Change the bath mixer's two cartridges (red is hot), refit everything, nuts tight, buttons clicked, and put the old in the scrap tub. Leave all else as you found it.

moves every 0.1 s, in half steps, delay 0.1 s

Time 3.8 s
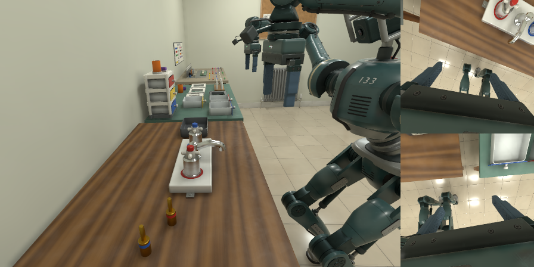C524 R565542540501600500490500599110e638499552 L545537372500600500491500600110e610496338

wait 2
R499500502501500503500
R495502504503498506500
R492504507507496508500
R490504510507496511500
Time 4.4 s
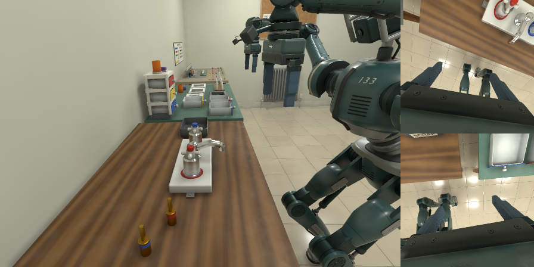C524 R564542541497600502489498599110e639499552 L545537372500600500491500600110e610496338

R485502510509494517500e513518514
R481502512511492520500e515524518
R477500512513490526500e515524518
R471494511515490530500e518526517
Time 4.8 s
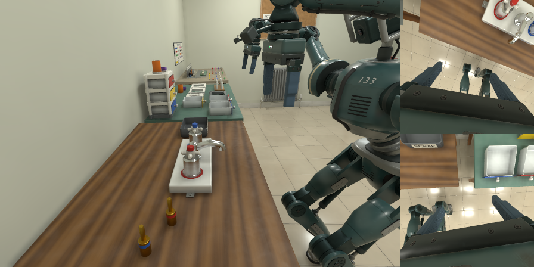C524 R560543543483598509484489598110e641502555 L545537372500600500491500600110e610496338

R465490508518488533500e517530519
R460484505519486539500e517532519
R455472502519484543500e517534519
R453462494520482549500e514538520
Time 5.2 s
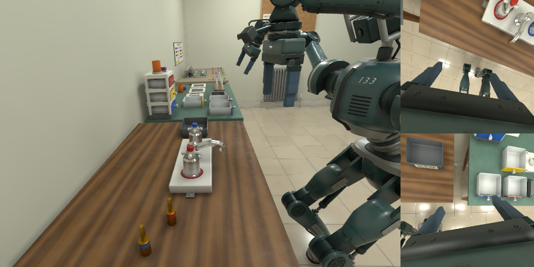C524 R552540545456588518480471594110e645509559 L545537372500600500491500600110e610496338

R449450484522480554500e511540520
R450438478521480556500
R454426471522478559500
R458414462521474563500e505540515
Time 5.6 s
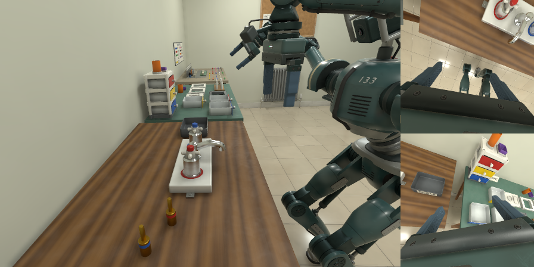C524 R541528541422559521483448584110e647517563 L545537372500600500491500600110e610496338

R466408455521472563500e504538514
R474406448523468564500e502538513
R484408444527466562500e500534512
R490416446531464557500e494534510
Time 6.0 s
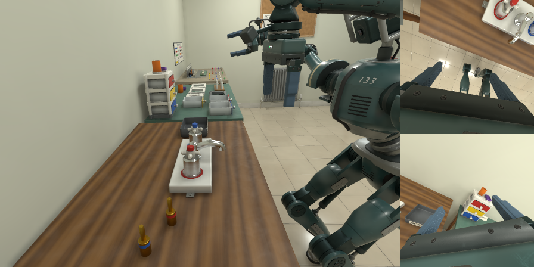C524 R534507530401512505495429571110e648525566 L545537372500600500491500600110e610496338

R495430449536464553500e491538511
R499444449544464551500e482542511
R501458445555466553500e469546510
R502470437562468557500e456548509
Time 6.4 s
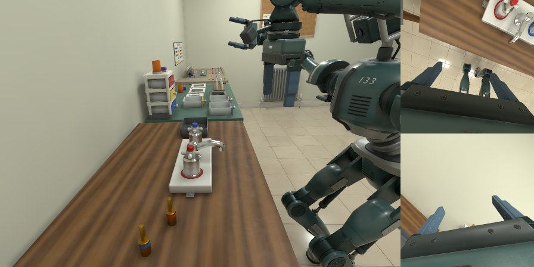C524 R534493518407475475511412546110e645533568 L545537372500600500491500600110e610496338

R506482425569472561500
R511496409574474568500
R517508390579476576500
R526520374579476583500
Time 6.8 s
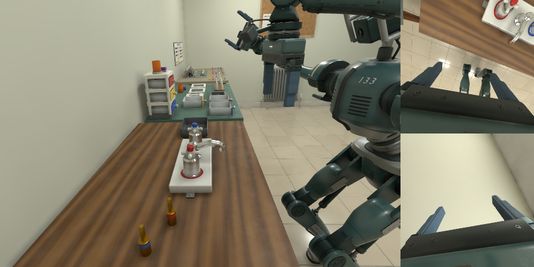C524 R536490499434458437551414503110e633544569 L545537373500600500491500600110e610496338

R532538368577474586500e407518476 Le500500500
R537554369576470588500e409502470 Le500500500
R542570372574468591500e413490463 Le500500500
R542586383573466590500e417480456
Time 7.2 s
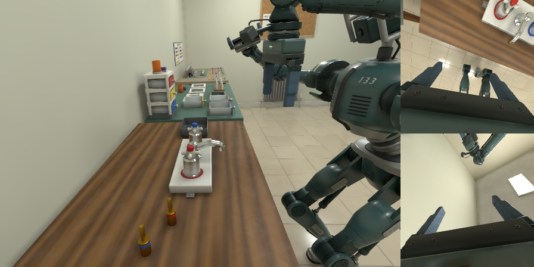C524 R543500470477475406595472484110e612548564 L545537372500600500491500600110e610496338

R540596398571462589500e424474456
R535602416568456586500e428460449
R527604437564452581500e436454447
R518602457564452576500e447454448
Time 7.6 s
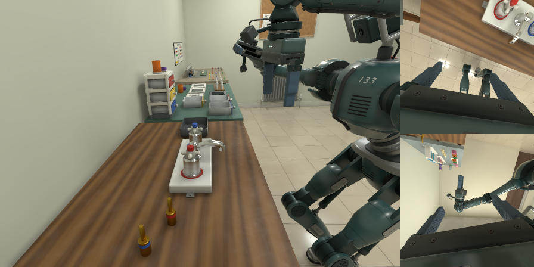C524 R552521449510523403590539519110e594542554 L545537372500600500491500600110e610496338

R509594477562452568500e457448450
R500584496560452560500e466446450
R493570512558454552500e474446453
R487556523557458545500e479448453
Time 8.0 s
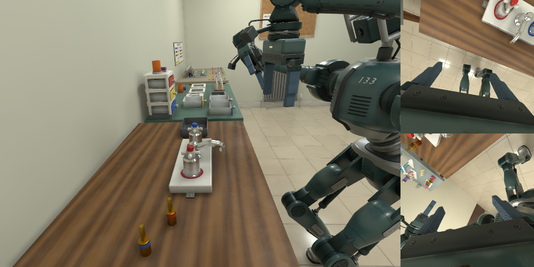C524 R553541446518571432547555569110e584531542 L545537372500600500491500600110e610496338

R483540529554462538500e486452457
R481528533549464531500e489456459
R480516535543470525500e493460464
R481508533539474520500e495464465
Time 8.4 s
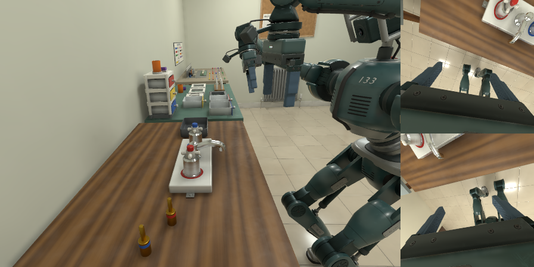C524 R549550453510595470510529595110e581521533 L545537372500600500491500600110e610496338

R484502528535480516500e498470471
R486498524528484512500e500476477
R489496519522488510500
R495498513515492506500
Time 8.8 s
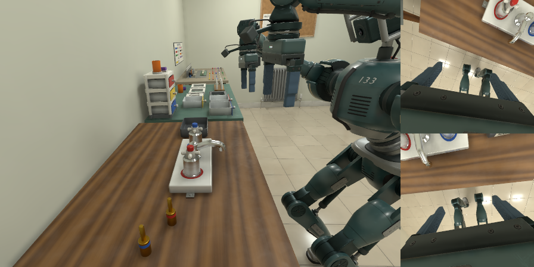C524 R545550459502600494493506600110e580514526 L545537372500600500491500600110e610496338

R498498508508496502500
hold
hold
hold
B504501499
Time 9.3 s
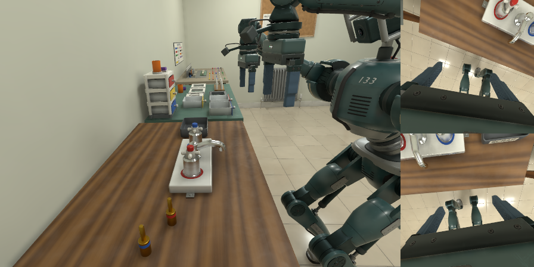C524 R545549461500600500490500599110e580513525 L545537372500600500491500600110e610496338

B513504495
B525509490
B537512486
B548515483
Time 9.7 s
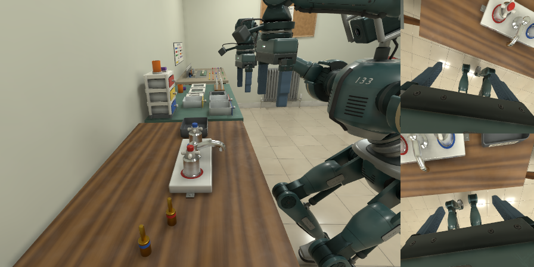C524 R540549460500600500492500600110e576513524 L539537372500600500492500600110e603496336

B555517481
B557518479
B557518479
B555518480
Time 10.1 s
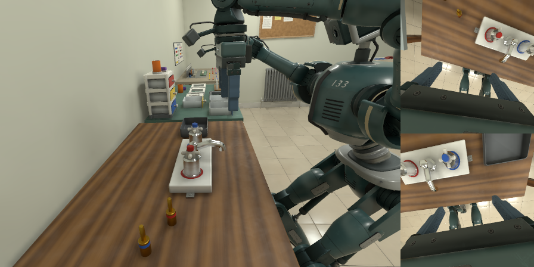C524 R519549458500600500497500600110e559513519 L512537370500600500498500600110e575496331

B549516482
B542513484
B530509488
B518506493
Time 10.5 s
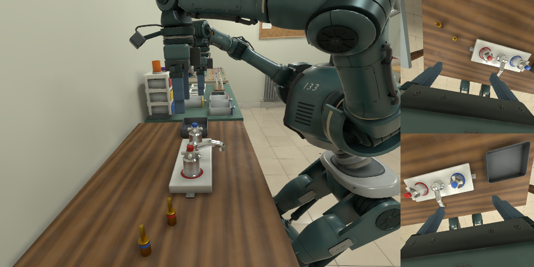C524 R498549456500600500503500600110e542513516 L487537369500600500504500600110e548496327

B507502498
R503498499
hold
hold
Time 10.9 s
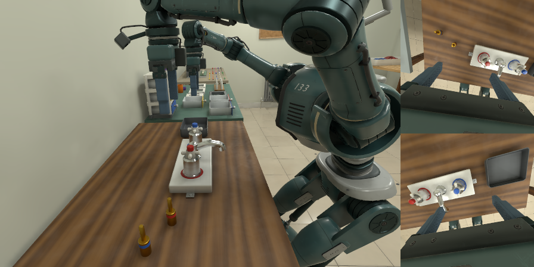C524 R494549457500600500504500600110e538513515 L482537369500600500505500600110e542496326

hold
hold
R500502500500500500460 L501502503500500500460
R499508495500500500460 L504514514500500500460
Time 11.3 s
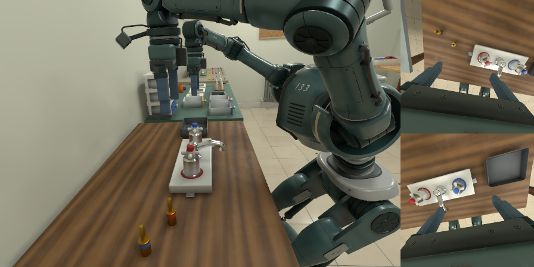C524 R494549457500600500504500600110e539513515 L482537369500600500505500600110e542496326

R496514491500502500460 L507528527500500500460
R496522486500506500460 L512544544500500500460
R496530479500512500460 L515556557500500500460
R495536476500516500460 L517562563500500500460e485502522
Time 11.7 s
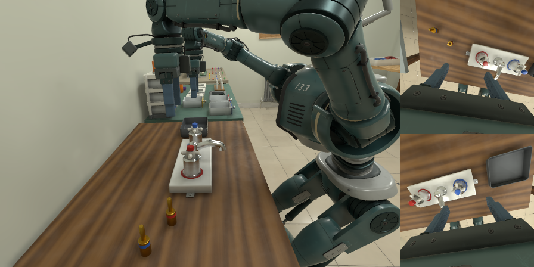C524 R494552455500600500506500600081e537513514 L484543375500600500505500600078e540497327

R493538475500516500465 L516560560500500500468e485500526
R493538475500516500500 L518562561e481504526
R494532478500514500500 L514558559e480506527
R496526484 L513548549e483506525
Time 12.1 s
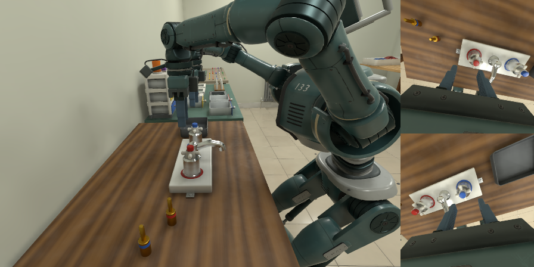C524 R492560449500600500519500598045e534515512 L487557389500600499505501600042e537497332

R497518489500502500500 L511534534e489504519
R500508493 L505518519
R499502497 L501506505502498501500
hold
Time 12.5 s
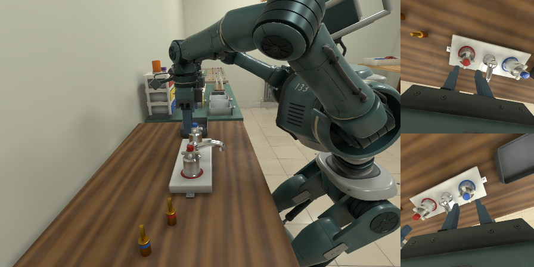C524 R492564447500600500522500598037e533517510 L490565397500600500505500600037e534498337

L500498500500500500500
hold
R500504500 L500504500
R503520499 L500520496
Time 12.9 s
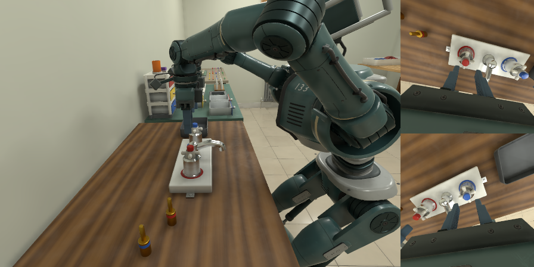C524 R492565447500600500522500598037e533517510 L490564397500600500504500600037e534498337

R503540499 L500538496
R501556498 L502554497
R501562498 L502560497
R503550499 L500548496e491512499
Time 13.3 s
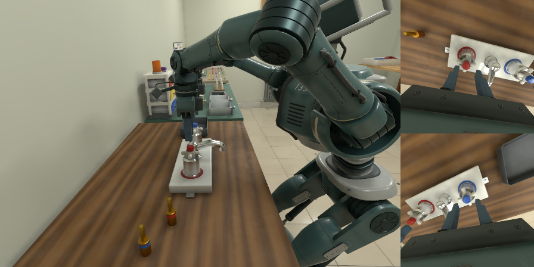C524 R492572446500600500522500598037e532520511 L490572396500600500505500600037e532501336

R503532499e499506502 L501532498e495504501
R501514498 L502514501
hold
R500500500
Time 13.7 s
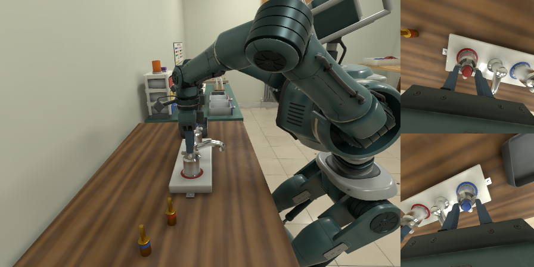C524 R493580446500600500522500598037e531522511 L490580396500600500505500600037e530503336

R500500500500500500469 L500500500500500500469
hold
hold
hold
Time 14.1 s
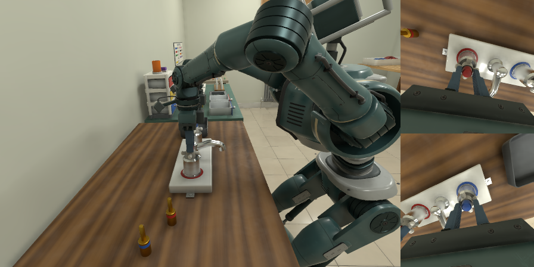C524 R493580446500600500522500598024e531522511 L490580396500600500505500600022e530503336

hold
hold
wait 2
R501488503 L501488498
R503474506500502500500 L503476495
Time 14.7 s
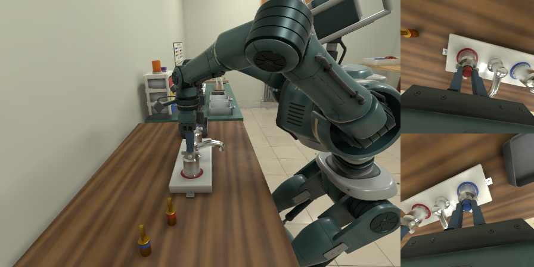C524 R493580446500600500522500598021e531522511 L490580396500600500505500600021e530503336

R513464517500510500500 L508466482500498500500
R524472526500518500500 L514474464500496500500
R539492544500524500500 L522492439500492500500
R556516560501530498500 L528512419498490499500e529522422
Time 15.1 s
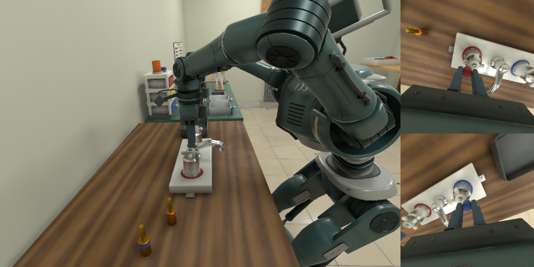C524 R496574450499600500531501595021e534520514 L492574390500600500502500600021e534501331

R559542566501532498500 L531536419498490499500e524544415
R553556561501532498500 L526554427500490500500e519556423
R550570554501532498500 L523570437500490500500e511568433
R544576548500532500500 L518580448498490499500e504570445
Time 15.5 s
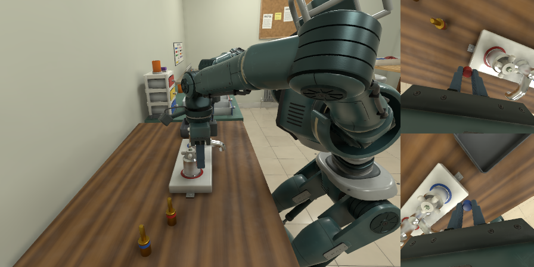C524 R509584464500600500553500585021e544524529 L499583373500600500494500600021e539509314

R533582540500532500500 L512586463498490499500e498564464
R524584530500532500500 L509586477500490500500
R515572518500530500500 L504572489500492500500e492538491
R508552507500526500500 L500550496500492500500e490536494
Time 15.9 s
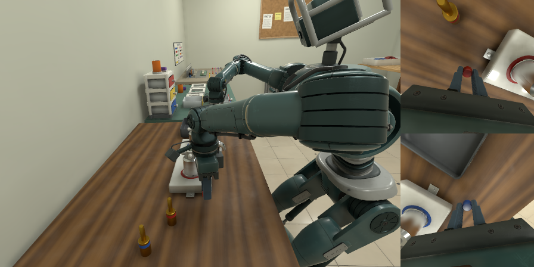C524 R516602472500600500572500569021e551532537 L501602366500600500487500599021e539523305

R502534501500516500500 L501532498e493526496
R500522500500506500516 L500520500500498500516
L500508500
L500502500
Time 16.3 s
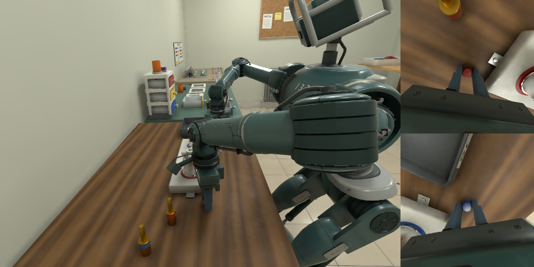C524 R516609472500600500579500561029e551536537 L501608365500600500484500599029e538529304

hold
hold
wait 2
R500476500500506500537 L500474500500502500536
R498448499500512500500e509472501 L499446502500504500500
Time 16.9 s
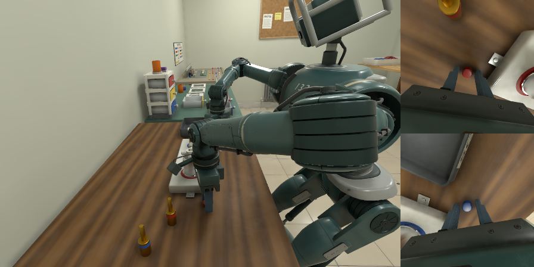C524 R516608472500600500579500561037e551536537 L502608365501600500484500599037e538529304

R493422492500520500500 L500420504500506500500
R487408483498526499500 L499406506500508500500
R475406472498530499500 L492402518500510500500
R466414462500530500500 L486408536500510500500e492456530
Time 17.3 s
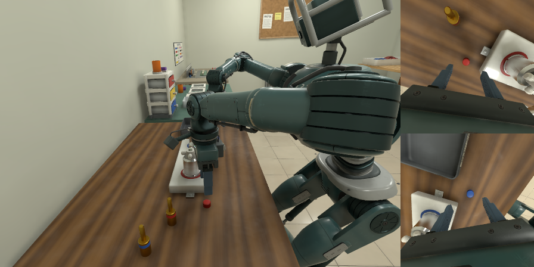C524 R514590470500600500588501547073e552529536 L501589367500600500489500599069e541523304

R457424450501528498500 L479422557500508500500e475452550
R449434440500528500500 L473438575500508500500e463460564
R441450434500530500500 L469462586500510500500e454472575
R438466432498530499500 L469482590500510500500e453482581
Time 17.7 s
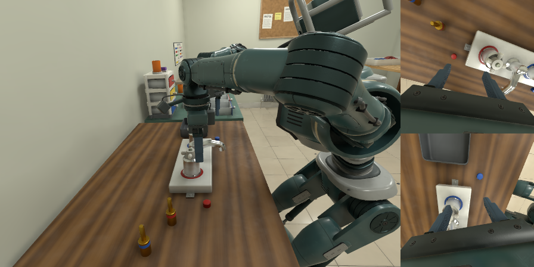C524 R504574458500600500597500526073e543519525 L496573380500600500496500600073e536514314

R445490438498528499500 L471500578500508500500e459492571
R458516453499528502500 L478516559500508500500
R476546474499524502500 L488540532502508501500
R491568492500520500500 L497560510502506501500
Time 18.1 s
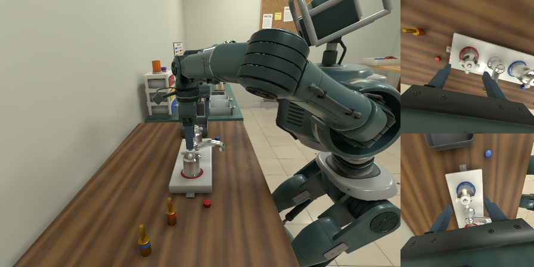C524 R493574446500600500600500504073e534516511 L490575396500600499503501600073e527512329

R498560499e493516500 L498554499
R500542500 L501538498
R500518500499500502500 L501520498
hold
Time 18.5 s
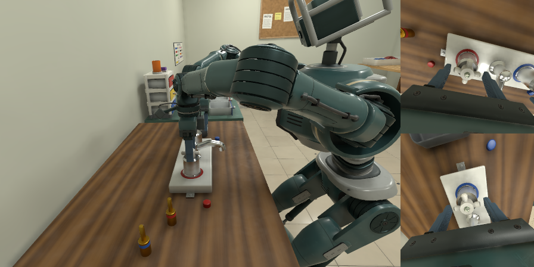C524 R493586446500600500600500497073e531519510 L490585396500600500505500600073e524517330

R500500500
R500500500500500500460 L500500500500500500460
R500500500500500500460 L500500500500500500460
R500500500500500500460 L500500500500500500460
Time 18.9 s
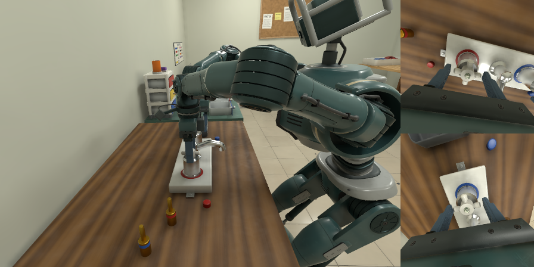C524 R493586446500600500600500497064e531520510 L490585396500600500505500600073e524517330

R500500500500500500460
R500500500500500500490
R500500500500500500490
R500500500500500500490 L500500500500500500460
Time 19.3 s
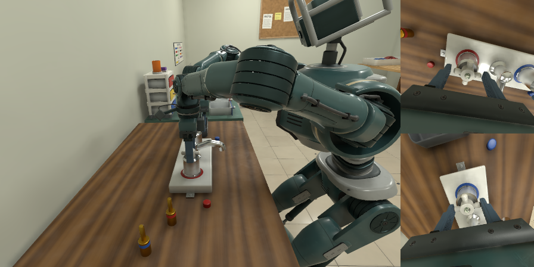C524 R493586446500600500600500497058e531520510 L490585396500600500505500600067e524517330

L500500500500500500460
L500500500500500500490
L500500500500500500490
L500500500500500500490
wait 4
R500480500 L500482500
R500460500 L500460500
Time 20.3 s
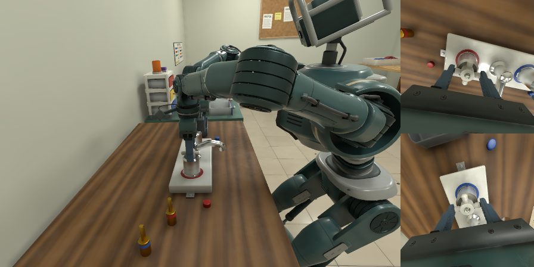C524 R493586446500600500600500497058e531520510 L490585396500600500505500600058e524517330

R502444501500506500500 L497442501e511474504
R508442502500514500500 L491440499500498500500e511472509
R534458506500524500500 L471454495500496500500
R558486511501530498500 L446482490500494500500
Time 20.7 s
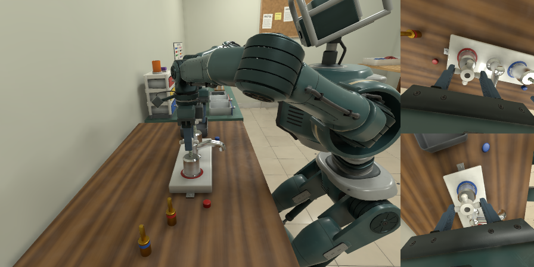C524 R493575446500600500600500492058e533515510 L489574396500600500504500600058e526513330

R574512515501530498500 L431514488500492500500
R583530516501530498500e532492537 L423540485500492500500
R584544514498532499500e531496534 L425556486500494500500
R578552513498532499500 L433564489499494502500
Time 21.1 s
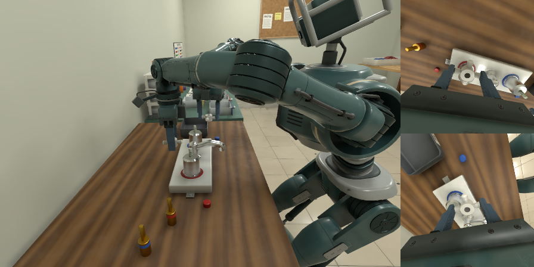C524 R509576449500600501595501469058e540512517 L475576393501600500499500600058e522517335

R567566511499532497500 L440572488499494502500
R552576509501532498500 L446578490499494502500
R531586506500532500500 L458582492499492502500e483540522
R511586502500532500500 L471578495501492503500
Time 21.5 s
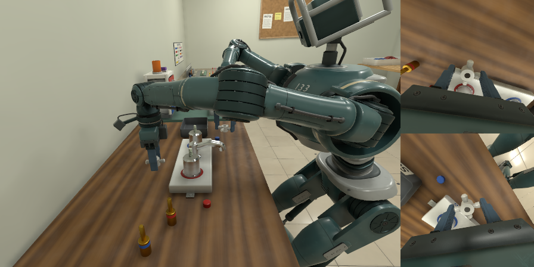C524 R524590452500600500585500447058e542515522 L462592391501600500494500600058e516527341

R503572499500530500500 L485564498502494501500
R500552500500526500500 L494548499500496500500
R499532502500516500500 L497528501
R499518502500506500515 L499516502500498500515
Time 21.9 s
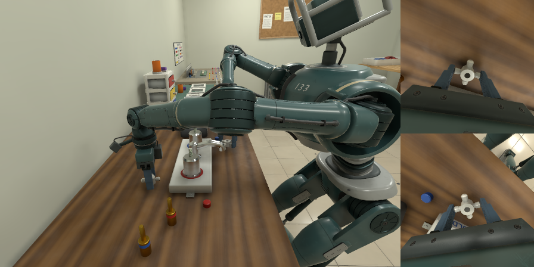C524 R526606452500600500571500429058e537521520 L457606390500600500489500599058e514534343

R500508500 L500508500
hold
hold
hold
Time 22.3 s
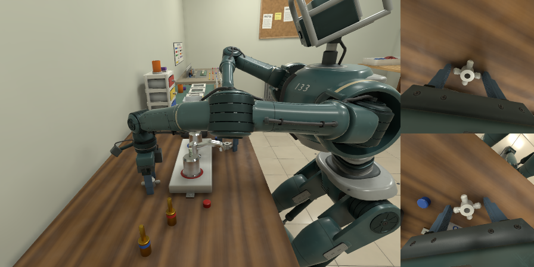C524 R525609452500600500569500427073e537522519 L457608390500600500488500599073e514536344

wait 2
R500476500500506500500e510482503 L500476500500502500500
R498454499500514500500e518472506 L504452500500504500500
R492446498498522499500e519472504 L517432503500508500500
R480450495498530499496 L534424506500510500496
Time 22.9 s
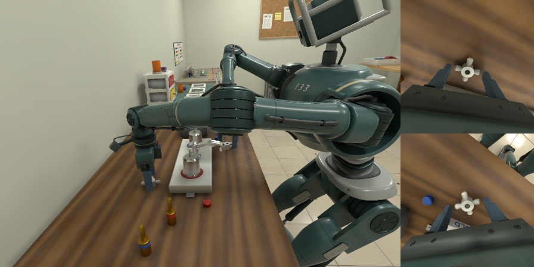C524 R525603452500600500565500424073e538519520 L458603390500600500490500599073e514533343

R457448491500534500500 L550424510500512500500
R438448487500532500500 L565434512500512500500
R426450487500532500500 L575446514500510500500
R425454486500534500500 L580454514500510500500e528458472
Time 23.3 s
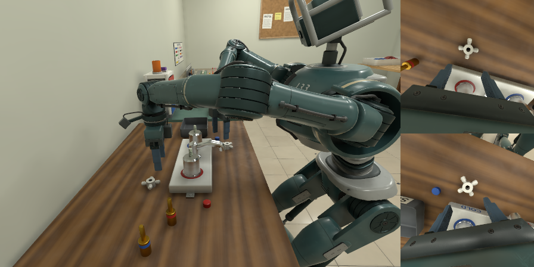C524 R516592450500600500545500411073e540514518 L468587392500600500498500600069e519523337

R423456485500534500500 L582464515501510498500
R425462486500532500500 L577476515499510497500
R435480488500532500500 L556496511499512497500
R452502491500532500500 L533520507501512498500
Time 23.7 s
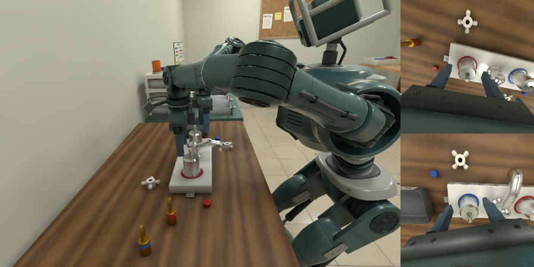C524 R499582447500600500521500402069e536512511 L486579395500600500506500600069e524515331

R472532496500528500500e488504481 L514546504500508500500
R491554499500522500500 L503562499500506500500
R499550502 L500554500
R500536500499502502500 L500538500e494510503
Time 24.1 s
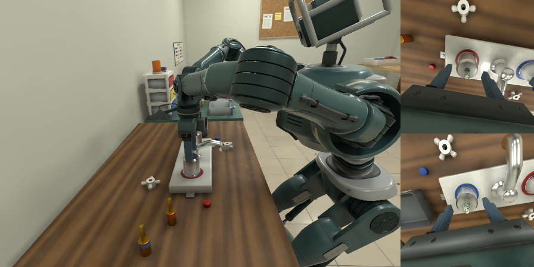C524 R493588446501600500500500400069e533513506 L490587396500600500513500599069e523519330

R500518500 L500518500
hold
R500500500
R501500498500500500460 L500500500500500500460
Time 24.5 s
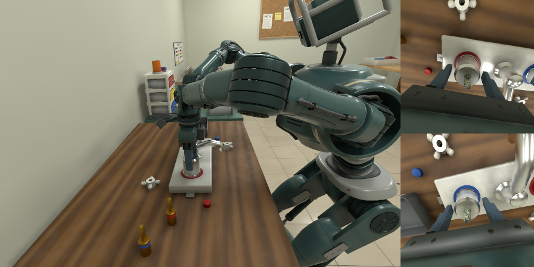C524 R492593446500600500499500400069e532515506 L490592396500600500514500599069e523520330

R500500500500500500460 L500500500500500500460
R500500500500500500460 L500500500500500500460
R500500500500500500460 L500500500500500500460
R500500500500500500460 L500500500500500500490
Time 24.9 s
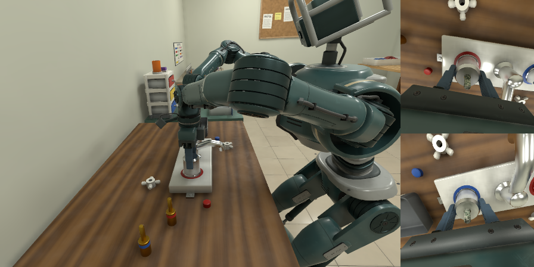C524 R492593446500600500499500400053e532515506 L490592396500600500514500599052e523520330

R500500500500500500490 L500500500500500500490
R500500500500500500490 L500500500500500500490
R500500500500500500490
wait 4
R500478500500504500500 L500480500
R500456500500508500500 L500456500
R503434499500514500500 L500436500500496500500
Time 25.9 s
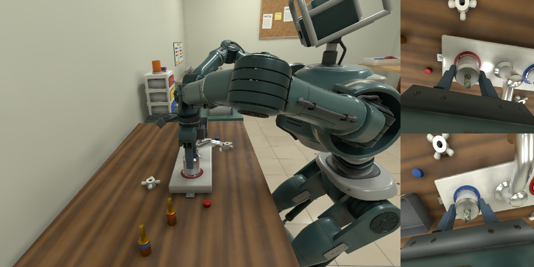C524 R492591446500600500497500400052e532514506 L490591396500600500514500599052e523520330

R502424501500520500500 L500424500500494500500
R499412502500524500500 L500412500500494500500
R496410502501526498500 L504410500500496500500e520460505
R483432513500524500500 L521432496500496500500
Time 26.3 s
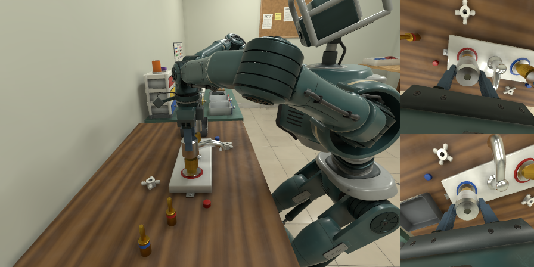C524 R492575446500600500483500401052e536508507 L490574396500600500510500599052e526514330

R466464527500524500500 L538462490500494500500
R449506540500524500500 L555502485
R438542547500524500500 L568536482500496500500
R437560549500524500500e478530501 L571558481498494499500e517508463
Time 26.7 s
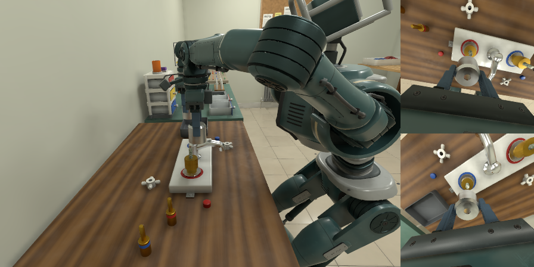C524 R486566451500600500465500406052e537506506 L498566394500600500507500600052e531509326

R438568547500524500500e478532499 L568568482499494497500e514512469
R443572543500524500500 L565574484501494498500e506518473
R446576541500524500500 L560578484500494500500e502522476
R450576538502524501500 L555578485500496500500e497522485
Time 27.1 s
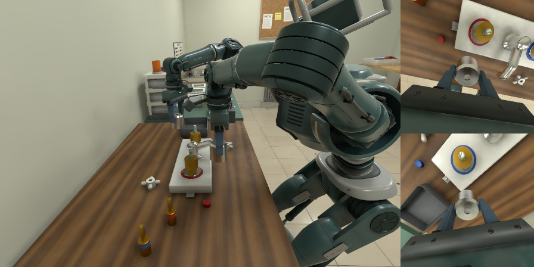C524 R472581461501600500448500415052e532514506 L513580390500600500502500600052e534512319

R457576535501526503500 L548576489500496500500e493522492
R467564525499524502500 L533562491500494500500e489520498
R478548518500522500500e485536498 L520548493e490518501
R488530509e492530502 L509532496e491512504
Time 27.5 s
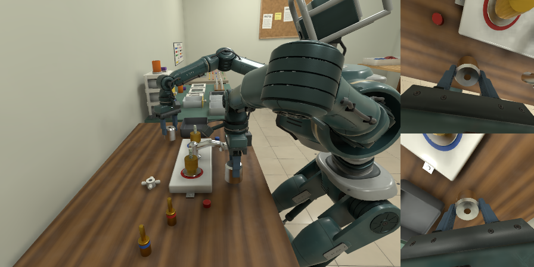C524 R463597469500600500433500426052e527524504 L524597387500600500498500600052e532517317

R496518502500504500517e497520505 L502520501500498500517
R499508502
L500502500
hold
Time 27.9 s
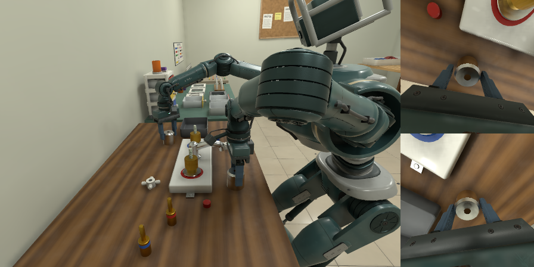C524 R461602470500600500428500430061e525528505 L525602387500600500497500600067e530518317

hold
hold
R500476500500506500500 L500476500500502500500
R503448499500514500500 L500452500500506500500
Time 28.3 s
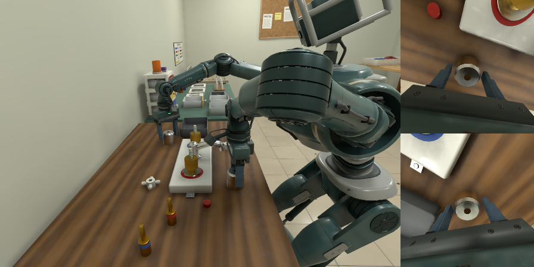C524 R461602470500600500428500430069e525528505 L525601387500600500497500600069e531519317

R508428493500522500500 L495442501500508500500
R520424486500528500489 L484440504500510500489
R541432468500532500500 L462442510501510498500e507480508
R562446453500534500500 L440448516500510500500
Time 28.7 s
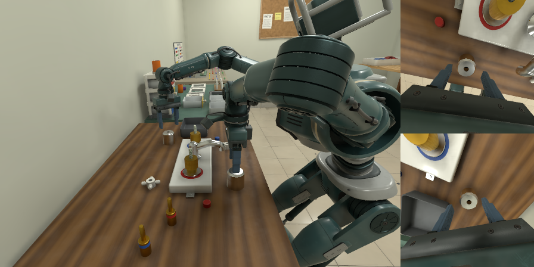C524 R464586468500600500417500445060e528521505 L522588387500600500504500600063e534515316

R572460443498534499500 L423456520500512500500
R576472440499532497500 L416462521500512500500
R579484439499532497500 L411470522500510500500
R576496440498532499500e519462488 L415484523500510500500e472502544
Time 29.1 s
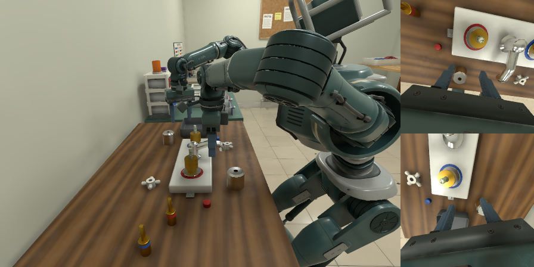C524 R480578455500600500405500468058e534511506 L505579392500600500512500599058e531513321

R561512450498534499500 L429510519499512502500e474508541
R542532467499534497500 L445536515499512502500e473522531
R519556483499528497500 L468560507500508500500e478530515
R506570494500522500500 L489572503499506502500e484528504
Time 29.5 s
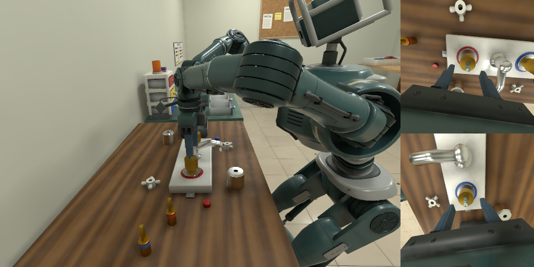C524 R492583446500600500400500492058e537505504 L491583396501600500521500598058e525516329

R501560498500512500500 L500560500e490522501
R499540502 L501536498
R499520502 L501518498
R500506500
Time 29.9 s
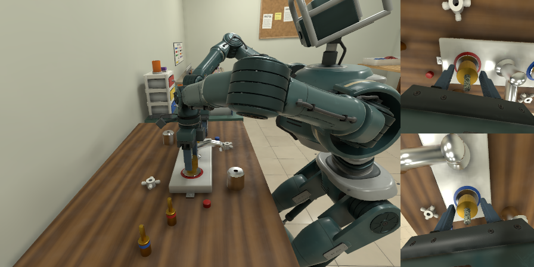C524 R493594446500600500400500500058e533508502 L490594396500600499523501597058e522521330

L500500500
R500500500500500500460 L500498500500500500460
R500500500500500500460 L500500500500500500460
R500500500500500500460 L500500500500500500460
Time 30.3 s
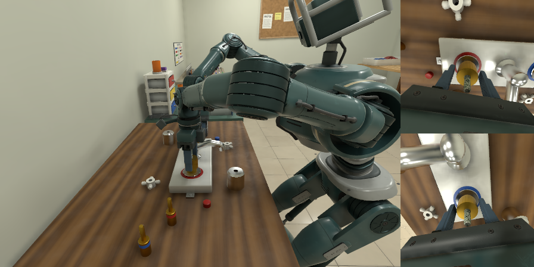C524 R493594446500600500400500500048e533509502 L490594396500600499522501597051e522521330

R500500500500500500462 L500500500500500500460
hold
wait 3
R500498500500456500500 L500498500500456500500
R500498500500410500500 L500498500502410501500
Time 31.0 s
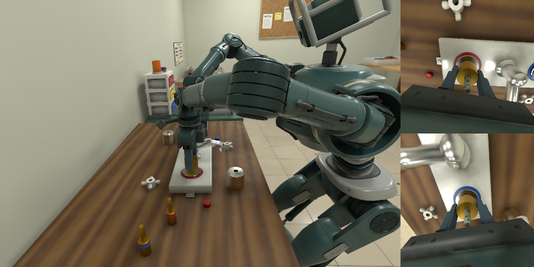C524 R493595446500600500400500500042e533509502 L490594396500600500523500597042e522521330

R500498500501396503500 L500498500502394501500e505478507
R500498500501396503500 L500498500502396501500
R499498502501394503500 L500498500502396501500
R499498502501394503500 L500498500502394501500e508478509
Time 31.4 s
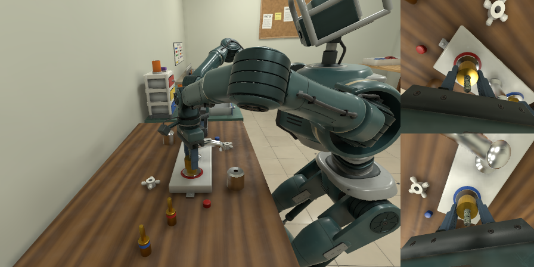C524 R493594446501600500426501433042e531514505 L490594396500600500451501587042e523517332

R499498502501396503500 L498496499502394501500
R499496502500396504500e498514511 L499496497501396503500
R499496502500396504500 L501496498499396502500
R499496502499394502500 L501496498499394502500e510472515
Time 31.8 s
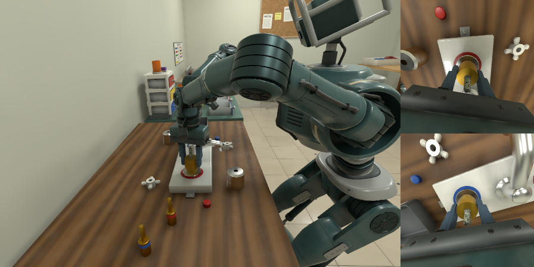C524 R493594446501600501497501400042e530519507 L490594396501600500403501526042e524513334

R499496502499394502500 L501496498499392502500e508480509
R499496502499394502500 L501496498499394502500
R501496503499394502500 L501496498499396502500e503496499
R501496503499396502500 L501494498499396502500
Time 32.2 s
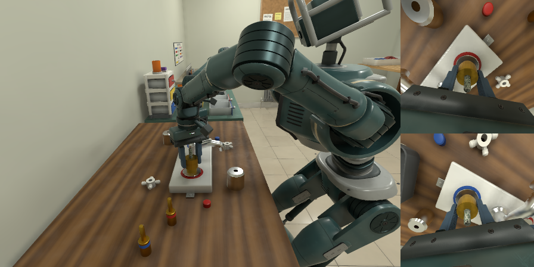C524 R493594446501600500570500429042e529523509 L490594396501600500415501448042e525509337

R501496503501396503500e500508507 L504494498499394502500e503498499
R501494503501394503500 L503494499499392502500
R499494502501396503500 L503494499500396500500e501498498
R498494503500394504500 L503494499500394500500e501500498
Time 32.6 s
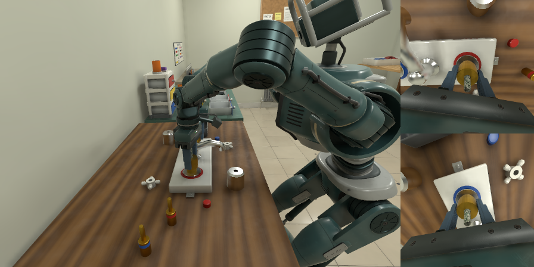C524 R493594446501600500600499501042e529526510 L490594396500600500479500402042e526509337

R498494503498394503500 L503494499500394500500e501500498
R500494504498394503500 L504494500500394500500e503496499
R498494503500394504500 L504492500500394500500e500502496
R498494503500394504500 L503492502500394500500e501498498
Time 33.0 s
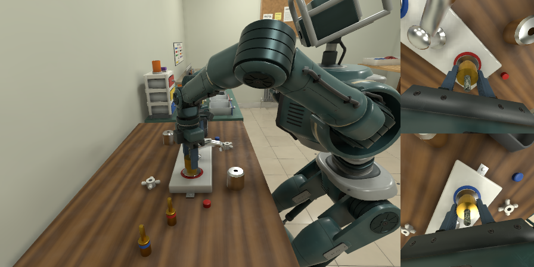C524 R493594446501600500569499573042e528529511 L490594396500600500555500417042e526509336

R498494503498394503500 L503492502500394500500e506484510
R498494503498404503500 L503492502500402500500e511476518
R498494503498440503500 L502492501500440500500
R499494502498478503500 L502492501500480500500
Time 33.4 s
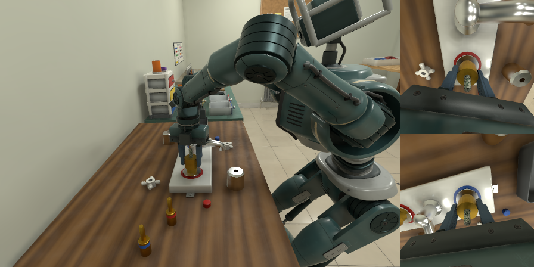C524 R493594446501600501497499600042e528531511 L490594396500600500598500481042e527507338

hold
hold
R498494503497502501512 L501492503500500500512
hold
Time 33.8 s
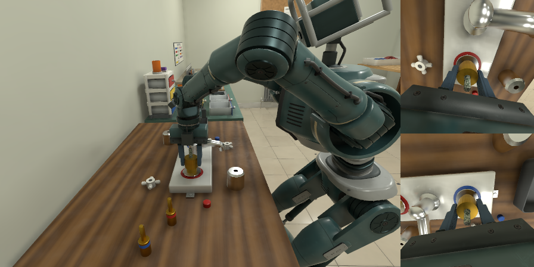C524 R493594446501600501487499599042e528532512 L490594396500600500599500490042e527506339

R502496501
hold
R501500498500508500500 L501504498500508500500
R500500500500544500500 L503502499500544500500
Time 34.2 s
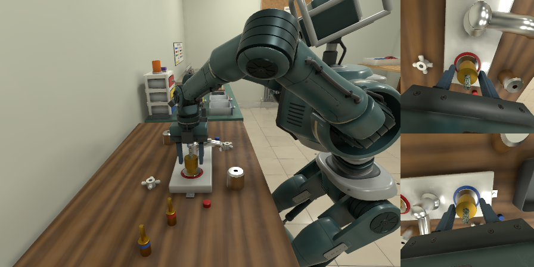C524 R492593446500600500488500599054e528532512 L490592396500600500599500490054e527506339

R500502500500584500500e503486499 L500500500500584500500
R501502498500602500500 L500500500500602500500
R501500498498604499500 L500502500498604499500
R500500500498604499500 L500502500498604499500
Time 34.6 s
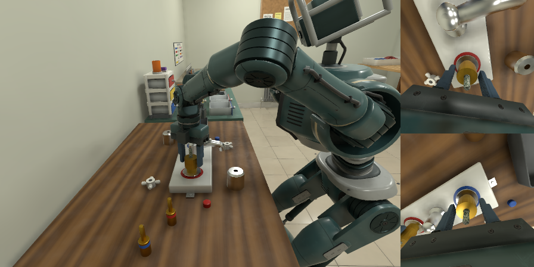C524 R493593446500600500540500592054e529529512 L490592396500600500580500440054e526510335

R497500501498606499500e504484498 L500500500500606500500
R498500499499606497500 L500500500500606500500
R500500500499604497500 L500502500500604500500e494518490
R500500500500604500500 L500502500500604500500
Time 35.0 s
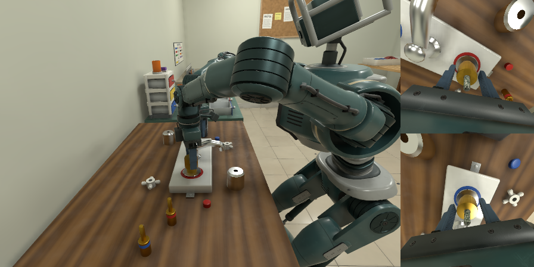C524 R492593446500600500594500534054e529527511 L490593396500600500512500401054e524515332

R501498498500606500500 L501500498500606500500
R500500500498606499500e505482496 L500500500500606500500
R500500500498606499500 L500500500498606499500
R502500501499606497500 L500500500498606499500e496516495
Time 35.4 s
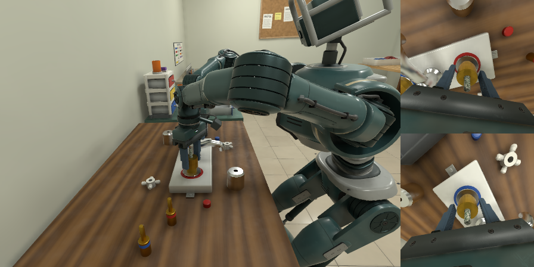C524 R492593446500600500590500457054e530523510 L490593396500600500437500422054e523520330

R500500500499606497500 L500500500500606500500
R498500499500606500500 L500502500501606498500
R500500500500606500500e503478490 L500502500501606498500e498512496
R500500500498606499500 L499500502500606500500
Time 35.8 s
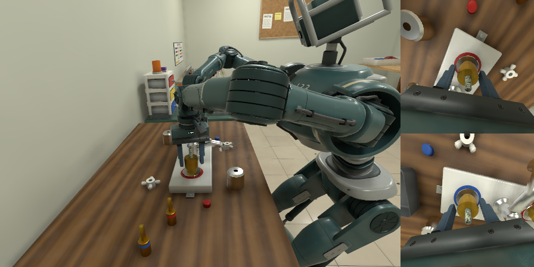C524 R492593446500600500531500405054e530520509 L490593396500600500400500491054e522524329

R500500500499606497500 L500500500500606500500
R501502498499604497500 L500502500500604500500
R500502500500604500500e506476485 L500502500500604500500
R500500500500604500500 L500500500500604500500e498508499
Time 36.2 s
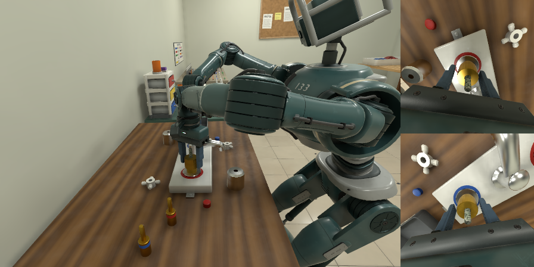C524 R492594446500600500452500412054e531516507 L490593396500600500425500566054e521527328

R500498500498606499500 L500500500498606499500
R500500500498604499500 L500500500500604500500
R500500500499598497500 L500500500500598500500
R501500498499560497500 L501500498500560500500
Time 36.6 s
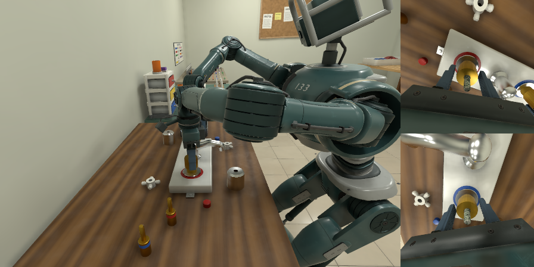C524 R492594446499600500404499473054e533511504 L490593396500600500496500600054e520530327

R500500500500522500500 L500500500500522500500
hold
R500500500500498500460 L499500502500498500460
R500500500500498500460 L500500500500498500460
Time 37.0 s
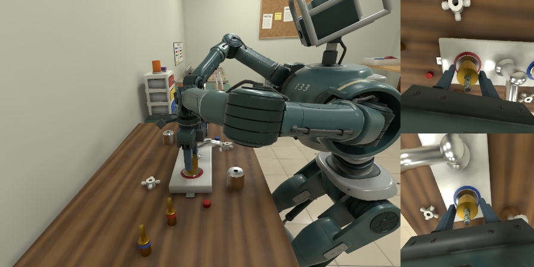C524 R493594446500600500400500501054e533509502 L490593396500600500523500597054e520531327

R500500500500500500460 L500500500500500500460
R500500500500500500464 L500500500500500500463
hold
hold
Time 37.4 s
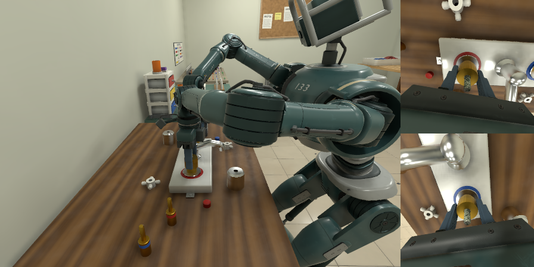C524 R493594446500600500400500500042e533509502 L490593396500600500523500597042e520531327

R500500500500492500500 L500500500500492500500
R500500500500456500500 L500500500500456500500e502486504
R500498500502416501500 L500500500500416500500
R500498500501398503500 L500500500500398500500
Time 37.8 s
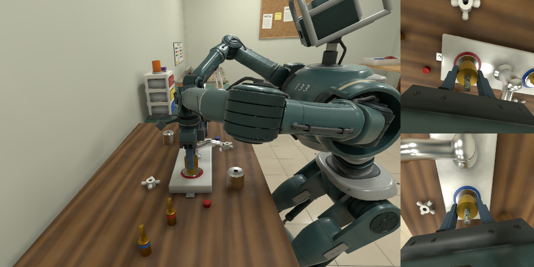C524 R493594446500600500403500477042e533510503 L490593396500600500499500600042e520530327

R500498500501394503500e495518513 L500498500500394500500
R499498502501394503500 L500498500500394500500
R499498502501396503500 L501498498500396500500
R499498502501394503500 L501498498500394500500
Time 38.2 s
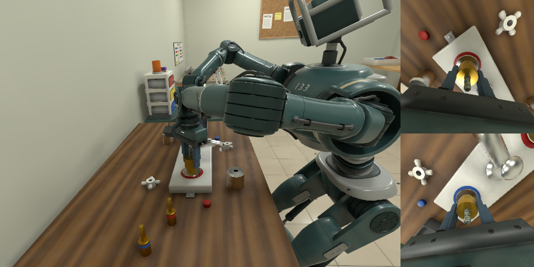C524 R493594446501600500449501414042e531515506 L490593396500600500428500569042e521527328

R499498502500396504500 L501498498500394500500e505482503
R499498502500394504500e501512510 L501498498500392500500
R499496502499394502500 L501496498500396500500
R499496502499394502500 L501496498500396500500
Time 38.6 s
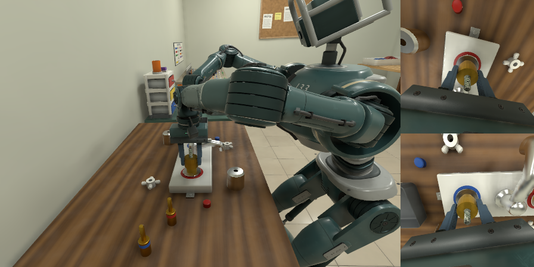C524 R492594446500600500527500404042e530519508 L490593396500600500400500495042e521524329

R501496503501394503500 L501496498499394502500e506478506
R501496503501396503500 L501496498499396502500
R501496503499396502500 L504496498500394500500
R499496502501394503500e500508507 L504496498500394500500
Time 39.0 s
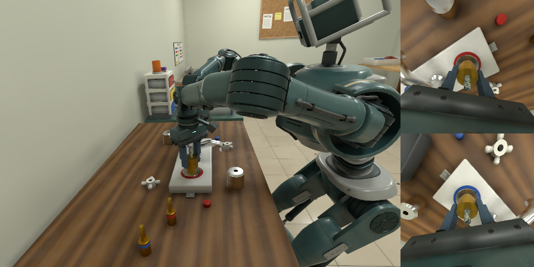C524 R493593446501600500588499453042e529524510 L490593396500600500434500425042e522520330

R501496503501394503500 L503496499499394502500
R501496503501394503500 L503494499500394500500e507472511
R500496504500394504500 L503494499500394500500
R498496503500394504500 L503494499500394500500
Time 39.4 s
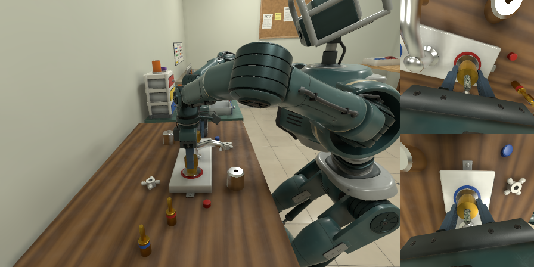C524 R493593446501600500595499531042e529526511 L490593396500600500509500400041e523516332

R498494503500396504500 L503494499500396500500
R498494503500396504500e501506505 L504494500500396500500
R498494503498394503500 L503494502500394500500e512470519
R498494503498394503500 L503492502500394500500
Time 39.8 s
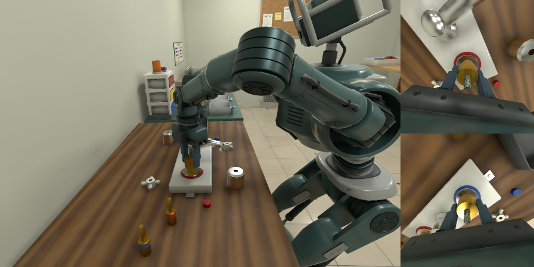C524 R493593446501600501544499590042e528529511 L490593396500600500577500437041e525512334

R498494503498402503500 L502492501500400500500
R499494502498438503500 L502492501500438500500
L502492501500480500500
hold
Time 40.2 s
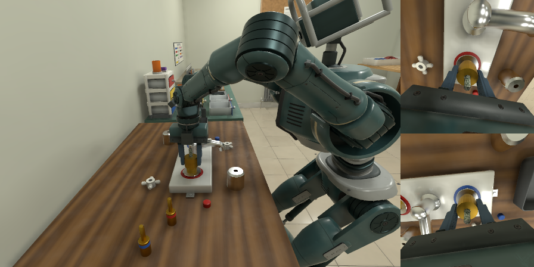C524 R493593446501600501488499599042e528532512 L490593396500600500599500489041e527507338

hold
R501494503499500502512 L501492503500500500513
hold
hold
hold
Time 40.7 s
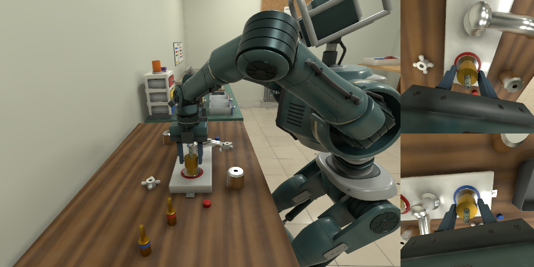C524 R493592446500600501487499599052e528532512 L490592396500600500599500490053e527506338

R498502499498524499500e503490502 L501504498500524500500
R500502500498568499500 L501502498500566500500
R500500500500596500500 L501502498498596499500
R499500497500604500500 L500502500498604499500
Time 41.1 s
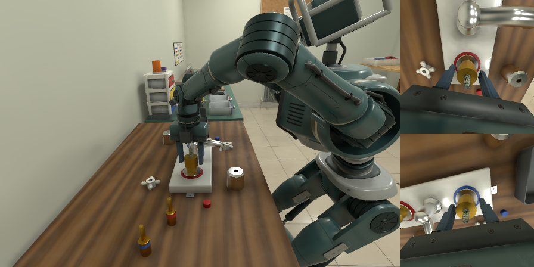C524 R493592446500600500511500599054e529530512 L490592396500600500594500467054e526508337

R500500500498604499500 L500502500500604500500
R500500500498606499500e504486498 L500500500500606500500e494520487
R500500500498606499500 L500500500500606500500
R500500500498606499500 L500500500500606500500
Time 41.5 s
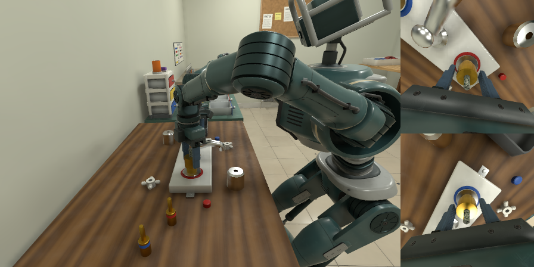C524 R492593446500600500579500561054e529528512 L490592396500600500542500409054e524513333

R500500500499606497500e503484495 L500502500500606500500
R500500500499606497500 L500502500500606500500
R500500500500606500500 L500500500500606500500e496512495
R500500500500606500500 L500500500498604499500
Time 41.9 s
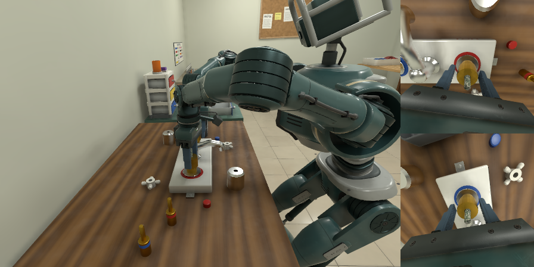C524 R492593446500600500599500485054e530525511 L490592396500600500463500407054e523519331

R501500498498606499500 L500500500500606500500
R500502500499606497500e504482493 L500502500500606500500
R500500500499604497500 L500502500500604500500
R500500500500606500500 L502500501498606499500
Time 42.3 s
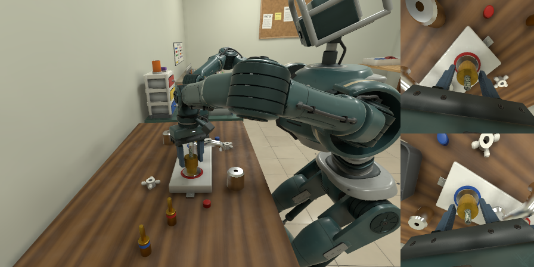C524 R493593446500600500558500418054e530521509 L490592396500600500407500462054e522522329

R500500500500604500500 L500500500500604500500e498512496
R498500499498606499500 L500502500500606500500
R500500500499604497500e504478489 L500500500500606500500
R500500500499606497500 L500500500498606499500
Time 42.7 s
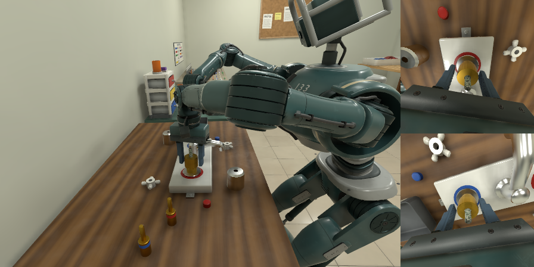C524 R492593446500600500481500402054e531518508 L490593396500600500409500540054e521525328

R501500498498606499500 L500500500498604499500
R500500500498604499500 L500502500501604498500e498508499
R500500500501604498500 L500502500501604498500
R498500499501606498500 L501500498500606500500
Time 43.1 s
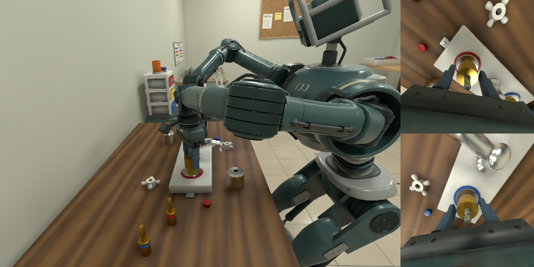C524 R493593446500600500416500446054e532513506 L490593396500600500466500594054e521528328

R498500499498580499500 L500500500500582500500
R500500500498538499500e505486491 L500500500500540500500
R502500501500510500500
hold
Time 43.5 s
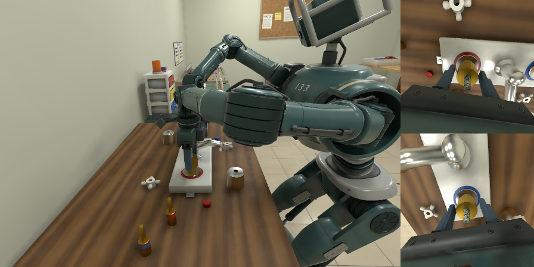C524 R492593446500600500400500500054e533509503 L490593396500600500523500597054e520531327

R500500500500498500460 L500500500500498500460
R500500500500498500460 L500500500500500500460
R500500500500500500460 L500500500500500500460
R500500500500500500464 L500500500500500500464
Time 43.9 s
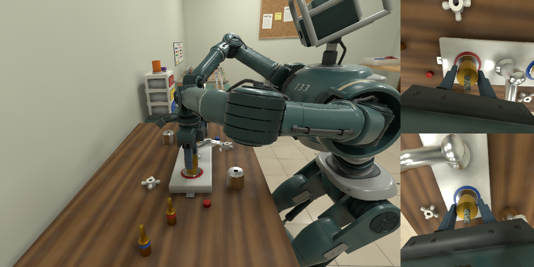C524 R492593446500600500400500500043e533509502 L490593396500600500523500597043e520531327

hold
hold
R500500500500476500500 L500500500500476500500
R500500500502434501500 L500498500500432500500
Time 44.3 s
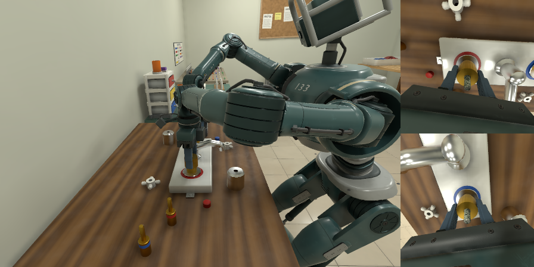C524 R493593446500600500400500498041e533509502 L490593396500600500520500598042e520531327

R500498500501404503500 L500498500500404500500e502484504
R500498500501394503500 L500498500500396500500
R499498502501394503500 L500498500500394500500
R499498502501394503500 L498498499500392500500
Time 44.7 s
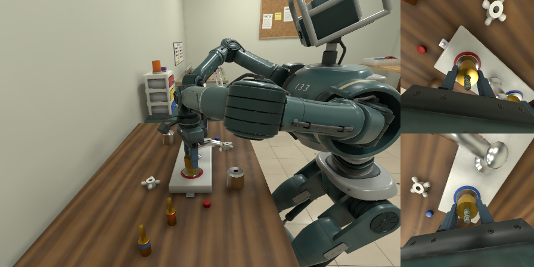C524 R493593446501600500426501433041e532513505 L490593396500600500452500588042e521528328

R499498502500394504500 L499498497500394500500e504482505
R499498502500394504500 L501496498499394502500
R499498502500396504500e500512512 L501496498500396500500
R499498502500394504500 L501496498500394500500
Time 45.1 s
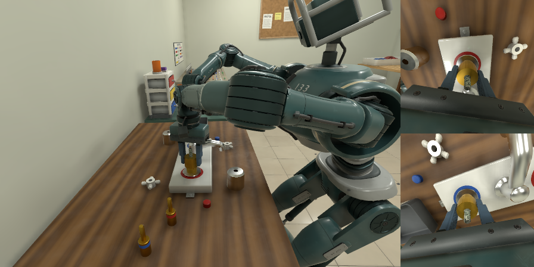C524 R493593446501600500497500400041e531519508 L490593396500600500403500526042e521525329

R499496502501396503500 L501496498499394502500
R499496502501396503500 L502496497500394500500
R499496502499394502500 L502496497500394500500e506478506
R499496502501394503500 L504496498500394500500
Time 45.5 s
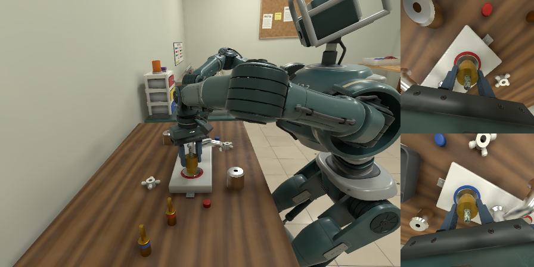C524 R493593446501600500570500428041e530522509 L490593396500600500415500448042e522523329

R501496503500394504500e500508507 L504494498500394500500
R499496502498396503500 L504494498500396500500
R499496502500396504500 L504494498500396500500
R499496502500394504500 L503494499500394500500e510472510
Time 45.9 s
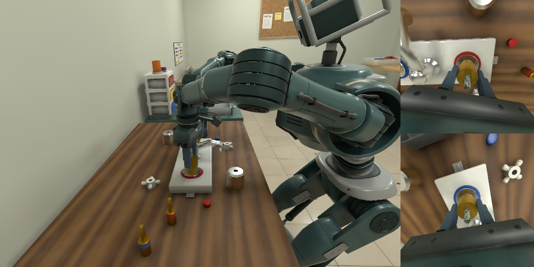C524 R493593446501600500600499501041e529525510 L490593396500600500478500402042e523518331

R499496502500394504500 L504494500500394500500
R499494502500396504500e501506505 L504494500500394500500
R499494502498394503500 L504492500500394500500
R499494502498394503500 L504492500500396500500
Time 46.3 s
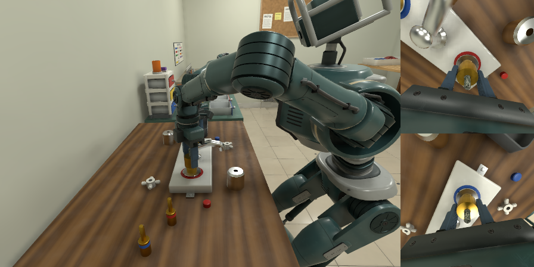C524 R493593446501600501568499573041e528528511 L490592396500600500556500417042e525513334

R499494502498396503500 L503492502500396500500
R499494502498394503500e504504509 L503492502500394500500
R499494502498418503500 L503492502500418500500
R499494502498462503500 L502492501500462500500
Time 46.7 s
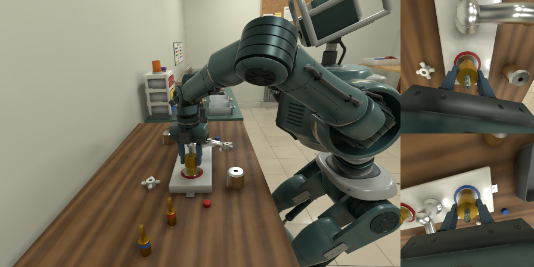C524 R493592446501600501497499600041e528531511 L490592396500600500598500480042e526508337

hold
hold
R501494503496502502513 L501492503500500500512
hold
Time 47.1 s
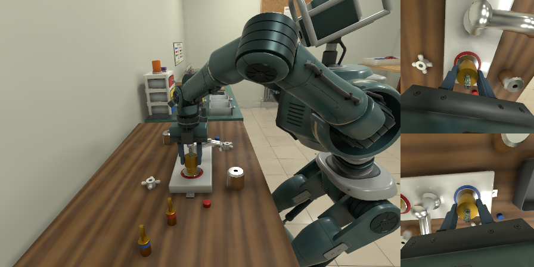C524 R493592446501600501487499599041e528531511 L490592396500600500599500490042e527507337

R501496503497500501500
hold
R499502497500508500500 L501502498500508500500
R501500498500546500500 L503502499500546500500
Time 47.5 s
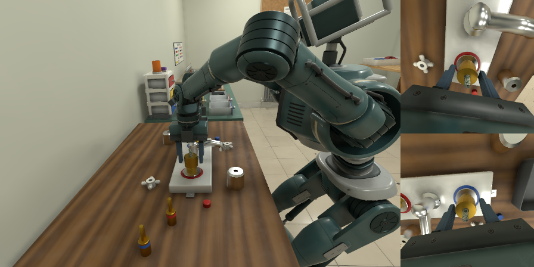C524 R492592446500600500488500599054e529531512 L490591396500600500599500489054e527506337

R501500498500584500500 L501502498500584500500
R500500500498602499500 L498502499500602500500
R500500500499606497500e502484497 L500500500498606499500e493520489
R500500500499606497500 L502500501498606499500
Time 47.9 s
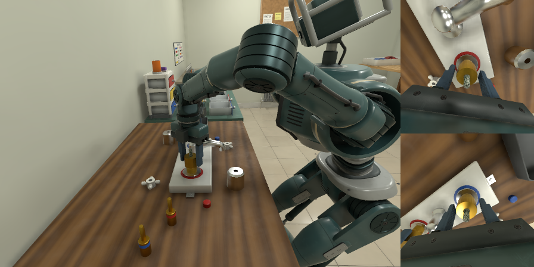C524 R493592446500600500549500587054e529530512 L490592396500600500574500433054e525511334

R498500499500606500500 L500500500500606500500
R500500500500604500500 L498502499500604500500
R500500500498606499500e504484498 L500502500500606500500
R500502500498606499500 L500500500500606500500
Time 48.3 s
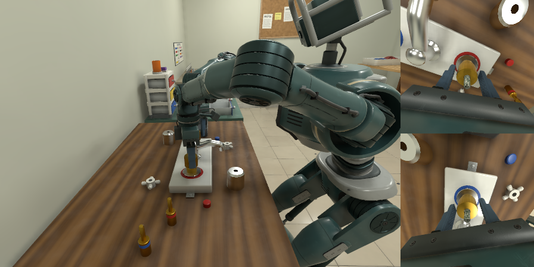C524 R493592446500600500597500525054e529527511 L490592396500600500502500400054e524516332

R500500500498604499500 L500500500500604500500e497514494
R501500498499606497500 L502502501500606500500
R500500500501604498500 L500500500500604500500
R500500500500604500500e504478493 L500500500500604500500
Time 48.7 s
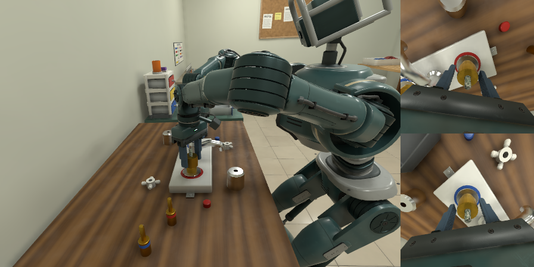C524 R492592446500600500585500447054e530524510 L490592396500600500429500429054e523520330

R500500500498604499500 L500500500500604500500
R500500500498606499500 L500502500498606499500
R500502500499606497500 L500502500498606499500e497512498
R500500500499606497500 L500500500500606500500
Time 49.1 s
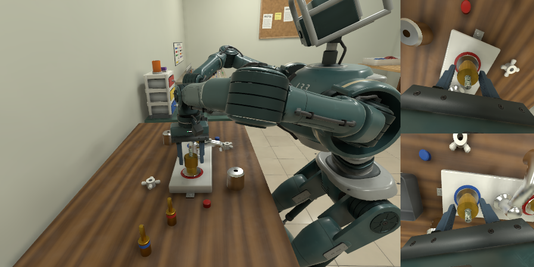C524 R493592446500600500521500402054e530520509 L490592396500600499400500502054e521524329

R500500500500604500500e505476487 L500500500501604498500
R500500500500604500500 L500502500501604498500
R499500497498606499500 L500500500500606500500
R500500500499606497500 L500500500500606500500e498508499
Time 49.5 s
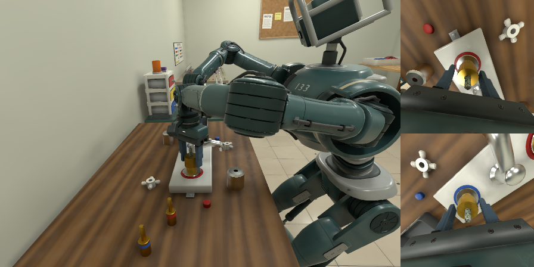C524 R493592446500600500444500417054e532516507 L490592396500600500432500573054e521527328

R500500500499604497500 L500502500500604500500
R500500500500604500500 L500500500500606500500
R501500498500598500500e508472482 L500500500498598499500
R500500500498560499500 L500500500500560500500
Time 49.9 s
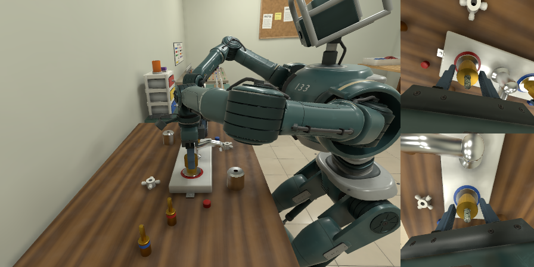C524 R493593446500600500402500482054e533511504 L490592396500600500505500600054e520530327

R500500500498520499500
R500500500500504500500 L500500500500504500500
R500500500500500500460 L500500500500500500460
R500500500500500500460 L500500500500498500460
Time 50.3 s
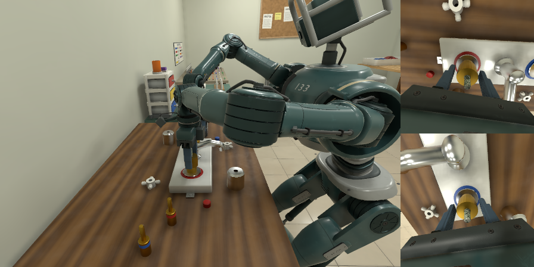C524 R493593446500600500400500500053e533509503 L490592396500600500523500597054e520531327

R500500500500500500460 L500500500500500500460
R500500500500498500464 L500500500500500500463
R500500500500492500500 L500500500500492500500
R500498500502456501500 L500500500500454500500e502490501
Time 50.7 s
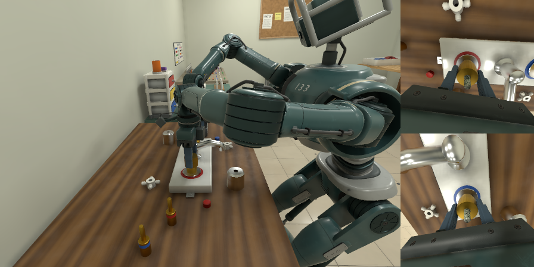C524 R493593446500600500400500499042e533509503 L490592396500600500522500598043e520531327

R500498500502416501500 L500500500500416500500
R500498500502398501500 L500500500500400500500
R500498500501394503500 L500500500500394500500e502484504
R500498500501394503500 L500498500500394500500
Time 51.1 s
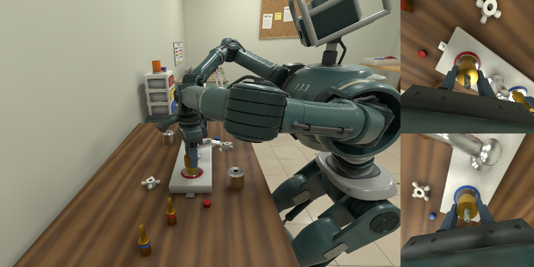C524 R493593446501600500419500441042e532513505 L490592396500600500461500592043e520529327

R500498500501396503500 L501498498500394500500
R500498500501396503500 L501498498500394500500
R499496502500394504500e499514509 L501498498500394500500e504482505
R499496502500394504500 L501498498500396500500
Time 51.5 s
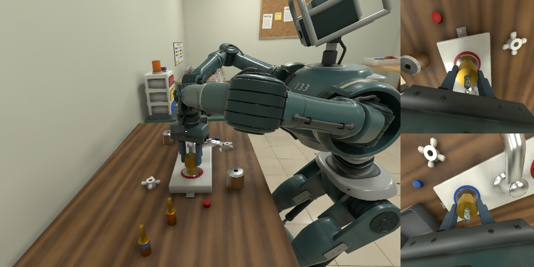C524 R492592446501600500487501401042e531518508 L490592396500600500406500535043e521526328

R501496503498396503500 L501498498500396500500
R501496503499394502500 L501498498500394500500
R501496503499394502500e499512509 L502496497500394500500e506478506
R501496503499394502500 L502496497500394500500
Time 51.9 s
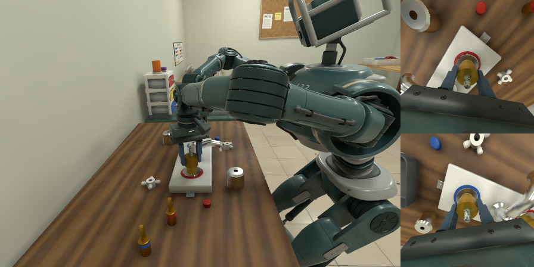C524 R492592446500600500562500422042e530522509 L490592396500600500410500457043e522523329

R501496503499394502500 L504496498500394500500
R501496503501394503500 L504496498500394500500
R500496504501394503500 L503496499500394500500
R500494504501396503500e500508507 L503496499500394500500e508474509
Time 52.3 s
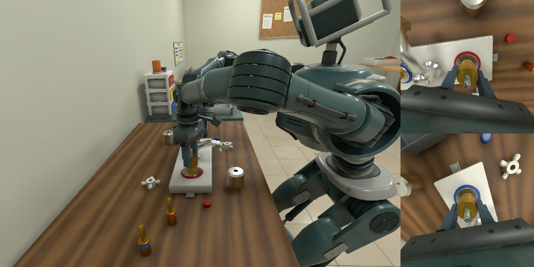C524 R493592445501600500600499491042e529525510 L490592396500600500468500405043e523519331

R500494504501396503500 L503494499500394500500
R500494504500394504500 L503494499499394502500
R500494504500394504500 L504494500499394502500
R498494503500394504500e501506505 L504494500500394500500
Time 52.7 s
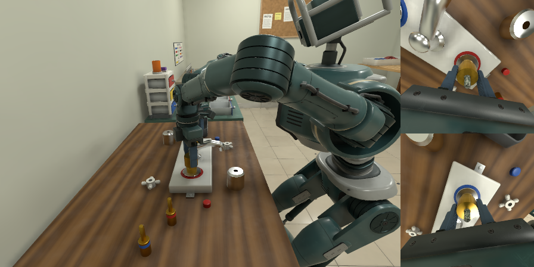C524 R493592445501600500576499566042e529528511 L490592396500600500547500412043e524514333

R498494503500394504500 L503494502500394500500
R498494503498396503500 L503494502500396500500e512468519
R500496504498404503500 L502494501499404502500
R501498503502440501500 L502496501500440500500
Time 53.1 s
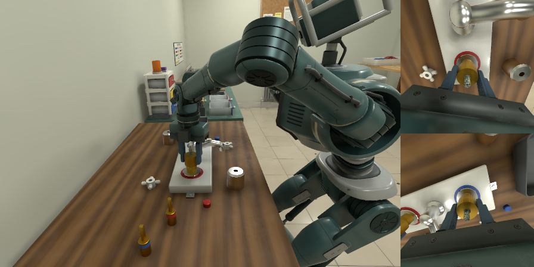C524 R492591446500600500505500600042e528531512 L490591396500600500596500472043e526508336

R500500500
R500500500500498500500
hold
R500500500500500500500 L500500500
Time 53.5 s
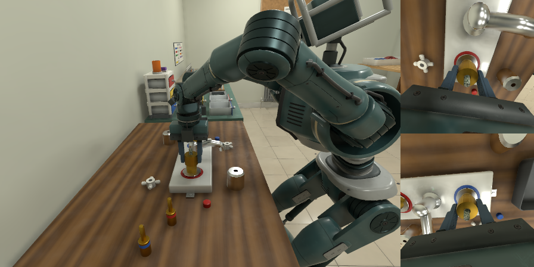C524 R492591446500600500488500599042e528532512 L490591396500600500599500490043e527506337

hold
R500488500 L500488500
R500466500500502500500 L500468500500504500500
R502442501500506500500 L500444500500512500500
R500424500500510500500e510458494 L502428501500518500500
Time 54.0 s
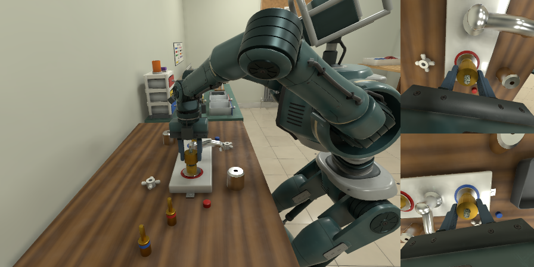C524 R492588446500600500488500599042e529530512 L490588396500600500599500488043e528505337

R502422501500512500500 L502422497500520500500
R505432503500512500500 L504422489500522500500
R515462518500512500500 L513448470500524500500
R532500541500512500500 L523488444500524500500
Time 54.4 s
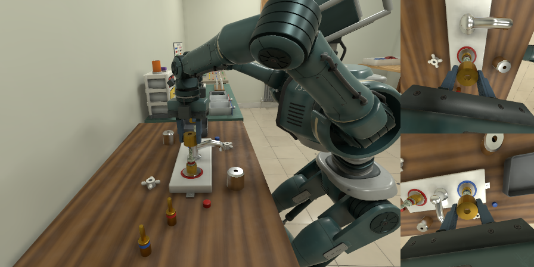C524 R493572446500600500497500600042e531522511 L491571395500600500596500473043e532501334

R545532558500512500500 L528526428498522499500
R552550567499512497500 L528548424498522499500
R553558568499512497500 L531560423500524500500
R553560568500512500500e555530564 L529566426500524500500e522556425
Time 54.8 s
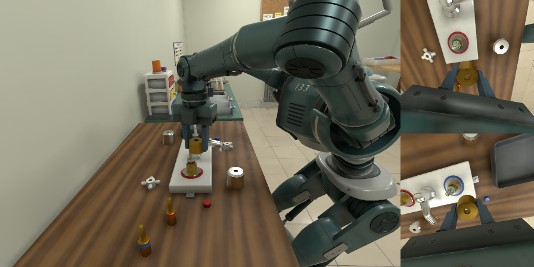C524 R502577458500600500506500600042e539526524 L496575380500600500590500456043e538505320

R553562568502512501500e562530561 L528570428498522499500e520572426
R550562566500510500500e563534555 L527570433498522499500e525572433
R550564566501512498500 L526570434500522500500e530572441
R550568566501512498500 L526572434500522500500e537572443
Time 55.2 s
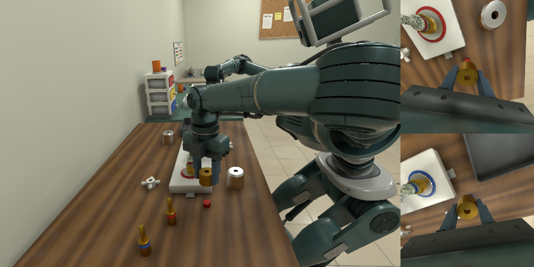C524 R513591473499600500515500599042e552533538 L502590364500600500581500441043e544519303

R544562556500512500500 L522566441500522500500e535570456
R533550542500512500500 L516550456498522499500e527552469
R521534528503508499500 L512534472498516499500e520526481
R510524515 L506522485500508500500
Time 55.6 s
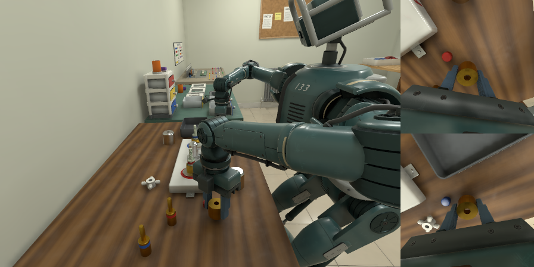C524 R523604485500600499524501597042e567541546 L507604352500600500569500428043e551533293

R503514506500502500516 L501512494500502500516
hold
L500502500
hold
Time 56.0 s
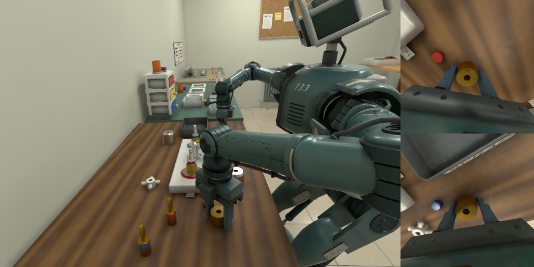C524 R524608487500600500526500597055e569543547 L508607350500600500567500426054e553535292

hold
hold
hold
R501474498
R501448498500498500500
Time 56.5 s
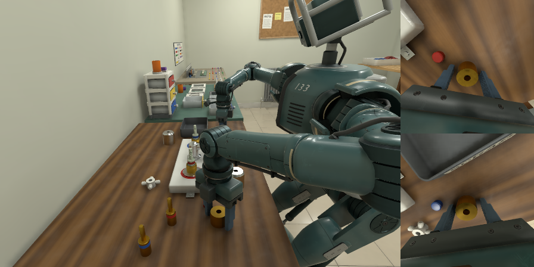C524 R524607487500600500526500597058e569543547 L508607350500600500567500426059e553535292

R498428492
R491422479500498500469
R482430451
R473446427500498500500e425456459
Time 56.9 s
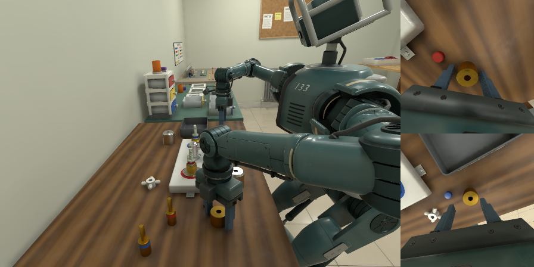C524 R523591483499600500525500597054e567539546 L508607350500600500567500426059e553535292

R467458414e415452444
R465466408498498499500e417456436
R466474407e421464429
R466478407500498500500e427470426
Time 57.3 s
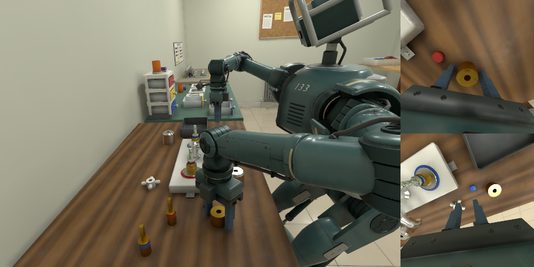C524 R516582464500600500524500597027e550529535 L508607350500600500567500426059e553535292

R465480404e431474419
R464484406497498501500e441478418
R464486406497498501500
R464486406500498500500
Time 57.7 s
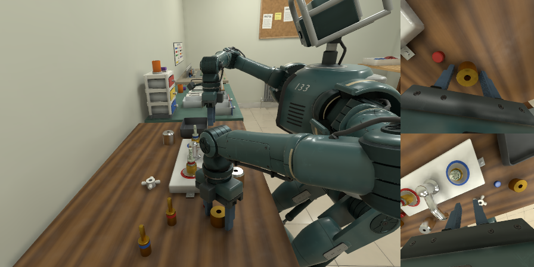C524 R508578443500600500522500597027e534522517 L508607350500600500567500426059e553535292

R464488406500498500500
R463488405
R463490407499498502500
R463492407499496502500
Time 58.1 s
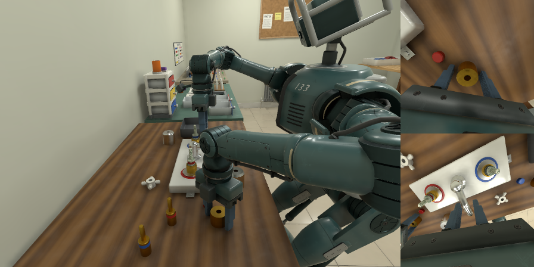C524 R500575422500600501521499598027e525521496 L508607350500600500567500426059e553535292

R463492405e486498400
R463492407
R471494423
R476498445
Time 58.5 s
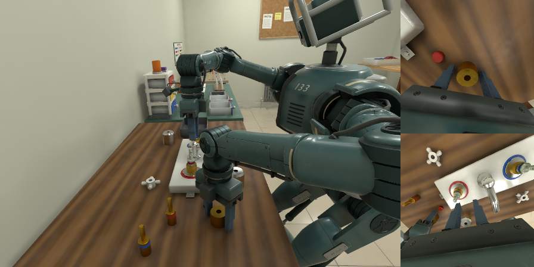C524 R493574401500600501520499598027e521521473 L508607350500600500567500426059e553535292

R486498471
R495498493
hold
R499500502500498500500
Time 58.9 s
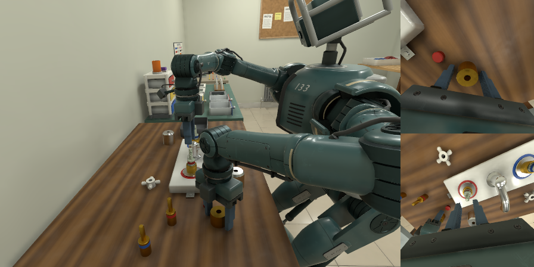C524 R490573396500600500520500598027e521522464 L508607350500600500567500426059e553535292

hold
hold
R500520500
R501540503
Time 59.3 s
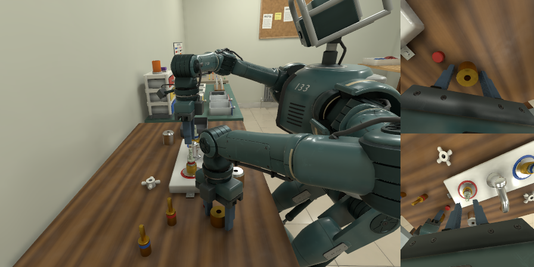C524 R490574396500600500519500598027e521522464 L508607350500600500567500426059e553535292

R499552502
R500556500
R501548498
R500530500
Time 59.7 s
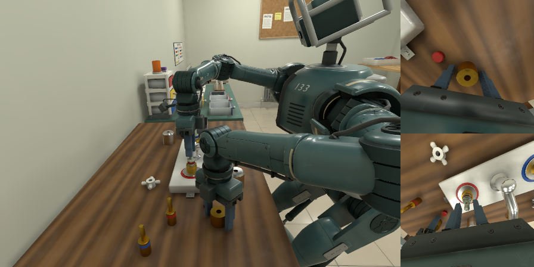C524 R490585396500600500519500598027e520527465 L508607350500600500567500426059e553535292

R499514502
hold
R500500500
R501500498498502499479
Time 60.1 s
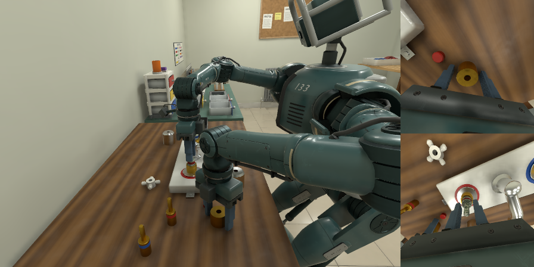C524 R490588396500600500519500598027e519529466 L508607350500600500567500426059e553535292

hold
R500500500500500500500
hold
hold
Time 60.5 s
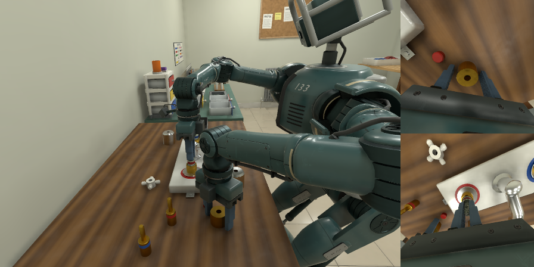C524 R490588396500600500519500598011e519529466 L508607350500600500567500426059e553535292

hold
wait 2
R500486500 L500490500
R500472500 L500478500500502500500
R499452502 L500464500499510502500
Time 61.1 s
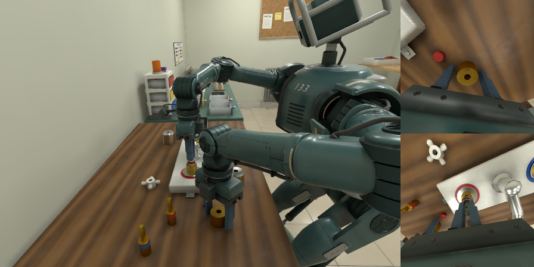C524 R490587396500600500519500598010e519529466 L508606350501600500567500426059e553535292

R499440506 L499456502500516500469
R493428524 L488452500500518500500
R486424545 L475454499500520500500
R481444570e508470553 L463460500500518500500
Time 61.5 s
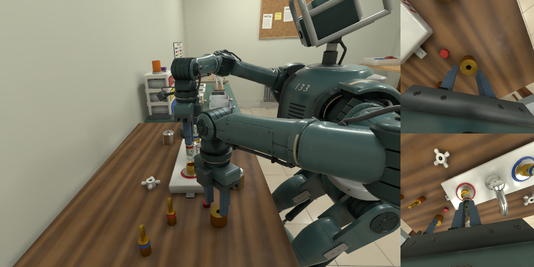C524 R489574399500600500519500598010e520524467 L506596350500600500557500418039e554533292

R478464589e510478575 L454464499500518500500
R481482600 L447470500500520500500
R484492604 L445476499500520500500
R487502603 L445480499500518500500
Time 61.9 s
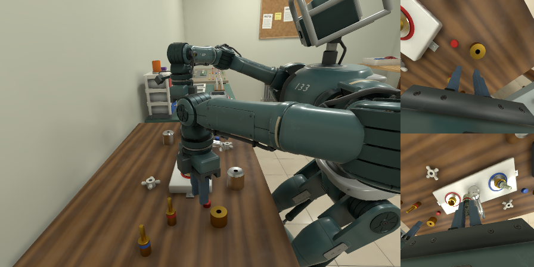C524 R485566419500600500519500598010e522519482 L496588350500600500545500410028e549529296

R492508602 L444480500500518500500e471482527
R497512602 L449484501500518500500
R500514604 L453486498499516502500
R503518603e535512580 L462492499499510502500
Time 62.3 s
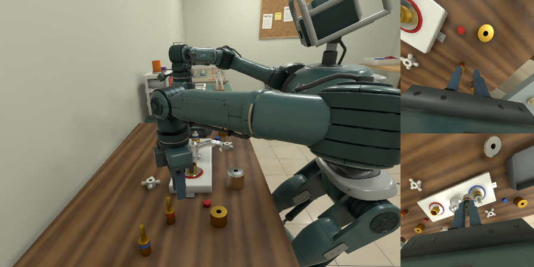C524 R483568442500600500519500598010e526521501 L484585350500600500532500405028e542526301

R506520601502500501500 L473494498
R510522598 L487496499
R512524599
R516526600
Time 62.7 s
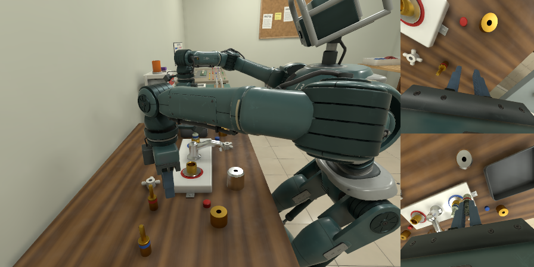C524 R485573465500600500519500598010e534525518 L479583349500600500529500404028e539525304

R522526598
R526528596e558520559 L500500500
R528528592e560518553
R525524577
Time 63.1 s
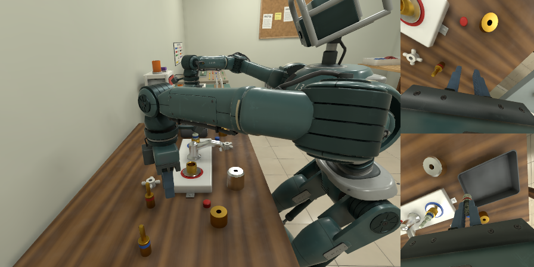C524 R490579486500600500519500598010e546530533 L479584349500600500529500404028e539525304

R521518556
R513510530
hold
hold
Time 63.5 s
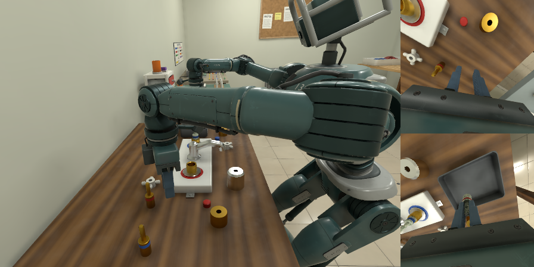C524 R494583497500600500519500598010e555534540 L479583349500600500529500404028e539525304

hold
R500512500 L487494515
R500526500 L469486530
R500538500 L452482546
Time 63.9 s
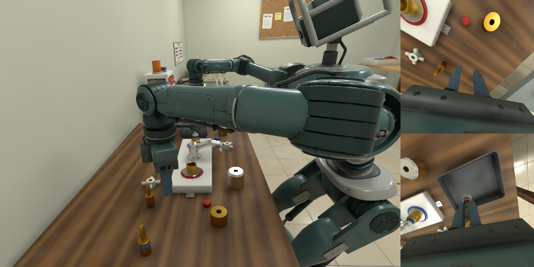C524 R494584496500600500519500598010e555534540 L477582352500600500529500404028e538525306

R498544499 L445482556
R500542500 L444490558
R500532500 L450504550
R500524500 L468528532
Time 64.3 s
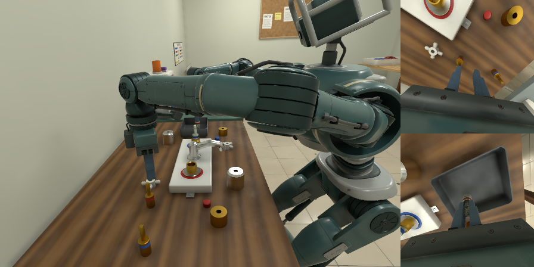C524 R494594496500600500519500598010e555538540 L465580363500600500529500404028e528523319

R500518500 L486552513
R500512500 L495566501
R500508500 L498568499e494522499
L500552500
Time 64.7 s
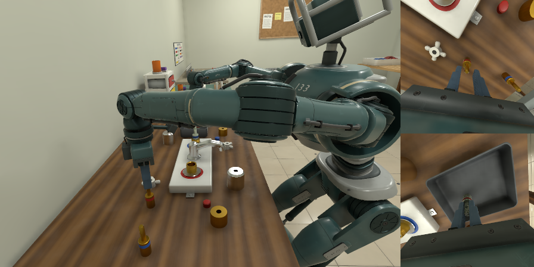C524 R494597496500600500519500598010e555539540 L462591366500600500529500404028e523528323

L502534501
L500516500
hold
L500500500
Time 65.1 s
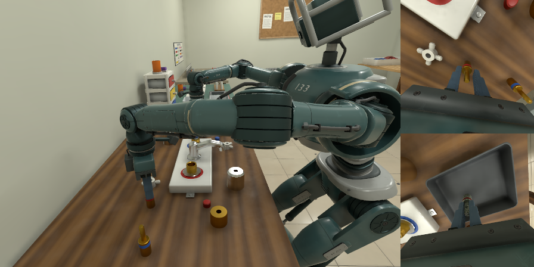C524 R494597496500600500519500598010e555539540 L462598366500600500529500404028e522531323

R500504500500500500517 L500500500500500500479
hold
hold
hold
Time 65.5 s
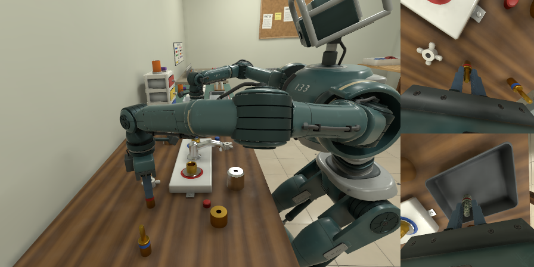C524 R494598496500600500519500598026e555539540 L462598366500600500529500404012e522531323

hold
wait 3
R500472500 L502486501
R501444498e503478499 L504472505
R501424494e500470496 L512460511
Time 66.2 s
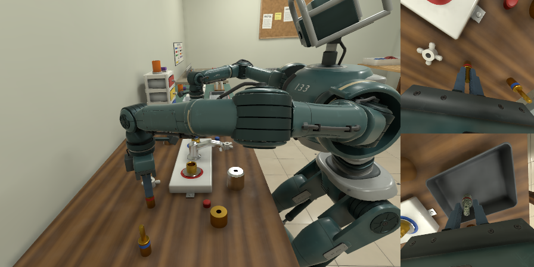C524 R493595496500600500519500598027e555539540 L462597366500600500529500404010e522530323

R498416483e493466489 L520454521
R499426453e476466477 L529454530
R499440421e461462464 L535456536
R499456405 L540464539501500498500
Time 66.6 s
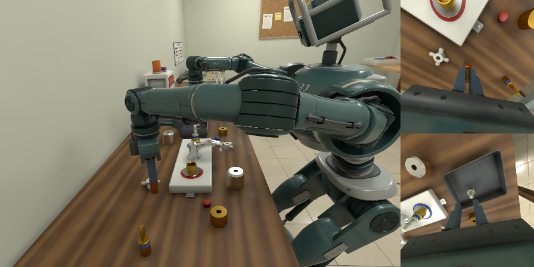C524 R493578491500600500519500598027e553531538 L466587371500600500529500404010e524525323

R498466400 L542470543
R497478397 L541474545
R498484395 L543476546
R498492395 L545482547
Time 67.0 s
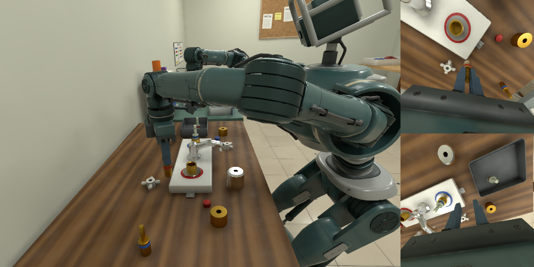C524 R493570469500600501519499598027e541525526 L475580380500600500529500404010e525520324

R498500400e458482437 L545484547
R498518423e469492450 L543488546
R498538451e478510471 L540492542
R500564477e484524491 L533500535
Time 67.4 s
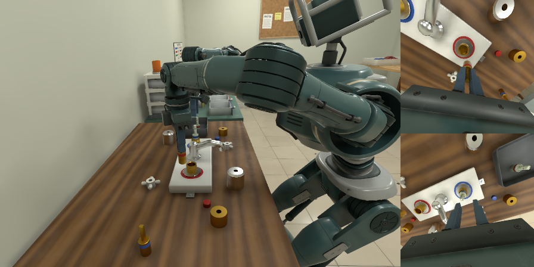C524 R493571448500600501519499598027e532521513 L485577390500600500529500404010e525517327

R500576493e491530504 L521504524
R499566502 L510506510
R499544502 L502502504
R500522500
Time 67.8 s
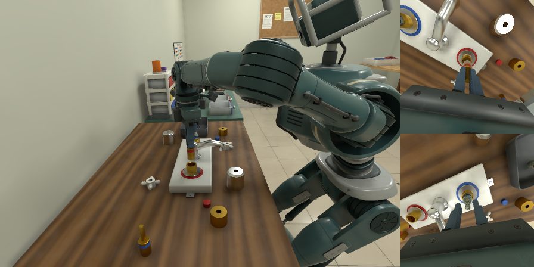C524 R493585445500600500519500598027e529527511 L490577396500600500529500404010e525515329

R500506500
hold
R500498500498500499479
hold
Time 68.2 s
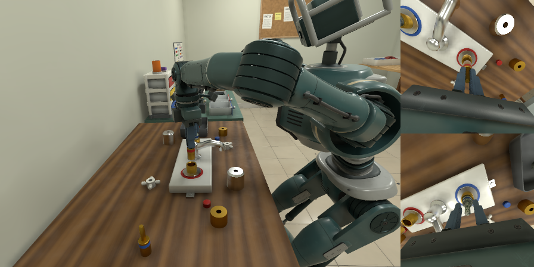C524 R493588445500600500519500598027e529529512 L490577396500600500529500404010e525515329

R500500500
hold
hold
hold
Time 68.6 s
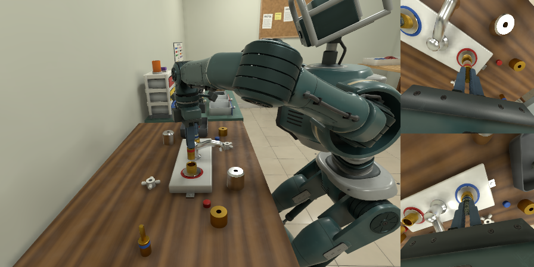C524 R493588446500600500519500598010e529529512 L490577396500600500529500404010e525515329

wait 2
L498512499
L497526501
L497538501
L500540500499500502500
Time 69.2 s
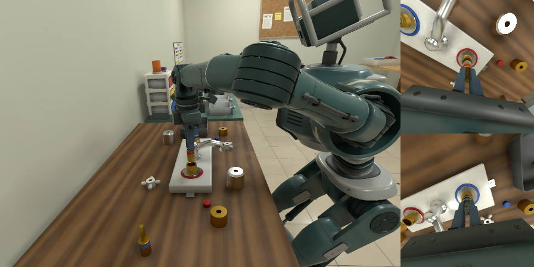C524 R493588446500600500519500598010e529529512 L490580396500600500529500404010e524517329

L501536498
L500528500
L500524500
L500522500
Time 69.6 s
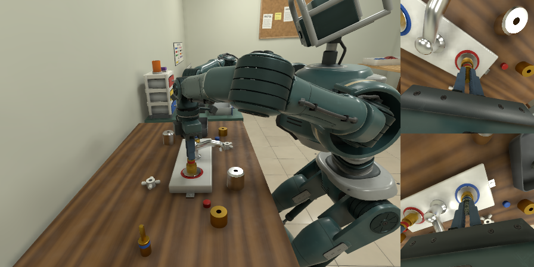C524 R493588446500600500519500598010e529529512 L490588396500600500529500404010e523520329

L500524500
L500522500
L500514500
L500506500
L500504500
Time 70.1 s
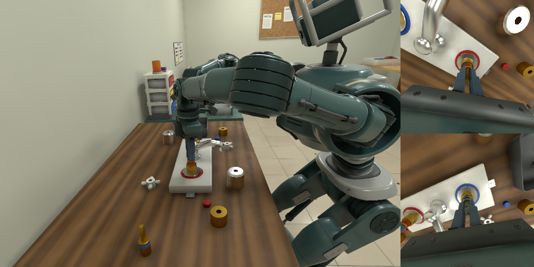C524 R493588446500600500519500598010e529529512 L490588396499600500529500404010e523520329

hold
hold
L502504501501500498517
hold
hold
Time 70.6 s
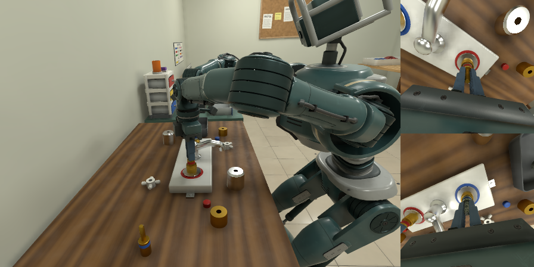C524 R493588446500600500519500598010e529529512 L490588396500600500529500404016e523520329

hold
hold
hold
R498494499 L498486499e506486501
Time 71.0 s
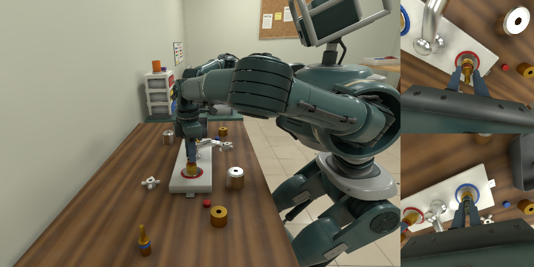C524 R493588446500600500519500598010e529529512 L490589396500600500529500404027e523520329

R500482500 L498462499
R500464500 L499438497
R500442500 L501416491
R500432516 L494418471
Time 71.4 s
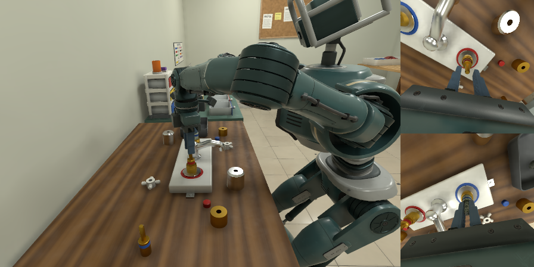C524 R493585446501600500519500598010e529528512 L489579395500600500529500404027e525517330

R502438545 L483440442
R504460574e537486547 L474468420
R504468590e546492557 L469490410
R503474599502502501500 L469506406
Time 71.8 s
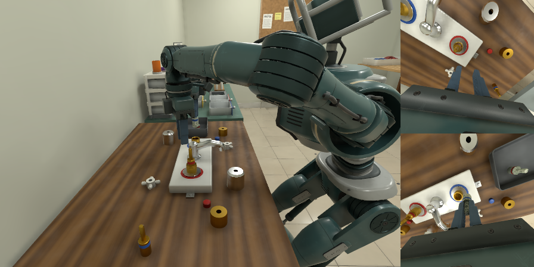C524 R493572457500600499519501598010e535524518 L485567382500600500529500404027e530514323

R504480601 L469518406
R503486603 L469524406
R503490603 L469526406
R502498600e549514542 L470530409e517520471
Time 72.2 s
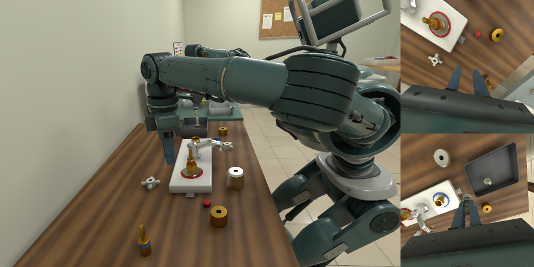C524 R494568480500600500520500598010e546526531 L478571361500600500529500404027e534519312

R503508603e549518540 L470532409
R502526600500502500500e546524536 L469534410
R502544589 L469536413
R500554567 L473534419
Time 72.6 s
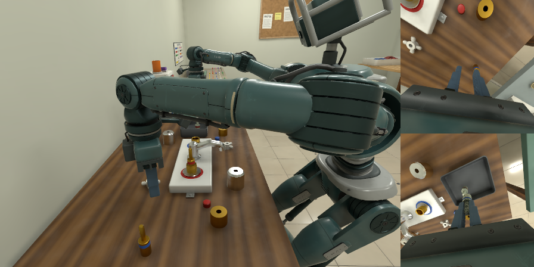C524 R494572502500600499521501598010e557530540 L471578341500600500529500404027e538524306

R501556538503502499500 L479528437
R500544516 L487518458
R500520504 L496508484
hold
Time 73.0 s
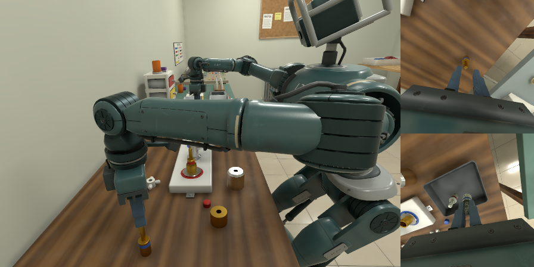C524 R494582509500600500522500598010e561536543 L467583329500600500529500404027e538528304

hold
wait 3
L500498500
hold
hold
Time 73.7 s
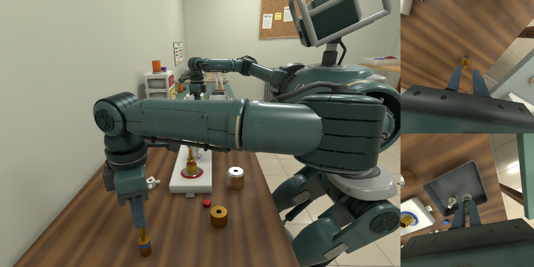C524 R494582509500600500522500598010e561536543 L467583329500600500529500404027e538528304

hold
R500526500 L497518505
R498552499 L495538509
R499562502 L497552505
R500554500 L500556500
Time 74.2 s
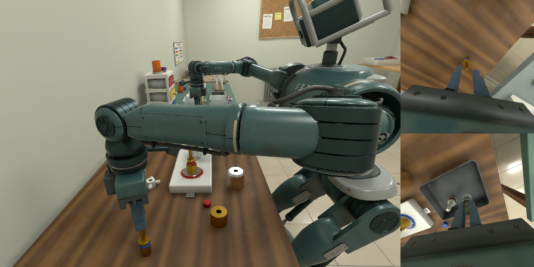C524 R494588509500600500521500598010e561538544 L467587330500600500529500404027e538530304

R500538500 L501546498
R500522500 L500530500
R500510500 L500514500
L500504500
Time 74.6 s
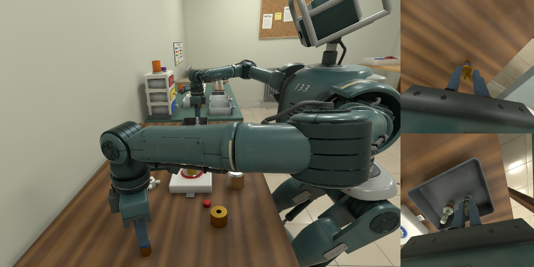C524 R494597509500600500521500598010e561540544 L467597330500600500529500404027e537534304

hold
R500504500500500500517 L499500502500500500479
hold
hold
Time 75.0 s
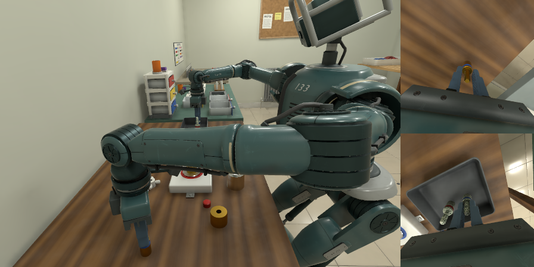C524 R494597509500600500521500598018e561540544 L467598330500600500529500404019e537534304

hold
hold
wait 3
R500486500500500500531 L503476511
R502472501 L506452526
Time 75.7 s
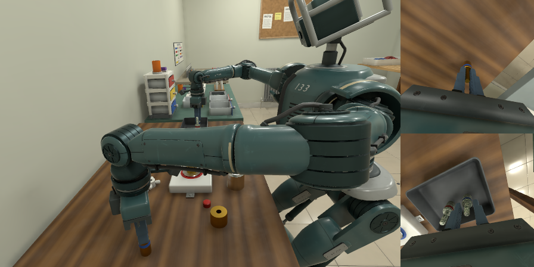C524 R494597509500600500521500598027e561541544 L467598330500600500529500404010e537534304

R502458501e503482499 L511440553e496466514
R503450499500502500500 L518444577
R508450493 L520448590
R517458487 L521454595
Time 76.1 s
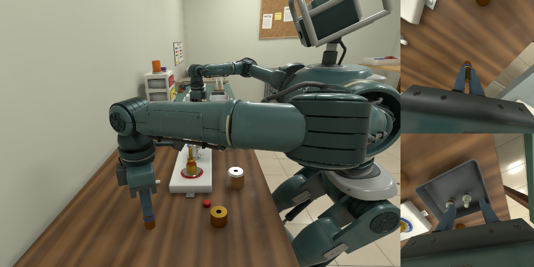C524 R494589509500600500522500598058e561537544 L469586341500600500529500404010e536528306

R533472475498502499500 L522460598
R542488467 L523466596
R549500464500502500500 L523468601e478470545
R550510462 L521470600e477468551
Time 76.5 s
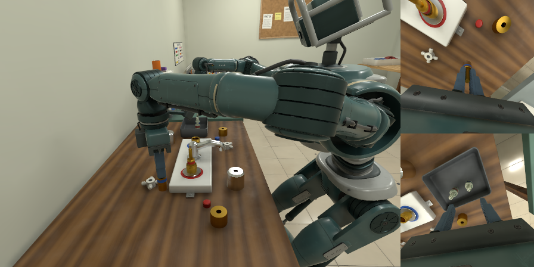C524 R501582504500600500523500597058e564536545 L474577362500600500529500404010e532522314

R551518460500502500500 L521472600
R551524460 L523476601
R549526464498502499500 L523480601
R546528464 L522480603
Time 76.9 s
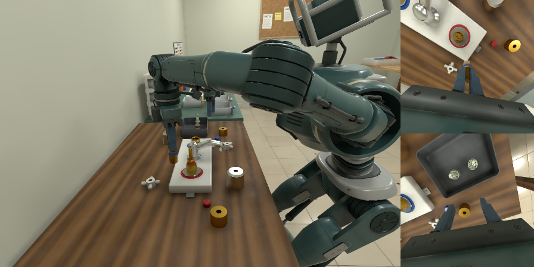C524 R512586496499600500524500597058e568538546 L479571384500600500529500404010e526516326

R542530467 L523482604
R538530471500502500500 L523486604
R529526478 L523492604
R520522486 L522494605e492488586
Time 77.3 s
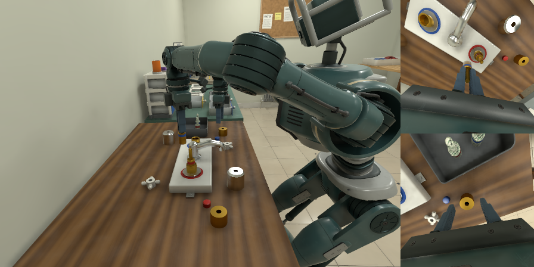C524 R522592488499600500526500597058e569540547 L484567407500600500529500404010e522513342

R508514493 L522500605
L522506603
L523520601
L522532594
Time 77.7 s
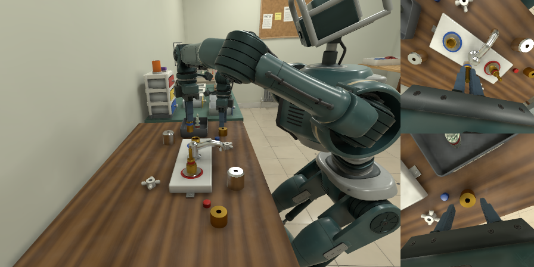C524 R524595487499600500526500597058e569541547 L489567430500600500529500404010e520512362

L516544565
L508548535
L501530514
hold
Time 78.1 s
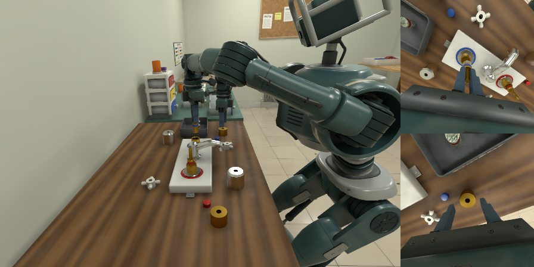C524 R524595487499600500526500597058e569541547 L493576445500600500529500404010e519516375

hold
hold
hold
L498512499
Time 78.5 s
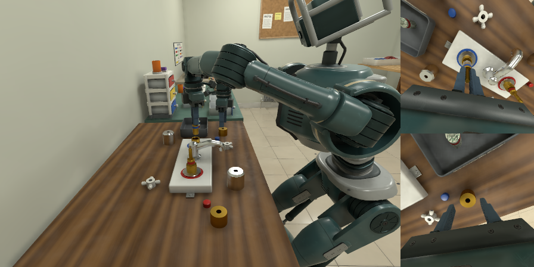C524 R524595487499600500526500597058e569541547 L493578446500600500529500404010e519517376

L498526499499500502500
L498536499
L500540500
L500536500
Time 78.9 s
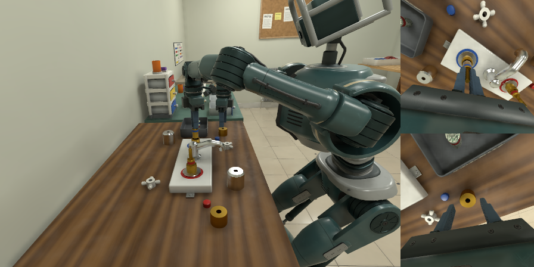C524 R524595487499600500526500597058e569541547 L493582446500600500529500404010e518519376

L500528500
L500522500
L500522500
R500502500 L500524500
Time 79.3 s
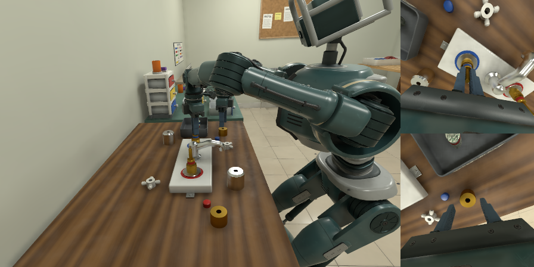C524 R524595486499600500526500597058e569541547 L492588446499600500530500404010e517522376

hold
L500516500
L500506500
hold
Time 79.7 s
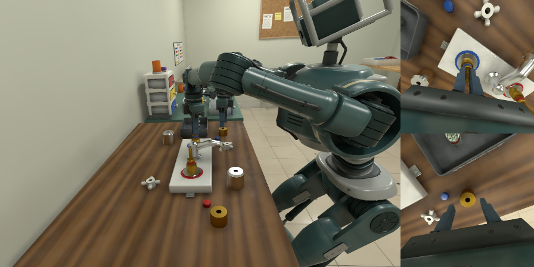C524 R524595486499600500526500597058e569541547 L492588446499600500530500405010e517522376

hold
hold
hold
L502506501500500500517
hold
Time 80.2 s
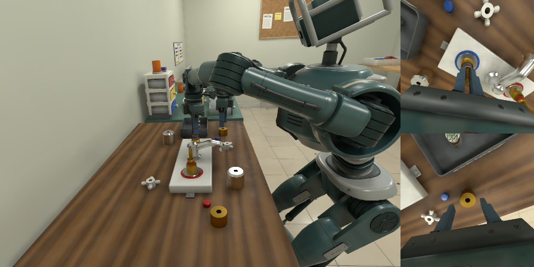C524 R524595486499600500526500597058e569541547 L492588446499600500530500404010e518522376

L500504500
hold
L498496499500500500531
L500472500500498500500
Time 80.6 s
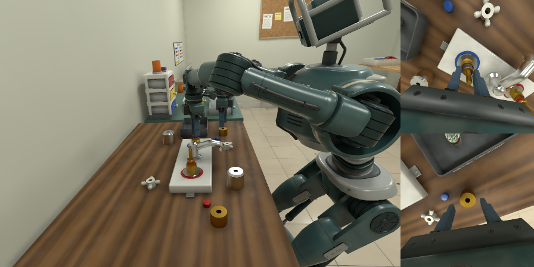C524 R524595487499600500526500597058e570541547 L493588446499600500529500404032e517522376

L500446500500496500500
L502432497500492500500
L503430488500490500500
L507448456501488498500
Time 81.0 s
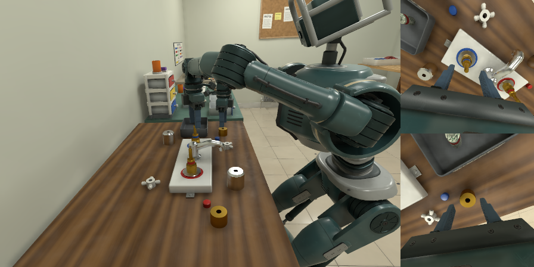C524 R524595487499600500526500597058e569541547 L493577445499600500534500406058e519517375

L512476424500488500500
L516496405500488500500
L518506397498488499500e511480398
L517514394498490499500e516486401
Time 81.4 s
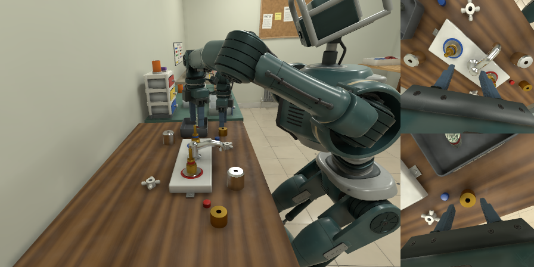C524 R524595487499600500526500597058e569541547 L495572428499600500542500409058e520511360

R500500500 L516516396500490500500
L517520394501488498500
L516520396499488497500
L517524399498490499500
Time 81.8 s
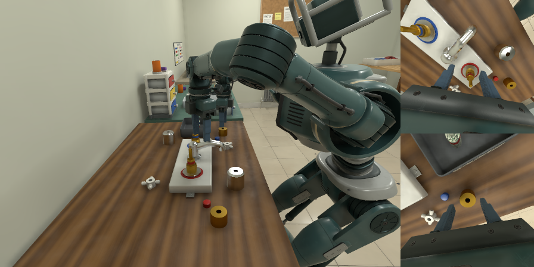C524 R524595486499600500526500597058e570541547 L499576405500600501550501413058e525510337

L517526399498490499500
L517526399500488500500
L515528398500488500500e552520417
L516530396498488499500e557526422
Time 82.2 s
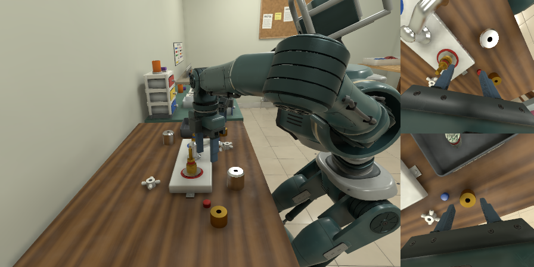C524 R524595487499600500526501597058e570541547 L503581382499600501557501418058e533514317

Re499490497 L517532399498488499500
L517536399498488499500
L516536405498490499500
L514538425498492499500
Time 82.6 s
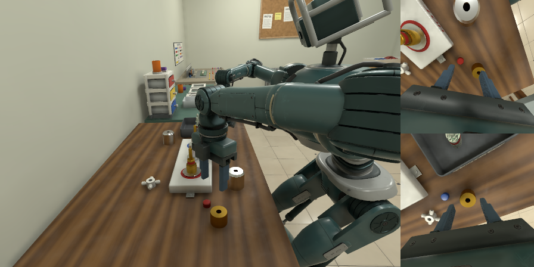C524 R524595486499600500526500597058e570539547 L507589360500600501564501424058e547522299

L509536448
L503520474500498500500
L501506491
hold
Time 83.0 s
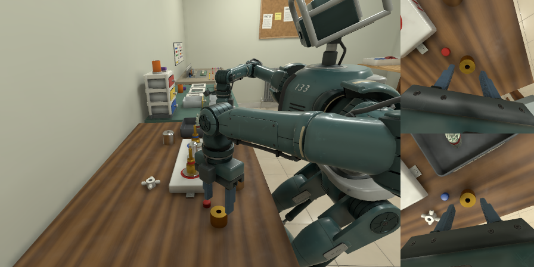C524 R524595487499600500526500597058e570539547 L508595350500600501567501426058e555530292

hold
R500516500 L499516502
R501534503501500498500 L499534502497500501500e492516498
R501544503 L500544500
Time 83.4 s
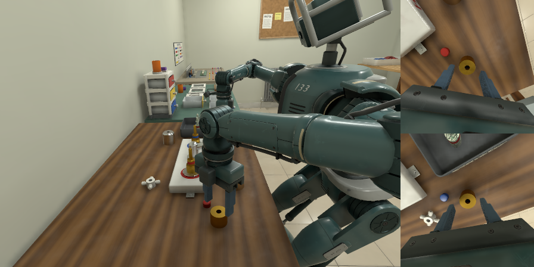C524 R524598487500600500526500597058e570540547 L508597350500600500567500426058e555531292

R500546500 L501544498
R501536498 L500536500
R500526500 L500526500
L500512500
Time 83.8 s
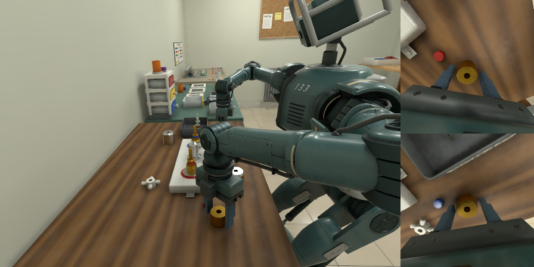C524 R524606487500600500526500597058e569542547 L508606350500600499567500426058e553534292

R500504500
L500500500
R500500500500500500460 L500500500500500500460
R500498500500500500460 L500500500500500500460
R500498500500500500460 L500500500500500500460
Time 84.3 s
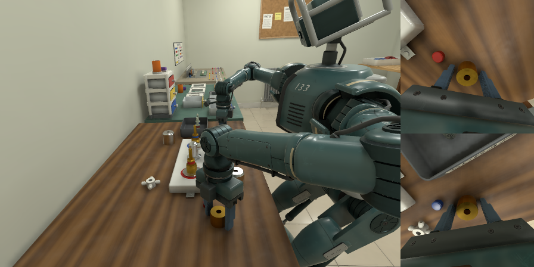C524 R524608487500600500526500597058e568543547 L508607350500600499567500426057e553535292

R500500500500500500460 L500500500500500500460
R500500500500500500490
R500500500500500500490
R500500500500500500490
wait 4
R497478494500496500500 L497478505500492500500
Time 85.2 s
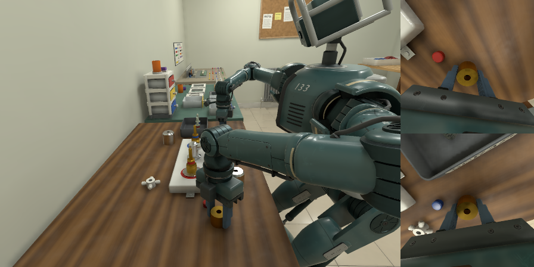C524 R524607487500600500526500597042e568543547 L508607350500600499567500426043e553535292

R488454484500492500500 L495454513500484500500
R475438467500490500500 L486436531500478500500
R463430453500488500500 L481428549500472500500
R456432444500486500500 L476430562500470500500e456448544
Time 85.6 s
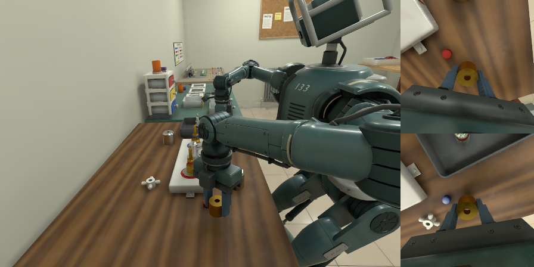C524 R522599483500600500521500598042e564539545 L507598353500600499575500433043e551531294

R453436438497486501500 L473434570502470501500e453448554
R450440434497486501500 L471440574502472501500e454452559
R449444432500486500500 L470446575500472500500
R449448432500486500500 L469450577500472500500
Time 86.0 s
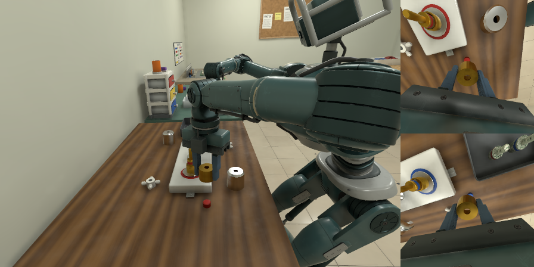C524 R511584469500600500510500599042e549531535 L501583368500600499588500452043e541520305

R448454431499486502500 L468456579502470501500
R446462430499486502500e449472432 L466464582502470501500
R447472432500486500500e453476429 L467476580502472501500
R458494448500486500500 L475496564502472501500
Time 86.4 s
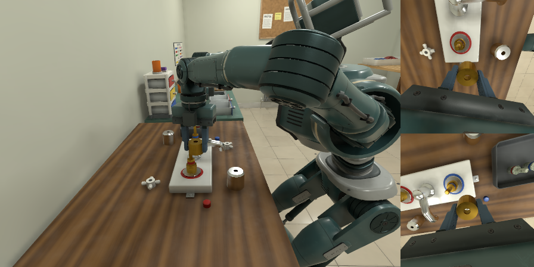C524 R499574454500600500500500600042e536524520 L494574386500600499596500473043e531512321

R475516467499488502500 L484514539500474500500
R487516483 L492512518500484500500
hold
hold
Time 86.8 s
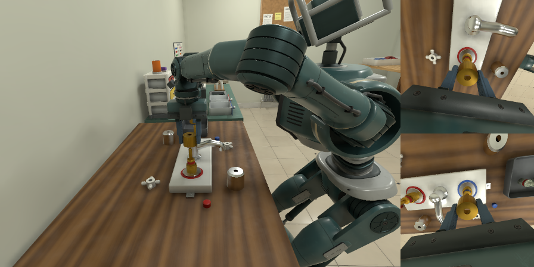C524 R493575446500600500491500600042e530524511 L490574396500600499600500491043e527511331

hold
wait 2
L501500498
L501502498500498500500
hold
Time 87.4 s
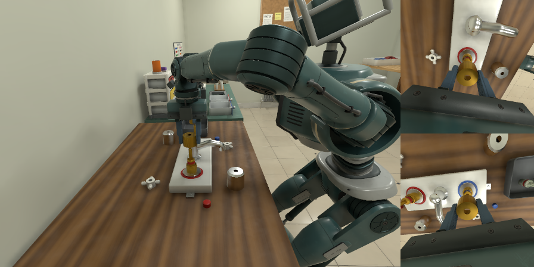C524 R493575446500600500491500600042e530524511 L490574396500600500600500491043e527511331

hold
hold
R499512502 L500512500
R501526503 L500526500
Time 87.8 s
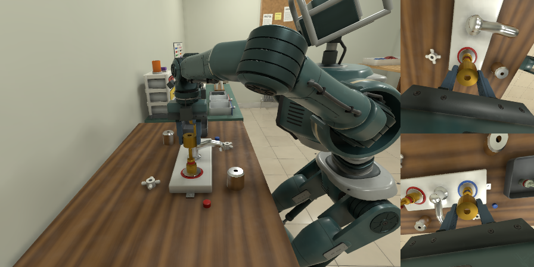C524 R493575446500600500492500600042e530524511 L490575396500600500600500492043e527511331

R501540503 L498540499
R500548500 L500548500
R500554500 L500552500
R498554499 L500550500
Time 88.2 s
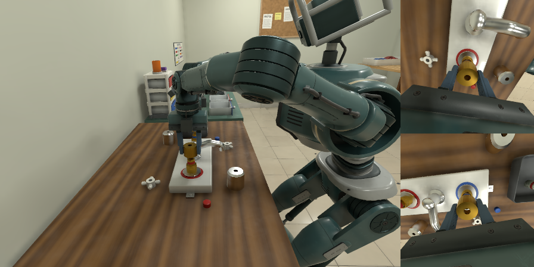C524 R493585446500600500491500600042e529528512 L490585396500600500600500492043e525514331

R500542500 L500540500
R500526500500506500500 L500528500502508501500
R500512500500544500500e501496498 L500514500500546500500
R501506503498584499500e503488499 L500506500499584502500e498512496
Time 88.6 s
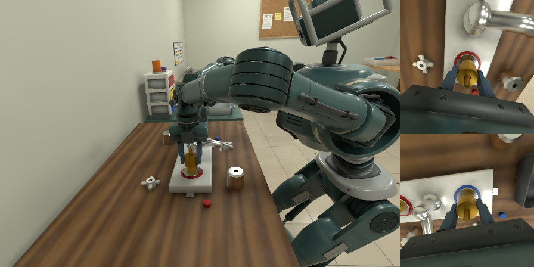C524 R493592446500600500497500600042e528532512 L490592396500600500599500485043e523518331

R501504503498602499500 L500506500500602500500
R501504503498606499500 L500506500500606500500
R500504504497606498500 L500506500500606500500
R500504504497606498500e504488500 L501506498500604500500
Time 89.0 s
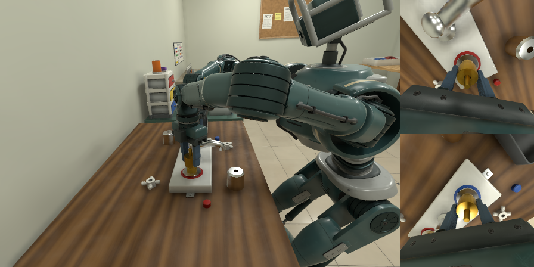C524 R493592445500600501567500574042e528530511 L490592396500600500561500421043e522521330

R500504504498608499500 L501506498499606502500e498512496
R501504505499608497500 L501506498497608501500
R501504505499606497500 L501506498498608499500
R501504505499606497500 L501506498498606499500
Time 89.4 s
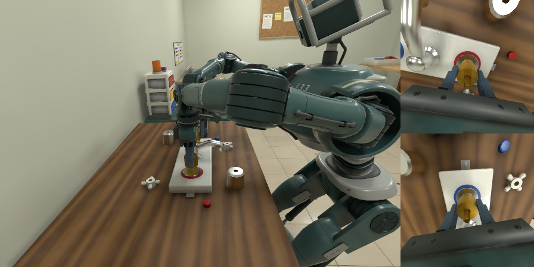C524 R493593445500600499600500504042e529527511 L490592396500600500486500401043e521524329

R501504505499606497500 L502506497498604499500
R502504504500606496500e503482495 L502506497498606499500e498510496
R504504505500608496500 L502506497497608501500
R504504505500606496500 L500506496497606501500
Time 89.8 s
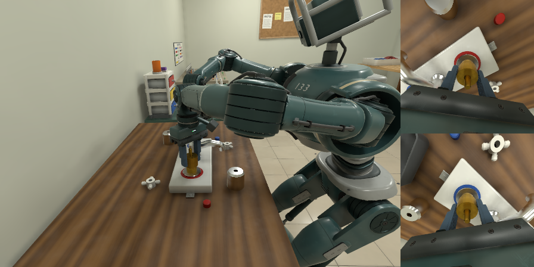C524 R492593445499600500572501431042e529524510 L490592396500600501419500442043e521528328

R505502503498604496500 L500506496497604501500
R505502503498606496500e506482497 L500506496497606501500
R503502502498606496500 L500506496497604501500
R503502502498608496500 L500506496497606501500e498510499
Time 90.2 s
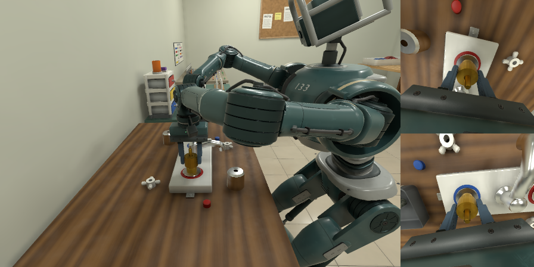C524 R492593446499600501501501400042e530520509 L490592396500600501401500517043e520531327

R504502500495606497500 L499506495497606501500
R504502500497606498500 L498506496497608501500
R504502500497606498500e508478493 L498506496499606502500e499508497
R503502499497608498500 L498506496499606502500
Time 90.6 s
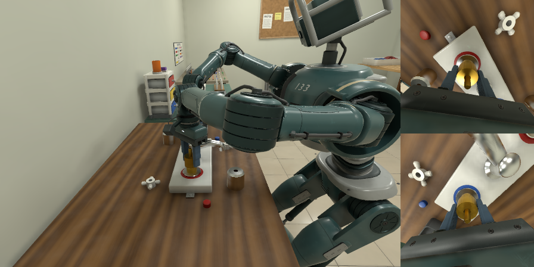C524 R492593446500600501429501430042e531517507 L490592396500600500443500582043e520533327

R503502499497606498500 L498506496499606502500
R503502499498598499500 L498506496499598502500
R503502499498562499500 L497504498499562502500
L498504499500522500500
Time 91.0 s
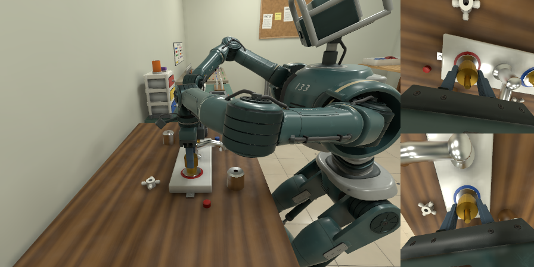C524 R493593446500600500400500496042e532512504 L490592396500600500513500599043e520535327

hold
hold
R501502498500500500512 L498506499500500500512
hold
hold
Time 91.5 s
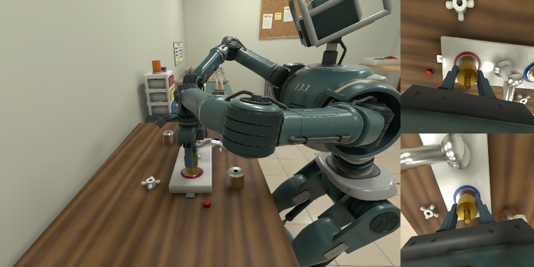C524 R493593446500600500400500500045e533511504 L490592396500600500517500599044e520535326

hold
R500498500500476500500 L500498500500476500500
R500500500500434500500 L498498499500434500500e502488501
R500500500500406500500 L498498499500406500500
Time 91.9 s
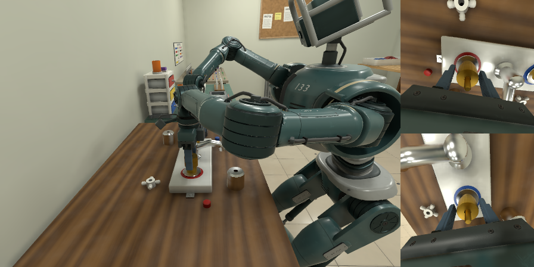C524 R493593446500600500400500492054e532512504 L490593396500600500510500600055e519536327

R500500500502396501500 L500500500500396500500
R500500500501394503500e497516510 L500500500500394500500
R500500500499396502500 L500500500500396500500
R502500501500396500500 L502500501500396500500e502488501
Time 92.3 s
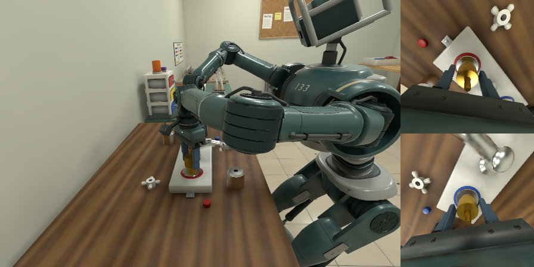C524 R493593446500600500433500426054e531516507 L490593396500600500439500579055e520533327

R499500502502396501500 L500500500500396500500
R500500500501394503500 L500498500499396502500
R500500500499394502500 L500500500499394502500e503486502
R500500500500398500500e499514506 L500500500502396501500
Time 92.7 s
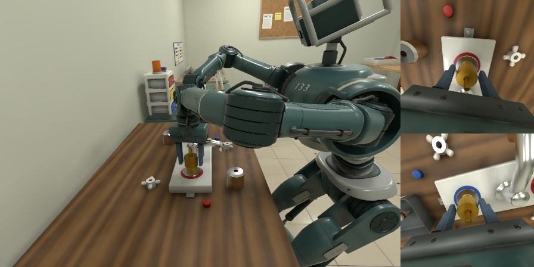C524 R493593446500600500507500400054e530521509 L490593396500600499401500511055e520531327

R500500500502396501500 L500498500502396501500
R500498500501394503500 L500500500500396500500
R499500502499394502500 L500500500500394500500
R500500500500398500500e498510503 L500498500500396500500e503482502
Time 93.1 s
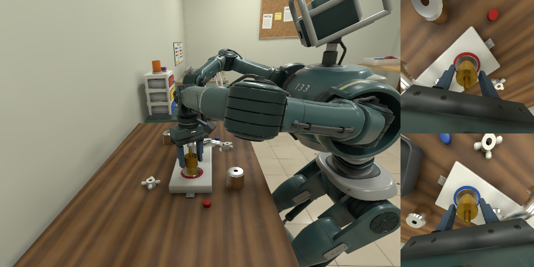C524 R493593446500600500576500435054e530524511 L490593396500600500423500437055e521528328

R500500500502398501500 L500500500502396501500
R500500500501396503500 L500500500501396503500
R500502500499396502500 L500500500500396500500
R500500500500396500500 L500500500500396500500e503482506
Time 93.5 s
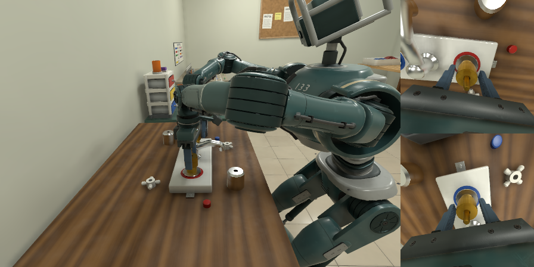C524 R493593446500600500600500509054e529527511 L490592396499600500492500400055e521525328

R500500500502396501500 L500500500500396500500
R500498500501394503500e499508502 L500498500500396500500
R502500501502394501500 L500498500500396500500
R500500500500396500500 L500500500502396501500
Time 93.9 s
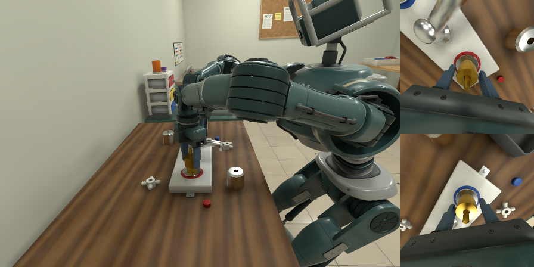C524 R493593446500600500562500578054e529530512 L490592396500600500566500425055e522522330

R500500500500396500500e499508502 L500500500502394501500e507476508
R500500500499420502500 L500500500500418500500
R500500500499462502500 L500498500500462500500
R500500500500490500500 L500500500500492500500
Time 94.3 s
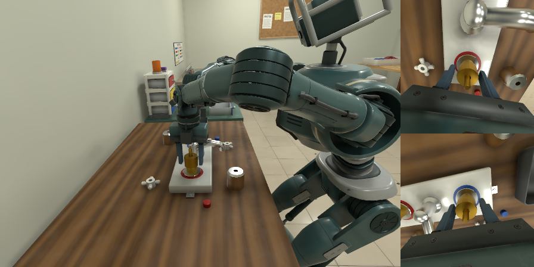C524 R493593446500600500495500600054e528532513 L490592396499600500599501488055e523517331

R500500500
R500500500502502501460 L500500500500500500460
R500500500502502501460 L500500500500500500460
R500500500500500500460 L500500500500500500460
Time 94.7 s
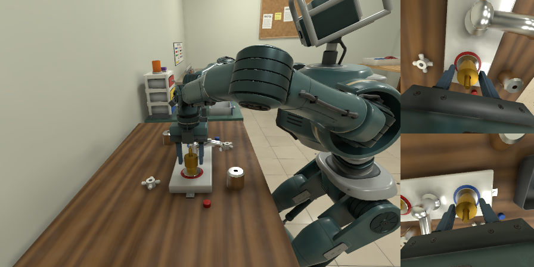C524 R493593446500600500491500600053e528532513 L490592396499600500600501492053e523517331

R500500500500500500462 L500500500500500500462
hold
hold
R499500502498524499500 L500500500500524500500
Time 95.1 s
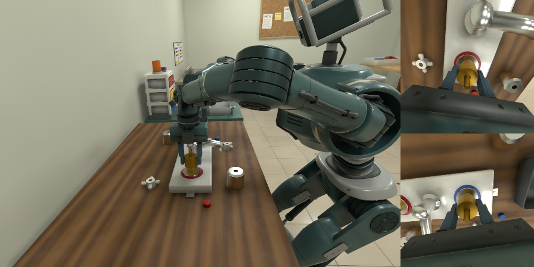C524 R493593446500600500491500600041e528532512 L490592396500600500600500492043e523517331

R498500503499566497500 L500502500500566500500
R498500503499596497500 L500502500498596499500
R500500504498606499500e504486500 L500502500498604499500
R500500504498608499500 L500502500498606499500
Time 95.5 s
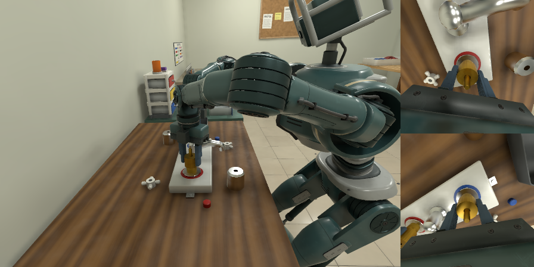C524 R493593445500600500542500591041e528532512 L490592396500600500582500442042e522520330

R500500504498608499500 L501502498498606499500
R500500504497606498500e503488499 L501502498498604499500
R500500504497606498500 L501502498498604499500
R501500505498608499500 L501502498497604501500
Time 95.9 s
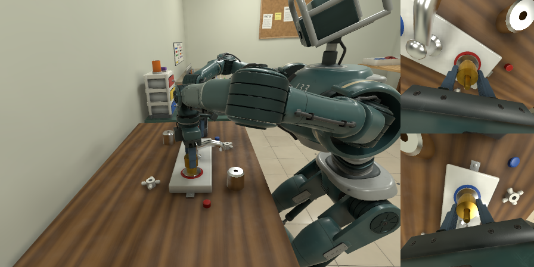C524 R493593445500600501594500534041e528528511 L490592396500600501516501401042e522524329

R501500505498610499500 L501502498497606501500e497508501
R501500505498606499500 L501502498497604501500
R501502505498606499500e505482499 L502502497497604501500
R504502505498608499500 L500502496497606501500
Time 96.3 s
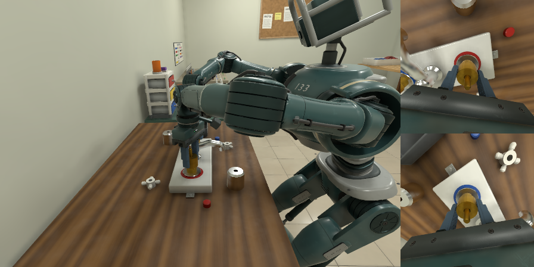C524 R492593445500600500590501456041e529526510 L490592396500600501440501420042e521527328

R504502505499608497500 L500502496497606501500
R504502505498606496500 L500502496497606501500
R505502503498606496500e507484500 L500502496497604501500
R505502503498608496500 L500502496497606501500e500502500
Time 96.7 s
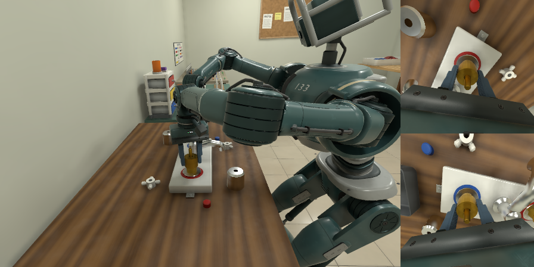C524 R492593446499600501531501405041e530522509 L490592396501600501401501488042e520530327

R505502503497606498500 L500504496499604502500
R506502501497606498500 L499504497499604502500
R504502500495606497500 L498504496499604502500
R505502499495606497500e506480497 L498504496499604502500
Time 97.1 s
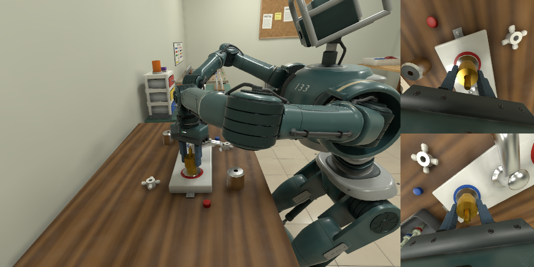C524 R492593446499600502452501412041e530518507 L490593396501600500422500563042e520532327

R505502499494604499500 L498504496499602502500
R504502498496604500500 L498504496499604502500
R504502498496606500500 L498504496499604502500
R504502498496582500500 L497504498499580502500
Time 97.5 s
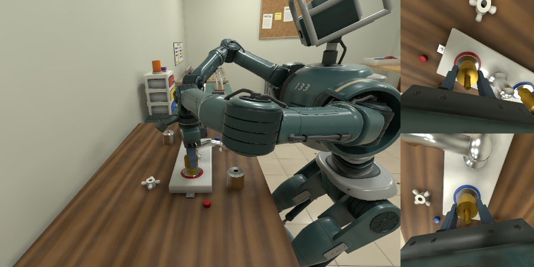C524 R492593446500600502404501473041e531514505 L490593396500600500491500600042e519535327

R502502497496538500500 L498504499499538502500
R502502497497510501500
hold
hold
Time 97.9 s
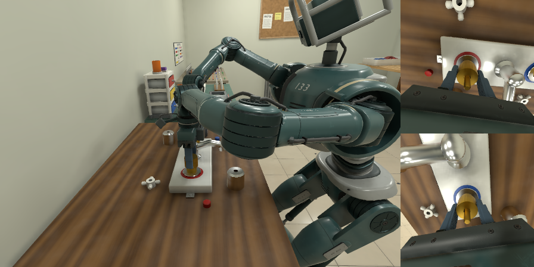C524 R493593446500600501400500499041e532512504 L490593396500600500518500598042e519536327

R502500497497502501513 L498504499500498500512
hold
L498502499
R500500500 L500498500499500502500
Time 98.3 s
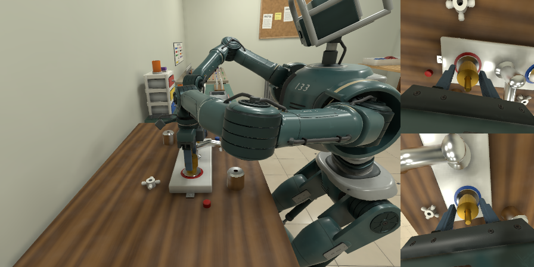C524 R493593446500600500400500500054e532512504 L490593396500600500517500599054e519536327

R500500500499476502500 L500498500499476502500e502488501
R500500500500434500500 L500500500500434500500
R499500502500406500500 L499500502502406501500
R499502502501396503500e497518510 L500500500502396501500
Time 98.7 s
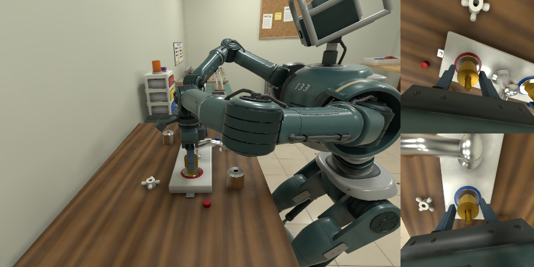C524 R493593446500600500405500468054e532513505 L490593396500600500484500599054e519535327

R500500500501394503500 L500500500500394500500
R500500500502394501500 L500500500500394500500e502488501
R499502502502396501500 L500500500500394500500
R500500500500398500500 L502500501500398500500
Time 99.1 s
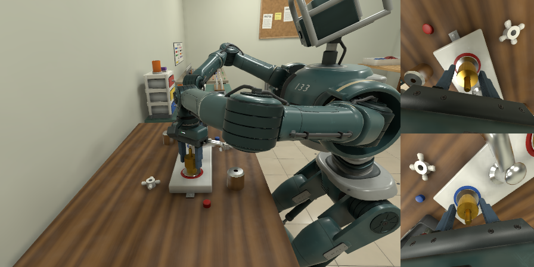C524 R493593446500600500458500409054e531518508 L490593396500600500418500557054e520533327

R501500498500394500500 L500500500502396501500e503484502
R500500500501394503500 L500500500501396503500
R502500501501396503500e499512506 L500498500500396500500
R500500500499396502500 L500498500500394500500
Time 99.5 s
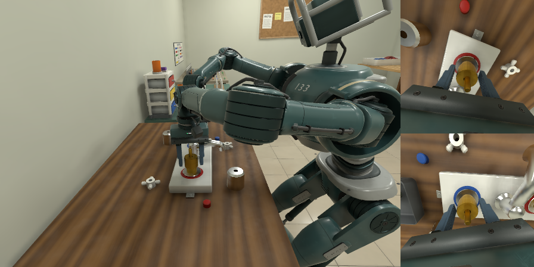C524 R493593446500600500536500407054e530522510 L490593396499600500402499482054e520530327

R500500500500396500500 L500500500500396500500
R499500502502394501500 L500500500500394500500
R499500502501394503500e498510503 L500500500502394501500
R500500500500396500500 L500500500502396501500
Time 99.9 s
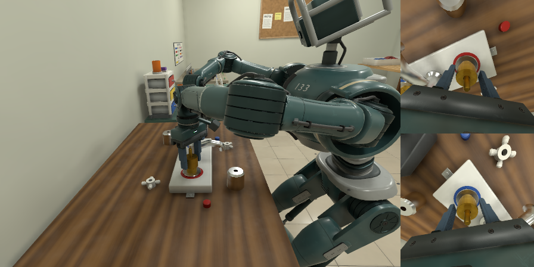C524 R493593446500600500592500460054e529526511 L490593396500600500445500417054e521528328

R500500500500396500500 L500500500500396500500
R500500500501396503500 L500500500500396500500e504478509
R502500501501394503500 L500500500500394500500
R500500500500394500500e499508502 L500500500500394500500
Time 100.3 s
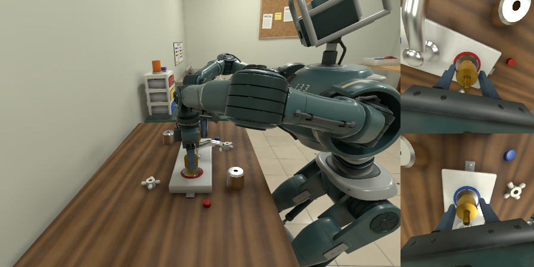C524 R493593446500600500592500538054e529529512 L490593396500600500522500402054e521525329

R498500499500396500500 L497500501500396500500
R500500500502396501500 L500498500500396500500
R502500501502396501500 L500498500500396500500
R500500500499396502500e499508502 L500500500500396500500
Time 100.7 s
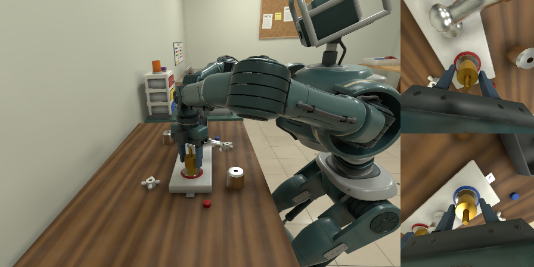C524 R493593446500600500537500593054e528531512 L490593396500600500585500447054e522521330

R500502500499420502500 L500500500500420500500
R500500500500462500500 L502500501500462500500
hold
L500500500
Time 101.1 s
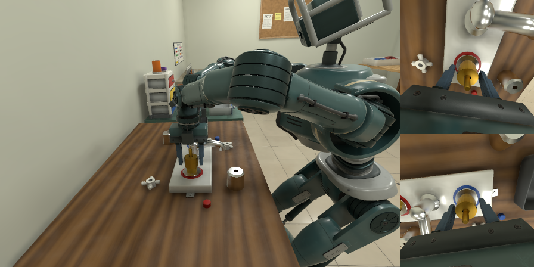C524 R493593446500600500490500600054e528533513 L490593396500600500600500492054e523519331

R500500500500502500460 L500500500500502500460
R500500500500502500460 L500500500500502500460
R500500500500500500460 L500500500500500500460
R501500503502500501463 L498500499499500502490
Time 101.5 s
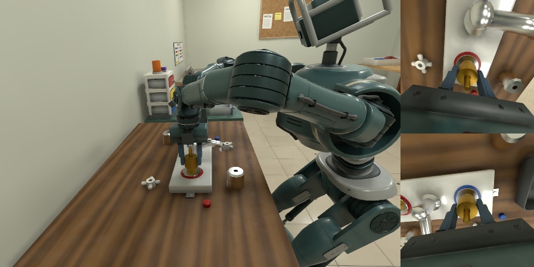C524 R493593446500600500491501600042e528533512 L490593396500600500600500491042e523519331

L498500499499500502490
L498500499500500500490
R500500504500524500500 L498500499500524500500
R500500504500566500500 L498500499500566500500
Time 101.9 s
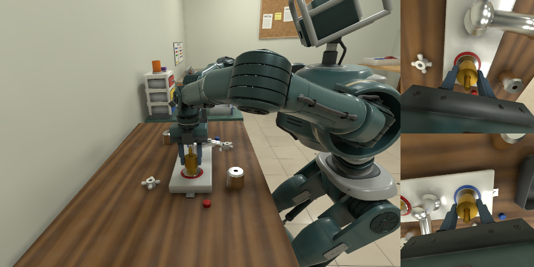C524 R493593446500600500493500600042e528533512 L490593396500600500599500489042e523519331

R500500504499596497500 L500500500500594500500
R500500504499606497500e503486499 L500500500500606500500e497512494
R500500504498608499500 L500502500500606500500
R500500504498608499500 L501502498500604500500
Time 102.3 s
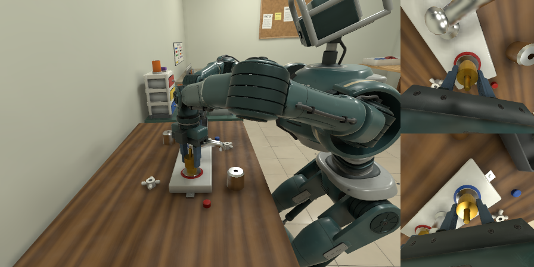C524 R493593445500600500559500581042e528531512 L490593396500600500568500427042e522522330

R500502504498606499500 L501502498500604500500
R500502504498606499500e504486500 L501502498498606499500
R501502505498606499500 L501502498498604499500
R501502505499606497500 L501502498498604499500
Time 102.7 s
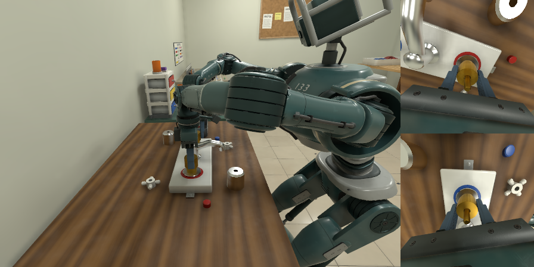C524 R493593445500600500599500514042e529528511 L490593396500600500495500400042e521525329

R501502505499608497500 L501502498498604499500e499508497
R501502505501606498500 L501502498498604499500
R504502505501606498500e505480496 L501502498497604501500
R504502505499606497500 L500502496497604501500
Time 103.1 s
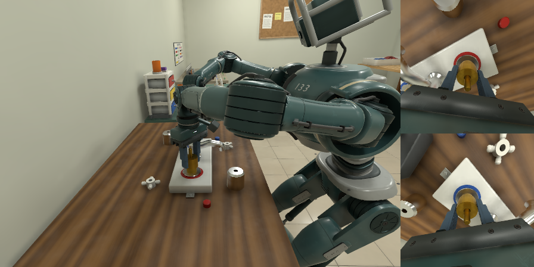C524 R492594445499600500579500439042e529526511 L490593396500600501425500433042e521528328

R504502505500608496500 L500502496497606501500
R505502503500606496500 L500502496497604501500
R505502503498608496500e506480494 L499502497497606501500
R503502502498606496500 L499502497497604501500e499502502
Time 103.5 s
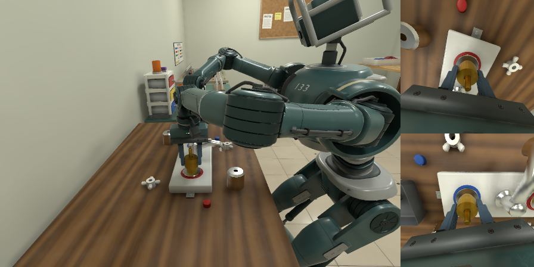C524 R492594446499600501511501401042e530522509 L490593396500600501400500507042e520531327

R503502502498606496500 L499502497497606501500
R504502500498606496500 L499502497497604501500
R504502500497608498500 L499502497499606502500
R503502499497608498500 L499502497499606502500
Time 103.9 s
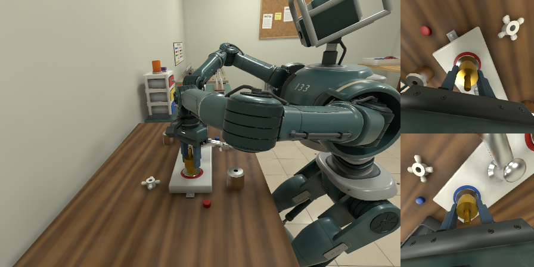C524 R492594446500600501436501423041e531518507 L490593396500600500436500577042e520533327

R503502499497606498500 L499502497497604501500
R503502499496606500500e508476491 L499504497498604499500e500504500
R503502499497582501500 L499502497500582500500
R503502499497538501500 L499502497499538502500
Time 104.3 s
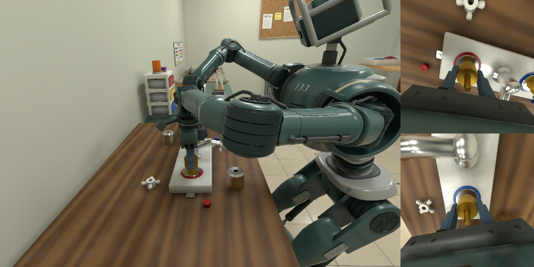C524 R493594446500600501401500490041e532513505 L490593396500600500508500600042e520535327

hold
R503500499500502500500
hold
hold
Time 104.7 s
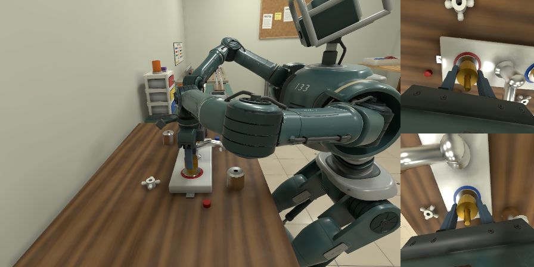C524 R493594446500600500400500500041e532512504 L490593396500600500518500598042e520535326

R503500499500498500513 L498502499498500499512
hold
L498502499499498502500
R497500501 L500502500
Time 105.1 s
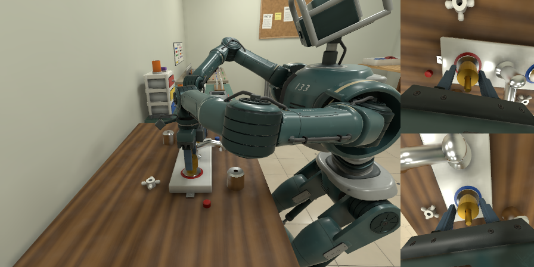C524 R493594446500600500400500500054e532512504 L490594396500600500518500598054e519536327

R499500502499476502500 L500500500500476500500
R500500500499434502500 L500500500500434500500
R500500500500406500500 L500500500500404500500
R500502500502398501500 L500500500500396500500
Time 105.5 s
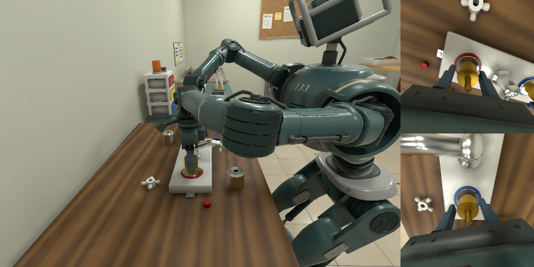C524 R493594446500600500406500467054e532514506 L490594396500600500484500599054e519535327

R500502500501396503500 L500500500502396501500e503488499
R500500500501396503500 L500498500502396501500
R500500500502396501500 L500498500500396500500
R500500500502396501500e497514505 L500500500500396500500
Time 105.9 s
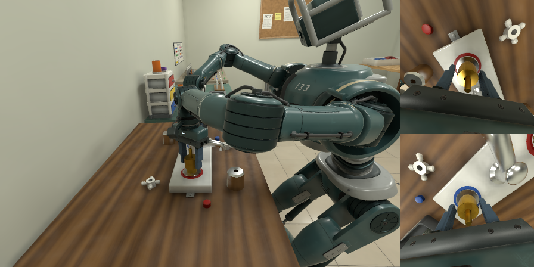C524 R493594446500600500457500410054e531519508 L490593395500600500418500558054e520533327

R499500502500396500500 L500500500500394500500
R500498500500396500500 L500500500500396500500e502484504
R500500500501396503500 L500500500499396502500
R500500500501396503500 L500500500499396502500
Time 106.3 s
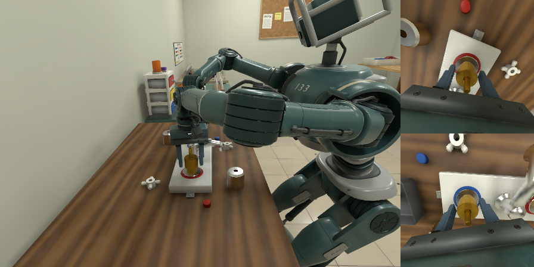C524 R493594446500600500535500406054e530523510 L490594395500600500402500482054e520531327

R502500501500394500500e497514505 L502500501502396501500
R500502500500394500500 L500500500502396501500
R500500500499396502500 L500500500500394500500
R500500500501396503500e498510503 L499500502500394500500e503484506
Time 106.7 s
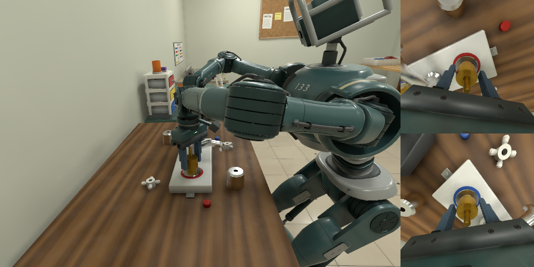C524 R493594446500600500592500460054e529526511 L490594395500600500444500417054e521529328

R499500502501394503500 L499498502500394500500
R500500500502396501500 L501498498500396500500
R500500500500396500500 L498500499502396501500
R500500500500396500500e499508502 L500502500502396501500
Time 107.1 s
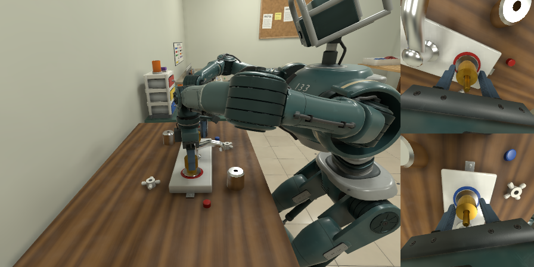C524 R493594446500600500593500538054e529529512 L490593396500600500521500402054e521525329

R500500500502394501500 L500500500500394500500e504478509
R500500500501394503500 L500498500500394500500
R500500500499396502500 L500498500500396500500
R500500500500396500500 L500500500500396500500
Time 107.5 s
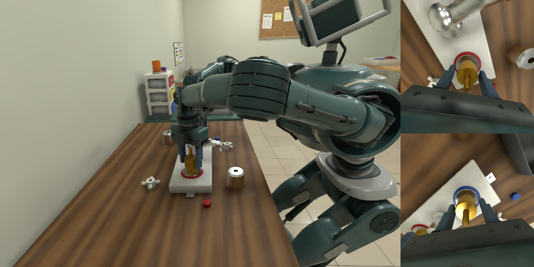C524 R493594446500600500537500593054e528531512 L490593396500600500585500448054e522522330

R500502500502420501500 L500500500500420500500
R500500500502460501500 L500500500500460500500
R500500500500490500500
R500500500
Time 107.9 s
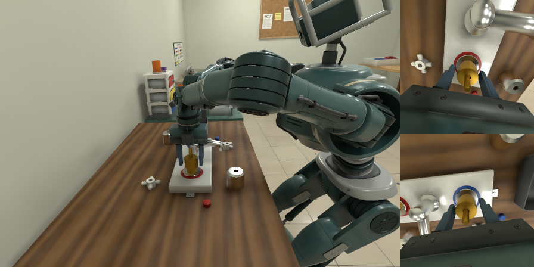C524 R493594446500600500491500600054e528534513 L490593396500600500600500492054e523519331

R500500500500502500460 L500500500500502500460
R500500500500502500460 L500500500500502500460
R500500500500500500460 L500500500500500500460
R501500503500500500462 L500500500500500500461
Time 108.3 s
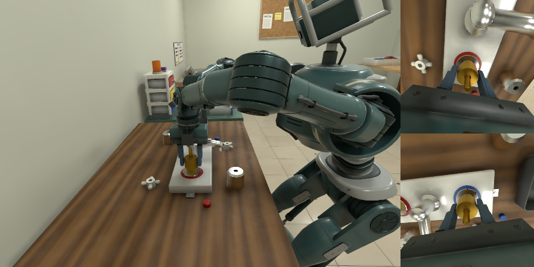C524 R493594446500600500491500600043e528534513 L490593395500600500600500491042e523519331

hold
hold
R501500503500524500500e503490502 L500500500500524500500
R501500503500568500500 L499500502500568500500
R501500503499598497500 L500500500500598500500
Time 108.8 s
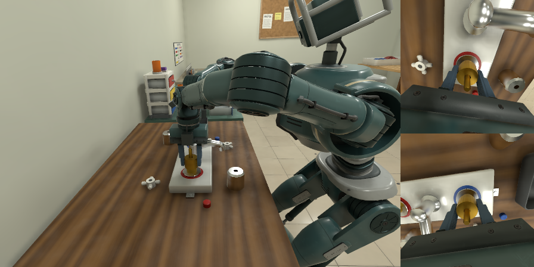C524 R493594446500600500498500600042e528533512 L490593395500600500599500484041e522520330

R500500504499606497500 L500502500500604500500
R500500504498608499500e504486500 L500502500500604500500e497510498
R500500504498608499500 L502502501498606499500
R500502504498608499500 L503502499498606499500
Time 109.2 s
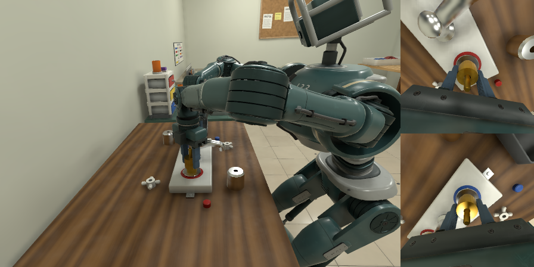C524 R493594445500600500568500573042e528530512 L490593396500600500560500420041e522523329

R500502504498610499500 L503502499498608499500
R501502505498610499500e504486500 L503502499498608499500
R501502505498610499500 L501502498498608499500
R501502505499608497500 L502502497497606501500
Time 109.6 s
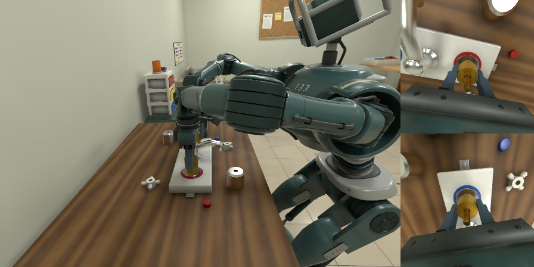C524 R493594445500600500600500501042e529528511 L490594396500600500483500402041e521527328

R501502505499608497500 L502502497497606501500
R504502505499608497500e504482498 L502502497497608501500e501504498
R504502505499610497500 L502502497497608501500
R504502505500608496500 L500502496497606501500
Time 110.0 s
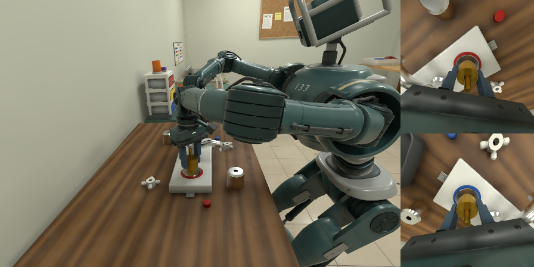C524 R492594445499600500569501428042e529525510 L490594396500600501416500445041e520530328

R505502503499608495500 L500502496497604501500
R505502503498610496500e505482496 L500502496497606501500
R503502502498608496500 L499502495497608501500
R504502500496608495500 L499502495499608502500
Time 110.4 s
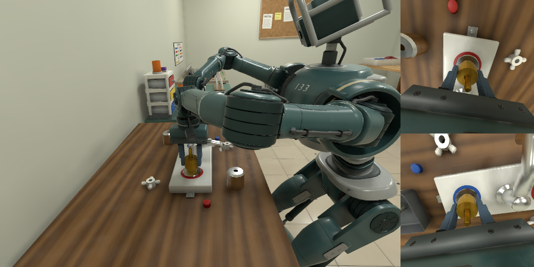C524 R492594446499600501495501400042e530521509 L490594396500600501403500523041e520532327

R504502500495608497500 L499502495499606502500e500508496
R504502500497610498500 L498502496499606502500
R503502499497608498500e508478493 L498504496499606502500
R503502499496606500500 L498504496499606502500
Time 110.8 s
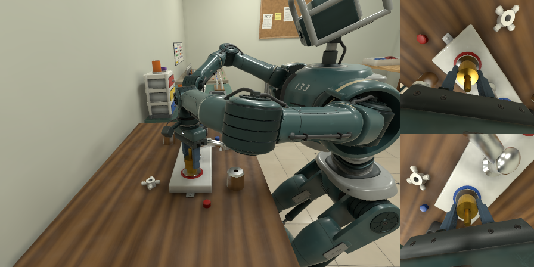C524 R492594446500600501423501436042e530517507 L490594396501600500450500587041e519535327

R503502499497608501500 L498504496499606502500e500502500
R503502499497586501500 L497504498499584502500
R502502501497542501500 L499504497499544502500
hold
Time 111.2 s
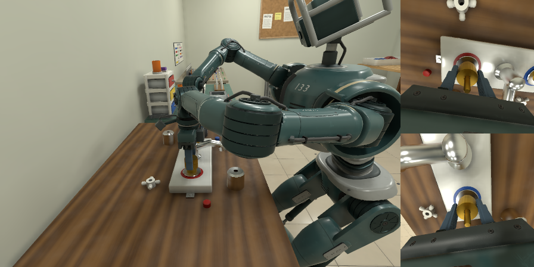C524 R493595446500600500400500501042e532513504 L490594396500600500519500598043e519536327

L501502498498506499500
hold
hold
R502502501500506500516 L501502498498504499515
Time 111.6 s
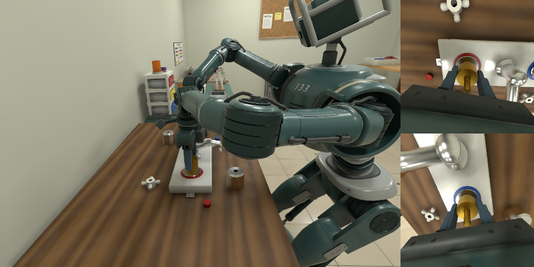C524 R493595446500600500400500506042e532513505 L490594396499600500524500597043e519536327

hold
L501502498
R498498499
L500500500500500500500
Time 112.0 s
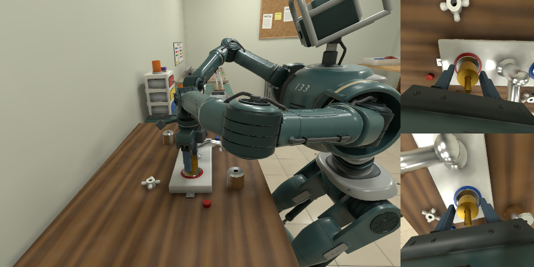C524 R493595446500600500400500508058e532513505 L490594396500600500526500597058e519536327

hold
R500486500500496500511 L500492500500498500511
R500462500500490500500 L500476500
R499448502500480500500 L502460501500494500500
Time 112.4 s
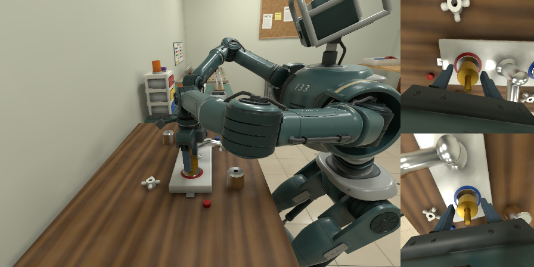C524 R493592446500600500400501506065e532512505 L490593396500600500525500597067e519536327

R494448506500468500500 L503450499500490500500
R479462516502462501500 L514456496500488500500
R459486532501462503500 L536474490500486500500
R445504542500462500500 L554492487500486500500
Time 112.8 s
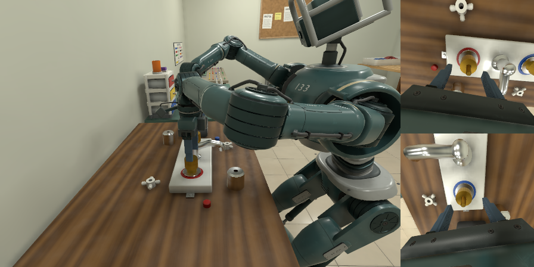C524 R489583448500600500402500481069e534511506 L492584395500600500518500598069e521531326

R442510545500462500500 L567504483500486500500
R442512545502462501500 L574512480500486500500
R443514543501462503500 L574516480500486500500e521498468
R444516541499462502500 L571518481501488498500e521496471
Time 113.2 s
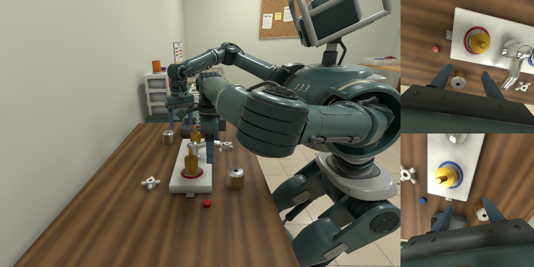C524 R477585458500600500411500454069e532517508 L507585391499600500507500600069e525531319

R442518545500462500500 L571520481501488498500
R446518541502468501500 L562518485500488500500
R452518535502476501500 L548514489
R466514527501486503500 L530510492
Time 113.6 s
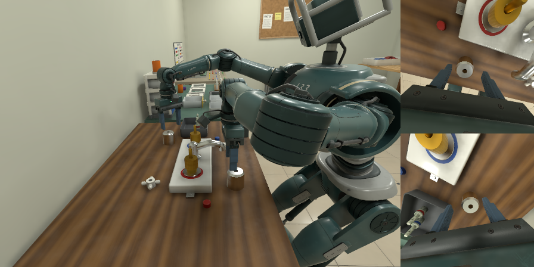C524 R464589467501600500426500433069e528524507 L522589387499600500498500600069e529531313

R484506512501494503500 L511504497499500497500
hold
R500500500500500500500
hold
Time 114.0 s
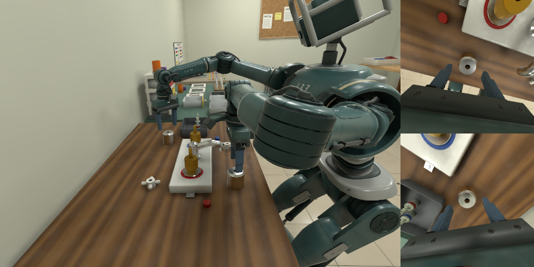C524 R461590470500600500429500429069e527526506 L524589387500600500498500600069e530531312

hold
R501516498 L500516500
R500532500 L500534500
R500544500 L500544500
R500544500 L500544500
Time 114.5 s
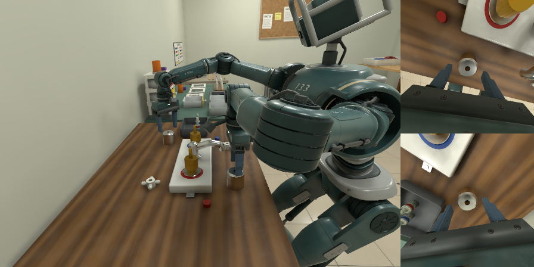C524 R461593470500600500429500430069e526528506 L524593387500600500498500600069e529533312

R502536501 L500536500
R500524500 L500524500
R500514500 L500512500
hold
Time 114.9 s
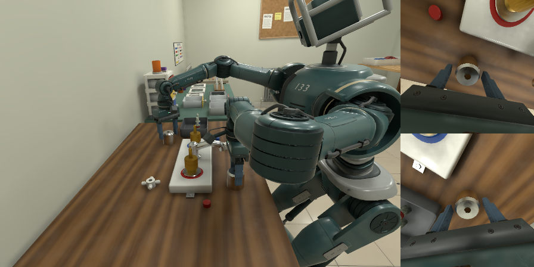C524 R461601470500600500429500430069e525531506 L524601387500600500498500600069e528537312

hold
R500498500500500500460 L500500500502500501460
R500498500500500500460 L500500500502500501460
R500500500500500500460 L500500500500500500460
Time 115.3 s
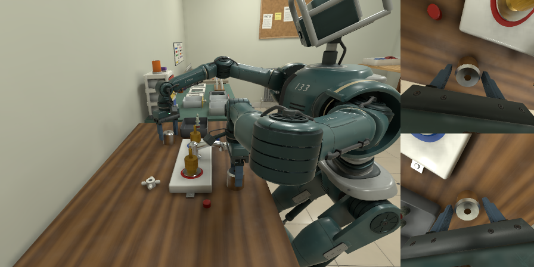C524 R461602470500600500429500430069e525531506 L524601387500600500498500600068e528538312

R500500500500500500460 L500500500498500499460
R500500500500500500460 L500500500500500500460
R500500500500500500490 L500500500500500500490
R500500500500500500490 L500500500500500500490
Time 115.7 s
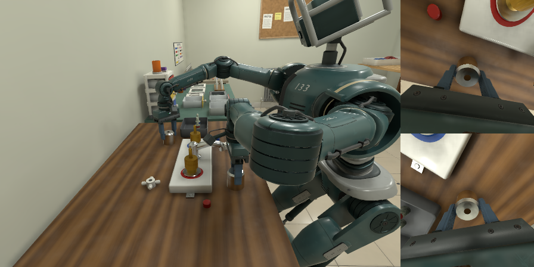C524 R461602470500600500429500430052e525531506 L524601387500600500498500600052e528538312

R500500500500500500490 L500500500500500500490
hold
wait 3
R501474498500490500500 L499476502
R505444496500480500500 L495448501500504500500e506468501
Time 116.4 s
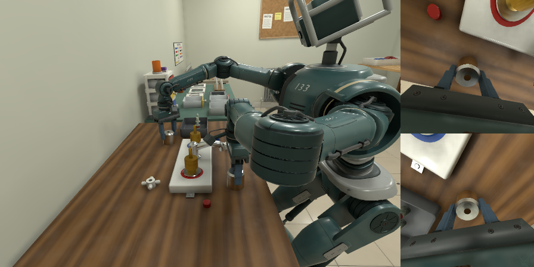C524 R461601470500600500430500429052e525531506 L525601387500600500498500600052e528538312

R516418488500472500500 L486424504500506500500e508456502
R527408481500466500500 L475410507500506500500
R540408470500464500500e522450506 L459410511500508500500
R554418459500464500500e525450505 L445418515500508500500
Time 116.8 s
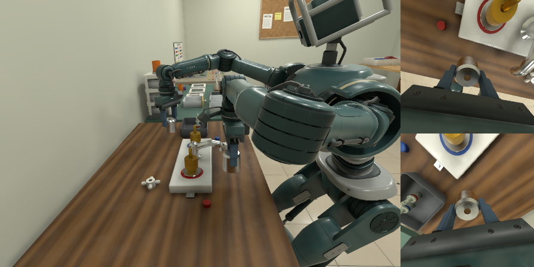C524 R466583466500600500448500415052e528524507 L520583388500600500502500600052e529530313

R562434453500466500500 L434430518500508500500
R570446446500466500500 L423442520500508500500
R577460443501464498500 L413458523499506502500
R578474441501464498500 L413474523499506502500
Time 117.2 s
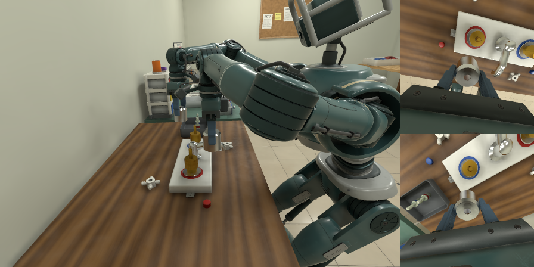C524 R480569456499600500473500404052e533515509 L504569392500600500508500600052e527524319

R565498452498464499500 L429498519499508502500e481498537
R546514464498466499500 L449516512499508502500e485504526
R522514482498480499500 L474516506e491506511
R506506494500494500500 L492506502e498502503
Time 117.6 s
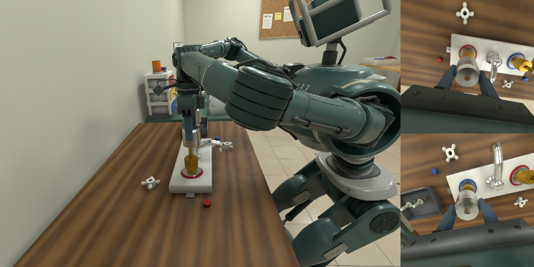C524 R493569446500600500498500400052e535512509 L491569396500600499513501599052e522524328

hold
L500500500
R500500500 L500502500
R500512500 L500514500501500498500
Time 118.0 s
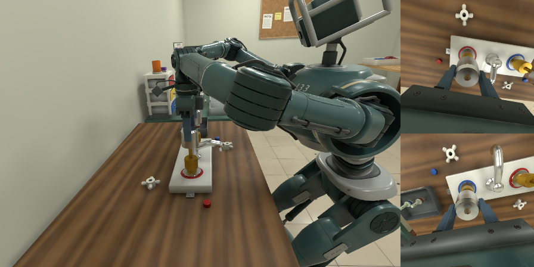C524 R493570446500600500499500400052e535513509 L490569396500600500513500599052e522524328

R499526502 L500526500
R499540502 L498540499
R500548500 L500548500
R498552499 L500554500
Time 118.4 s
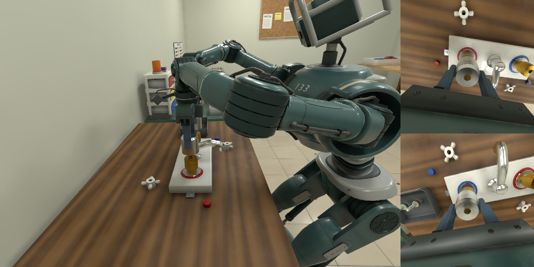C524 R493576446500600500499500400052e534515510 L490576396500600500513500599052e521527328

R498556499e491516499 L500556500
R500556500 L500556500
R501554503 L500552500
R499542502 L500540500
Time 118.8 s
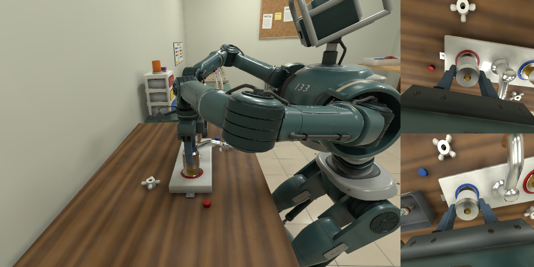C524 R493589446500600499499499400052e531519510 L490589396500600500514500599052e520533327

R501526503 L500524500
hold
R501500503 L500500500500500500500
hold
hold
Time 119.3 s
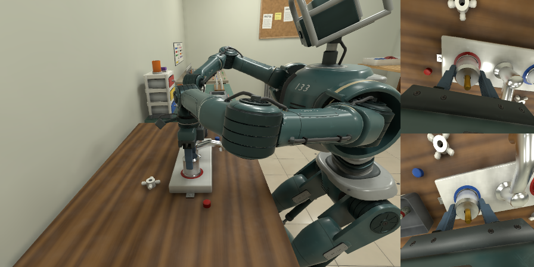C524 R493593446500600500499500400052e530521510 L490593396500600500514500599052e519536327

R501500503500500500517 L500500500500500500517
hold
hold
hold
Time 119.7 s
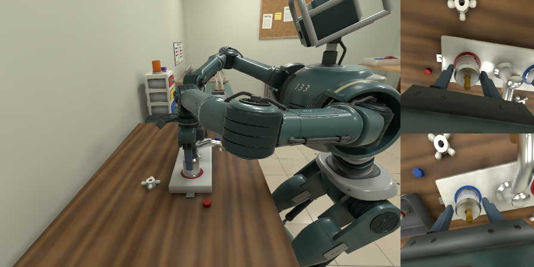C524 R493593446500600500499500400069e530522510 L490593396500600500514500599065e519536327

R498498499
hold
R500486500500496500504 L500492500500500500504
R500466500500490500500 L500476500500498500500
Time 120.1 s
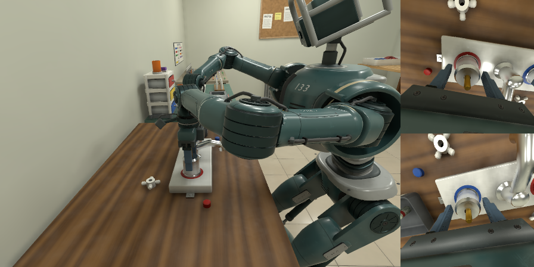C524 R493593446500600500499500400069e530521510 L490592396500600500514500599072e519536326

R503454499500482500500 L498458499500494500500
R506454501500474500500 L494448499500490500500e504470505
R519470504500468500500 L479454497500490500500
R540496507500464500500 L457476494500488500500
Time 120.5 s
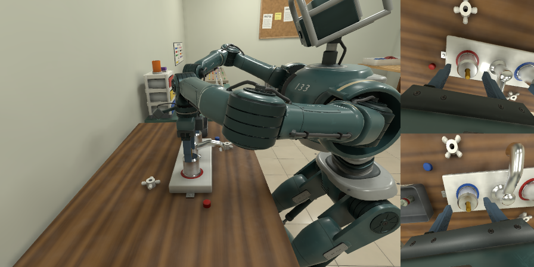C524 R494583446500600499515499401073e532519511 L489583395500600500508500600073e520532327

R555518509502466501500 L443502490500488500500
R561526510502466501500 L434520487500488500500
R563528511500466500500 L431532488500488500500
R564530509500466500500e516506525 L431540488499488502500
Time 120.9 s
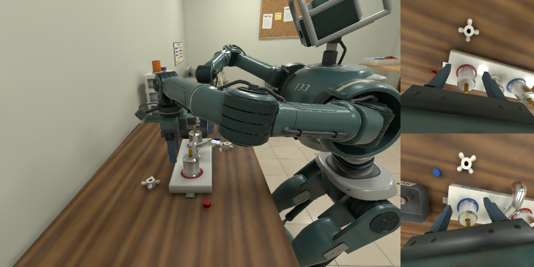C524 R506587448499600500541500409073e535519516 L476584393501600501499499600073e518532330

R561530510500466500500e515506522 L435542488499488502500
R561530510501466498500e513510521 L438544487499488502500
R557532510501470498500 L448542491499490502500
R547534506500480500500 L462534494
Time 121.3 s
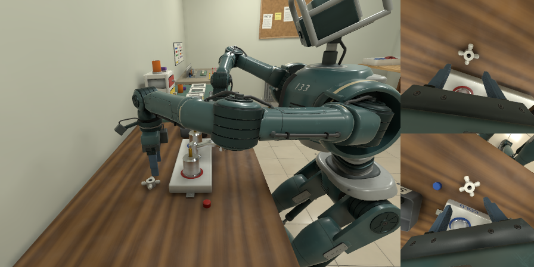C524 R520594451500600500563500423073e538522521 L462594391500600500490500599073e515537337

R532526505500490500500 L477520496
hold
R503502499 L498502499
hold
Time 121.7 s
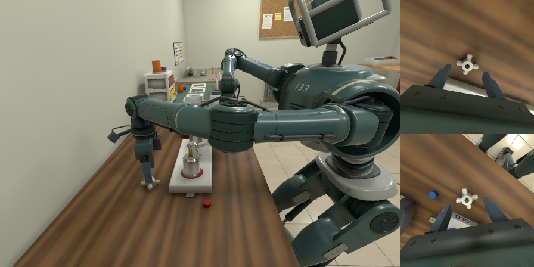C524 R525598452500600500569500427073e539524523 L457598390500600500489500599073e514540340

hold
R497526501 L500524500
R497550501 L497546501
R499550502 L497550501501500498500
R500536500 L500536500
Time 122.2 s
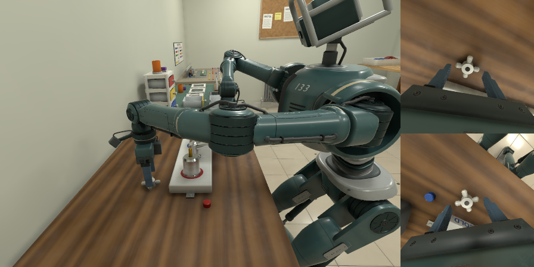C524 R525603452500600500569500427073e537527523 L457603390500600500489500599073e514543340

R500520500 L502520501
hold
L500500500
R500498500500500500460 L500498500500500500460
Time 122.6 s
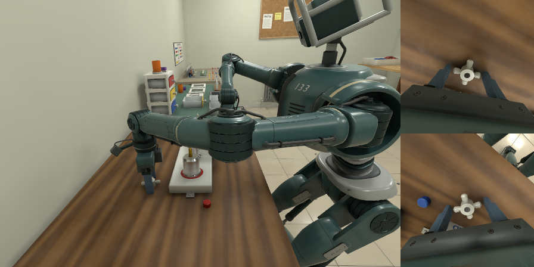C524 R525609452500600500569500427073e536529522 L457608390500600500489500599073e513545341

R500498500500500500460 L500500500500500500460
R500500500500500500460 L500500500500500500460
R500500500500500500460 L500500500500500500460
R500500500500500500490 L500500500500500500490
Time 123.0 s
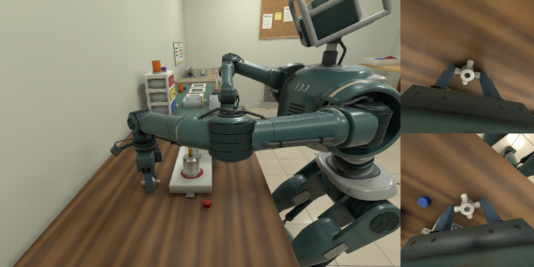C524 R525608452500600500569500427059e536529522 L457608390500600500489500599058e513545341

R500500500500500500490 L500500500500500500490
R500500500500500500490 L500500500500500500490
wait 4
R500476500500490500500 L500476500500502500500
R500446500500480500500e515470506 L503448499500504500500
R496422500500472500500e520460505 L512424503500506500500
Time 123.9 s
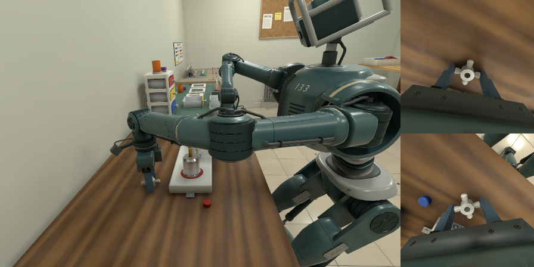C524 R525606452500600500571500429058e537528523 L457606390500600500489500599058e513545341

R488408497500466500500 L523412504500506500500
R472406496500464500500 L535408507500506500500
R458412492500464500500 L551416508500508500500e516450477
R440428488500464500500 L565430512500508500500
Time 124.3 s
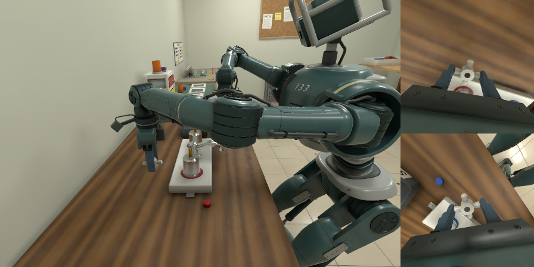C524 R522587451500600500586500449058e541521523 L462587391500600500494500600058e515535338

R423444485500464500500 L575440514501506498500
R410466485500464500500 L584458514499506497500
R408486484502464501500 L588476516499508497500
R422504487501464503500e471508462 L573500514501508498500
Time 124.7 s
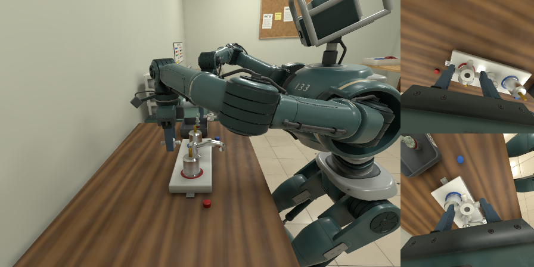C524 R505574448501600500597499474058e536519517 L478574394500600500499500600058e519527331

R443514490501466503500 L548516509501506498500
R468512495499478502500 L525516505501504498500
R489506498 L508506502500502500500
hold
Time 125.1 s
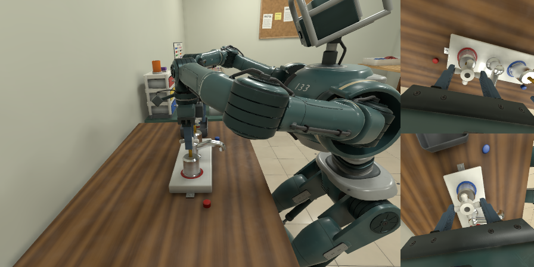C524 R493576446501600500600499497058e531521511 L490575396500600500504500600058e521528328

hold
hold
hold
R500512500 L500512500
R500526500 L498528499
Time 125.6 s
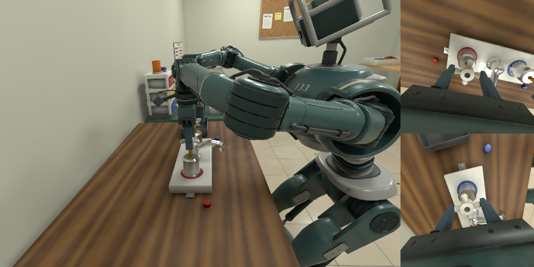C524 R492576446500600500600500497058e531521511 L490575396500600500505500600058e521528328

R500538500 L498538499
R500542500 L500540500
R499536502502500501500 L500534500e498508499
R501524503 L500524500
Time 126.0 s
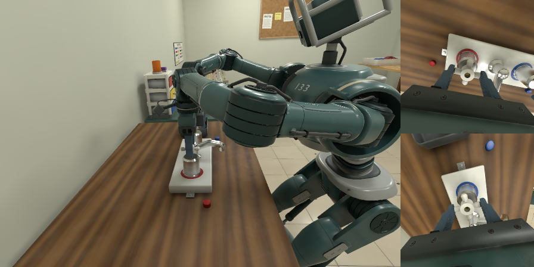C524 R492584446500600499600500497058e530524511 L490583396500600500505500600058e520531327

hold
R501502503 L500502500
hold
R499500502
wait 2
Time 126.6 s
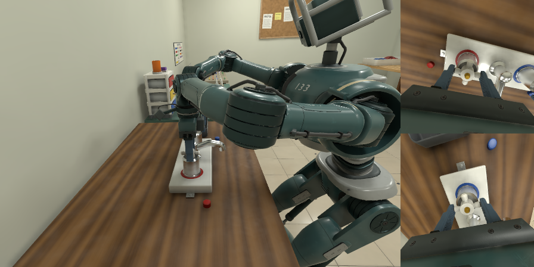C524 R492586446500600500600500497058e530525511 L490585396500600500505500600058e520531327

R501500503500500500515 L500502500500500500515
hold
hold
hold
R501500498
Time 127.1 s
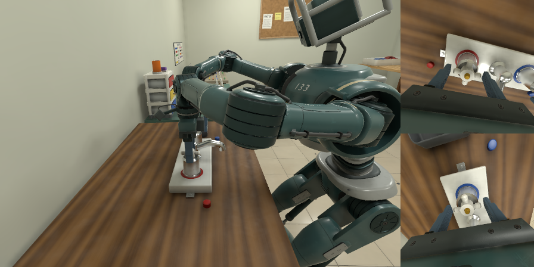C524 R492586446500600500600500497073e530525511 L490586396500600500505500600073e520531327

hold
R500488500500496500500 L500486500
R500464500500492500500 L500464500500496500500
R504446505500484500464 L503440495500494500464
R510442510500476500500 L506424485500492500500
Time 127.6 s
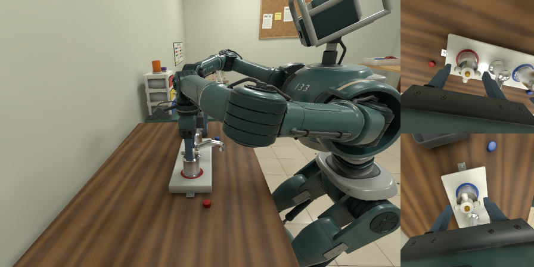C524 R493583446500600500600500500073e530524511 L490582396500600500503500600073e521530327

R527454529500470500500 L514432464500492500500
R549472551500468500500 L525460436500492500500
R561496566500470500500e552504569 L532498421500490500500
R562518568500470500500 L531528419499490497500
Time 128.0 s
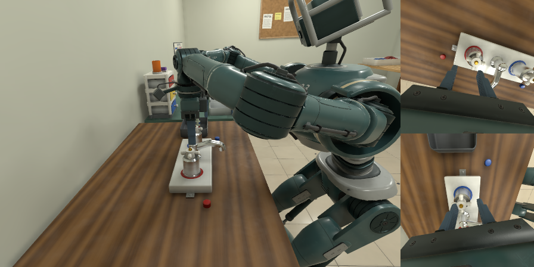C524 R499573453500600500598500521040e536522518 L493569388499600500497500600041e526525320

R558540564500470500500 L527552425499492497500
R552558558503470499500 L523570437500490500500e543534442
R542572547503470499500 L520584449500490500500e538532455
R529584533500470500500 L514590464498492499500
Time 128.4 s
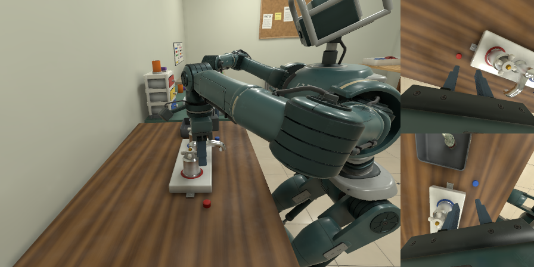C524 R512581467500600500590500543037e548528533 L499579371500600501490499599037e535532305

R519584523500474500500 L507586476498492499500
R509568512501482498500e506522510 L504570489500494500500
R504546505501490498500 L503546495
R500518500500496500500 L501518498
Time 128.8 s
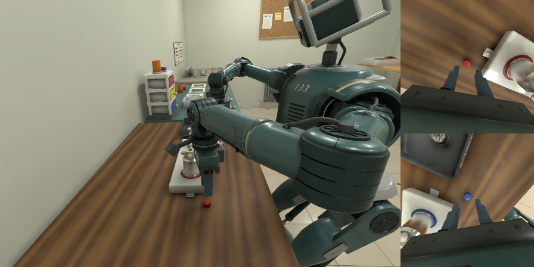C524 R516598472500600500580500560037e552536538 L502597366500600500484500599037e539539300

R500504500
hold
hold
hold
R500520500 L500520500
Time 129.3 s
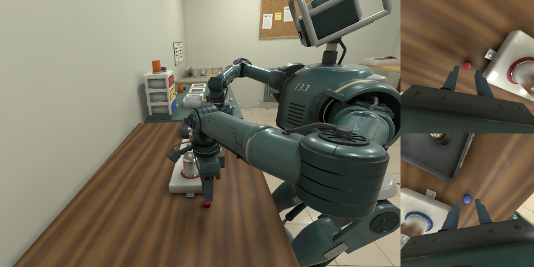C524 R517600472500600500579500561037e552537538 L502599365500600500484500599037e539540300

R500538500502500501500 L497540501
R500540500 L497540501
R500530500 L500530500
R499518502 L500516500
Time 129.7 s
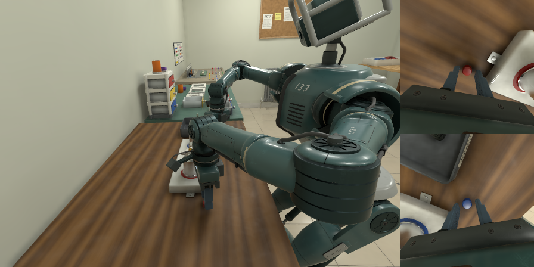C524 R516607472500600500579500561037e551539538 L501607365500600500484500599037e539542300

L500506500
hold
R500498500500500500470 L500500500500500500470
hold
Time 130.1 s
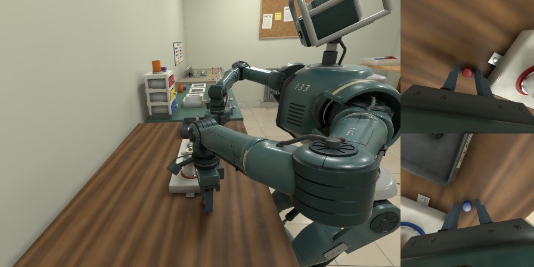C524 R516609472500600500579500561035e551540538 L501608365500600500484500599037e538543301

hold
hold
hold
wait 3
R499476497500492500500 L500476500500502500500
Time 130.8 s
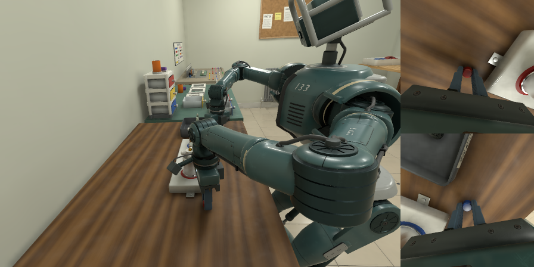C524 R516608472500600500579500561020e551540538 L501608365500600500484500599021e538543301

R498448496500482500500 L500450500500504500500
R493424489500476500500 L499428506500506500500
R482412478500470500500e487458483 L495412516500510500500
R471410467500468500500 L489408531500510500500
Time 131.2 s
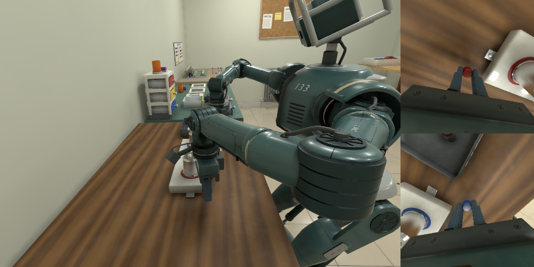C524 R515598471500600500571500570020e551536537 L501598366500600500487500599021e539540301

R462416457500468500500 L483416546500510500500e470452540
R454430448500468500500 L477430560498510499500e459454555
R446442441500468500500 L472444572500508500500
R440456433500468500500 L469462581500510500500
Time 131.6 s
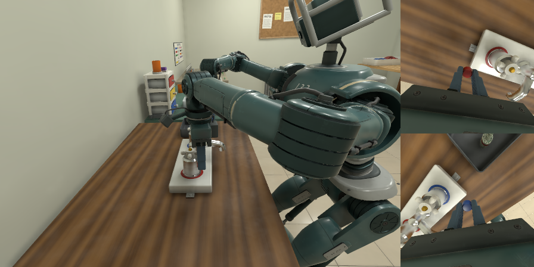C524 R507580462500600500552500585020e543527529 L498580375500600500495500600021e532531309

R440474433500470500500 L468478583500510500500
R450500446499470502500 L476498569500510500500
R465516461499470502500 L482510552502508501500
R481514480499482502500 L489510526502504501500
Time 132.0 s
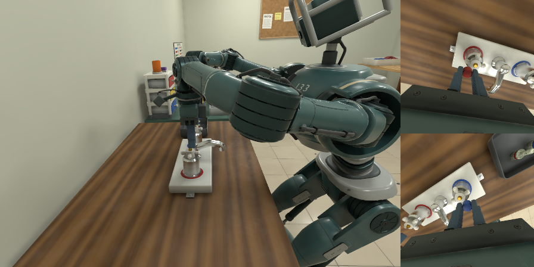C524 R495574448501600501530499595020e531525514 L491574393501600499502501600021e522527325

hold
hold
L500500500
R500500500500500500500
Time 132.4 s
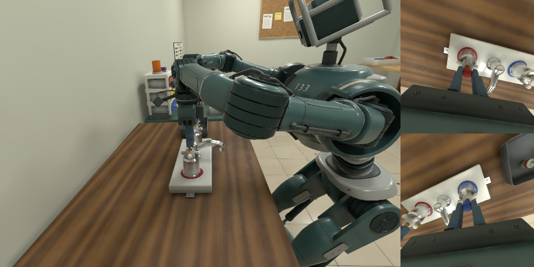C524 R493576445500600500522500598020e529526511 L490576396500600500504500600021e521528328

hold
R499506502 L500506500
R501518503 L498518499
R501526503 L498526499
R500526500e499504502 L501526498
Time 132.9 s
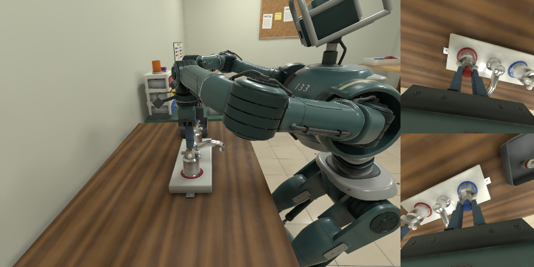C524 R493578446500600500522500598020e529527512 L490577396500600500504500600021e521528328

R500524500 L501522498
R499524502 L500526500
R499530502 L500530500
hold
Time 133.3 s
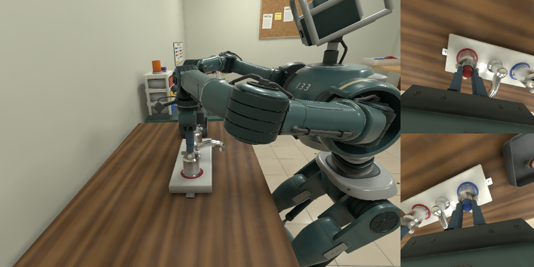C524 R493581446499600499522501598020e529527512 L490580396499600500504500600021e520530327

R501520503 L498520499
R501504503 L498506499
R501498503 L498498499
R501496503 L498496499
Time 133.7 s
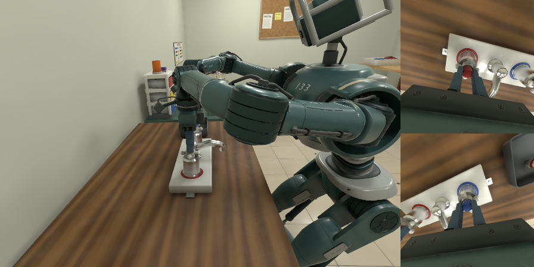C524 R493581446499600500522501598020e529527512 L490580396500600500504500600021e520530327

hold
hold
R501496503500500500516 L498496499499500502516
hold
hold
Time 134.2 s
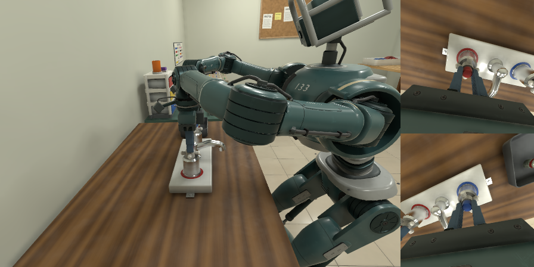C524 R493581446500600500522500598021e529527512 L490580396500600500504500600024e520530327

hold
hold
hold
R500490500 L502490501
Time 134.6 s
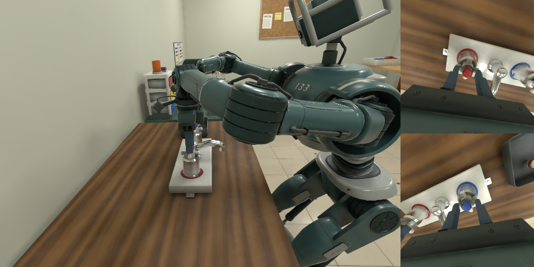C524 R493580446500600500522500598036e529527512 L490580396500600500504500600037e520529327

R503470499 L503470502
R514450499500500500540 L516450500500500500540e510472499
R536438498500500500540 L535438499500500500540e516464493
R552434498500500500540 L550436497500500500540e518466489
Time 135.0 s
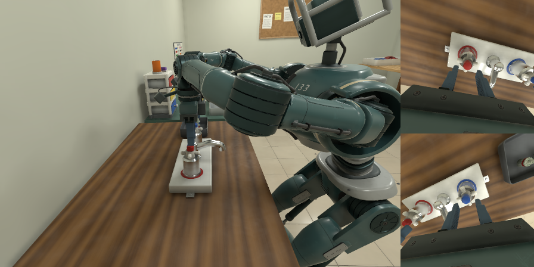C524 R495572446500600500522500598042e530524512 L492572396500600500504500600045e521526327

R561436498500500500534 L559438497e520468486
R559448497 L559446497
R548462497 L549460498
R529478498 L531478499
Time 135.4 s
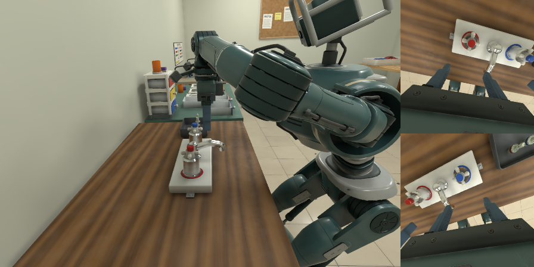C524 R508559445499600500522500598078e535518514 L505559395499600500504500600080e526519325

R512490500 L512492500
hold
hold
hold
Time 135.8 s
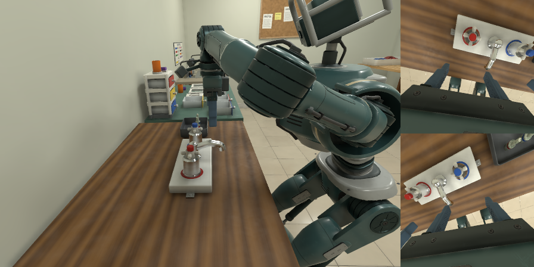C524 R510557445499600500522500598080e536516515 L508557395499600500504500600080e527517324

hold
hold
hold
hold
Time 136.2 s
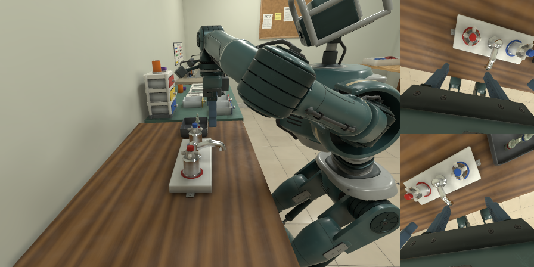C524 R510557445500600500522500598080e536516515 L507557395500600500504500600080e527518324

hold
hold
hold
hold
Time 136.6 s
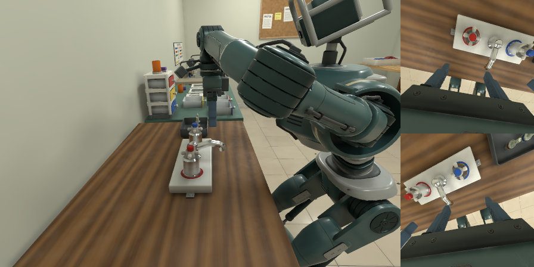C524 R510557445500600500522500598080e536516515 L507557395500600500504500600080e527518324

done
